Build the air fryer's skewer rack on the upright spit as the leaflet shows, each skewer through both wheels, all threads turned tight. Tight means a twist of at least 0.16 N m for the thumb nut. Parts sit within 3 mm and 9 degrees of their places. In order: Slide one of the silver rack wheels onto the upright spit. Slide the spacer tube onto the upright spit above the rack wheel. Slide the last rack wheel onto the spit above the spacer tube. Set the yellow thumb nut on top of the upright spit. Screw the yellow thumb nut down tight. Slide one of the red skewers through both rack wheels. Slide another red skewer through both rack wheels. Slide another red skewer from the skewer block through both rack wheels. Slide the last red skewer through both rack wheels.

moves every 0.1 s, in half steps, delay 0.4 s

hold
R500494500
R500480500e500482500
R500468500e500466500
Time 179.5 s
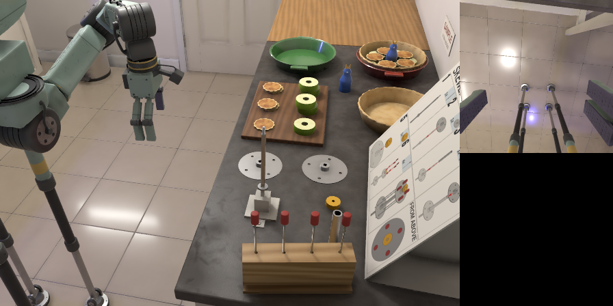C538 R448643461501600498488498401120e407610538

R500464500e499460502
R500474500e499472502
hold
R500500500
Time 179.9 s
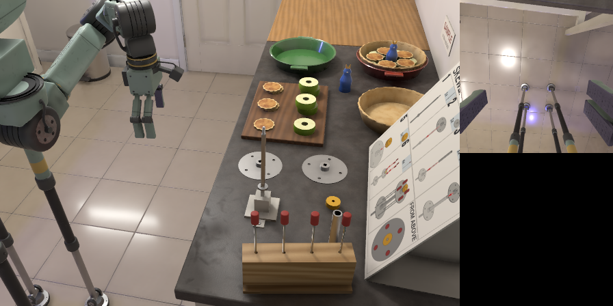C538 R448639461501600498488498401120e407606538

hold
hold
hold
B506501502
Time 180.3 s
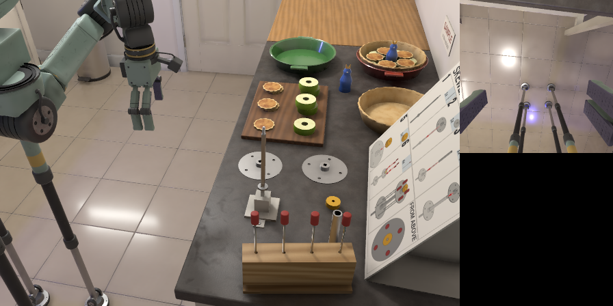C538 R448636461501600498488498401120e407603538

B519503506
B535507512
B549510516
B556511518
B559511519
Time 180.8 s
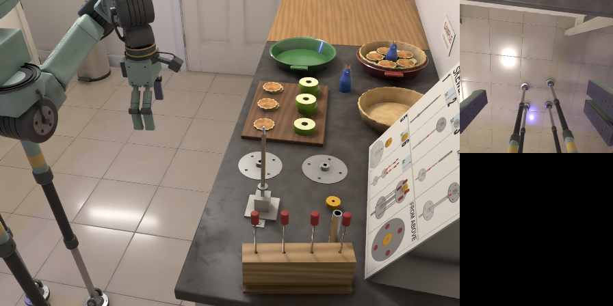C538 R451635462502600498489499401120e410603539

B554510518
B547509516
B533507512
B518504507
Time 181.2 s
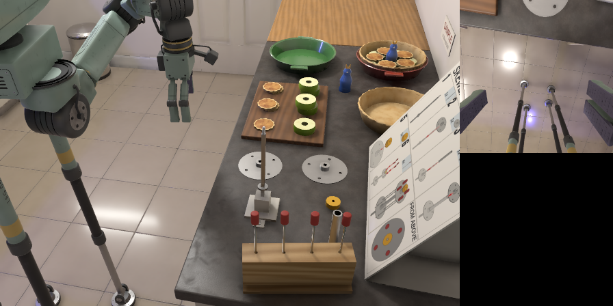C538 R474636470501600498494498400120e428603545

hold
hold
hold
hold
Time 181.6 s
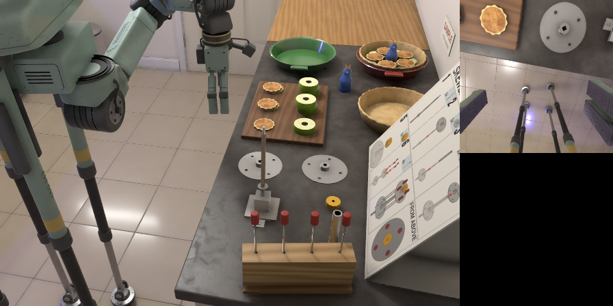C538 R489636477501600498497498400120e441603550

hold
hold
R514506479502492494460
R532514458506484489460
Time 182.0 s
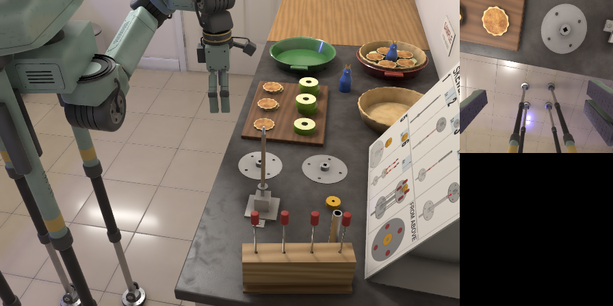C538 R488636477501600498497498400120e440603550

R547520438509472482460
R553522428508466477460e567464449
R549520433507470479460e579488452
R538516446503480484460e574508460
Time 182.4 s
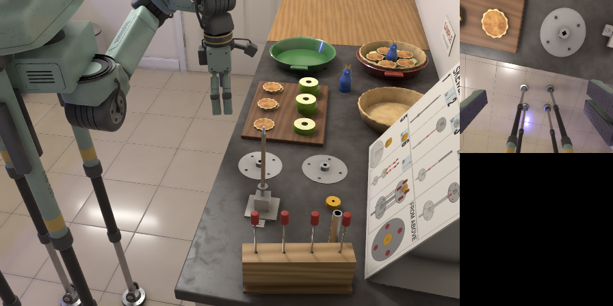C538 R491637473505600500503500400117e444600548

R521508469501490492460e541510481
R508502490499496496460e515506495
R500500500498500499468
hold
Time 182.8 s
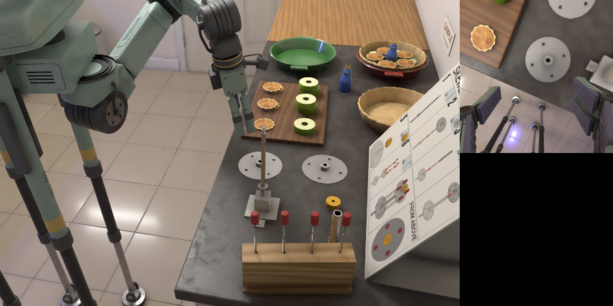C538 R501641460516598508523504403084e458596538

R500500500500500500500
hold
hold
R518520502501486490500e507506498
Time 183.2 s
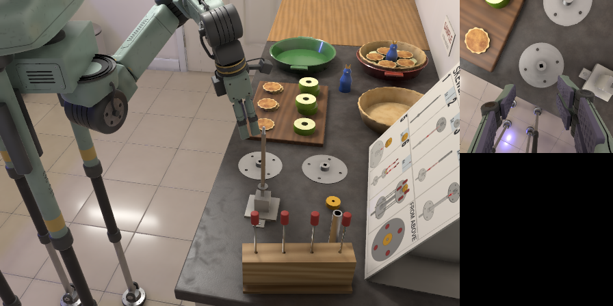C538 R502642459518598508524503403047e460597538

R539540503504472478500e524520494
R548552502505466474500e527516490
R544546501504472478500
R527528501501482485500
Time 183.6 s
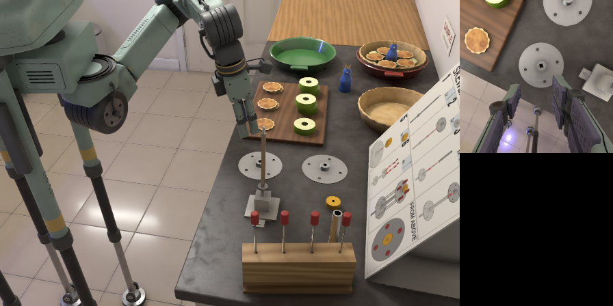C538 R503643459520598509528503404043e460597537

hold
R500502500
hold
hold
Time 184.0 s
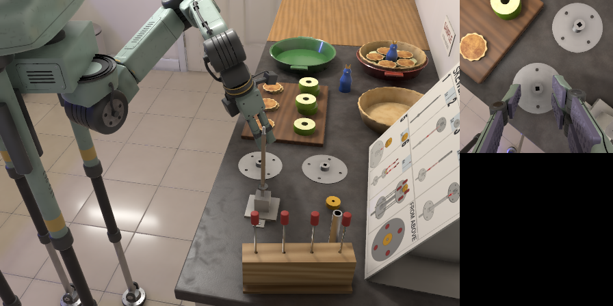C538 R512652460531594517546501411043e465599535

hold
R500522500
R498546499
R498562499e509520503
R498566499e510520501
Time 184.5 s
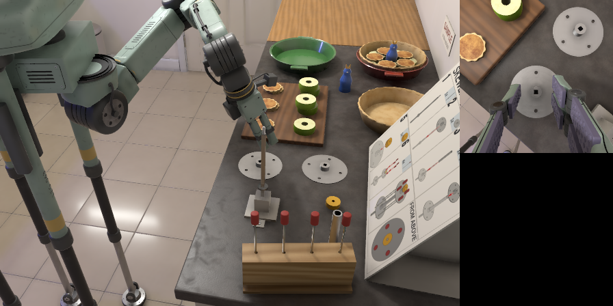C538 R512652460532593517547500412043e464599535

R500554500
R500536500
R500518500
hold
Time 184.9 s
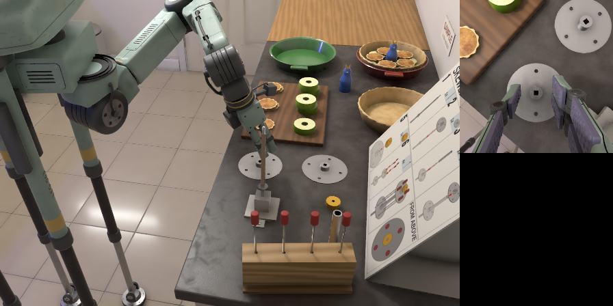C538 R511661459532593517547500412043e466603536

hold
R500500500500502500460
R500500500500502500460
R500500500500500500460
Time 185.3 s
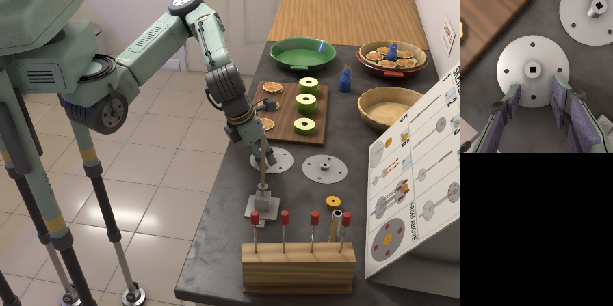C538 R511668459532593517547500412043e467605536

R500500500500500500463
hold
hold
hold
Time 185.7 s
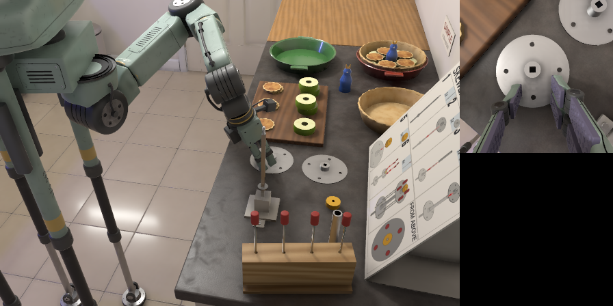C538 R511668459532593516546500411033e467605536

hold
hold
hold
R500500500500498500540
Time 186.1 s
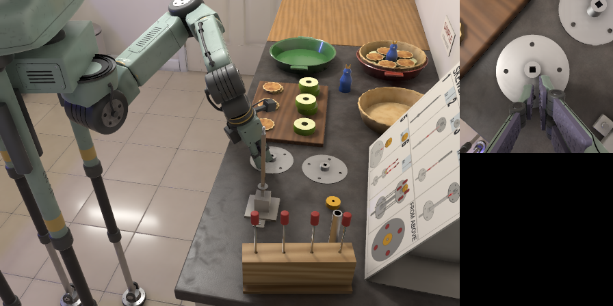C538 R511668459532593516546500411000e467605536

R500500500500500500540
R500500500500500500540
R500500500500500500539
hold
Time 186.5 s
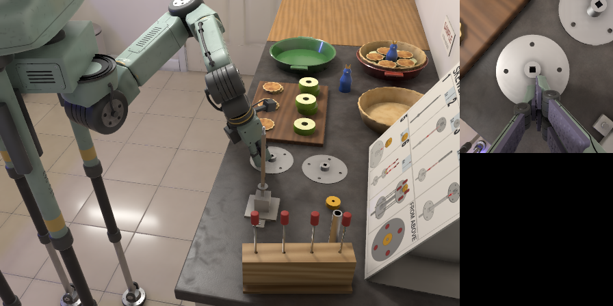C538 R511668459532593516546500411000e467605536

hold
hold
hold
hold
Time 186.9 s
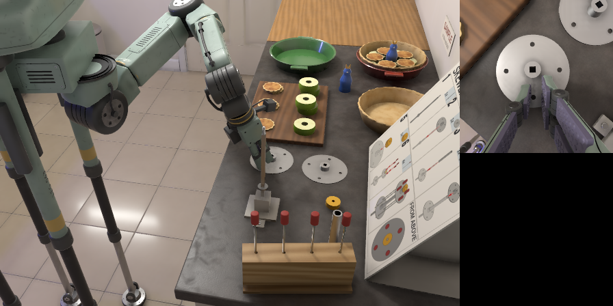C538 R511668459532593516546500411023e467606536

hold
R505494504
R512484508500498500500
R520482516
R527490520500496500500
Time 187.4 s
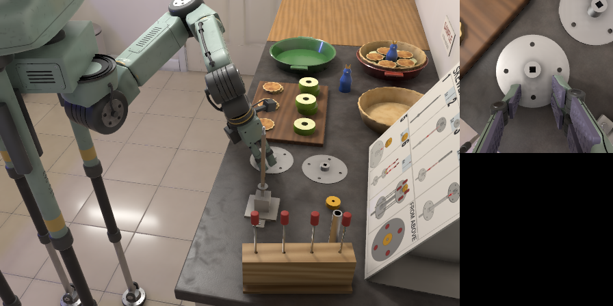C538 R511668459532593517546500411042e467605536

R529502521
R524516515500498500500
R517518510500498500500e499504502
R509510505
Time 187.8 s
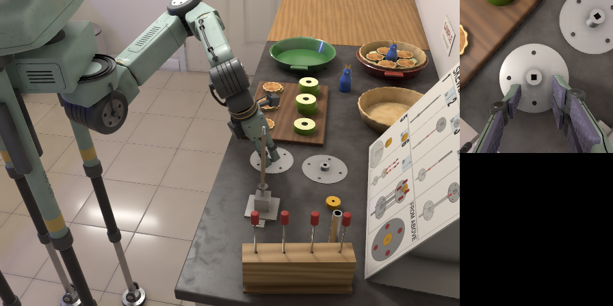C538 R515666462532593517548500412042e466605537

hold
hold
R500500500500500500460
R500500500500500500460
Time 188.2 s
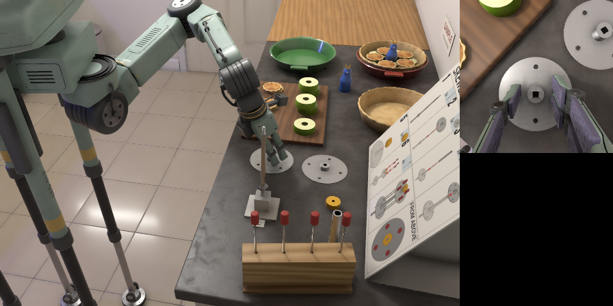C538 R519668465531593518549500413042e466607538

R500500500500500500460
hold
hold
hold
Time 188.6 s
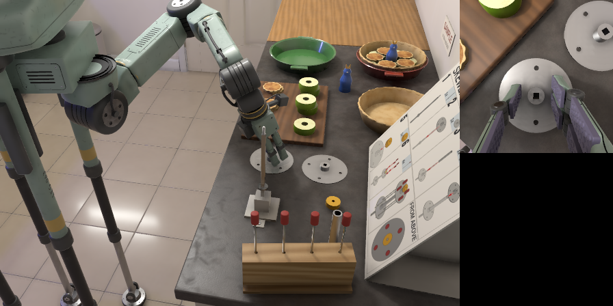C538 R519668465531593518549500413035e466607538

hold
hold
hold
hold
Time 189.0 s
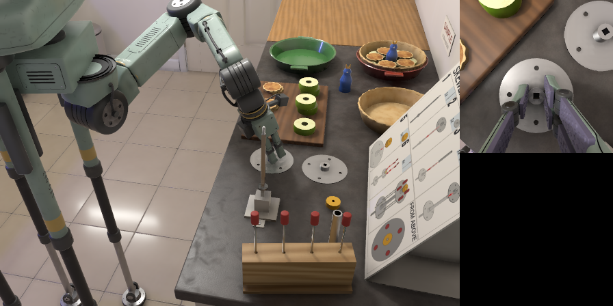C538 R519668465531593518549500413021e466607538

R498478499
R498454499
R500424500501504498500
R501406498500508500500e482464496
R499396496500514500500e483464494
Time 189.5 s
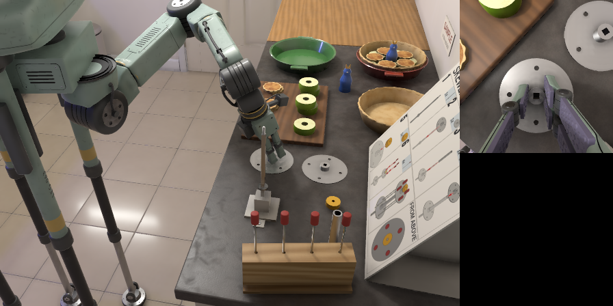C538 R519668465531593517549500413021e466606538

R499390491502522501500e486466493
R497394484502528501500e493472491
R497394478500530500500e498474487
R495398466500532500500e505472479
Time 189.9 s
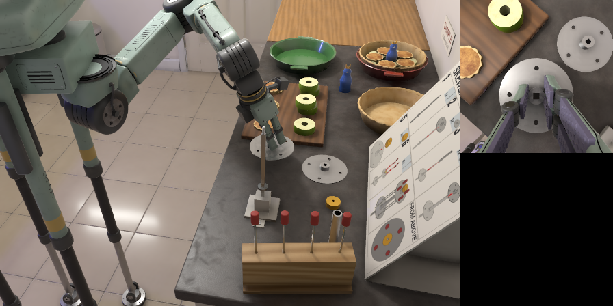C538 R519652464532593516545500411021e462600537

R494404457500534500500e515474471
R491412442501534498500e522472463
R488422428500534500500e528470452
R484440414500534500500e533470444
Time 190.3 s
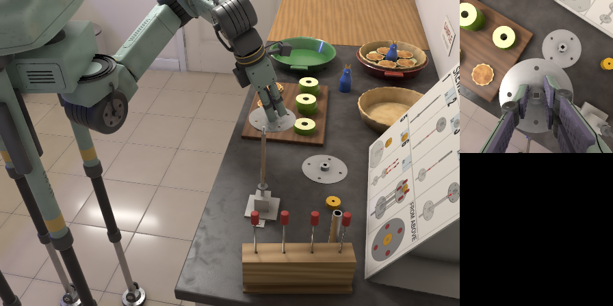C538 R518630461534593509527500404021e462594534

R485458405500532500500e536474441
R484476397501530498500e553492434
R484492397500526500500e563508431
R486506414498520499500
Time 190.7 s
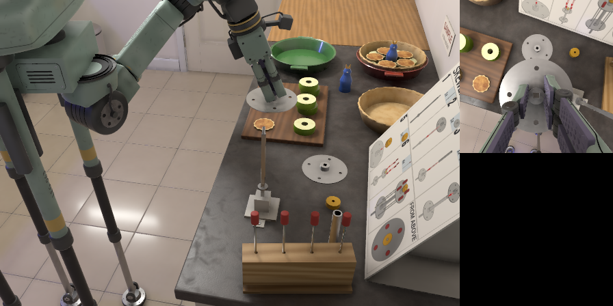C538 R516612448535594501503500400021e467588525

R487508434498514499500
R492506463
hold
hold
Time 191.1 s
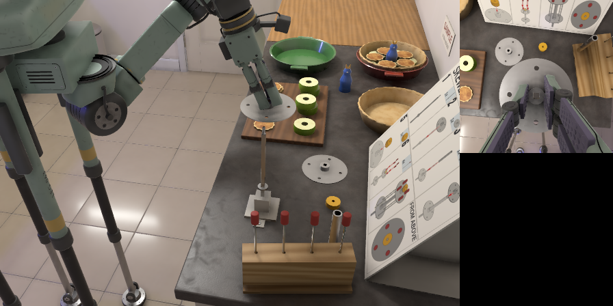C538 R513608427535594494483501402021e478587511

hold
hold
hold
R497500501
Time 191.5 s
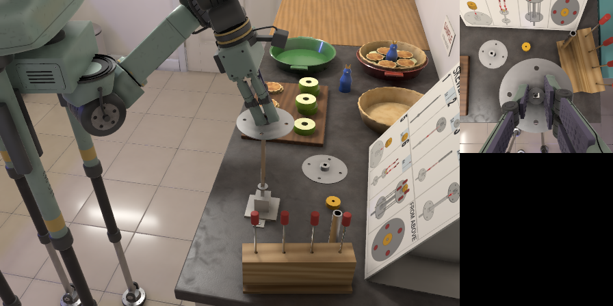C538 R511610421535593492478500402021e480587508

R495502502499498502500
R497504503
R499508502
R500516500
R500522500
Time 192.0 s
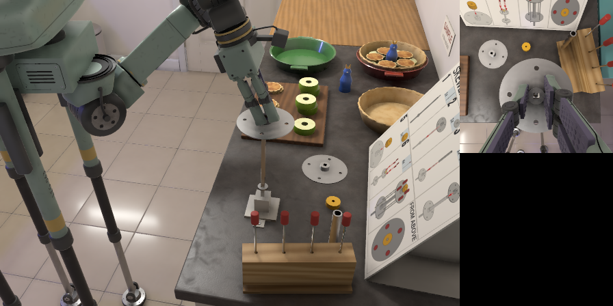C538 R511610421535593492478500402021e480587509

R500526500
R500530500e501508509
R500536500e500510511
R500542500e504516512
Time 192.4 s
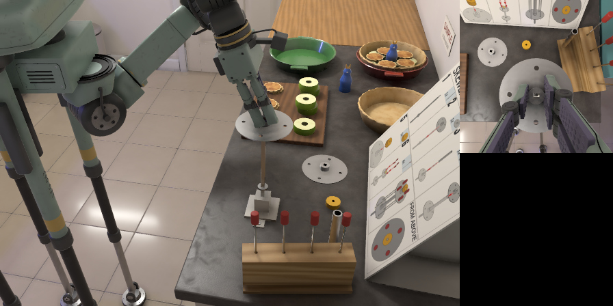C538 R511612421535594492479500402021e481589509

R499558502e508526513
R499574502e509530516
R500582500e510534514
R500582500e511534512
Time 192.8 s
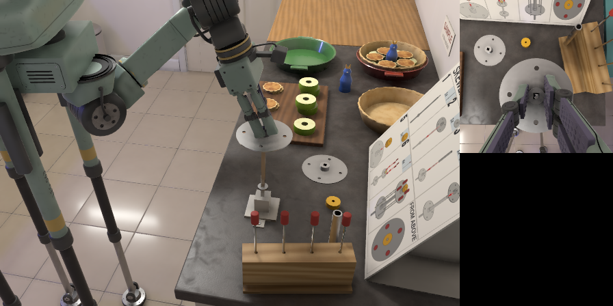C538 R511619421535594492479500402021e481592511

R500580500e511534512
R499576502e509530510
R498560499e508524507
R498542499500500500519e505516504
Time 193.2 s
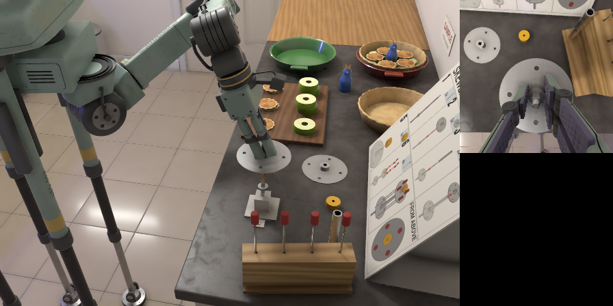C538 R511634421535593493479500402021e483598514

R500520500
hold
hold
hold
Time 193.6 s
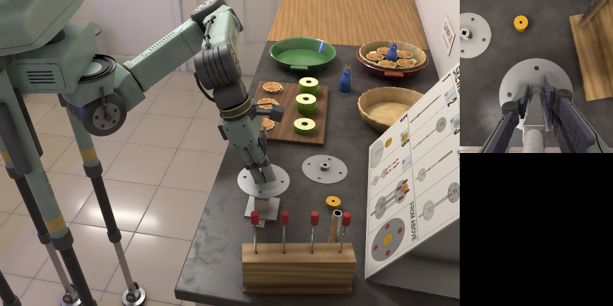C538 R511649421535594492479500402021e485603516

hold
hold
hold
R500478500
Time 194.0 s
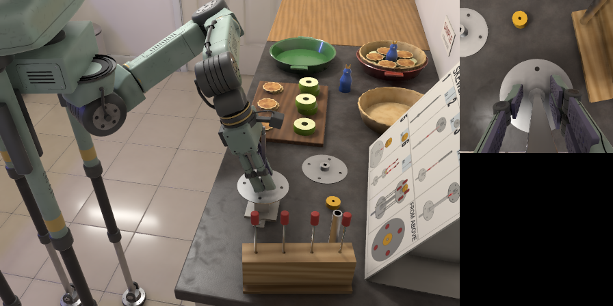C538 R511651421535594492479500402040e485604516

R500452500
R500422500
R498402499e487458489
R498392499e485450484
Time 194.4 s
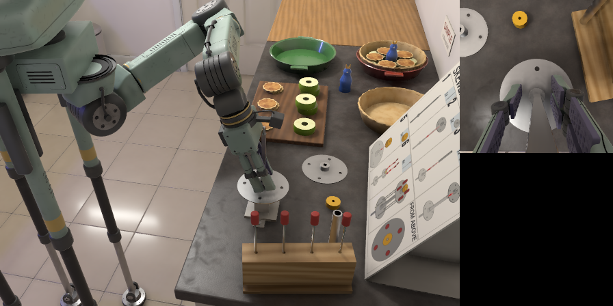C538 R511650421534594492479500402040e485603516

R500388500e483450481
R500392500500502500500e485456478
R504394495500504500500e488460474
R523416476498516499500e503474463
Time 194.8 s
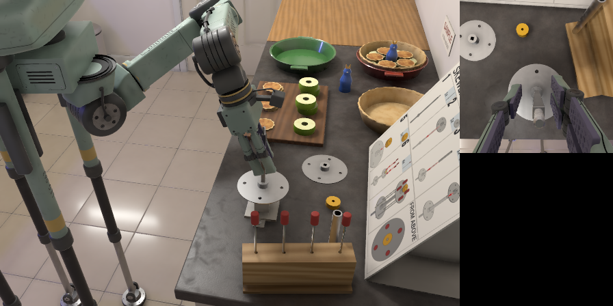C538 R511633421534594492479499402040e482596513

R543446456499528497500
R558490444499534497500
R559522440497538497500
R556542444496538494500
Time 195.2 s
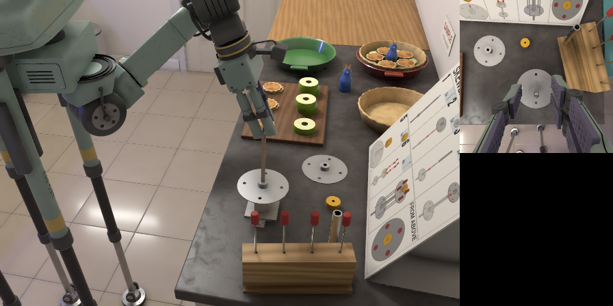C538 R511610420534594491477499403040e481588508

R553548447494538492500e534548482
R550552448494536492500e529546485
R552556449494536492500e529548485
R555560447494538492500
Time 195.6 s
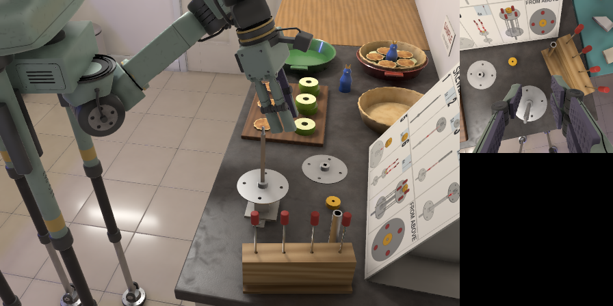C538 R522609409532593481453498412040e488594500

R553562447494536492500
R547558453496526492500
R538548460496518492500
R523530476498510495500
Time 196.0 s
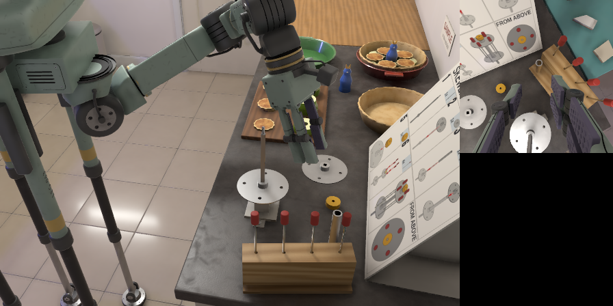C538 R533620399530591470432498427040e494604496

hold
R502502501
hold
R500506500
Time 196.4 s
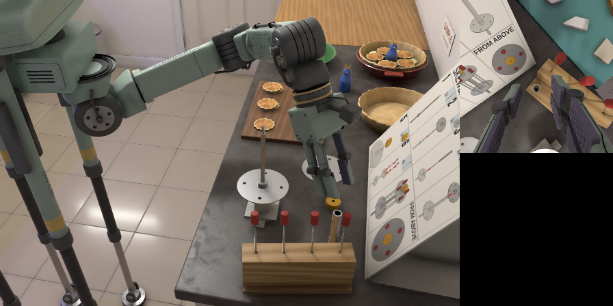C538 R542630390528589463420500440040e498612491

R500524500e499508508
R498548499e502520513
R498566499e503530516
R498572499499500502500
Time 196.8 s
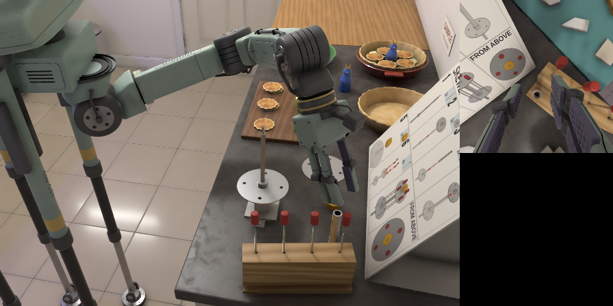C538 R542631389528588463420500440040e498612491

R500558500
R499542502
R500520500
hold
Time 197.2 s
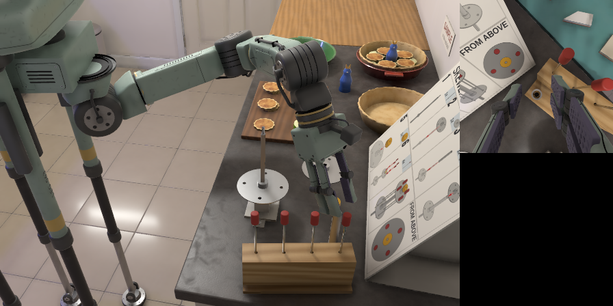C538 R542641389528588463420500440040e499617494

hold
R500500500500500500460
hold
hold
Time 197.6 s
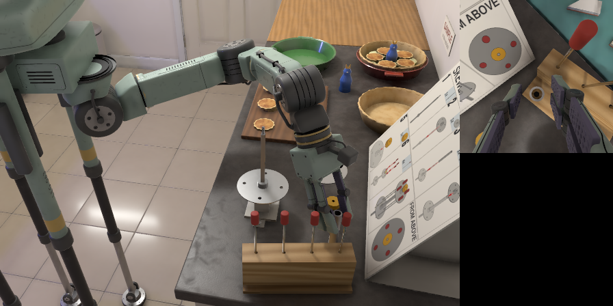C538 R542649389528588462420500440040e499621495

hold
hold
hold
hold
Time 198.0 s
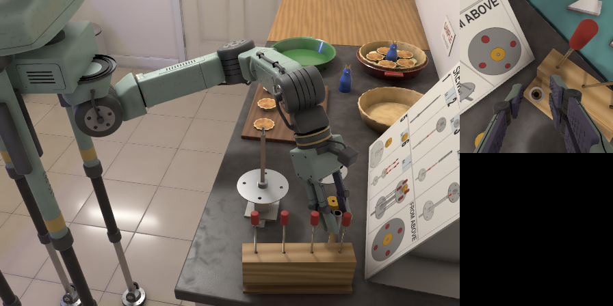C538 R542649389528588462420500440029e499621495

hold
hold
hold
R500478500
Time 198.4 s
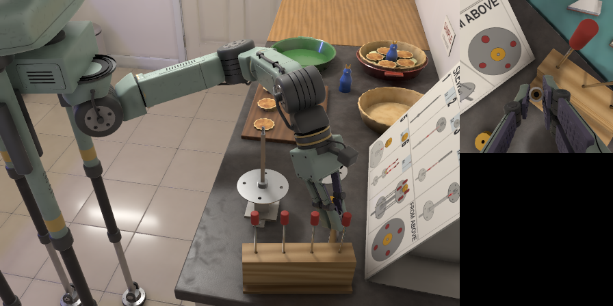C538 R542649389528588462420500440017e499621495

R500452500
R497422501500496500500e493454489
R496404505500492500500e489440488
R487396512501488498500e484436490
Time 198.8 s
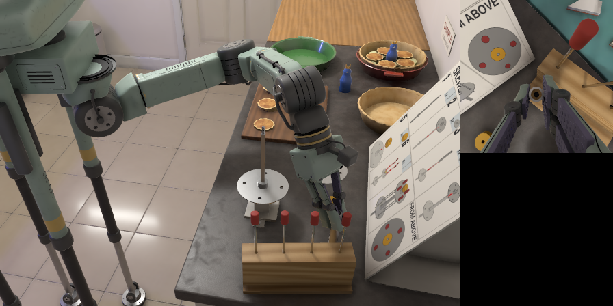C538 R542647389528588462420500440016e499620495

R477398522501482498500e480438497
R467404533500478500500e476440508
R457408542500478500500e472442518
R450418552502476501500e467444527
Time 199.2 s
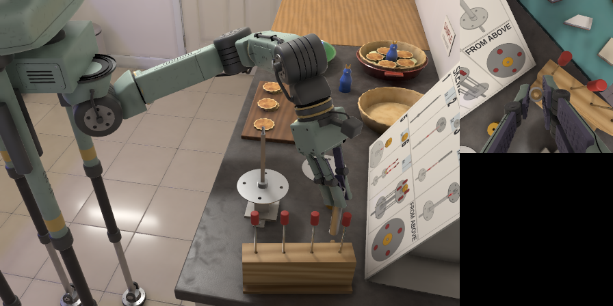C538 R541629390530588464423500436016e497609492

R444428556502474501500e463448532
R437436563502474501500e461454537
R434442566502476501500e460460541
R433448568502478501500e459466543
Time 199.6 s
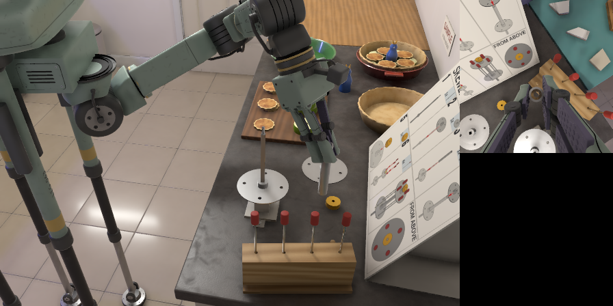C538 R533610399536588469434500425016e492598496

R434454566502480501500e460470541
R443464558501486503500e466480537
R454474545501490503500e474488531
R475488527e485494518
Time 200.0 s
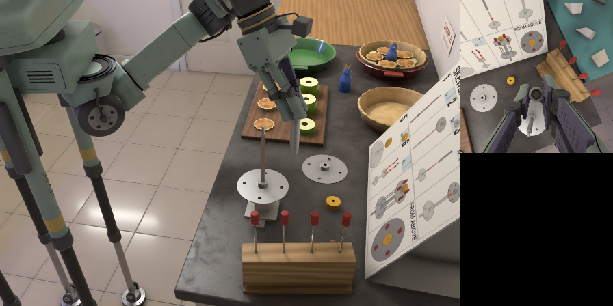C538 R519598412541588476448501415016e483589504

R492496510
R500500500500500500500
hold
R500500500
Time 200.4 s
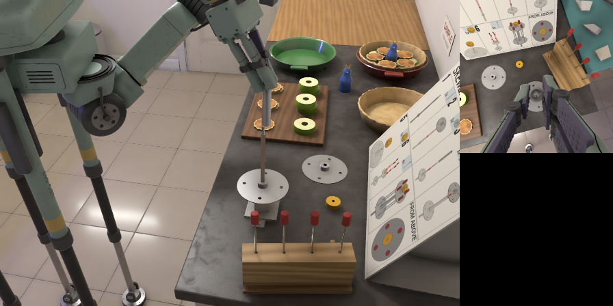C538 R510592421542588480455501411016e478586510

R500504500
R500510500497500501500
R502518501
R502526501
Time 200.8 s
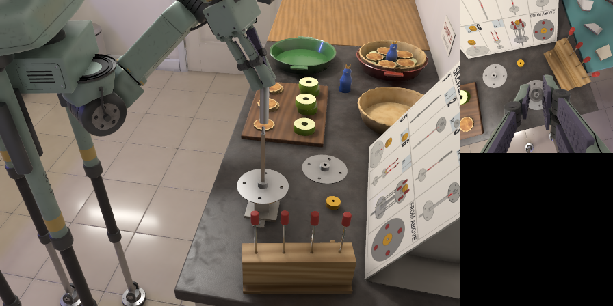C538 R510592421542588480455501411016e478586510

R500530500
R500534500
R500544500e505522517
R500560500e505528521
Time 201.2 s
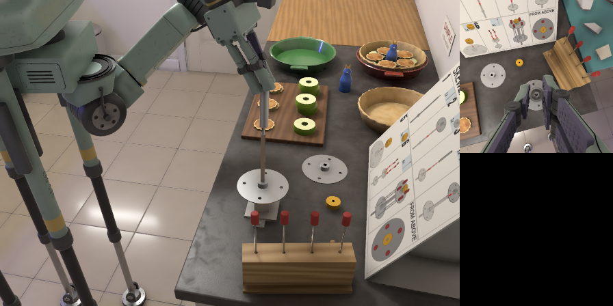C538 R510595421542588479455500411016e479588511

R500576500e506536524
R500586500e508540524
R499592502e508544524
R499586502e507540522
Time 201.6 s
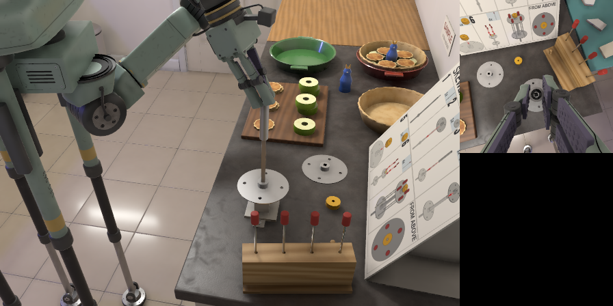C538 R510605421542588479455500411016e480592514

R500570500500502500500
R500548500500502500518
R500526500500500500500
hold
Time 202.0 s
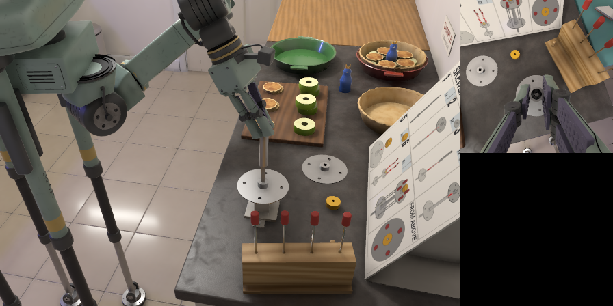C538 R510623421542588479455500411016e481601519

hold
hold
hold
hold
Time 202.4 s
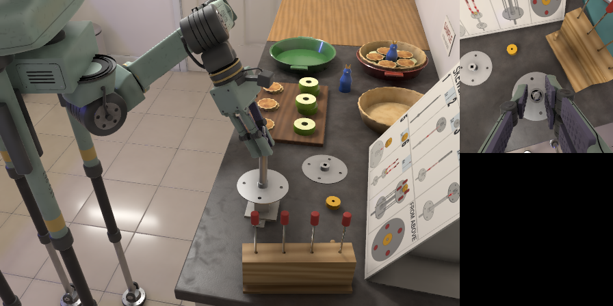C538 R510629421542588479455500411032e482604520

hold
R500478500
R499454502500500500508
R501424503e491464488
R505410510e487458489
R514428539501500503500e482480508
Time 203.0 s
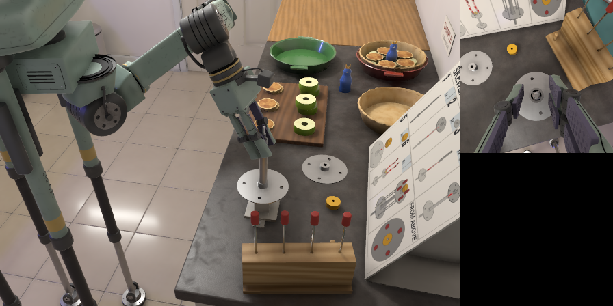C538 R510628421542588479455500411035e482604520

R528462570503500503500e479510535
R541502589502500505500e479538552
R545530588502500505500e480552557
R552554576502500505500e485558548
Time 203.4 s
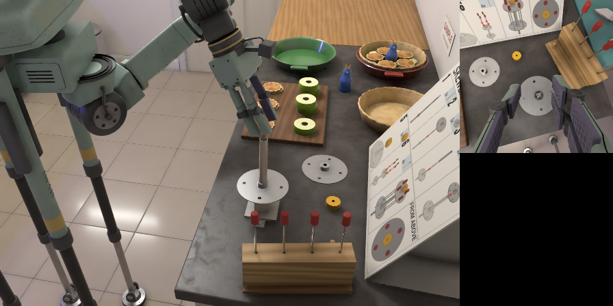C538 R511612425541589479454500411043e480597519

R561566560503500503500e492556535
R566576547505500504500e500554523
R568578537505500504500e503550516
R568578529502500505500e508548507
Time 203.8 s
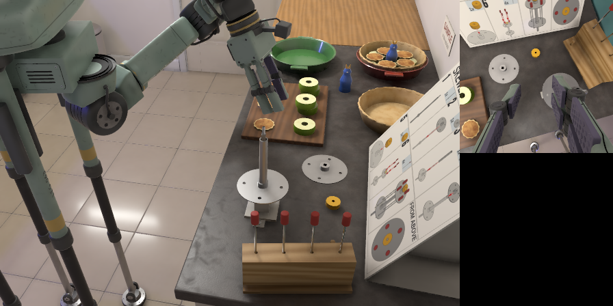C538 R520616442538590480454499411043e476607529

R570578525502500505500e509546503
R569580520503500503500e514544496
R567578515e512540496
R558568510502500501500
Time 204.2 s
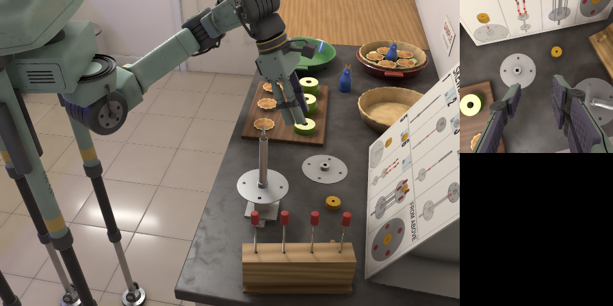C538 R534632450535592482454500411043e476618533

R546554508
R525528502500500500500
R510508501
hold
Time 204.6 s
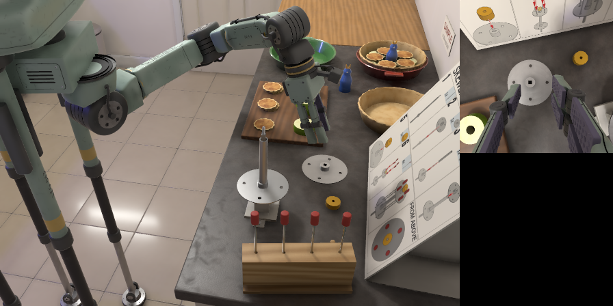C538 R548648454532593483454500411043e479626532

hold
hold
hold
R498500499
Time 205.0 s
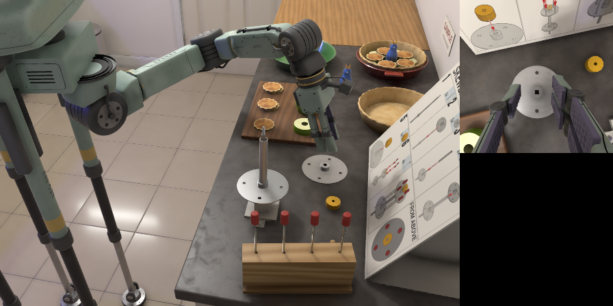C538 R551652454532593483454500411043e480628531

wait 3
R498522499
R498546499
R498564499501500503500
R500564500e495532509
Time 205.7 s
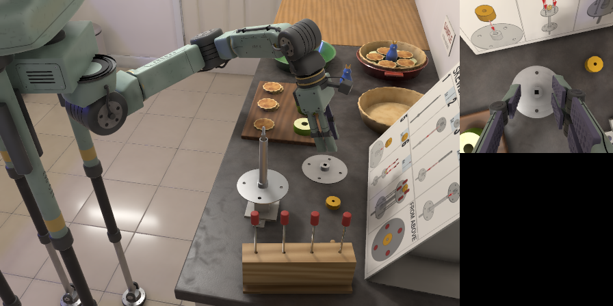C538 R551652454532593483454500411043e480628531

R500552500e493522508
R500536500
R500520500
R500506500
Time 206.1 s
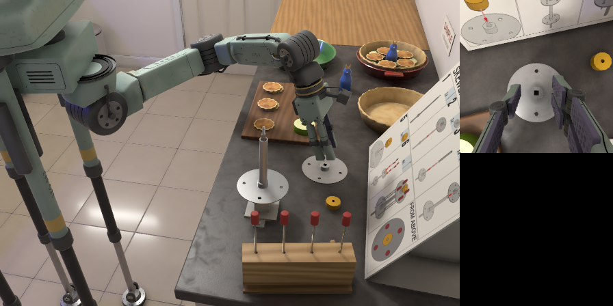C538 R551662454531594484454500411043e479635532

hold
R500498500500500500460
R500500500500500500460
R500500500500500500460
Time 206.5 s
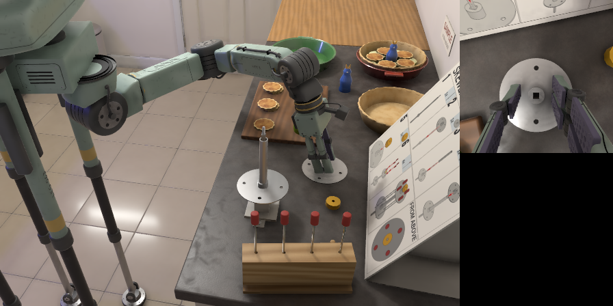C538 R551668454531594484454500411043e479637533

hold
hold
hold
hold
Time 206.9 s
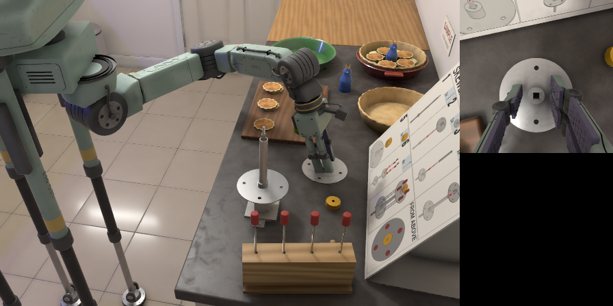C538 R551668454531594484454500411031e479637533

hold
hold
hold
R500476500
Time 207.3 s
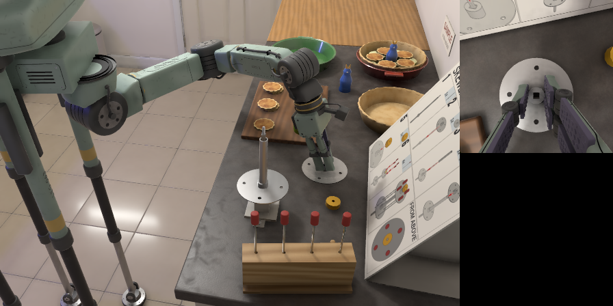C538 R551668454531594484454500411021e479637533

R500448500
R498416499
R497396497500496500500e506440489
R495384496500494500500e509430482
R490384492500492500500e508428477
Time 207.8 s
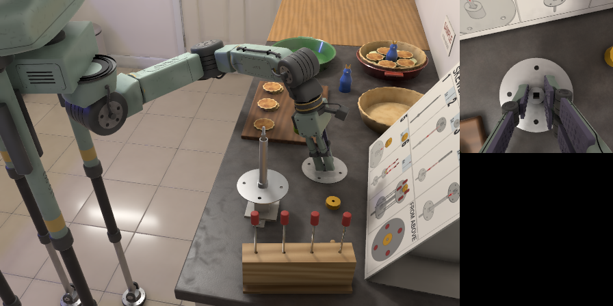C538 R551665454531594484454500411021e479635533

R484388486500490500500e508430473
R476388479501488498500e504428472
R466398471501488498500e503432469
R454404462500488500500e498432470
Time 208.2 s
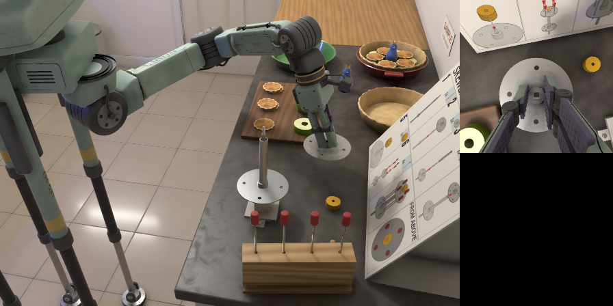C538 R550644454531594485456500410021e481622529

R443416452500488500500
R433432442500488500500
R425452435500488500500
R419468431500488500500e498452463
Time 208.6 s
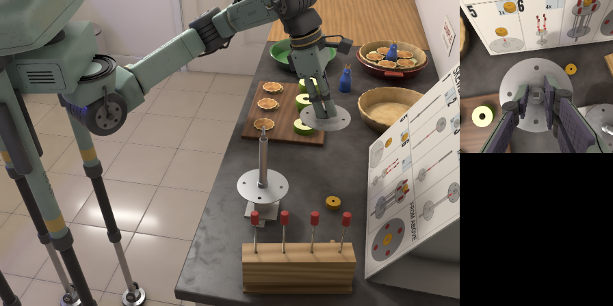C538 R544622449533594488464501407021e481607523

R414484427500490500500e498456463
R415496429499490502500e501462462
R428504440499494502500e504472465
R445508453499496502500e504480472
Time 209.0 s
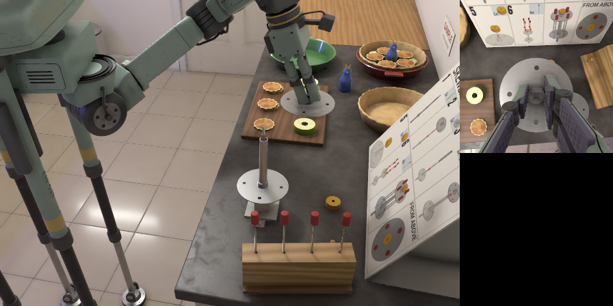C538 R530609437534593491472500404021e482596515

R467506473
hold
R500500500
hold
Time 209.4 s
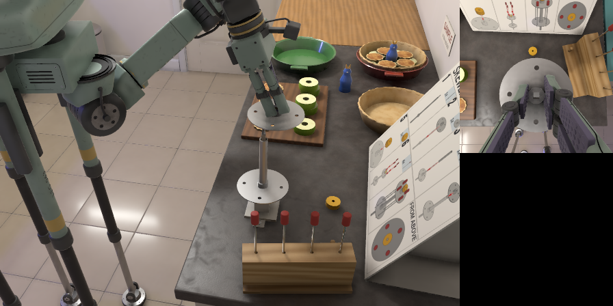C538 R514609423535593493478501402021e482590508

hold
hold
R499500502500498500500
R497500503
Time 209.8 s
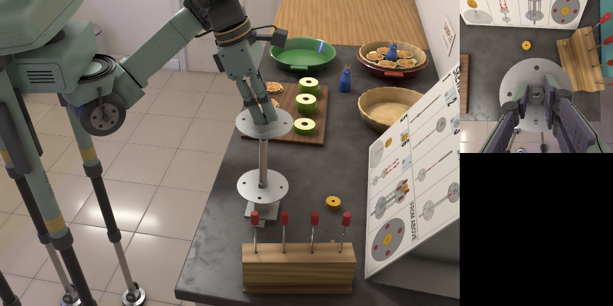C538 R511609421534594493479500402021e482590507

R497504503
R499508502498500499500
R500516500
R500522500
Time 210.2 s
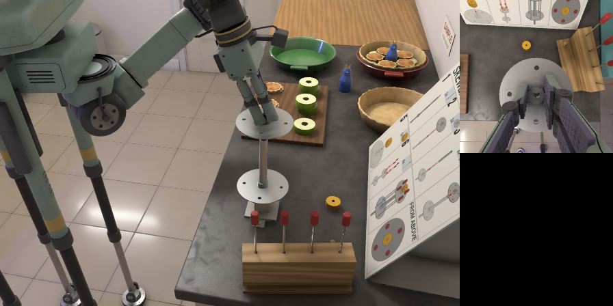C538 R511610421534594493479500402021e482589507

R500528500
R500528500
R498528499e502510507
R500526500500500500519e500506506
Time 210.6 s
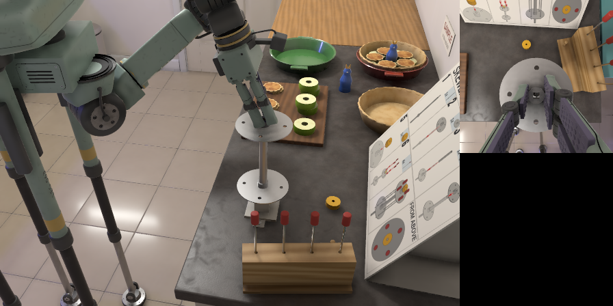C538 R511613421535594492479500402021e483591509

R500516500
hold
hold
R500500500
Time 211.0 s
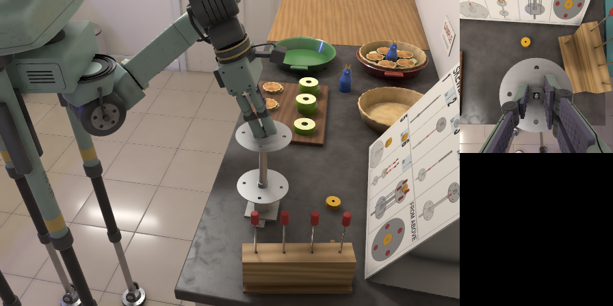C538 R511619421535594492479500402022e483594510

hold
hold
hold
R500478500
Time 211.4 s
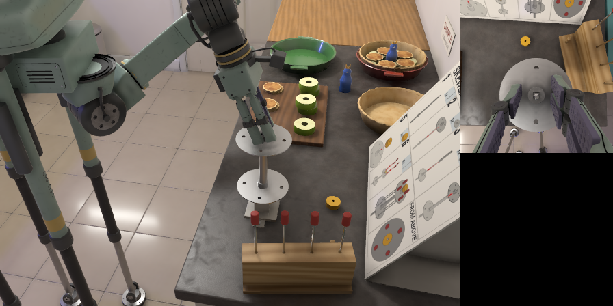C538 R511619421535594492479500402040e483594510

R504456501499496502512
R519438500494478506500
R540442500488458511500e490466473
R564470499483442513500e494474475
R576502502482434515500e504490478
R578524502482428515500e512502479
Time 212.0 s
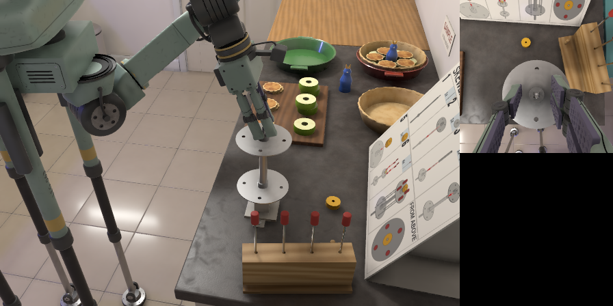C538 R511613421534594493482499402042e483591508

R571534502482426515500e514504478
R563538501485426514500e525522477
R557542501486428514500e532536475
R555550500488426515500
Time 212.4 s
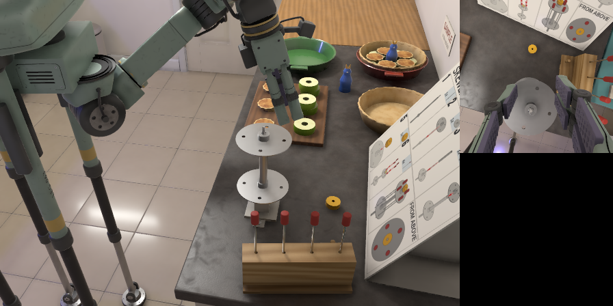C538 R524609422527596494524488404052e483588503

R549552500489428513500
R542556500492426512500
R536562500493426513500e515520486
R529568502496426511500e512518489
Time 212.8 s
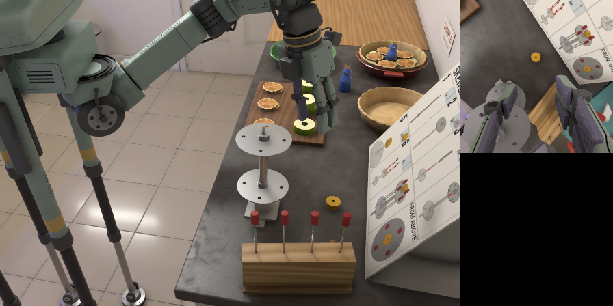C538 R537617422518598496571484431052e489593498

R525572502496426511500e513522492
R519580500496426511500e515528495
R516588502498428512500e516532497
R509580499499444508500e513530500
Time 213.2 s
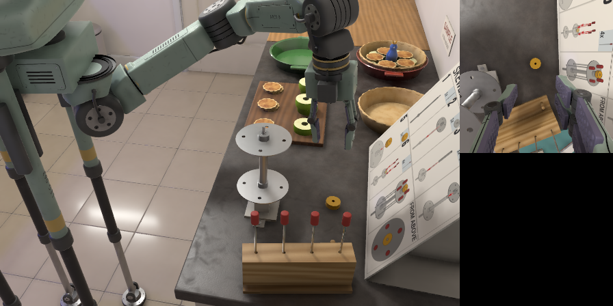C538 R546629422510600498597490477052e492598494

R504562499501462504500e510526501
R500536500501480503500e504514501
hold
hold
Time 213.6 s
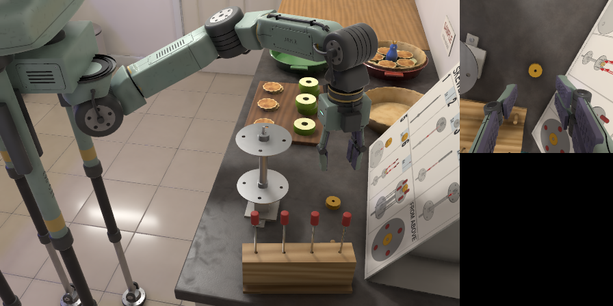C538 R550646422502600500596498528052e495604493

hold
R500524500
R500550500498502499500
R500570500
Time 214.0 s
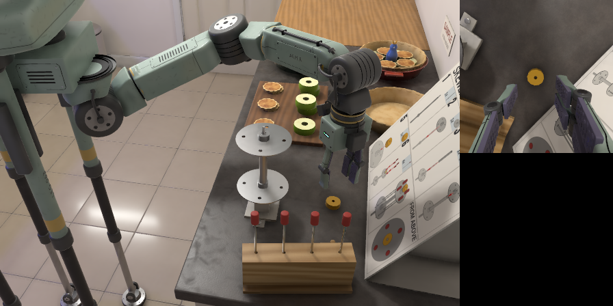C538 R550653422500600501592500540052e496606493

R500570500e506530513
R500558500e504520508
R500540500
R500520500
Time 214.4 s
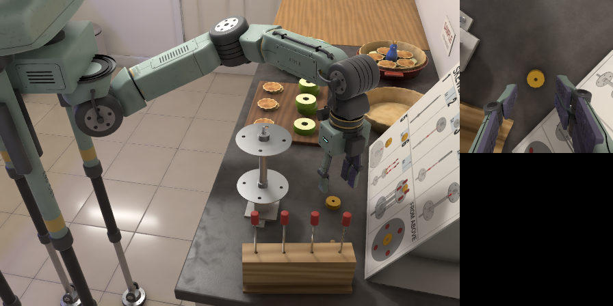C538 R550659422500600500592500539052e497610495

hold
hold
R498498499500500500460
R500500500500500500460
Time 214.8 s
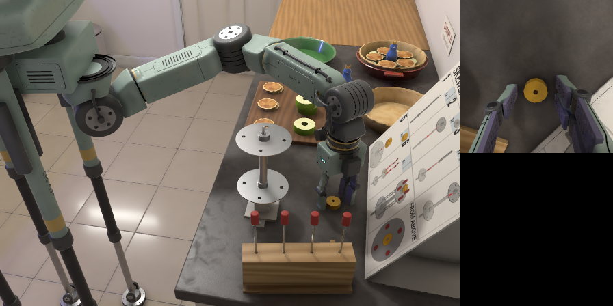C538 R550670422500600500592500539052e497614496

R500500500500500500460
R500500500500500500460
R500500500500500500463
hold
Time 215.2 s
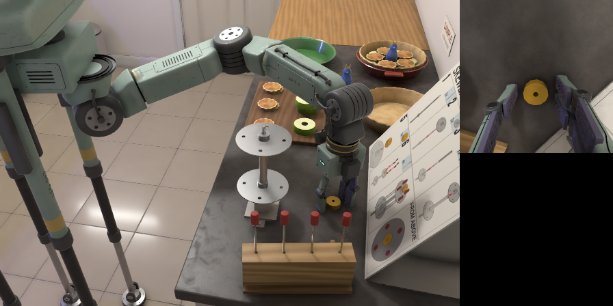C538 R549670422500600500592500539049e497614496

hold
hold
hold
hold
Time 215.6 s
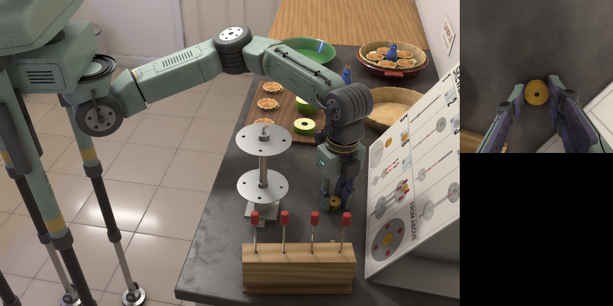C538 R550670422500600500592500539030e497614496

R500478500
R500452500500498500500
R498422499500486500500
R497404501500472500500e488448485
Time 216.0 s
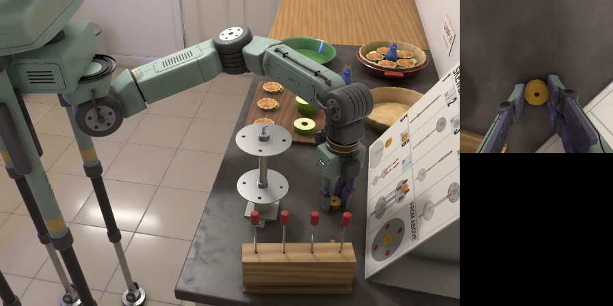C538 R550670422500600500592500539030e497614496

R496394501500452500500e483438483
R494400500500434500500e481440481
R488406498500424500500e481444483
R485416499500424500500
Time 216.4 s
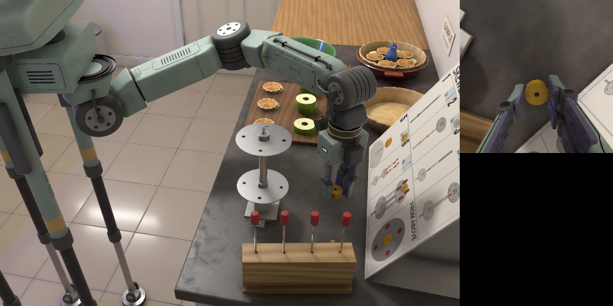C538 R549656422500600500588500548030e496607495

R481422500500422500500e488470487
R478424501500420500500
R471430498500422500500
R466432499500422500500e487474495
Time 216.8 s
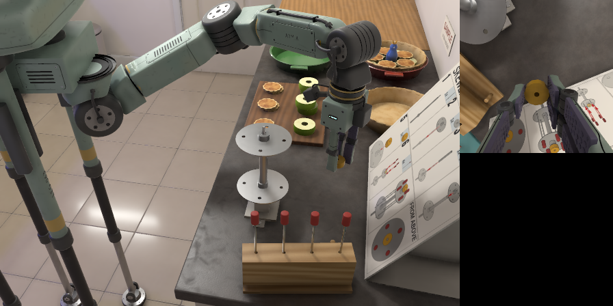C538 R547636422501600500554500584030e492595491

R456438499500420500500e487478502
R449446499499422502500e489486507
R437454499499422502500
R428464500499422502500e482482521
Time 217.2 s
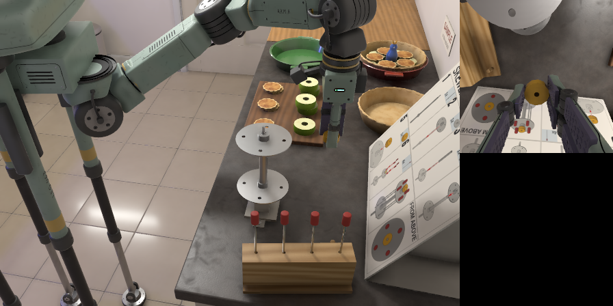C538 R541621422501600500500500600030e489589490

R413478499500422500500e483488530
R410492498499424502500e490502533
R418502498499440502500e489502530
R432510499499458502500
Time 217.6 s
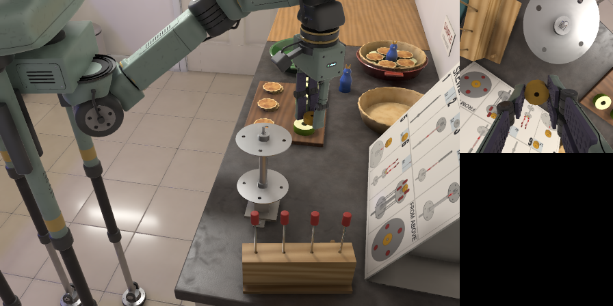C538 R529611422501600500447500585030e485585493

R460508499501480503500
hold
hold
R502502501
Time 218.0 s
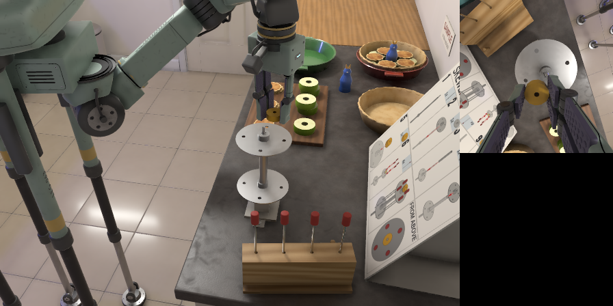C538 R512611421501600500417501555030e482585499

hold
hold
R500504500498498499500
R500508500
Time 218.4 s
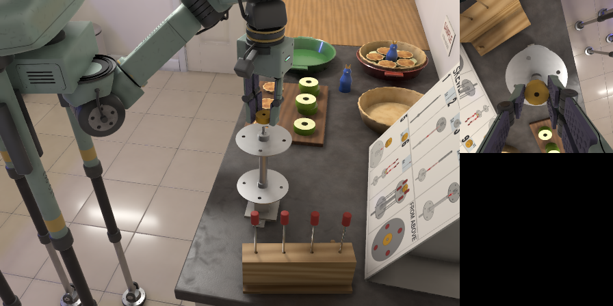C538 R510611421500600501415500553030e482584499

R500516500
R500522500
R500516500
hold
hold
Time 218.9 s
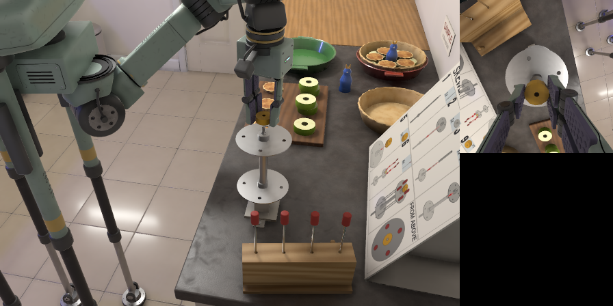C538 R510612421500600500414500552030e482585500

R500508500
R500514500500508500500
R502512501499544502500
R500504500499582502500e525534494
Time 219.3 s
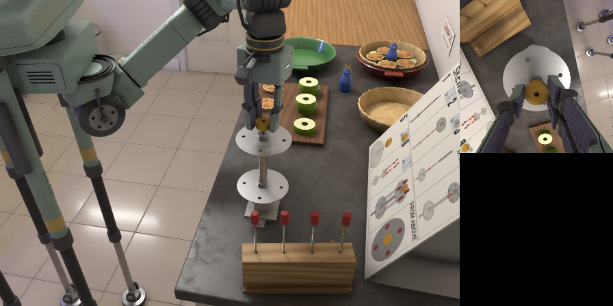C538 R510615421500600500414500552030e483586501

R501500498500604500500
R500500500500608500500
R500500500500610500500e525538490
R500500500500608500500e512520496
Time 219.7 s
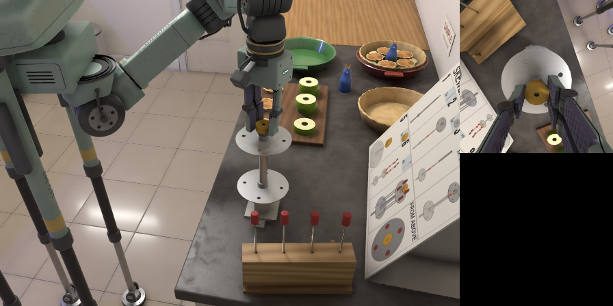C538 R510617421499600500433500574030e486591501

R500500500500608500500e503504499
R500500500500610500500e500500500
R500500500500608500500e499500502
R500500500500610500500e500500500
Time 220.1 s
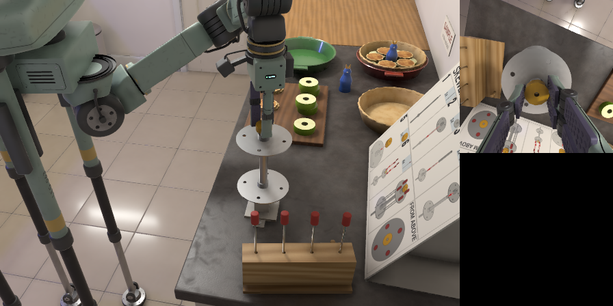C538 R510617421500600500504500600030e491598499

R500500500500608500500e500500500
R500500500500608500500e500500500
R500500500500610500500e500498500
R500500500500612500500e500500500
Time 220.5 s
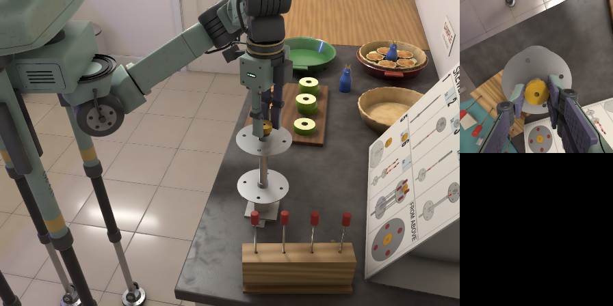C538 R510617421500600500573500568030e491598499

R500500500500608500500e498496499
R500500500500610500500e498498499
R502500501500608500500e500500500
R502500501500610500500e501500498
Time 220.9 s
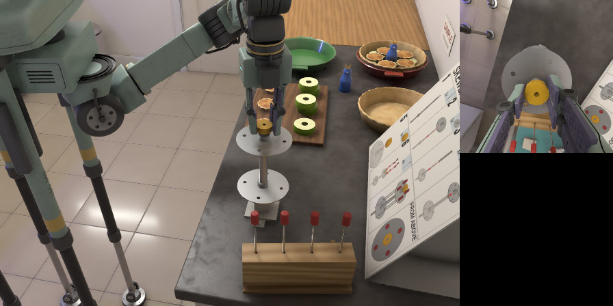C538 R510617421500600500600500498030e491598499

R500500500500610500500e501500498
R500500500501608498500e500498500
R500500500501608498500e500498500
R500500500500610500500e500498500
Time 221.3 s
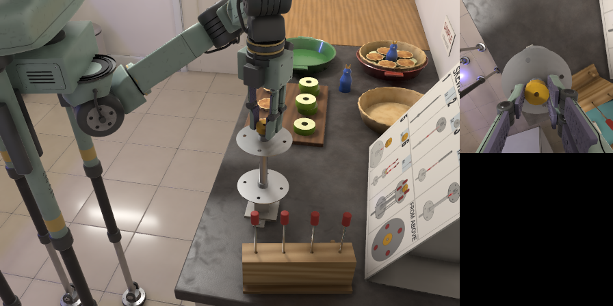C538 R511617421499600500569500428030e490598499

R500500500500610500500e500500500
R500500500501610498500e500500500
R500500500501608498500e501500498
R500498500500600500500e498498499
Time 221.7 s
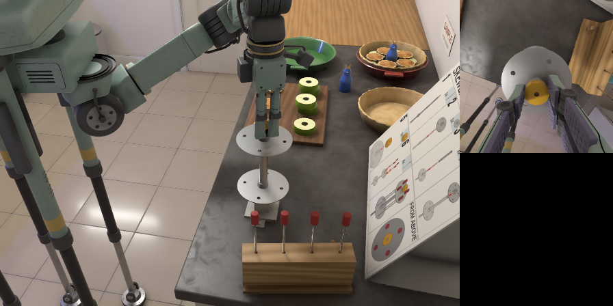C538 R510617421500600500500500400030e491598499

R502498501500566500500
R500498500501526498500
hold
hold
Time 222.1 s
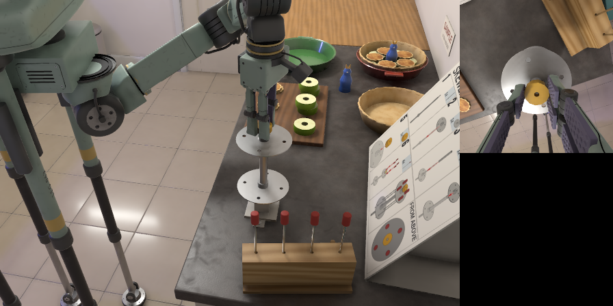C538 R510617421500600500430499428030e491598499

R500498500500500500510
hold
hold
hold
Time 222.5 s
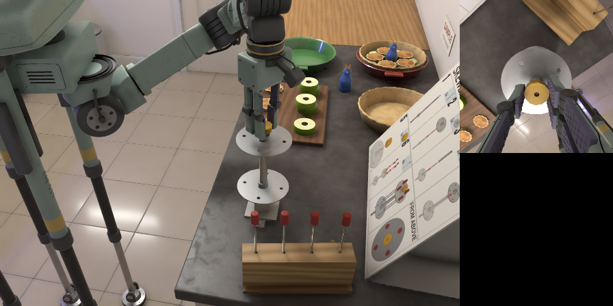C538 R510617421500600500422500437030e491598499

R502498501501492498500
R502500501501454498500e485476507
R500500500500414500500
R499500502500390500500e470454513
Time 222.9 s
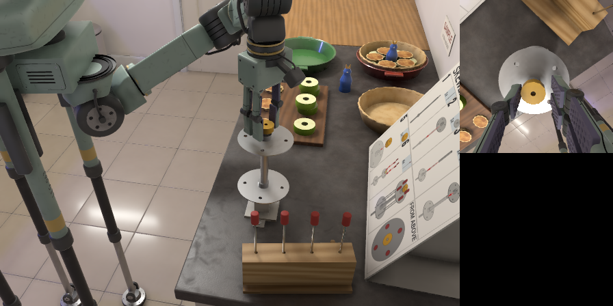C538 R510617421499600499422499437040e491598499

R500500500500388500500e466450511
R500500500500386500500e474464508
R498500499500388500500e491488501
R500500500500388500500e500502500
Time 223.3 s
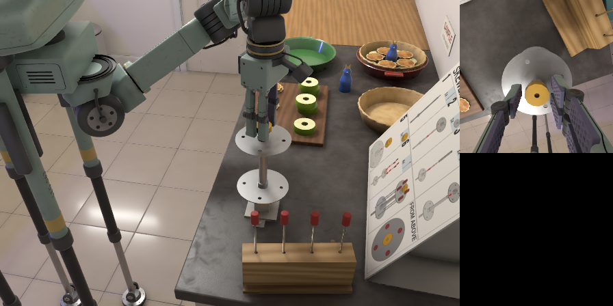C538 R510617421500600500462500408040e487593501

R500500500500388500500e502502501
R500500500500386500500e502502501
R500500500500388500500e502502501
R500500500500386500500e503504499
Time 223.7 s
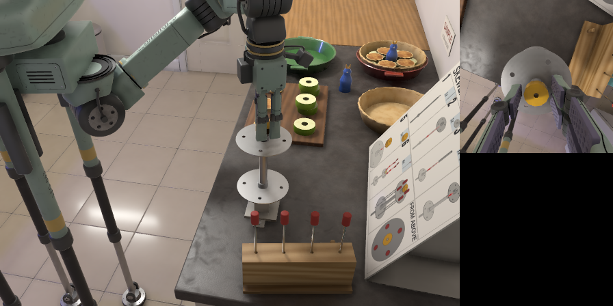C538 R510617421500600500541500409040e484588501

R500498500500386500500e496496501
R500500500500386500500e497498501
R500500500500388500500e502504501
R500500500500386500500e499500502
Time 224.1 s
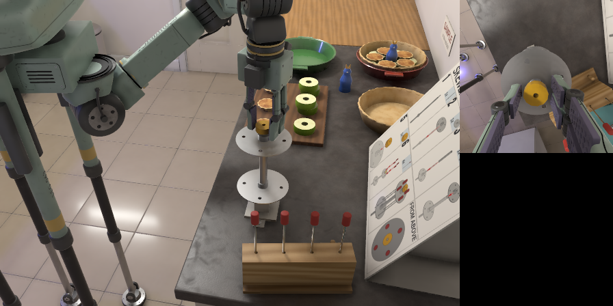C538 R510617421500600500594500466040e484588501

R500500500500386500500e500500500
R500500500500386500500e497496501
R500500500500388500500e497498501
R500500500500386500500e502504501
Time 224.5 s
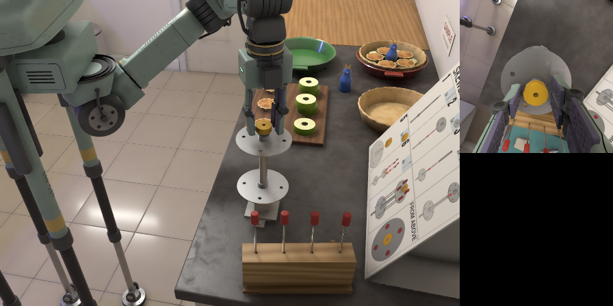C538 R510617421500600500590500544040e484588501

R500500500500386500500e500500500
R500500500500386500500e499498502
R500500500500388500500e504504501
R500500500500390500500e502502501
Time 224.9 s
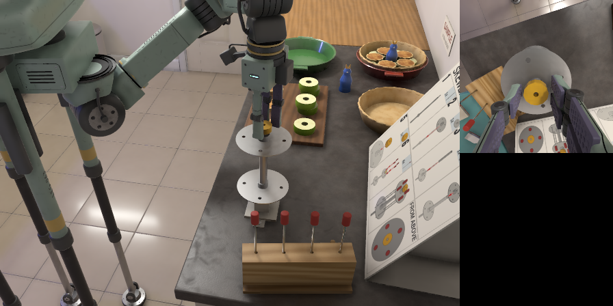C538 R510617421500600500530500595040e484588501

R500500500500388500500e498498499
R500500500500388500500e497498501
R500500500500392500460e496496501
R502500501500430500500
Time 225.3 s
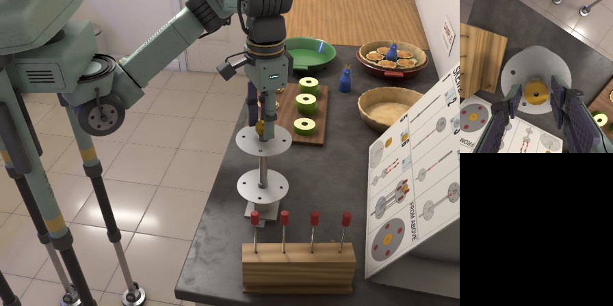C538 R510617421500600500452500588040e484588502

hold
R500500500500496500500
hold
hold
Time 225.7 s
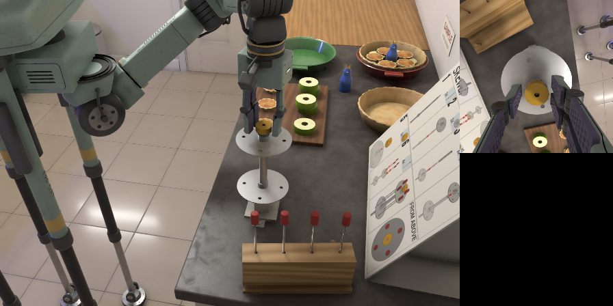C538 R510617421500600500407500537036e483587502

R500500500500508500500
R500500500500546500500
R500500500500588500500
R500500500500612500500
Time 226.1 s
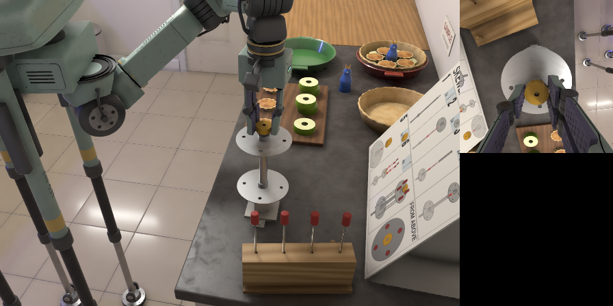C538 R511617421500600500406500535030e483587502

R500500500500616500500e530544487
R500500500500614500500e520530490
R500500500500616500500e511516493
R500500500500616500500e505508498
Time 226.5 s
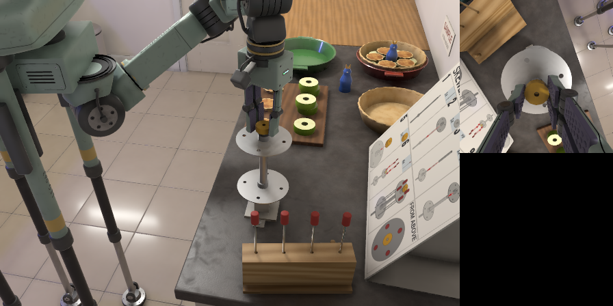C538 R511617421500600500436500577030e488594500

R500500500500616500500e501500498
R500500500500614500500e500498500
R500500500500616500500e500500500
R500500500500614500500e498498499
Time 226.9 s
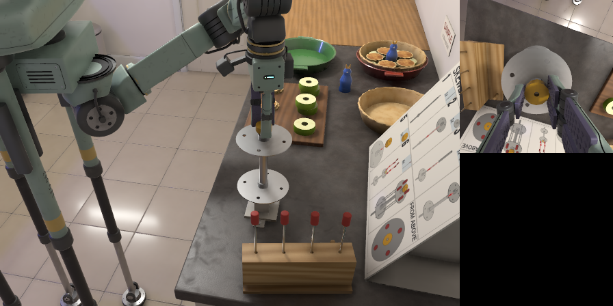C538 R511617421500600500512500599030e491598499

R500500500501616498500e498498499
R499500502501614498500e500498500
R499500502500616500500e500498500
R502500501500614500500e500498500
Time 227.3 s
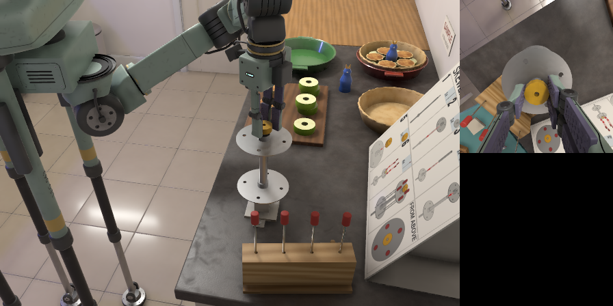C538 R510617421500600499581501559030e491598499

R502500501501614498500e501500498
R500500500501614498500e501498498
R500500500501614498500e498498499
R500498500501614498500e498498499
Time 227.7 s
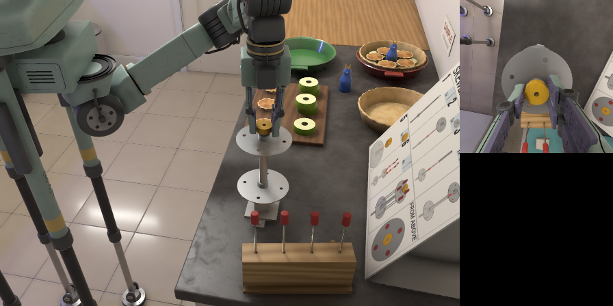C538 R510617421499600499598501481030e491598499

R502498501500614500500e498496499
R500498500500616500500e500498500
R500498500500614500500e500500500
R500498500500616500500e500500500
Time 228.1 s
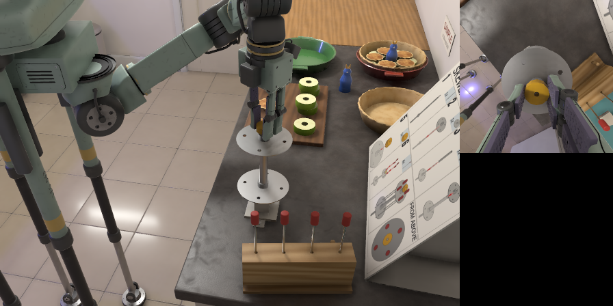C538 R510617421500600500553500415030e491598499

R500498500500614500500e500498500
R500498500500616500500e500498500
R500498500500610500500e500500500
R500498500500572500500
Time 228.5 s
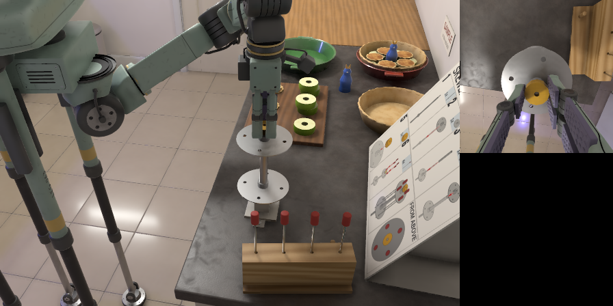C538 R510617421500600500475500403030e491598499

hold
R500498500500504500500
hold
R500498500500500500510
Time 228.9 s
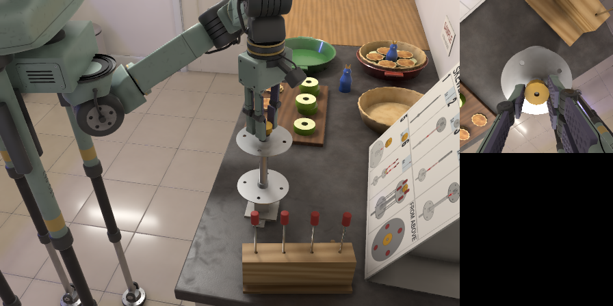C538 R510617421500600500418500442030e491598499

hold
hold
hold
R500500500500494500500e495492502
R500502500500456500500e485478507
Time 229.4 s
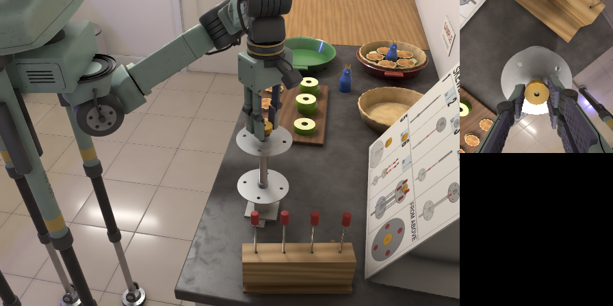C538 R511617421500600500417500444032e491599499

R500502500500414500500
R500500500500392500500e470456513
R500500500500388500500
R500500500500386500500
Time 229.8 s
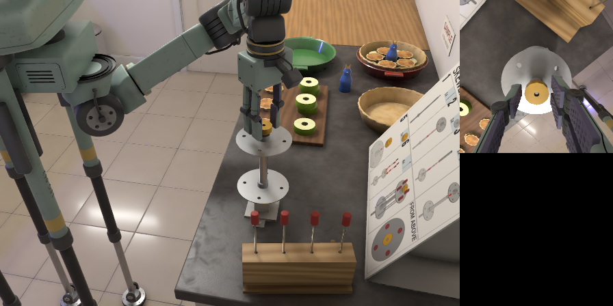C538 R511617421500600500420500440040e490597499

R500500500500388500500e490486503
R500500500500388500500e499500502
R500500500500390500500e504506501
R500500500500388500500e497498501
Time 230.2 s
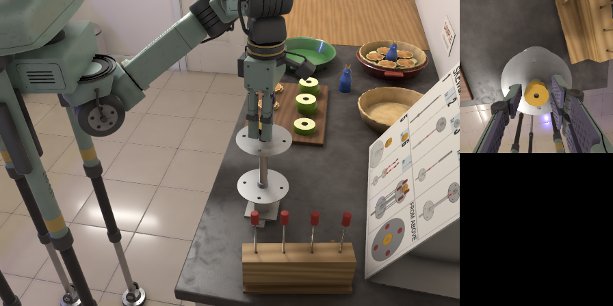C538 R510617421500600500484500401040e484588501

R500498500500388500500e497498501
R500498500500386500500e502504501
R500500500500386500500e500500500
R500502500500386500500e500500500
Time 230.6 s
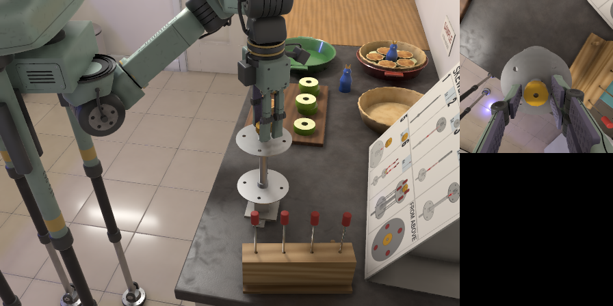C538 R511618421500600500559500419040e484588502

R500500500500386500500e503504499
R500500500500388500500e500500500
R500500500500386500500e500500500
R500500500500388500500e497496501
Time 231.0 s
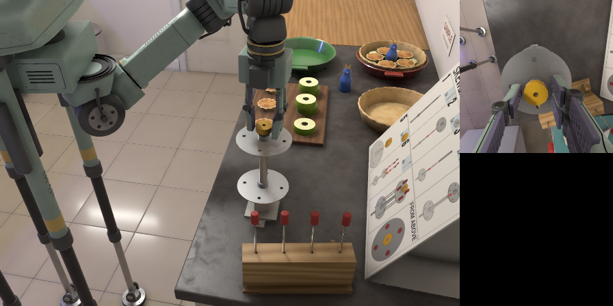C538 R511618421500600500599500487040e484588502

R500500500500386500500e498498499
R500500500500386500500e503504499
R500500500500386500500e500500500
R500500500500386500500e500498500
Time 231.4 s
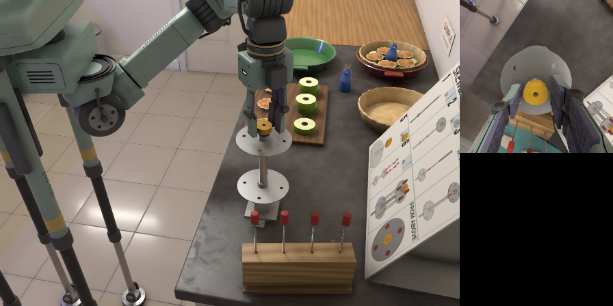C538 R510617421500600500578500562040e484588502

R499500502500388500500e504504499
R500500500500388500500e502502501
R500500500500386500500e498498499
R500500500500388500500e498498499
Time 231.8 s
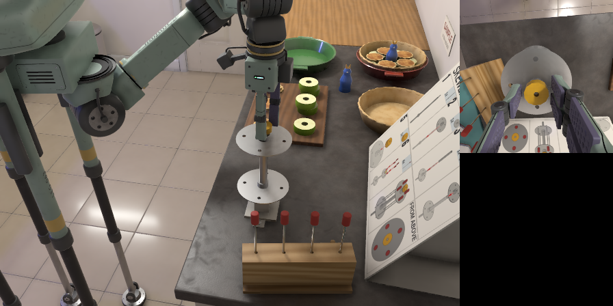C538 R511617421500600500509500600040e484588502

R500500500500394500460e497498501
R500500500500432500500
hold
hold
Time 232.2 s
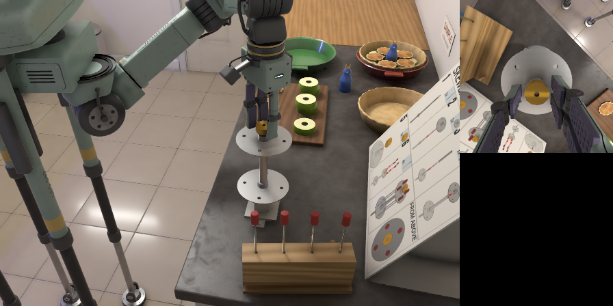C538 R510618421500600500434500576040e484588502

R500500500500500500500
hold
R500500500500508500500
R500500500500546500500
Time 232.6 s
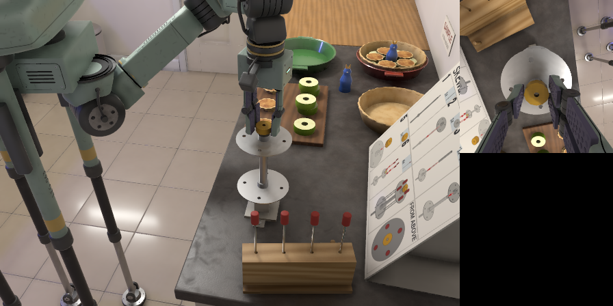C538 R510617421500600500410500544031e483587502

R500500500500586500500
R500500500500606500500
R500500500500614500500e530544487
R500500500500612500500e520530490
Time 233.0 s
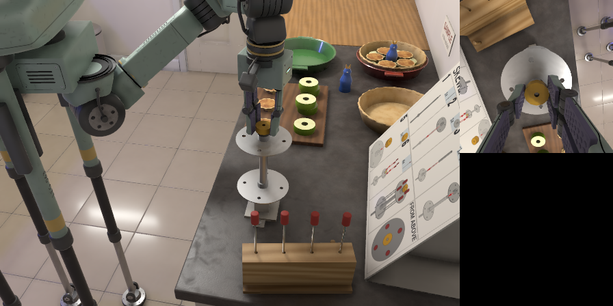C538 R510617421500600500412500548030e484589501

R500500500500614500500e508512494
R500500500500614500500e503504499
R500500500500612500500e500502500
R500500500500612500500e500500500
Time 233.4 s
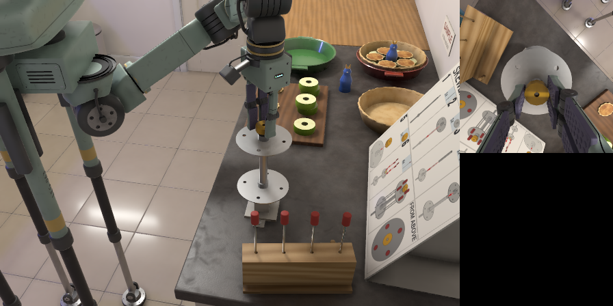C538 R510617421500600500469500595030e490597499

R500500500500614500500e500500500
R500500500500614500500e500498500
R500500500500612500500e500500500
R500500500500612500500e500500500
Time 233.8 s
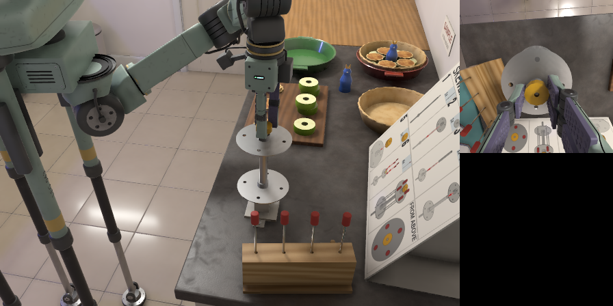C538 R510618421500600500547500588030e491598499

R500498500500616500500e501500498
R502498501500614500500e499496497
R500498500500614500500e498498499
R500498500501614498500e498496499
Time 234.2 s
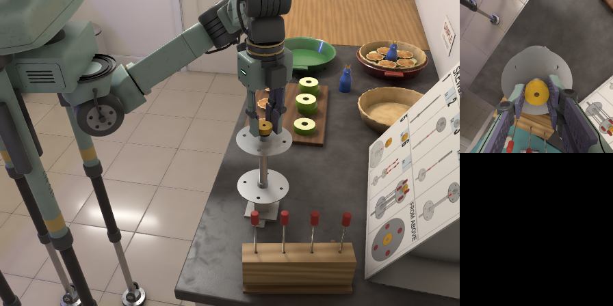C538 R510618421500600500596500528030e491598499

R500498500501614498500e500500500
R500498500500614500500e500500500
R500498500500612500500e500500500
R500498500500612500500e500498500
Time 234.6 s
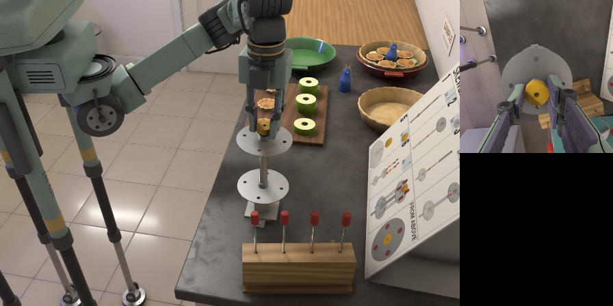C538 R510618421499600500586500449030e491598499

R500498500500614500500e500498500
R500498500500614500500e498496499
R500498500500614500500e500502500
R500498500500614500500e500500500
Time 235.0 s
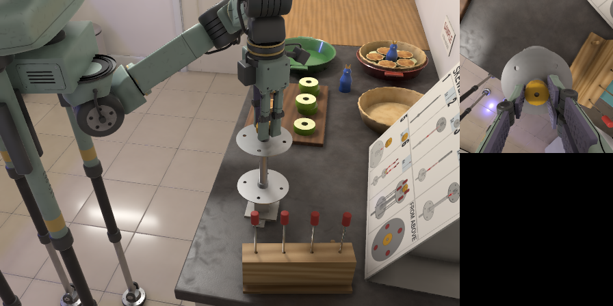C538 R510618421500600500523500403030e491598499

R500498500500606500500e500500500
R500498500501568498500
R500498500501526498500
R500498500500506500500
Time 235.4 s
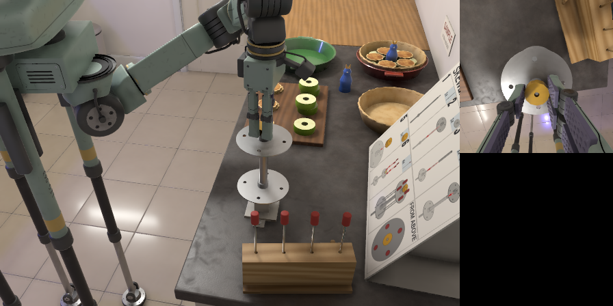C538 R510618421499600500445500416030e491598499

hold
hold
R500498500501498498510
hold
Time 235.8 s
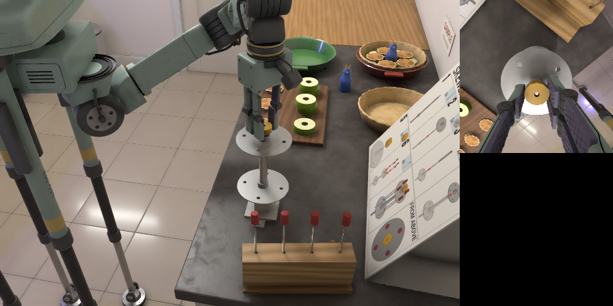C538 R510618421500600500417500445030e491599499

R500498500500500500500
hold
R500500500500494500500e495490502
R500502500500456500500e483476511
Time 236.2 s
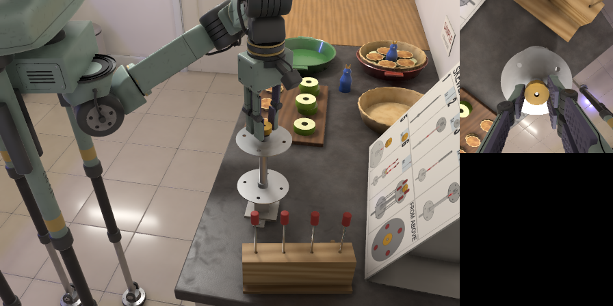C538 R510618421500600500417500445032e491599499

R500500500500414500500
R499500502500390500500e470458513
R500500500500386500500
R500500500500386500500
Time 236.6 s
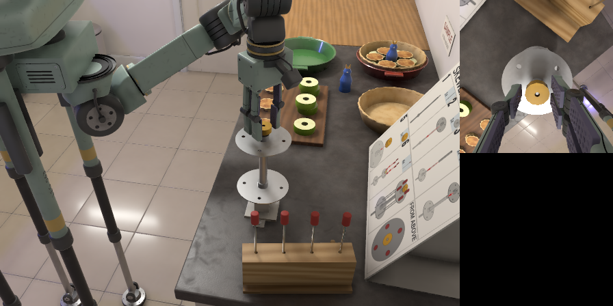C538 R511618421500600500419500441040e490597500

R500498500500388500500e490486503
R500500500500388500500e499500502
R500500500500386500500e504506501
R500500500500386500500e497496501
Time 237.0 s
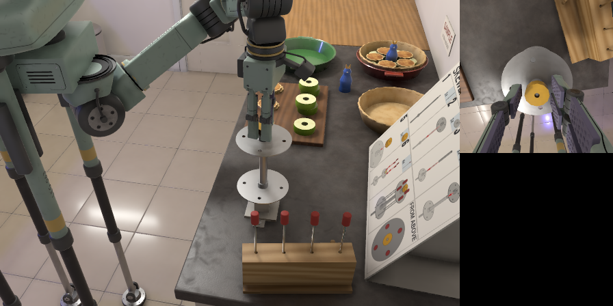C538 R510618421500600500483500402040e484589501

R500500500500388500500e497498501
R500500500500386500500e502504501
R500500500500388500500e500500500
R500500500500386500500e500500500
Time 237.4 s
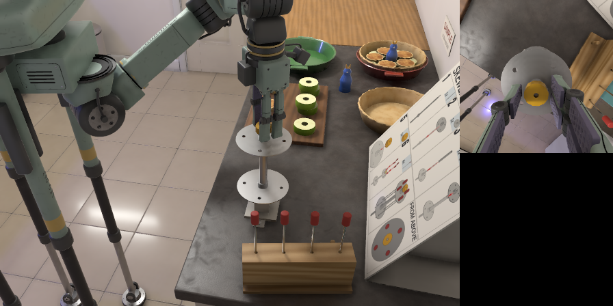C538 R510618421500600500558500418040e484588502

R500500500500386500500e496494501
R500500500500388500500e498498499
R500500500500388500500e504504499
R500500500500386500500e502502501
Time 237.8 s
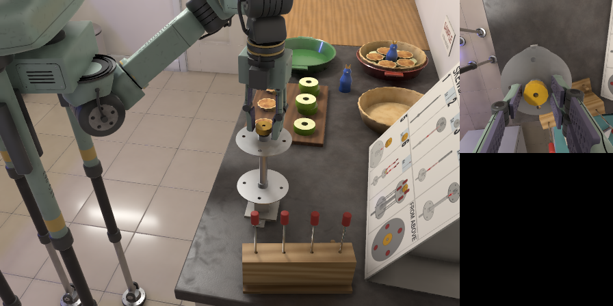C538 R511618421500600500599500486040e484588502

R500500500500388500500e500498500
R500500500500386500500e503506499
R500500500500388500500e500502500
R500500500500388500500e498498499
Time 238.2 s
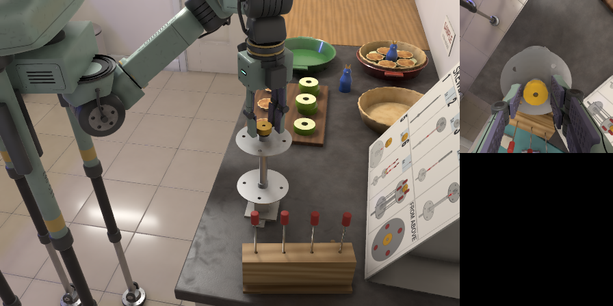C538 R510618421500600500579500561040e484588502

R500498500500386500500e500498500
R500500500500386500500e500500500
R500500500500388500500e502502501
R500500500500388500500e502502501
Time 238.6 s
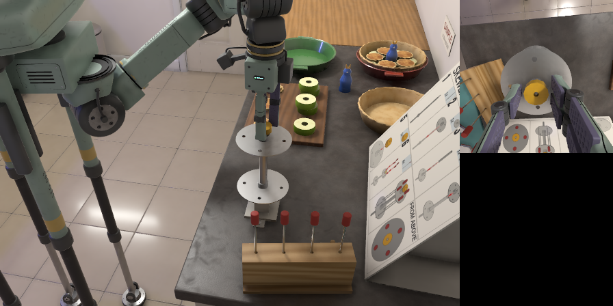C538 R511618421500600500511500599040e484588502

R500500500500396500460e497496501
R500502500500432500500
hold
R500500500500496500500
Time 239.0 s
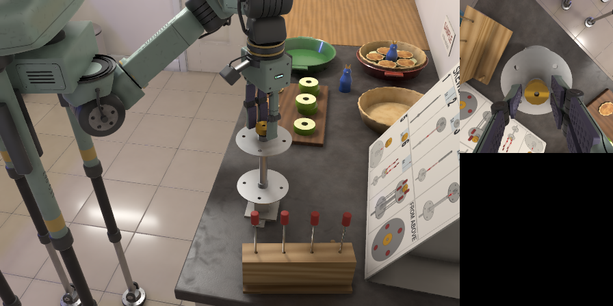C538 R510617421500600500435500576040e484588502

hold
hold
R500500500500508500500
R500500500500544500500
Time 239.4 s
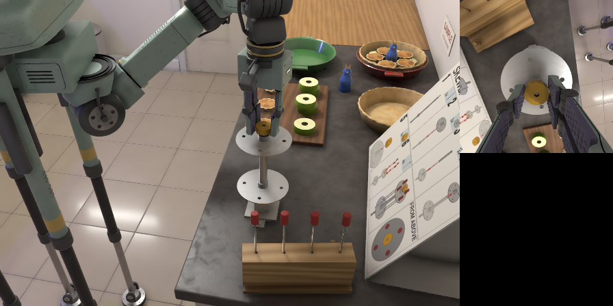C538 R510618421500600500410500544031e483587502

R500500500500586500500
R500500500500608500500
R500500500500612500500e530544487
R500500500500612500500e519530490
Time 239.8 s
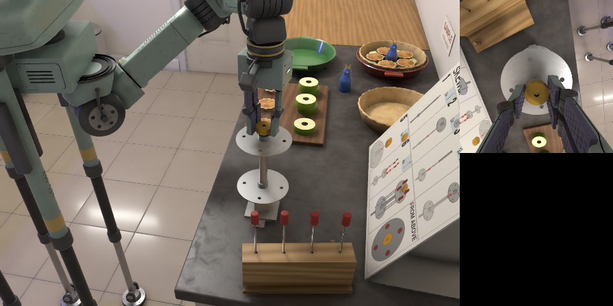C538 R510618421500600500413500549030e484589502

R500498500500614500500e509514493
R500498500500612500500e503504497
R500498500500612500500e500500500
R500498500500614500500e500498500
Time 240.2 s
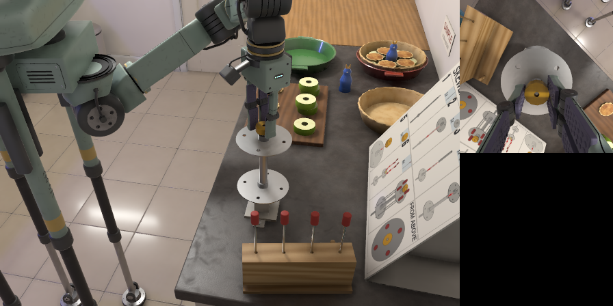C538 R511618421500600500470500595030e490598499

R500498500500612500500e500498500
R500498500501612498500e500498500
R499498502501614498500e498498499
R500498500501612498500e498498499
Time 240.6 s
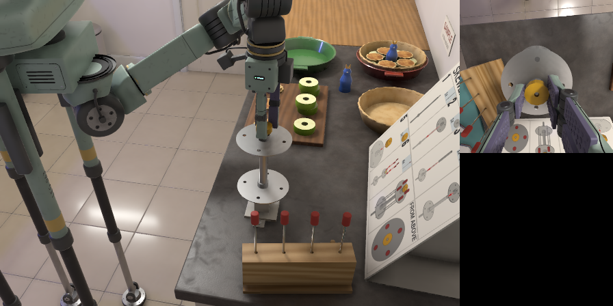C538 R510618421500600500548501588030e491598499

R500498500501614498500e498498499
R500498500501614498500e501498498
R502498501501612498500e500498500
R502498501501612498500e498496499
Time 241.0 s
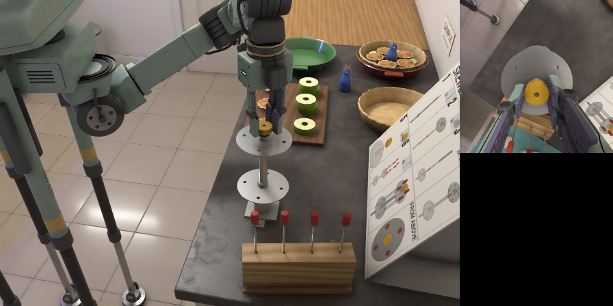C538 R510618421500600499596501527030e491598499

R500498500501616498500e498496499
R500498500501614498500e498496499
R500498500500614500500e500498500
R500498500500614500500e500498500
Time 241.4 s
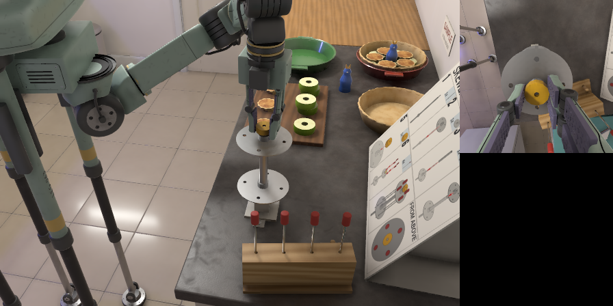C538 R510618421499600500586501450030e491598499

R500498500500614500500e500500500
R500498500500614500500e500500500
R500498500500614500500e500502500
R500498500500614500500e497498501
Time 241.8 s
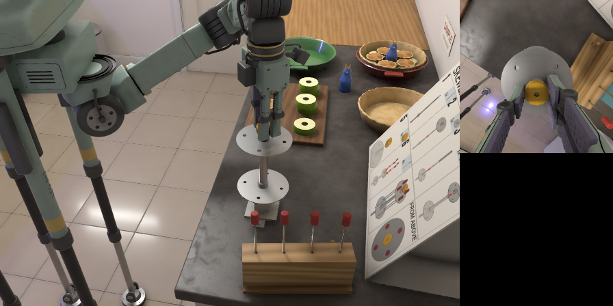C538 R510618421499600500524500403030e491598499

R500498500500606500500e497498501
R500498500500566500500
R500498500500528500500
hold
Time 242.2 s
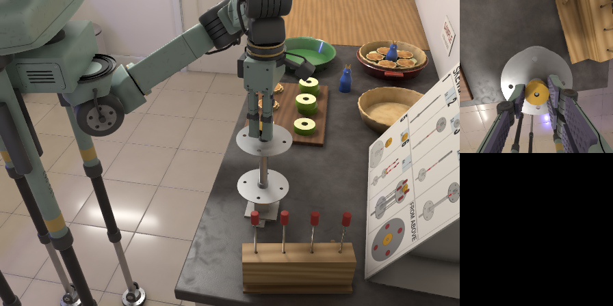C538 R510618421500600500445500416030e491598499

hold
R500498500500500500510
hold
hold
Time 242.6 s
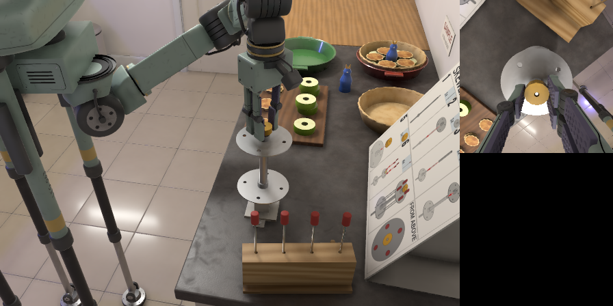C538 R510618421500600500417500444030e491599499

hold
R500500500500492500500
R500500500500454500500e487478508
R500502500500414500500
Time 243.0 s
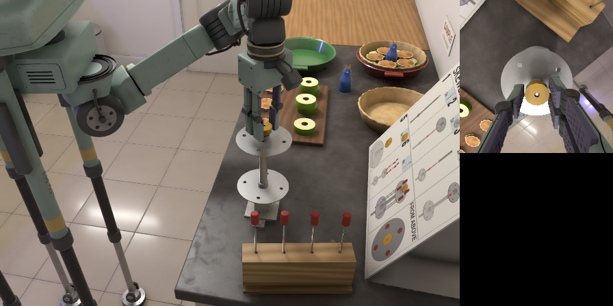C538 R510618421500600500417500444040e491599499

R499500502500392500500e469454515
R500500500500386500500
R500500500500386500500
R500500500500388500500e483480505
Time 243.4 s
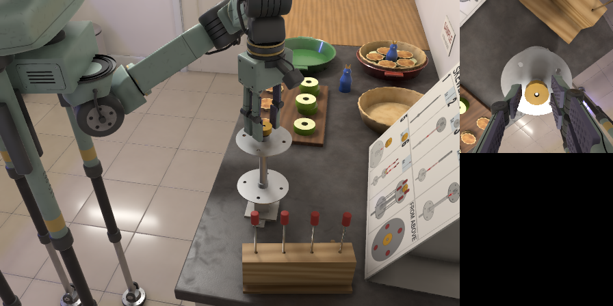C538 R511618421500600500430500429040e489595500

R500500500500386500500e495496502
R500500500500388500500e504506499
R500500500500386500500e502500501
R500500500500386500500e502502501
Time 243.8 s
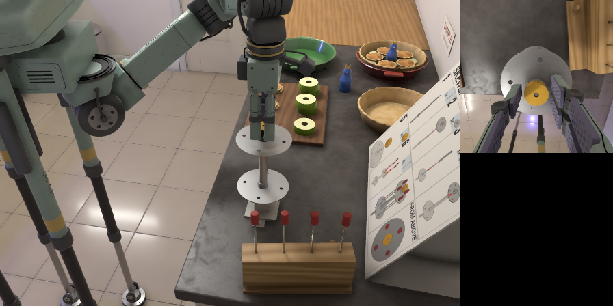C538 R510618421500600500503500400040e484588502

R500500500500386500500e503504499
R500500500500386500500e500500500
R500500500500386500500e500500500
R500500500500388500500e497496501
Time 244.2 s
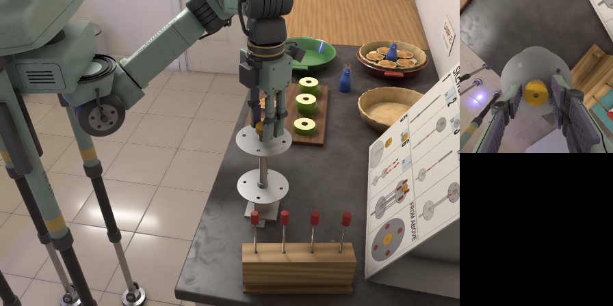C538 R511618421500600500574500432040e484588502

R500500500500388500500e498498499
R500498500500384500500e503504499
R500500500500388500500e500502500
R500500500500386500500e500498500
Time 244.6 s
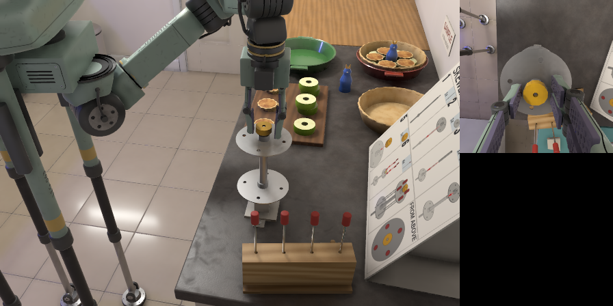C538 R510618421500600500600500506040e484588502

R500500500500386500500e500498500
R500500500500388500500e500500500
R500500500500386500500e500502500
R500500500500386500500e500502500
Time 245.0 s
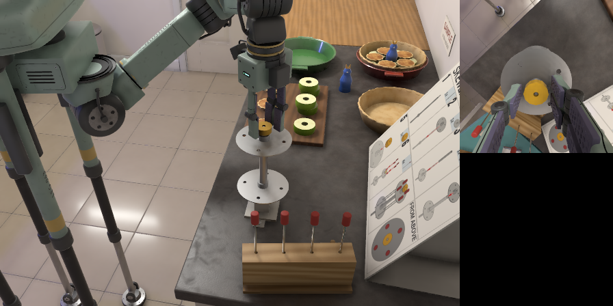C538 R511618421500600500564500577040e484588502

R500500500500386500500e500500500
R500500500500388500500e502502501
R500500500500388500500e502502501
R500500500500396500460e497498501
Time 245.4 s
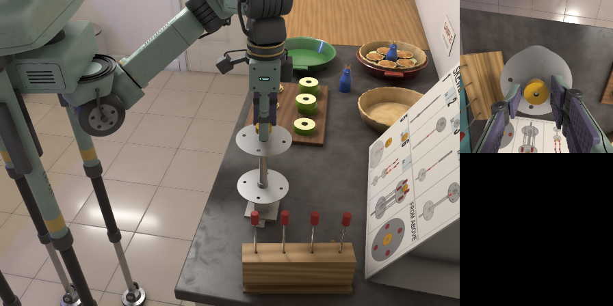C538 R511618421500600500489500599040e484588502

R500500500500430500500
R500500500500472500500
R500500500
hold
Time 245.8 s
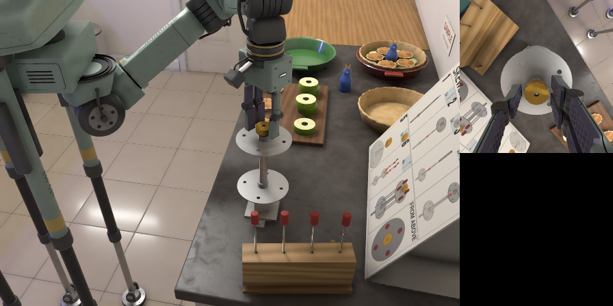C538 R510618421500600500421500562040e484588502

R500500500500500500500
R500500500500508500500
R500500500500546500500
R500500500500586500500
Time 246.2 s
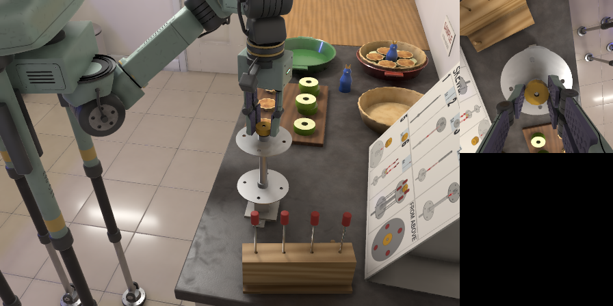C538 R510618421500600500410500544031e483587502

R500500500500608500500
R500500500500612500500e525534490
R500500500500614500500e510514495
R500500500500614500500e500500500
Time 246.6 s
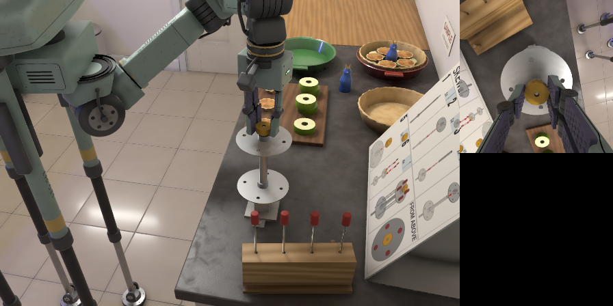C538 R510618421500600500422500562030e486592501

R500500500500614500500e501502498
R500500500500614500500e498496499
R500500500500616500500e501500498
R500500500500616500500e500498500
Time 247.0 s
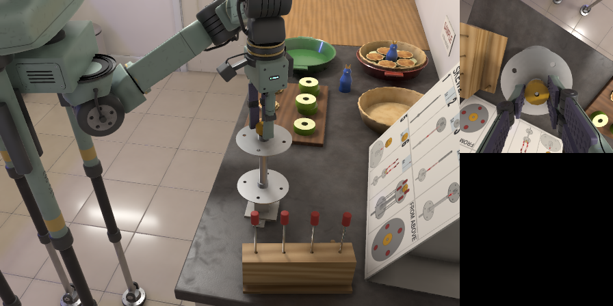C538 R510618421500600500490500599030e489596500

R500500500500616500500e500498500
R500500500501614498500e501500498
R500500500501612498500e498498499
R502498501500616500500e501502498
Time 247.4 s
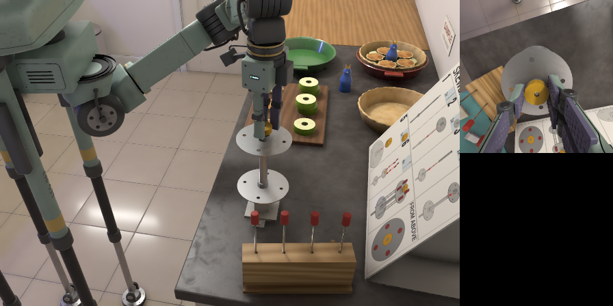C538 R510618421500600500565501576030e490596500

R502498501500614500500e500500500
R500498500501614498500e500498500
R500498500501614498500e500500500
R500498500501616498500e497496501
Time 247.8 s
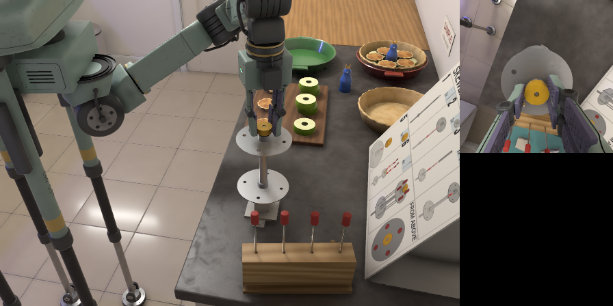C538 R510618421500600500600500505030e489596500

R500498500500614500500e500500500
R500498500500610500500e497496501
R500498500500584500500
R500498500500554500500e504508499
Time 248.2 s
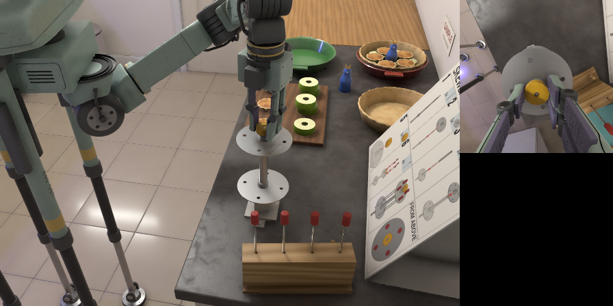C538 R510618421499600500572500431030e490596500

R500498500500538500500
R500498500500534500500e503506499
R500498500500534500500
R500498500500534500500e500500500
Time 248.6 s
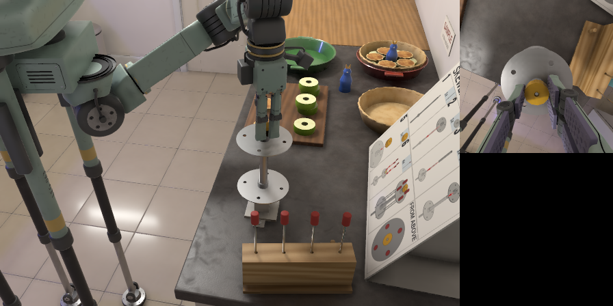C538 R510618421500600500514500401030e490597499

R500498500500534500500
R500498500500534500500e497496501
R500498500500534500500
R500498500500532500500e497498501
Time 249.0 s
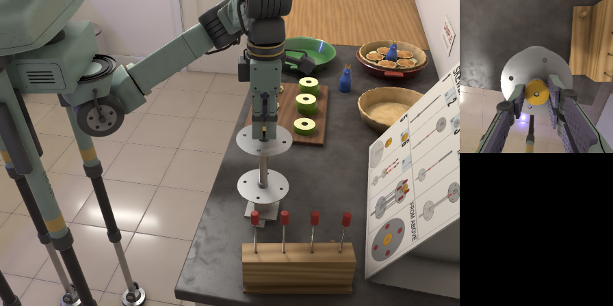C538 R510618421500600500490500401030e491599499

R500498500500520500500
R500498500500508500500
hold
hold
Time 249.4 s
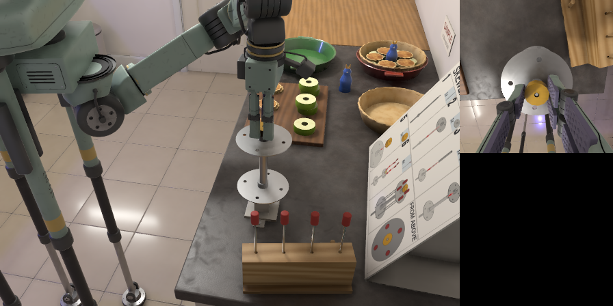C538 R510618421500600500467500406030e491599499

R500498500500496500500
R500498500500488500500
R500498500500484500500
R500498500500484500500
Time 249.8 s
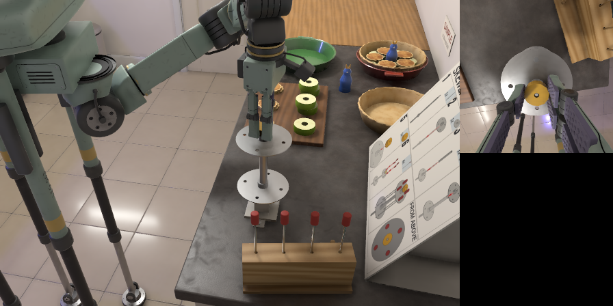C538 R511618421500600500461500408030e491598499

R500498500500484500500
R500498500500486500510
R500498500500490500500
hold
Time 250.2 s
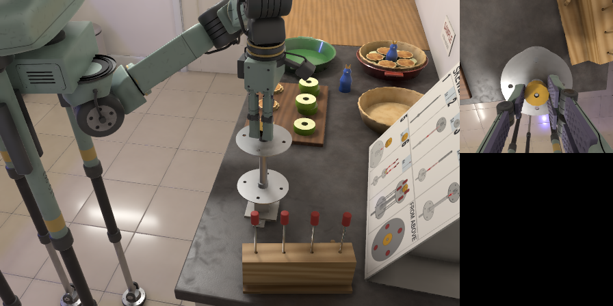C538 R511618421500600500469500405030e490598499

hold
hold
hold
R499500502500500500460
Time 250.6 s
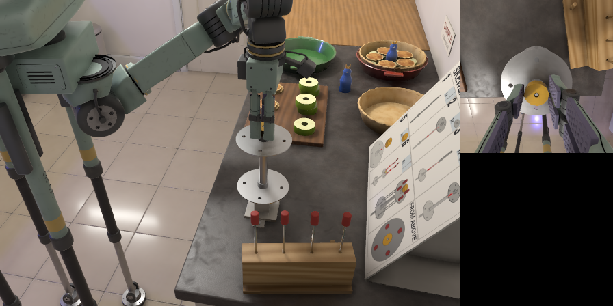C538 R511618421500600500478500403040e490597499

hold
R500500500
hold
hold
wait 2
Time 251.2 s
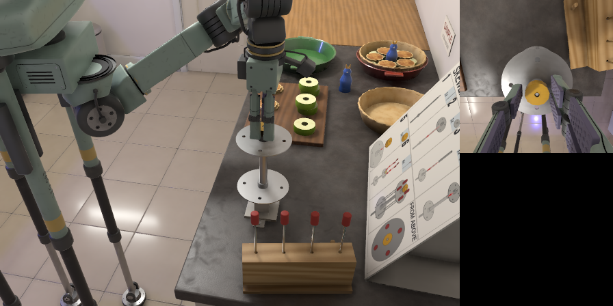C538 R511618421500600500478500403032e490597499

hold
R500500500500506500500e497494503
R500500500500514500500
R500500500498522499500
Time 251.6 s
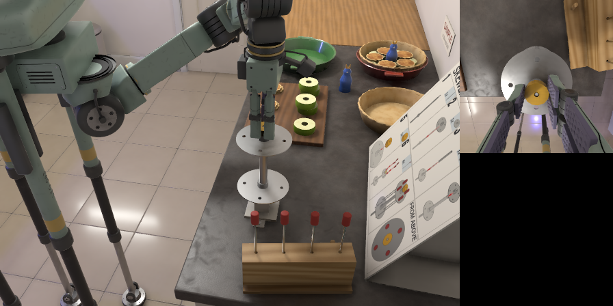C538 R511618421500600500478500403030e490597499

R500500500500524500500e502504501
R500500500500524500500e492488504
R500500500500526500500e490486505
R500500500500528500500
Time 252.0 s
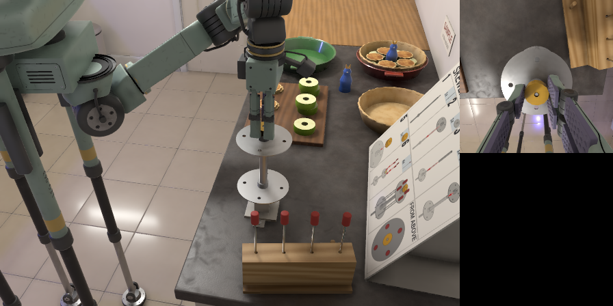C538 R511618421500600500471500404030e490597499

R500500500500526500500
R500500500500526500500
R499500502500526500500e504508499
R500500500500522500500
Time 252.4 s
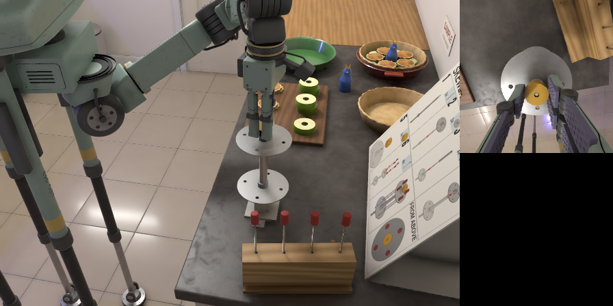C538 R511618421500600500456500410030e489596500

hold
R500500500500506500500
hold
hold
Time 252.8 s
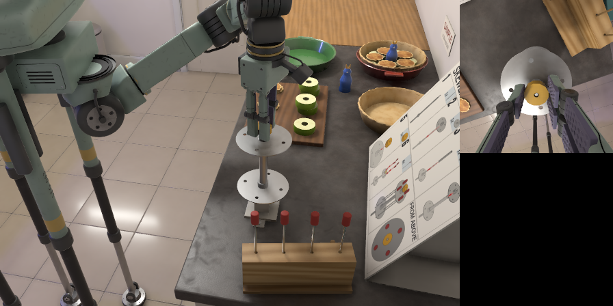C538 R510618421500600500442500419031e490597499

R500500500500496500500
R500500500500488500500
R500500500500484500500
R500500500500484500500
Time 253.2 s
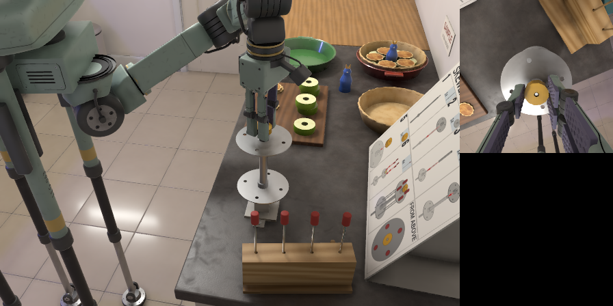C538 R510618421500600500439500421030e490598499

R500500500500484500500
R500500500500486500510
R500500500500490500500
Re495492502
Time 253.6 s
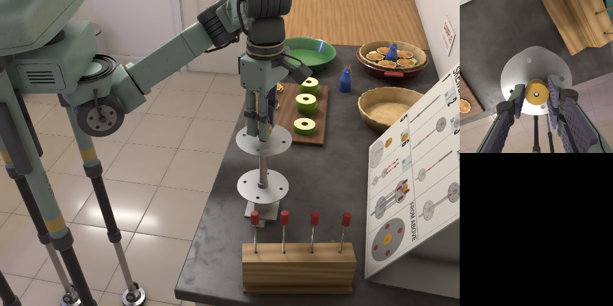C538 R510618421500600500446500416030e490597500

hold
hold
hold
R500480500500500500494
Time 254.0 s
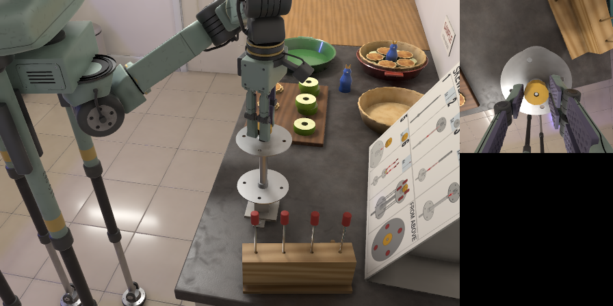C538 R510618421500600500453500412041e489596500

R499458497499502497500
R497438480491506490500e491472484
R495434460483510483500e488470485
R491452437479514476500
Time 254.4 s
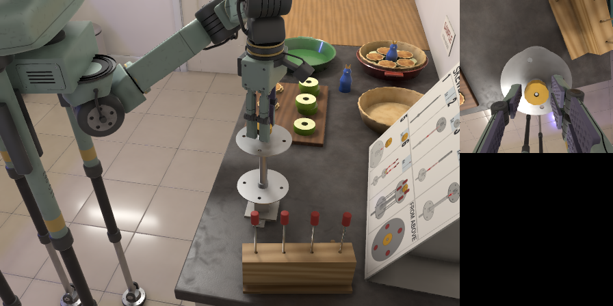C538 R510618421500600500453500412041e489595500

R488482419476516472500
R488508413477518470500e510512491
R491520418477516470500e510516497
R488526421477516470500e513520500
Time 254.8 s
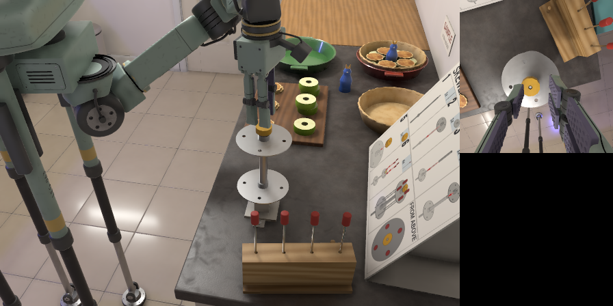C538 R510605416508599492449497414035e487590496

R488530421477516470500e525538490
R489536418477516469500e533550478
R487542417479514469500
R489536428485510476500
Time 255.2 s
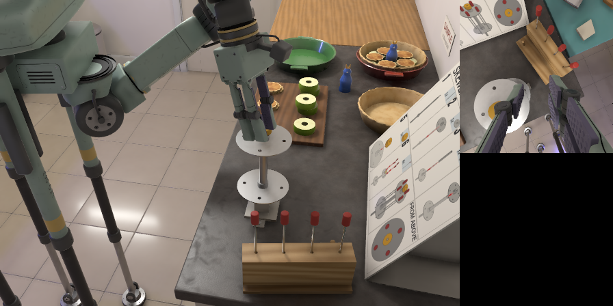C538 R507607399526593474438496421035e489593494

R490528445489508483500
R494516468
hold
R500502500
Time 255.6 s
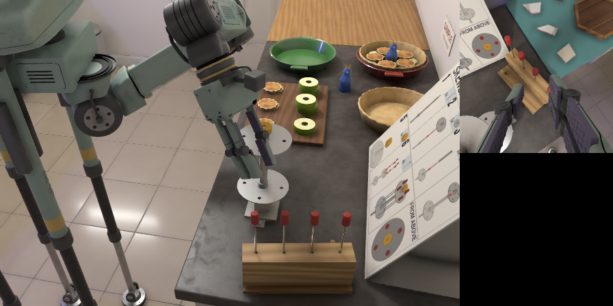C538 R505614382542581458430499429035e495600489

hold
hold
hold
R499518504
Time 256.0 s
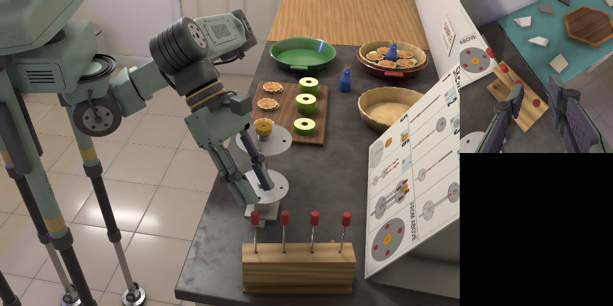C538 R504617376545577454428500430035e495601487

R496536505
R497548503
R497548501
R497542501e504516508
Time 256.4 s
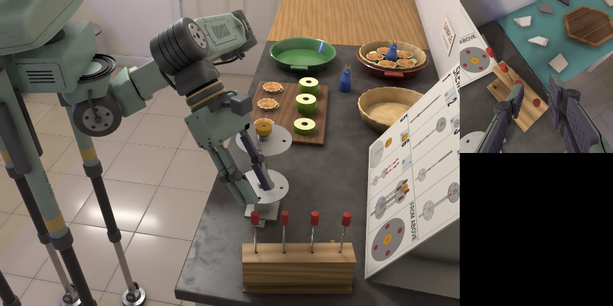C538 R504618377544577454428500430035e496601488

R500530500e501508509
R500516500
hold
hold
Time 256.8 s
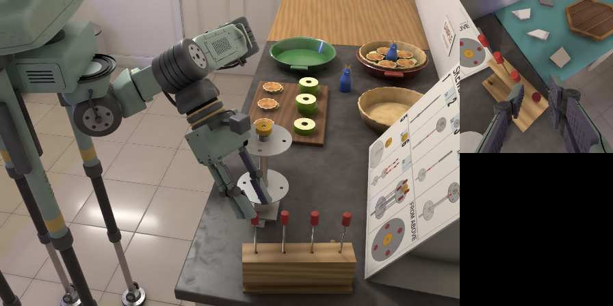C538 R503628377545577454428500430035e497606489

R500500500500500500466
hold
hold
hold
hold
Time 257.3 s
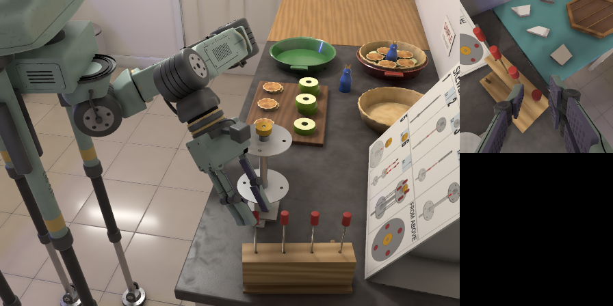C538 R503630377544577454428500430035e497606490

hold
hold
hold
hold
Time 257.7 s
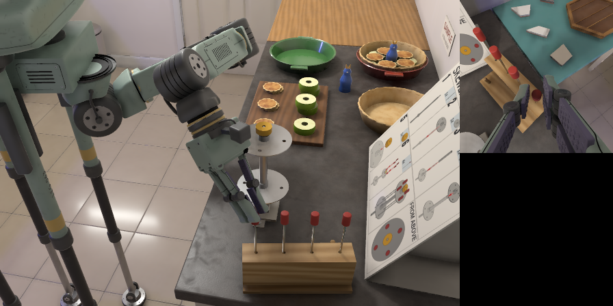C538 R503630377544577454428500430014e497606490

hold
R500478500
R500454500
R500424500
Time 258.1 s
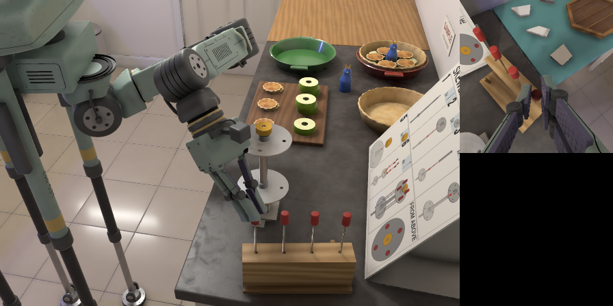C538 R503630377544577454428500430013e497606490

R500406500500498500500e494472475
R504394501500490500500e495470460
R509392505500482500500e485452459
R521396512500472500500e473436467
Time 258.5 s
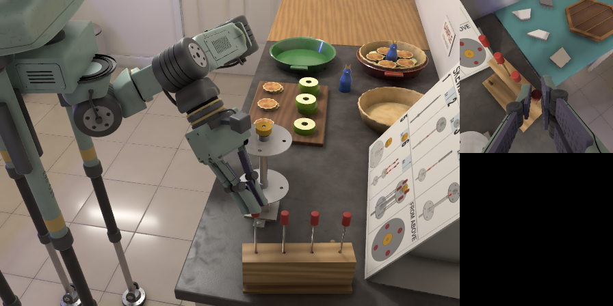C538 R503621377544577454428500430013e496603489

R535404521500466500500e466432477
R551424531500464500500e469444487
R562442539501462498500
R564458553503462499500
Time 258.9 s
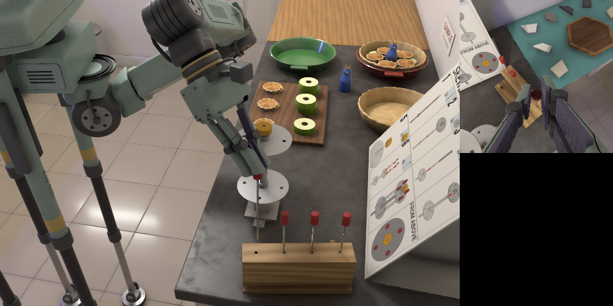C538 R505599378549578460437500423013e493594481

R558468565503462499500
R538476577500464500500
R519480590500464500500
R501480598500464500500
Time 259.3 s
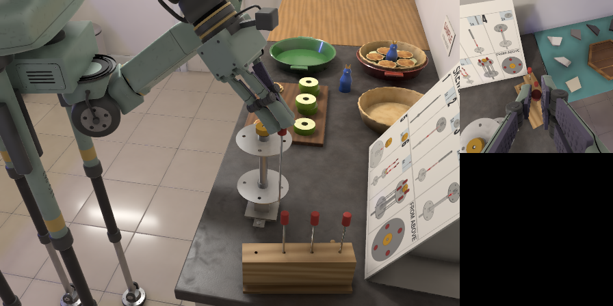C538 R517586386557578475459500409013e488584480

R490482600502466501500
R482488587502474501500
R482492568502482501500
R488498538
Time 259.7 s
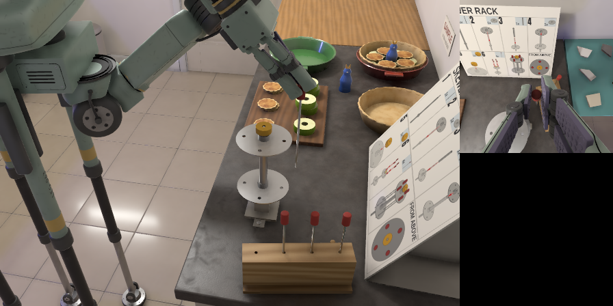C538 R522582404562578490484500401013e484582487

R495500513
hold
hold
hold
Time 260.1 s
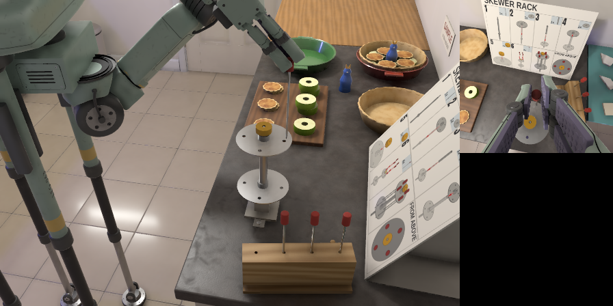C538 R519580419562578499497500400013e482581495

R500504500
R500508500501500503500
R502516501
R500526500
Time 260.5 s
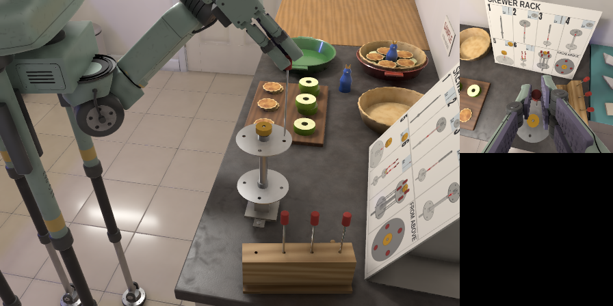C538 R519580419562578499497501400013e482581495

R500542500e508518518
R500556500e512526521
R502570501e515534524
R502580501e517540523
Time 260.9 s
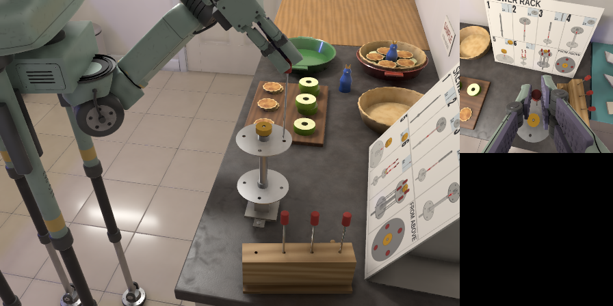C538 R519583419561579499497501400013e482583496

R500582500e515538522
R500580500
R500570500
R500556500
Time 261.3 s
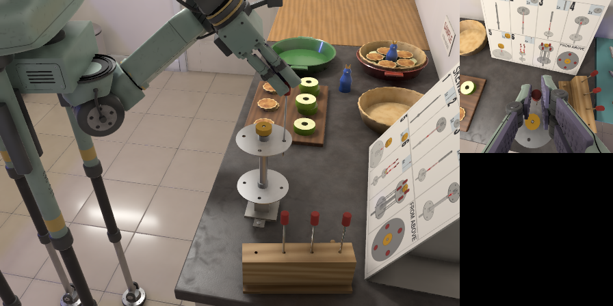C538 R519597419562579499497501400013e485589500

R500542500
R500534500
R500528500
R500526500500502500510
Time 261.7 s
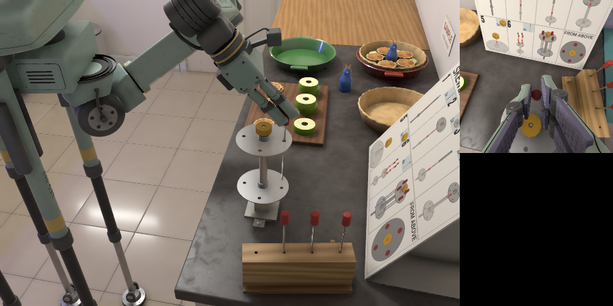C538 R519611419561579499497501400013e488596503

R500516500500502500507
R499506502
hold
hold
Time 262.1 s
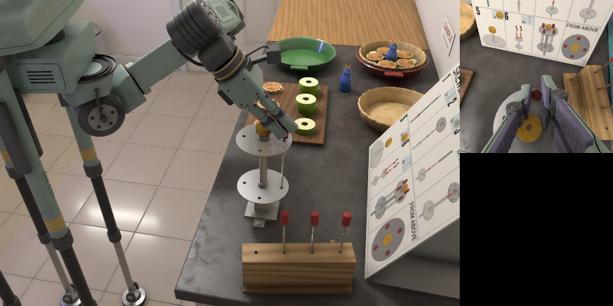C538 R519618419561579499497501400014e489599504

hold
R501478498
R499454496500502500514e491474490
R498432482499512502500e491470484
R496426464499524502500e499476474
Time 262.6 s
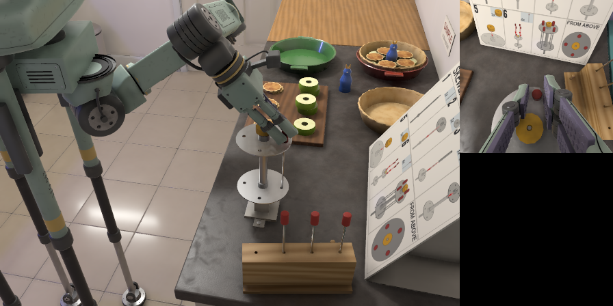C538 R519618419561579499496501400020e489600505

R496448441499534502500e509488463
R497482425499536502500e517502459
R497510420499536502500
R497520425498538499500
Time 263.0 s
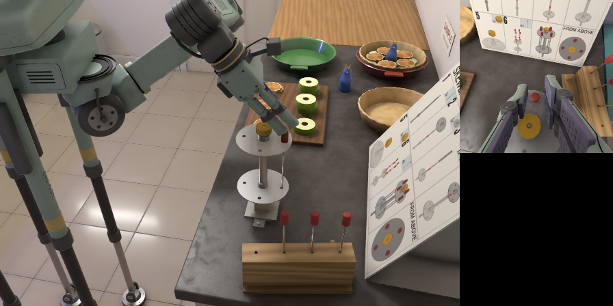C538 R519608417561579495491501400030e488595501

R496526428497538497500
R495530426497538497500
R494536421497538497500e520532473
R496538422498536495500
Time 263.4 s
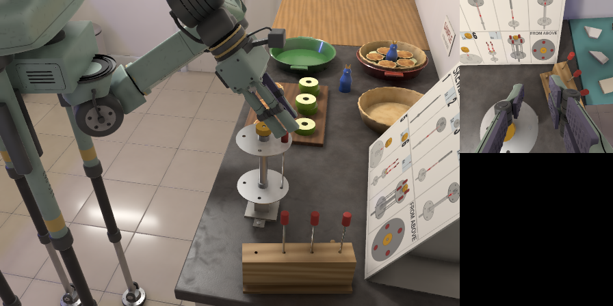C538 R518605402556580480466501406034e492597494

R495536430498528495500
R497532444497520497500
R497520467
hold
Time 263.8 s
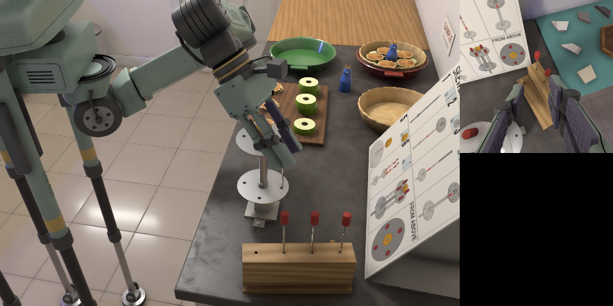C538 R517612386550579465442500418034e497604487

hold
hold
hold
hold
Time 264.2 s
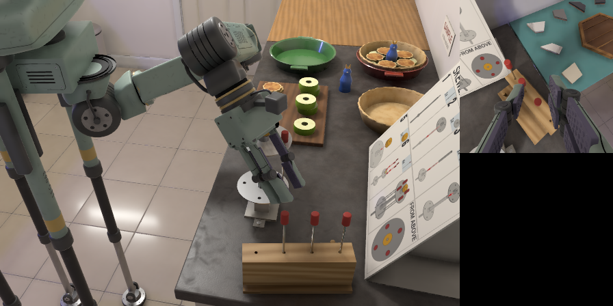C538 R517617376547577458433501426034e499608483

R497518503
R494536504500502500500
R497548503
R500548500
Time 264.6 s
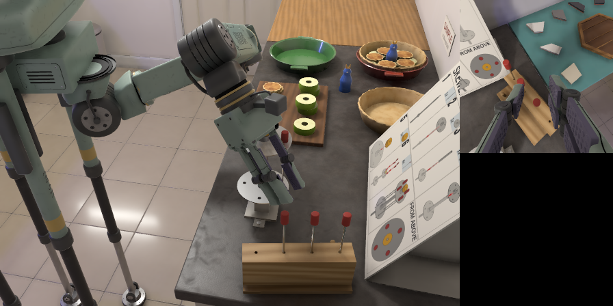C538 R516617376547577458433500426034e499608484

R500542500
R500532500499500502500
R499516502
hold
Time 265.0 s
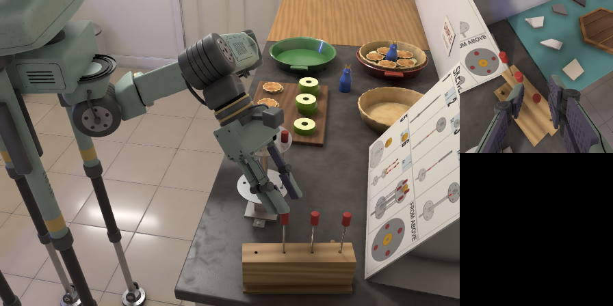C538 R516625377547577457432500426034e500613486

R500500500
R500500500500500500466
hold
hold
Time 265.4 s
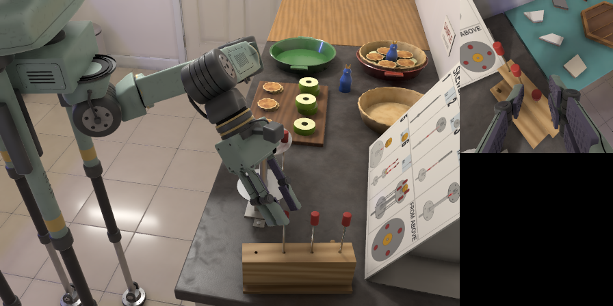C538 R516630377547577457432500426034e500615487

hold
hold
hold
hold
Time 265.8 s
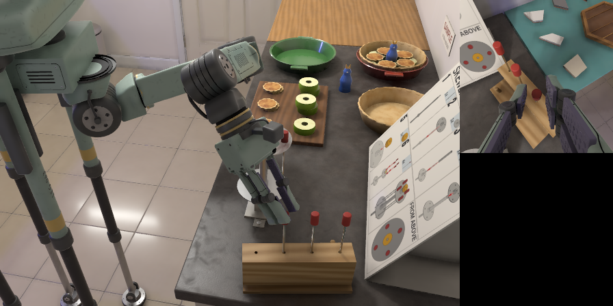C538 R516630377547577457432500426018e500615487

hold
hold
hold
R501474498e496480501
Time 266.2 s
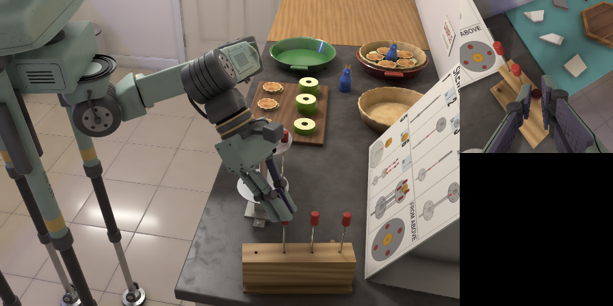C538 R516630377547577457432500426013e500615487

R501446498
R498414499
R499398502500502500500
R497386508501512498500
R495384515501524498500e486460497
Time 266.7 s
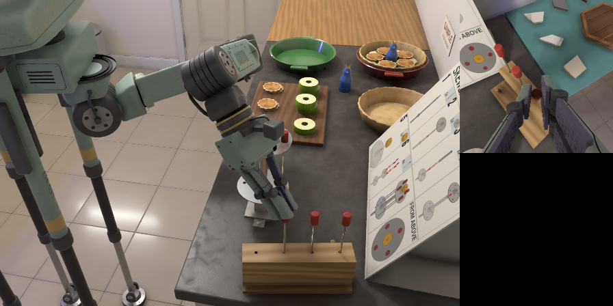C538 R516624377546577457432500426013e499612486

R492394533502532501500e487472512
R489404554502536501500e489484524
R485422571502538501500e492498533
R481436584502540501500e494508540
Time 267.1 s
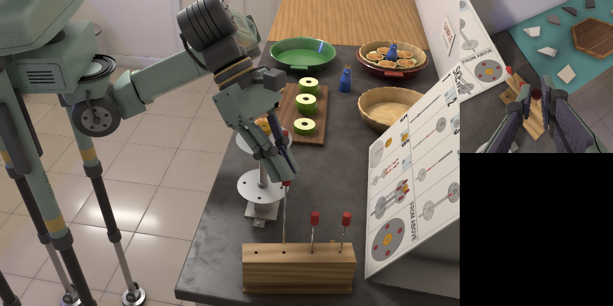C538 R515602378543577453426500433013e497603483

R480454599502540501500e495518549
R478468603502536501500e495522551
R481482595504528501500e494522547
R484492575504518501500e495518537
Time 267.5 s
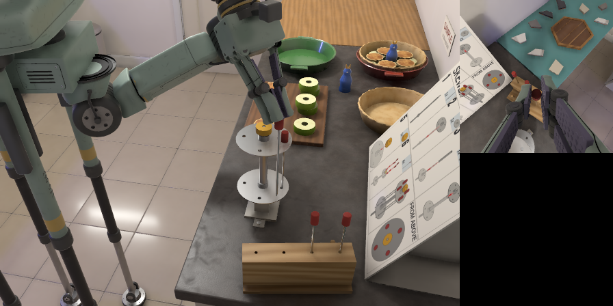C538 R512585392529578445411500455013e495601489

R491498543
R496502518502502501500
hold
R501502498
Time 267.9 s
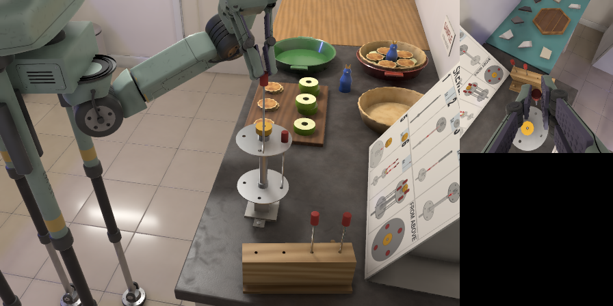C538 R508580411517579440403501474013e494605499

hold
hold
R503504499499502502500
R503508499499502504500
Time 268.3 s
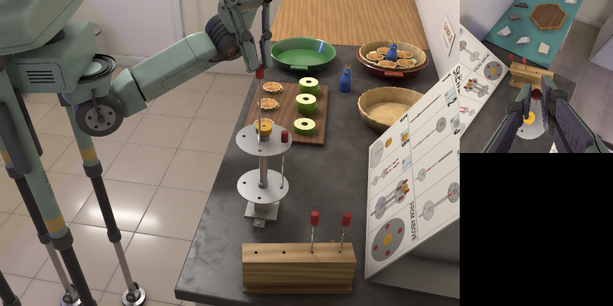C538 R507580413516579441403501475013e494606500

R503518499
R500526500
R500542500
R500556500e506546519
R502572501e505554523
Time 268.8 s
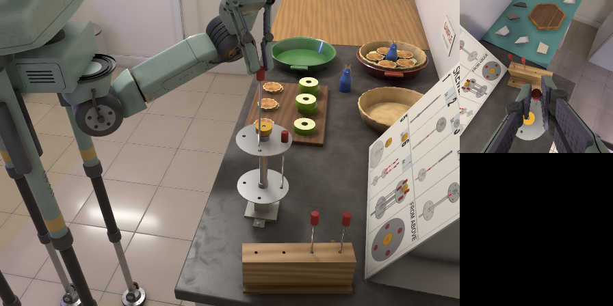C538 R508582413514579440403499476013e494608500

R502578501e504562525
R500582500e503566522
R500582500e502566518
R499570502e498554516
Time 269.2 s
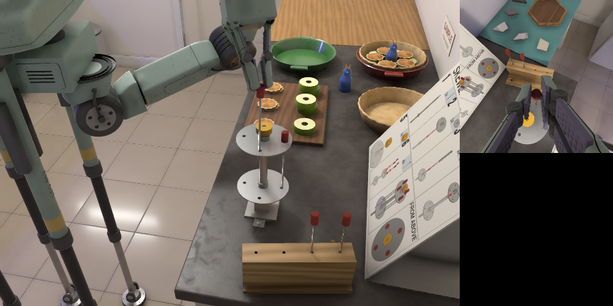C538 R508592413514579440403499476013e496616503

R499556502
R500542500
R500532500
R500528500
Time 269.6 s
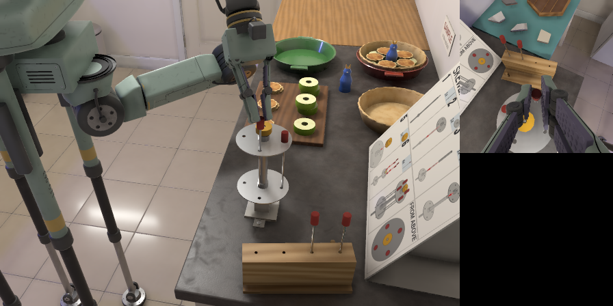C538 R508609413514579440403499476013e496629507

R500526500500500500510
R500518500500500500507
hold
hold
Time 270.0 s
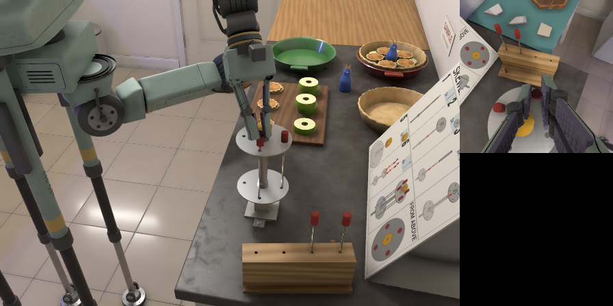C538 R508616413514579440403499476013e495636509

hold
hold
R500480500
R501456498500498500514
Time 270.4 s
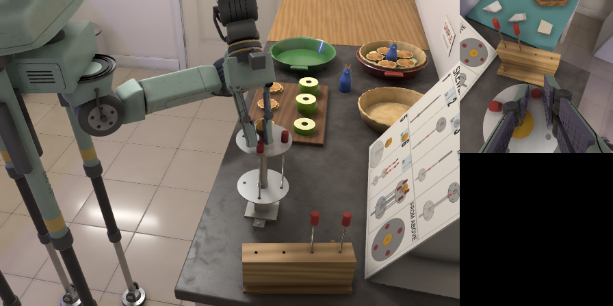C538 R508619413514579440403499476020e495638509

R507432487502490501500e506434483
R516426472502480501500e505416474
R528446451503470499500e505416463
R536480434501466498500e507440458
R540506429501464498500
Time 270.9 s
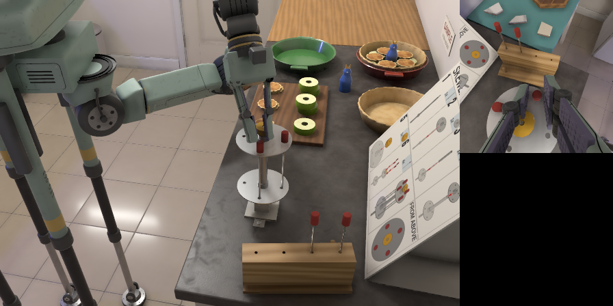C538 R508613412515579441403499475022e496631507

R541518432499464497500
R539528433497464497500
R538532435497464497500
R539538433497466497500
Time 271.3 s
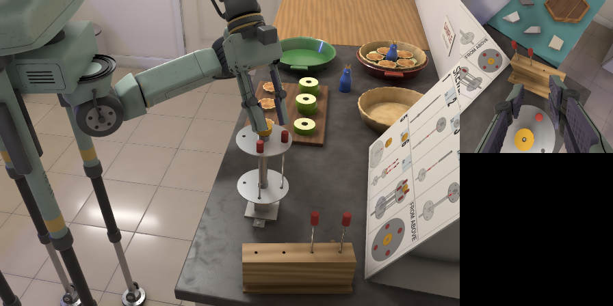C538 R514604402526580446411499455034e497617499

R540542429496466494500
R535540438496474494500e505492455
R528532451497482497500
R516518474
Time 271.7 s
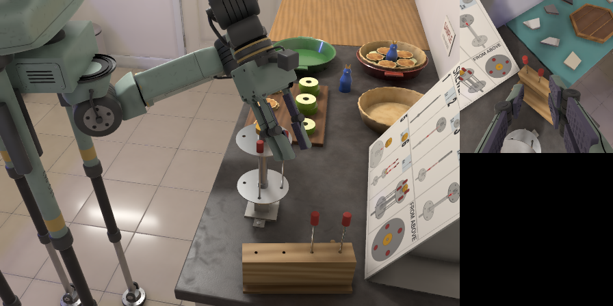C538 R522609388540579454425500434034e499613489

hold
hold
R500502500
hold
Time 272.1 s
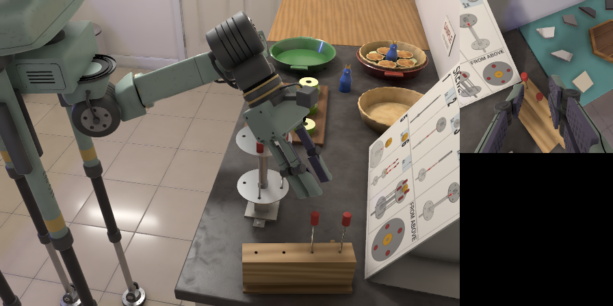C538 R529616377549578460437500423034e500612480

hold
hold
R500502500
hold
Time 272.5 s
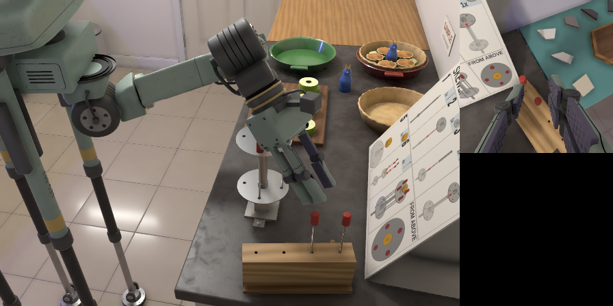C538 R529617376549577460437500423034e500612481

hold
hold
R498518499
R494536500
R496548501
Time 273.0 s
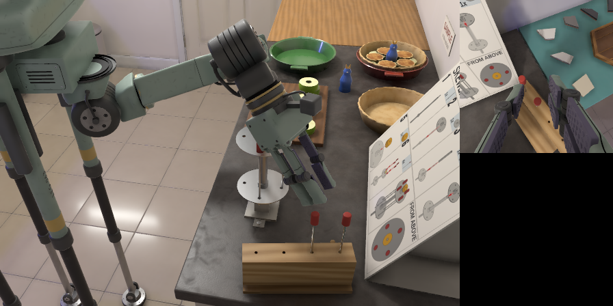C538 R529617376549577460437500423034e500612481

R498546499
R500540500
R500530500
R500516500
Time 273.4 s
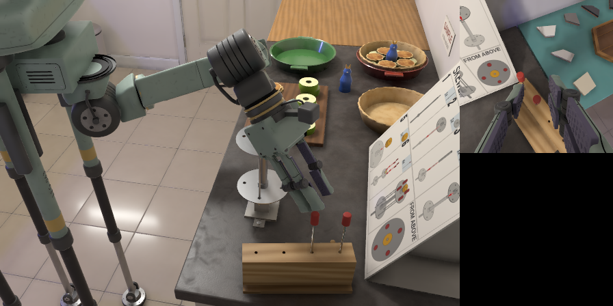C538 R528623376549577460437500423034e501616482

hold
hold
R500500500500500500466
hold
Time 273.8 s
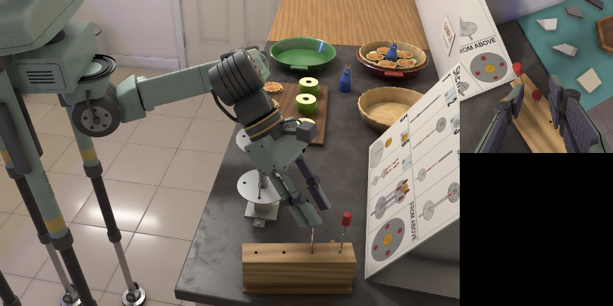C538 R528630376549577460437500423034e502620483

hold
hold
hold
hold
hold
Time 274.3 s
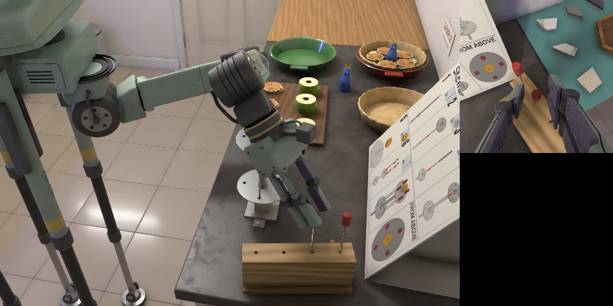C538 R528630376549577460437500423027e502620483

hold
hold
hold
hold
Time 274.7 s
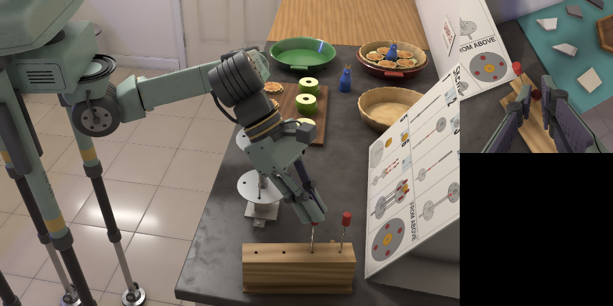C538 R528630376549577460437500423013e502620483

hold
R500498500
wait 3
R499478502
R499454502
R500424500e491454488
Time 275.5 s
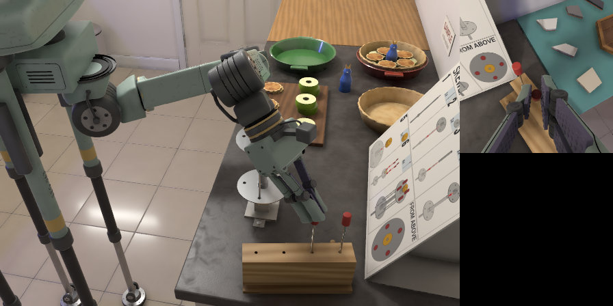C538 R528630376549577460437500423013e502619483

R500408500500498500500e487442483
R498394506500496500500e484436479
R495392515500492500500e481438483
R489396530500488500500e477438494
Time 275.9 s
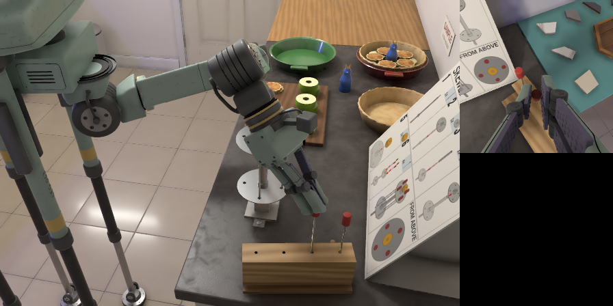C538 R528621376549577460437500423013e501615482

R486406546500486500500e476444506
R484416562500486500500e476450521
R481424572500484500500
R476434579500484500500
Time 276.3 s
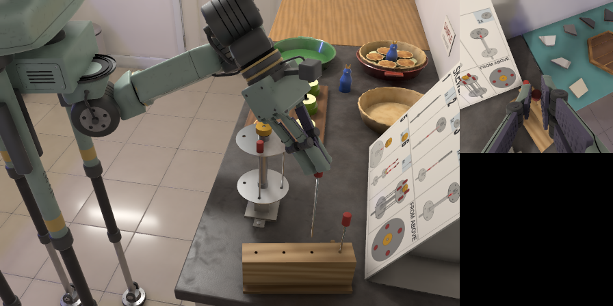C538 R527600379551578462441500420013e497602478

R474440584502482501500
R475448589502482501500
R473452592501482503500e472474549
R473460594501484503500e469476557
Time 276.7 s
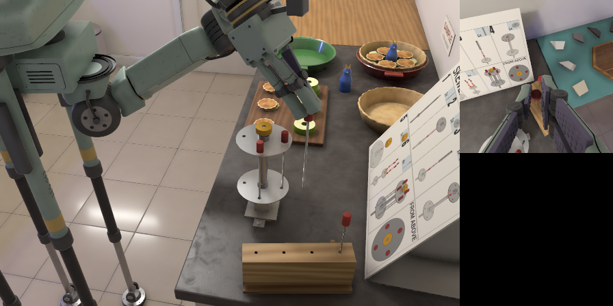C538 R523583394555577468450499414013e492592484

R473468601502484501500e455472573
R472492596502486501500e456486582
R473518592501486503500e453498591
R482542562499490502500e470512572
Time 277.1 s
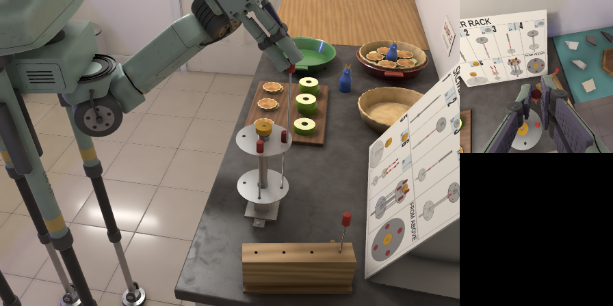C538 R517573413557578475460499408013e486587494

R493552531499494502500e488522547
R499538508
R500516500501498503500
R498502499
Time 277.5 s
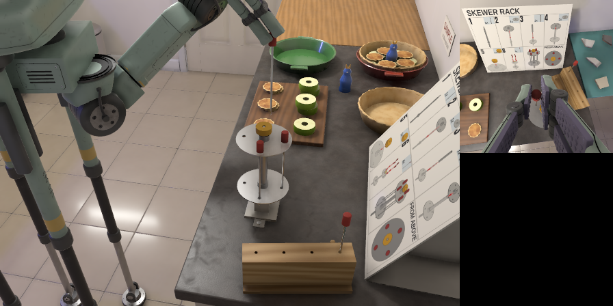C538 R512575430559578480469499405013e478586511

hold
hold
R502504501501502498500
R502510501
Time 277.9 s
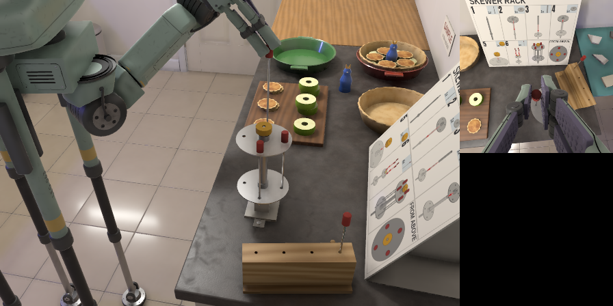C538 R512580431559579481470499404013e478588513

R502520501
R500532500
R500552500e501522522
R500572500e487520538
R502588501e485526541
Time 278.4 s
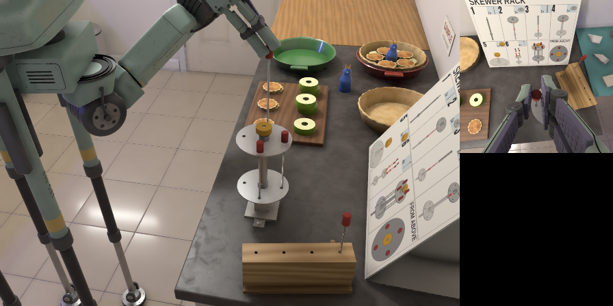C538 R512581431559578481470500405013e478590514

R500592500e497538533
R500592500e508546526
R500584500e507544522
R499562502
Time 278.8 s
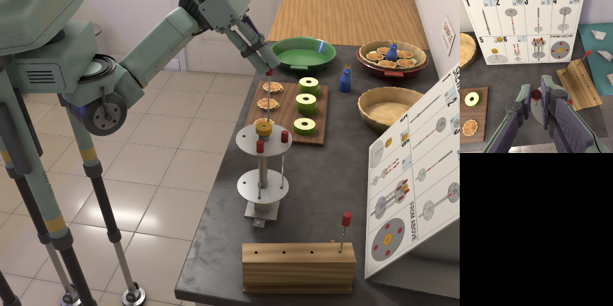C538 R512593431560578481470500405013e477594520

R499544502
R500532500
R498530499500500500510
R500518500500500500507
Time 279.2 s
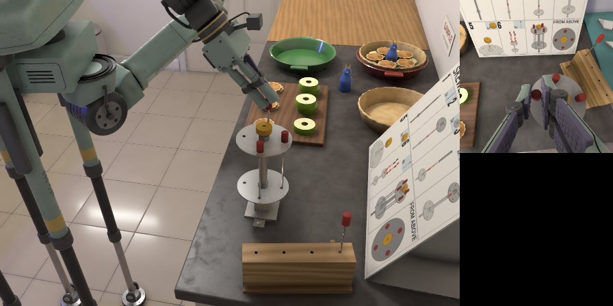C538 R512611431560578481470500405013e478603525

hold
R500500500
hold
hold
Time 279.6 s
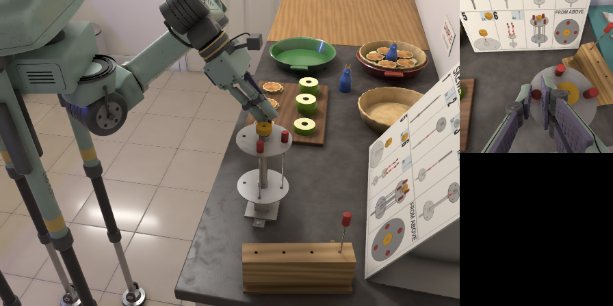C538 R512618431560578481470500405017e478606526

hold
R500478500
R501456496500502500514
R508436484500504500500
R518428466500506500500e510456461
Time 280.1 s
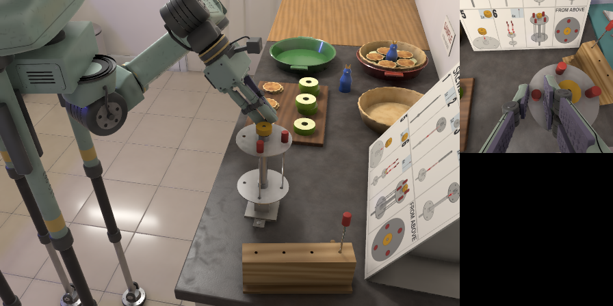C538 R512618432559578481470500405020e478606526

R532444441500510500500e519458447
R542472419500514500500e529472436
R547498409501516498500e536490434
R551512406499516497500e536500434
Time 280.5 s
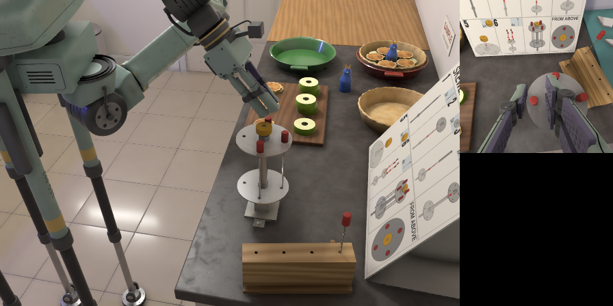C538 R514607428559578479467500405033e479600521

R550522407499516497500e535508438
R549526409499518497500e535514438
R547530410499518497500e532516439
R547534409499516497500
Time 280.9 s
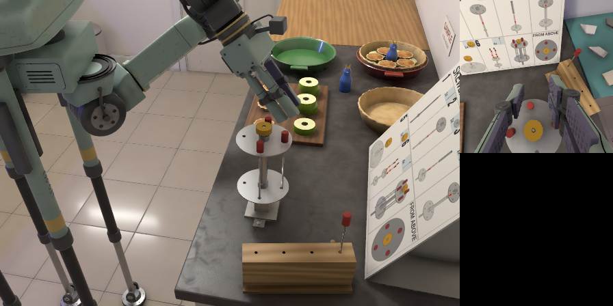C538 R523604411556578474458500409034e486596508

R547538410499516497500
R545538416499514497500
R538534429496510499500
R529528442498506499500
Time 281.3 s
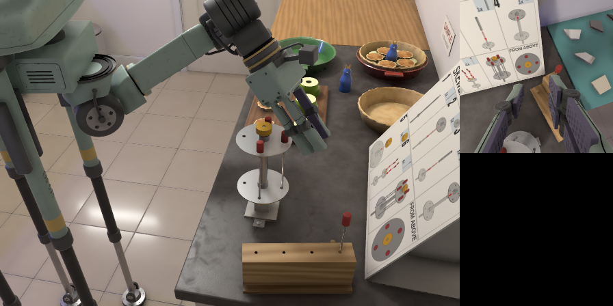C538 R533610392553578468448501415034e493599494

R518516468499504497500e505504479
R507506487499502497500
hold
hold
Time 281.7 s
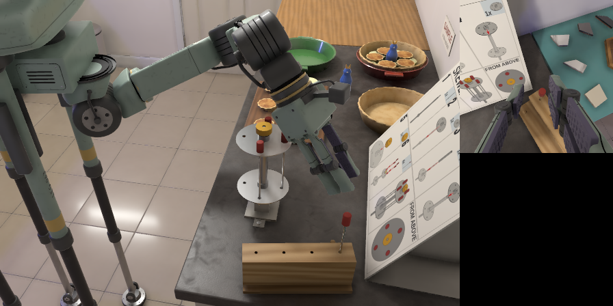C538 R541616377551578463442500419034e497604483

R499518497
R497536497
R497550497499502502500
R498550499
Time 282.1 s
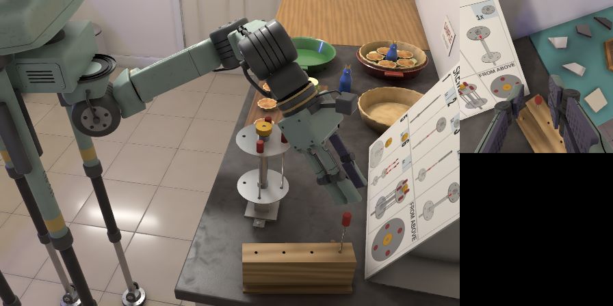C538 R542617376552577463441500419034e497603482

R500542500
R500530500
R498516499
hold
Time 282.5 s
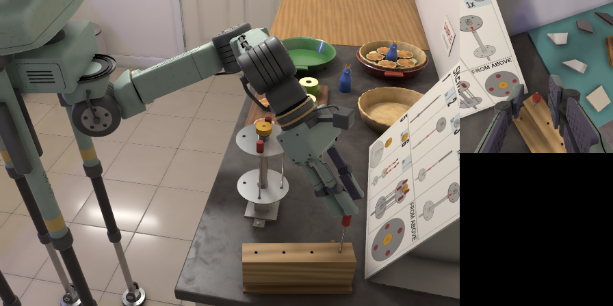C538 R541626375551577462440500420034e499608483

hold
R500500500500500500466
hold
hold
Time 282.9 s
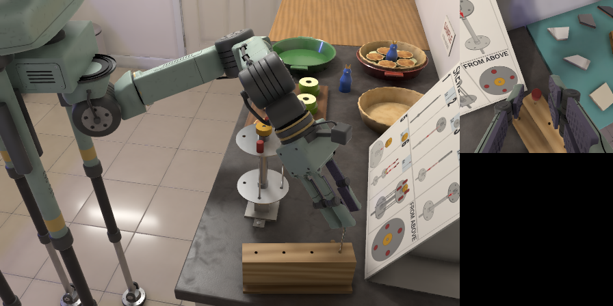C538 R541630375551577462440500420034e499610484

hold
hold
hold
hold
hold
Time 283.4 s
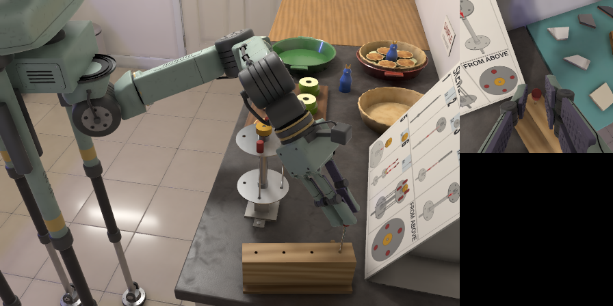C538 R541630375551577462440500420015e499610484

hold
hold
R500476500
R500450500e492472493
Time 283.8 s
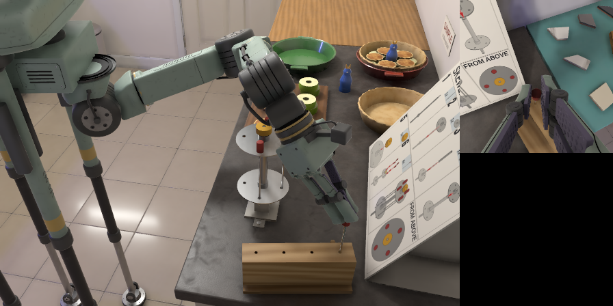C538 R541630375551577462440500420013e499610484

R500418500e486454485
R497398501e485452478
R493388508500498500500e492468469
R486392516500496500500e490470475
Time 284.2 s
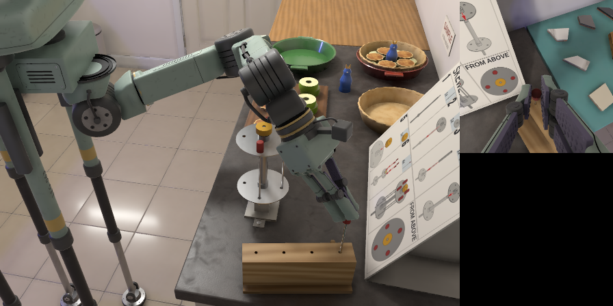C538 R541625375551577462440499420013e499608483

R474400531500494500500e482460496
R460406545501494498500e476452515
R449418558501494498500e474458531
R444426567500494500500e473462539
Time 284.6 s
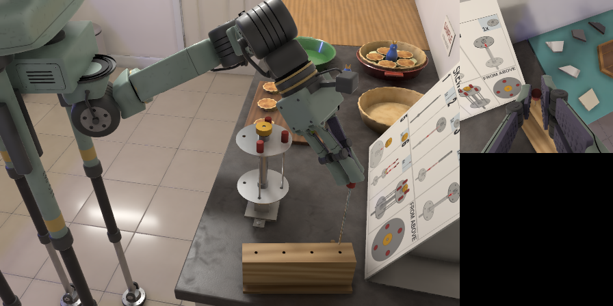C538 R540604377551577462441499419013e496600478

R441438570499492502500e474468544
R438444573499492502500e473472546
R434450578500492500500e472476549
R433456580500494500500e472480549
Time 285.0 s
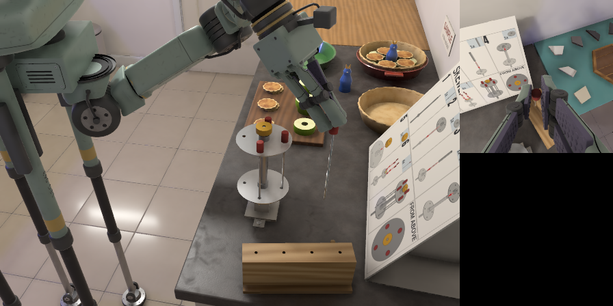C538 R530586388553577464444499417013e491591484

R432462584502494501500e465478557
R432472584501494503500e463482561
R430494583501492503500e471498564
R436518577499494502500e482518562
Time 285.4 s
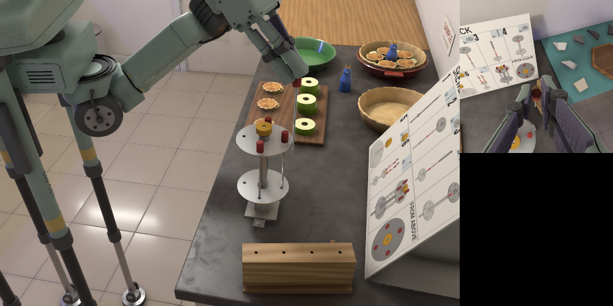C538 R517575404555576466448499414013e486586494

R456544557e494530553
R476554532501496503500
R492540510
hold
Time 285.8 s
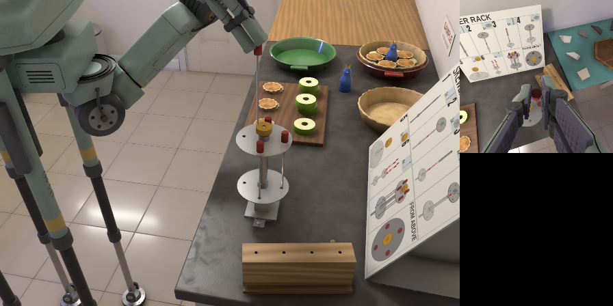C538 R502572420556576468452498412013e480586507

hold
R499500502
R500502500
R500504500500502500500e495500507
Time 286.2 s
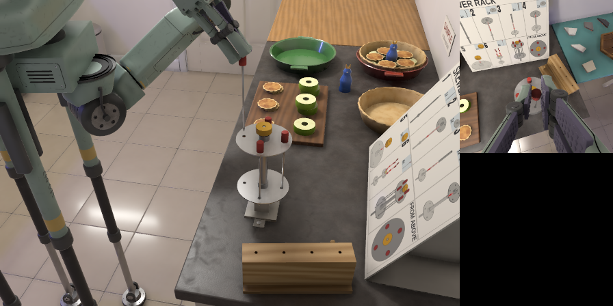C538 R499580424556577469454498411013e480590511

R502508501e489498513
R501516503e484500520
R500526500e488504521
R500542500e497514520
R500556500e506528519
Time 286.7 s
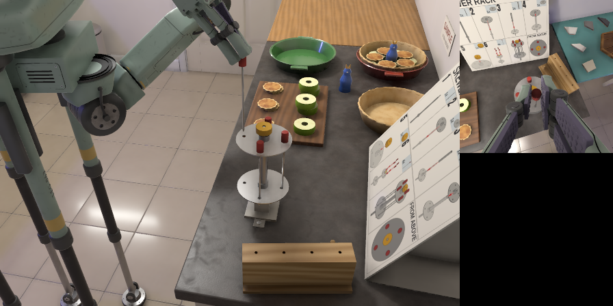C538 R499580424556577469453499412013e479590513

R500570500e510538520
R500580500e509542522
R500582500
R499582502
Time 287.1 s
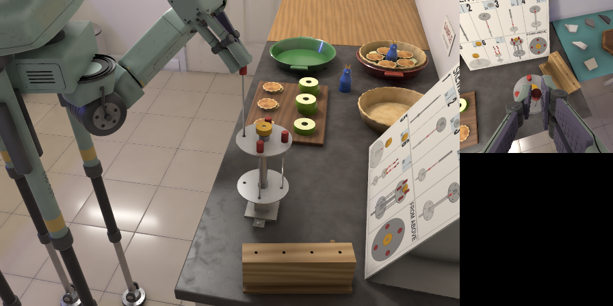C538 R499587425556577469453499412013e478593517

R502570501
R500558500
R500542500
R497534501e499516510
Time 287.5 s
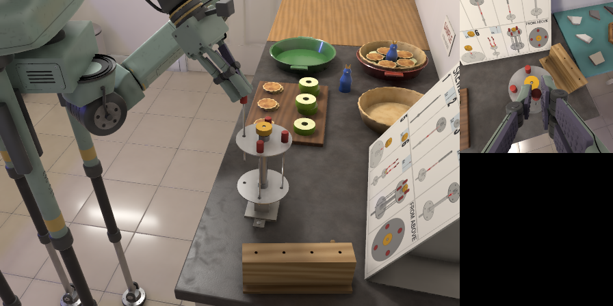C538 R500603425556577469453499412013e480602521

R500528500e497510509
R500526500500500500510
R500516500500500500507
hold
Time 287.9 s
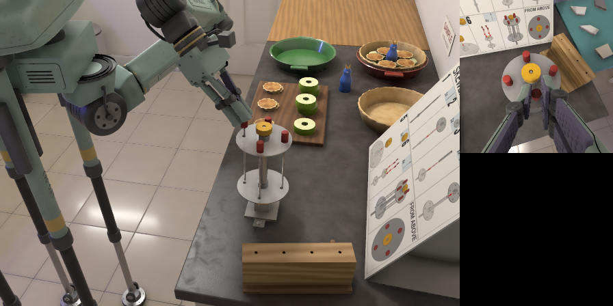C538 R500614425556577469453498412013e481607524

hold
hold
hold
R500480500
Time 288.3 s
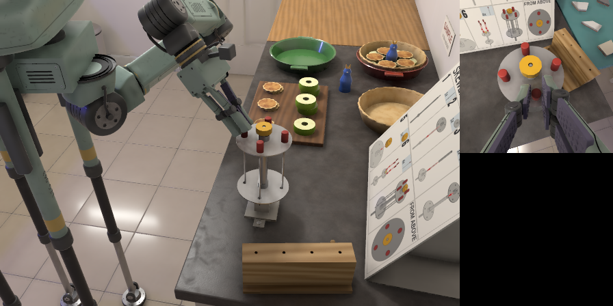C538 R500619425556577469453499412020e481609525

R497460501502500501540
R485440507503502503500
R469432516504500506500
R445440529507500511500e475452499
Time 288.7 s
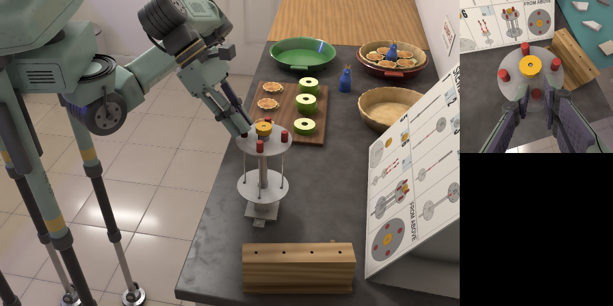C538 R500617425556577469453498412020e481608524

R426460540508500513500e448444522
R416478544508500513500e445454529
R414488546509500512500e458470523
R426496540507500511500e475488517
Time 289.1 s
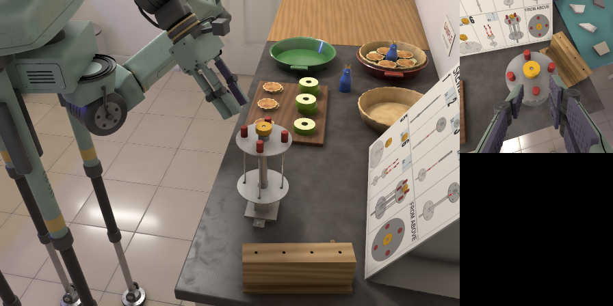C538 R493605428552580471452499412044e478600523

R447500530506500508500
R471502517
hold
R500502500
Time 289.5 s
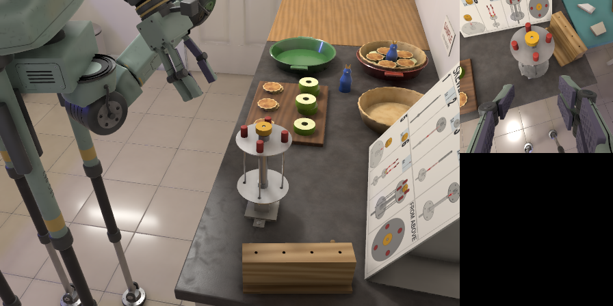C538 R477601437546585475452500412060e469594528

hold
hold
hold
hold
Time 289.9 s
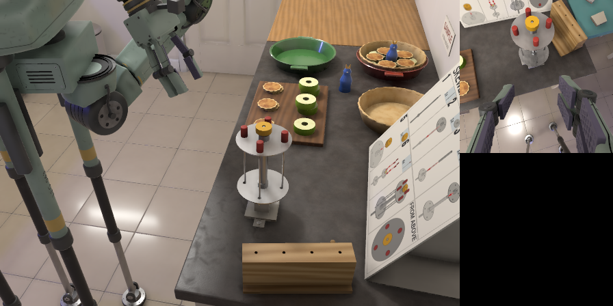C538 R473601439544586476452500412060e468593528

hold
hold
hold
hold
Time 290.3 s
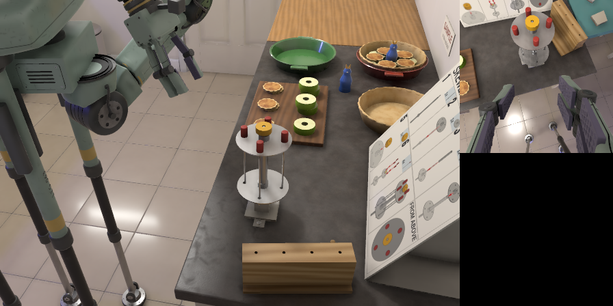C538 R473601439544587476452500412060e468593528

hold
hold
hold
hold
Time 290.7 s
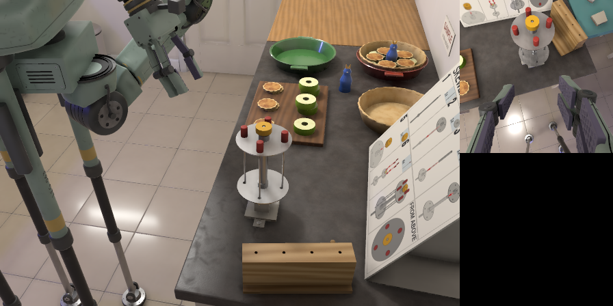C538 R473601439544587476452500412060e468593528

done
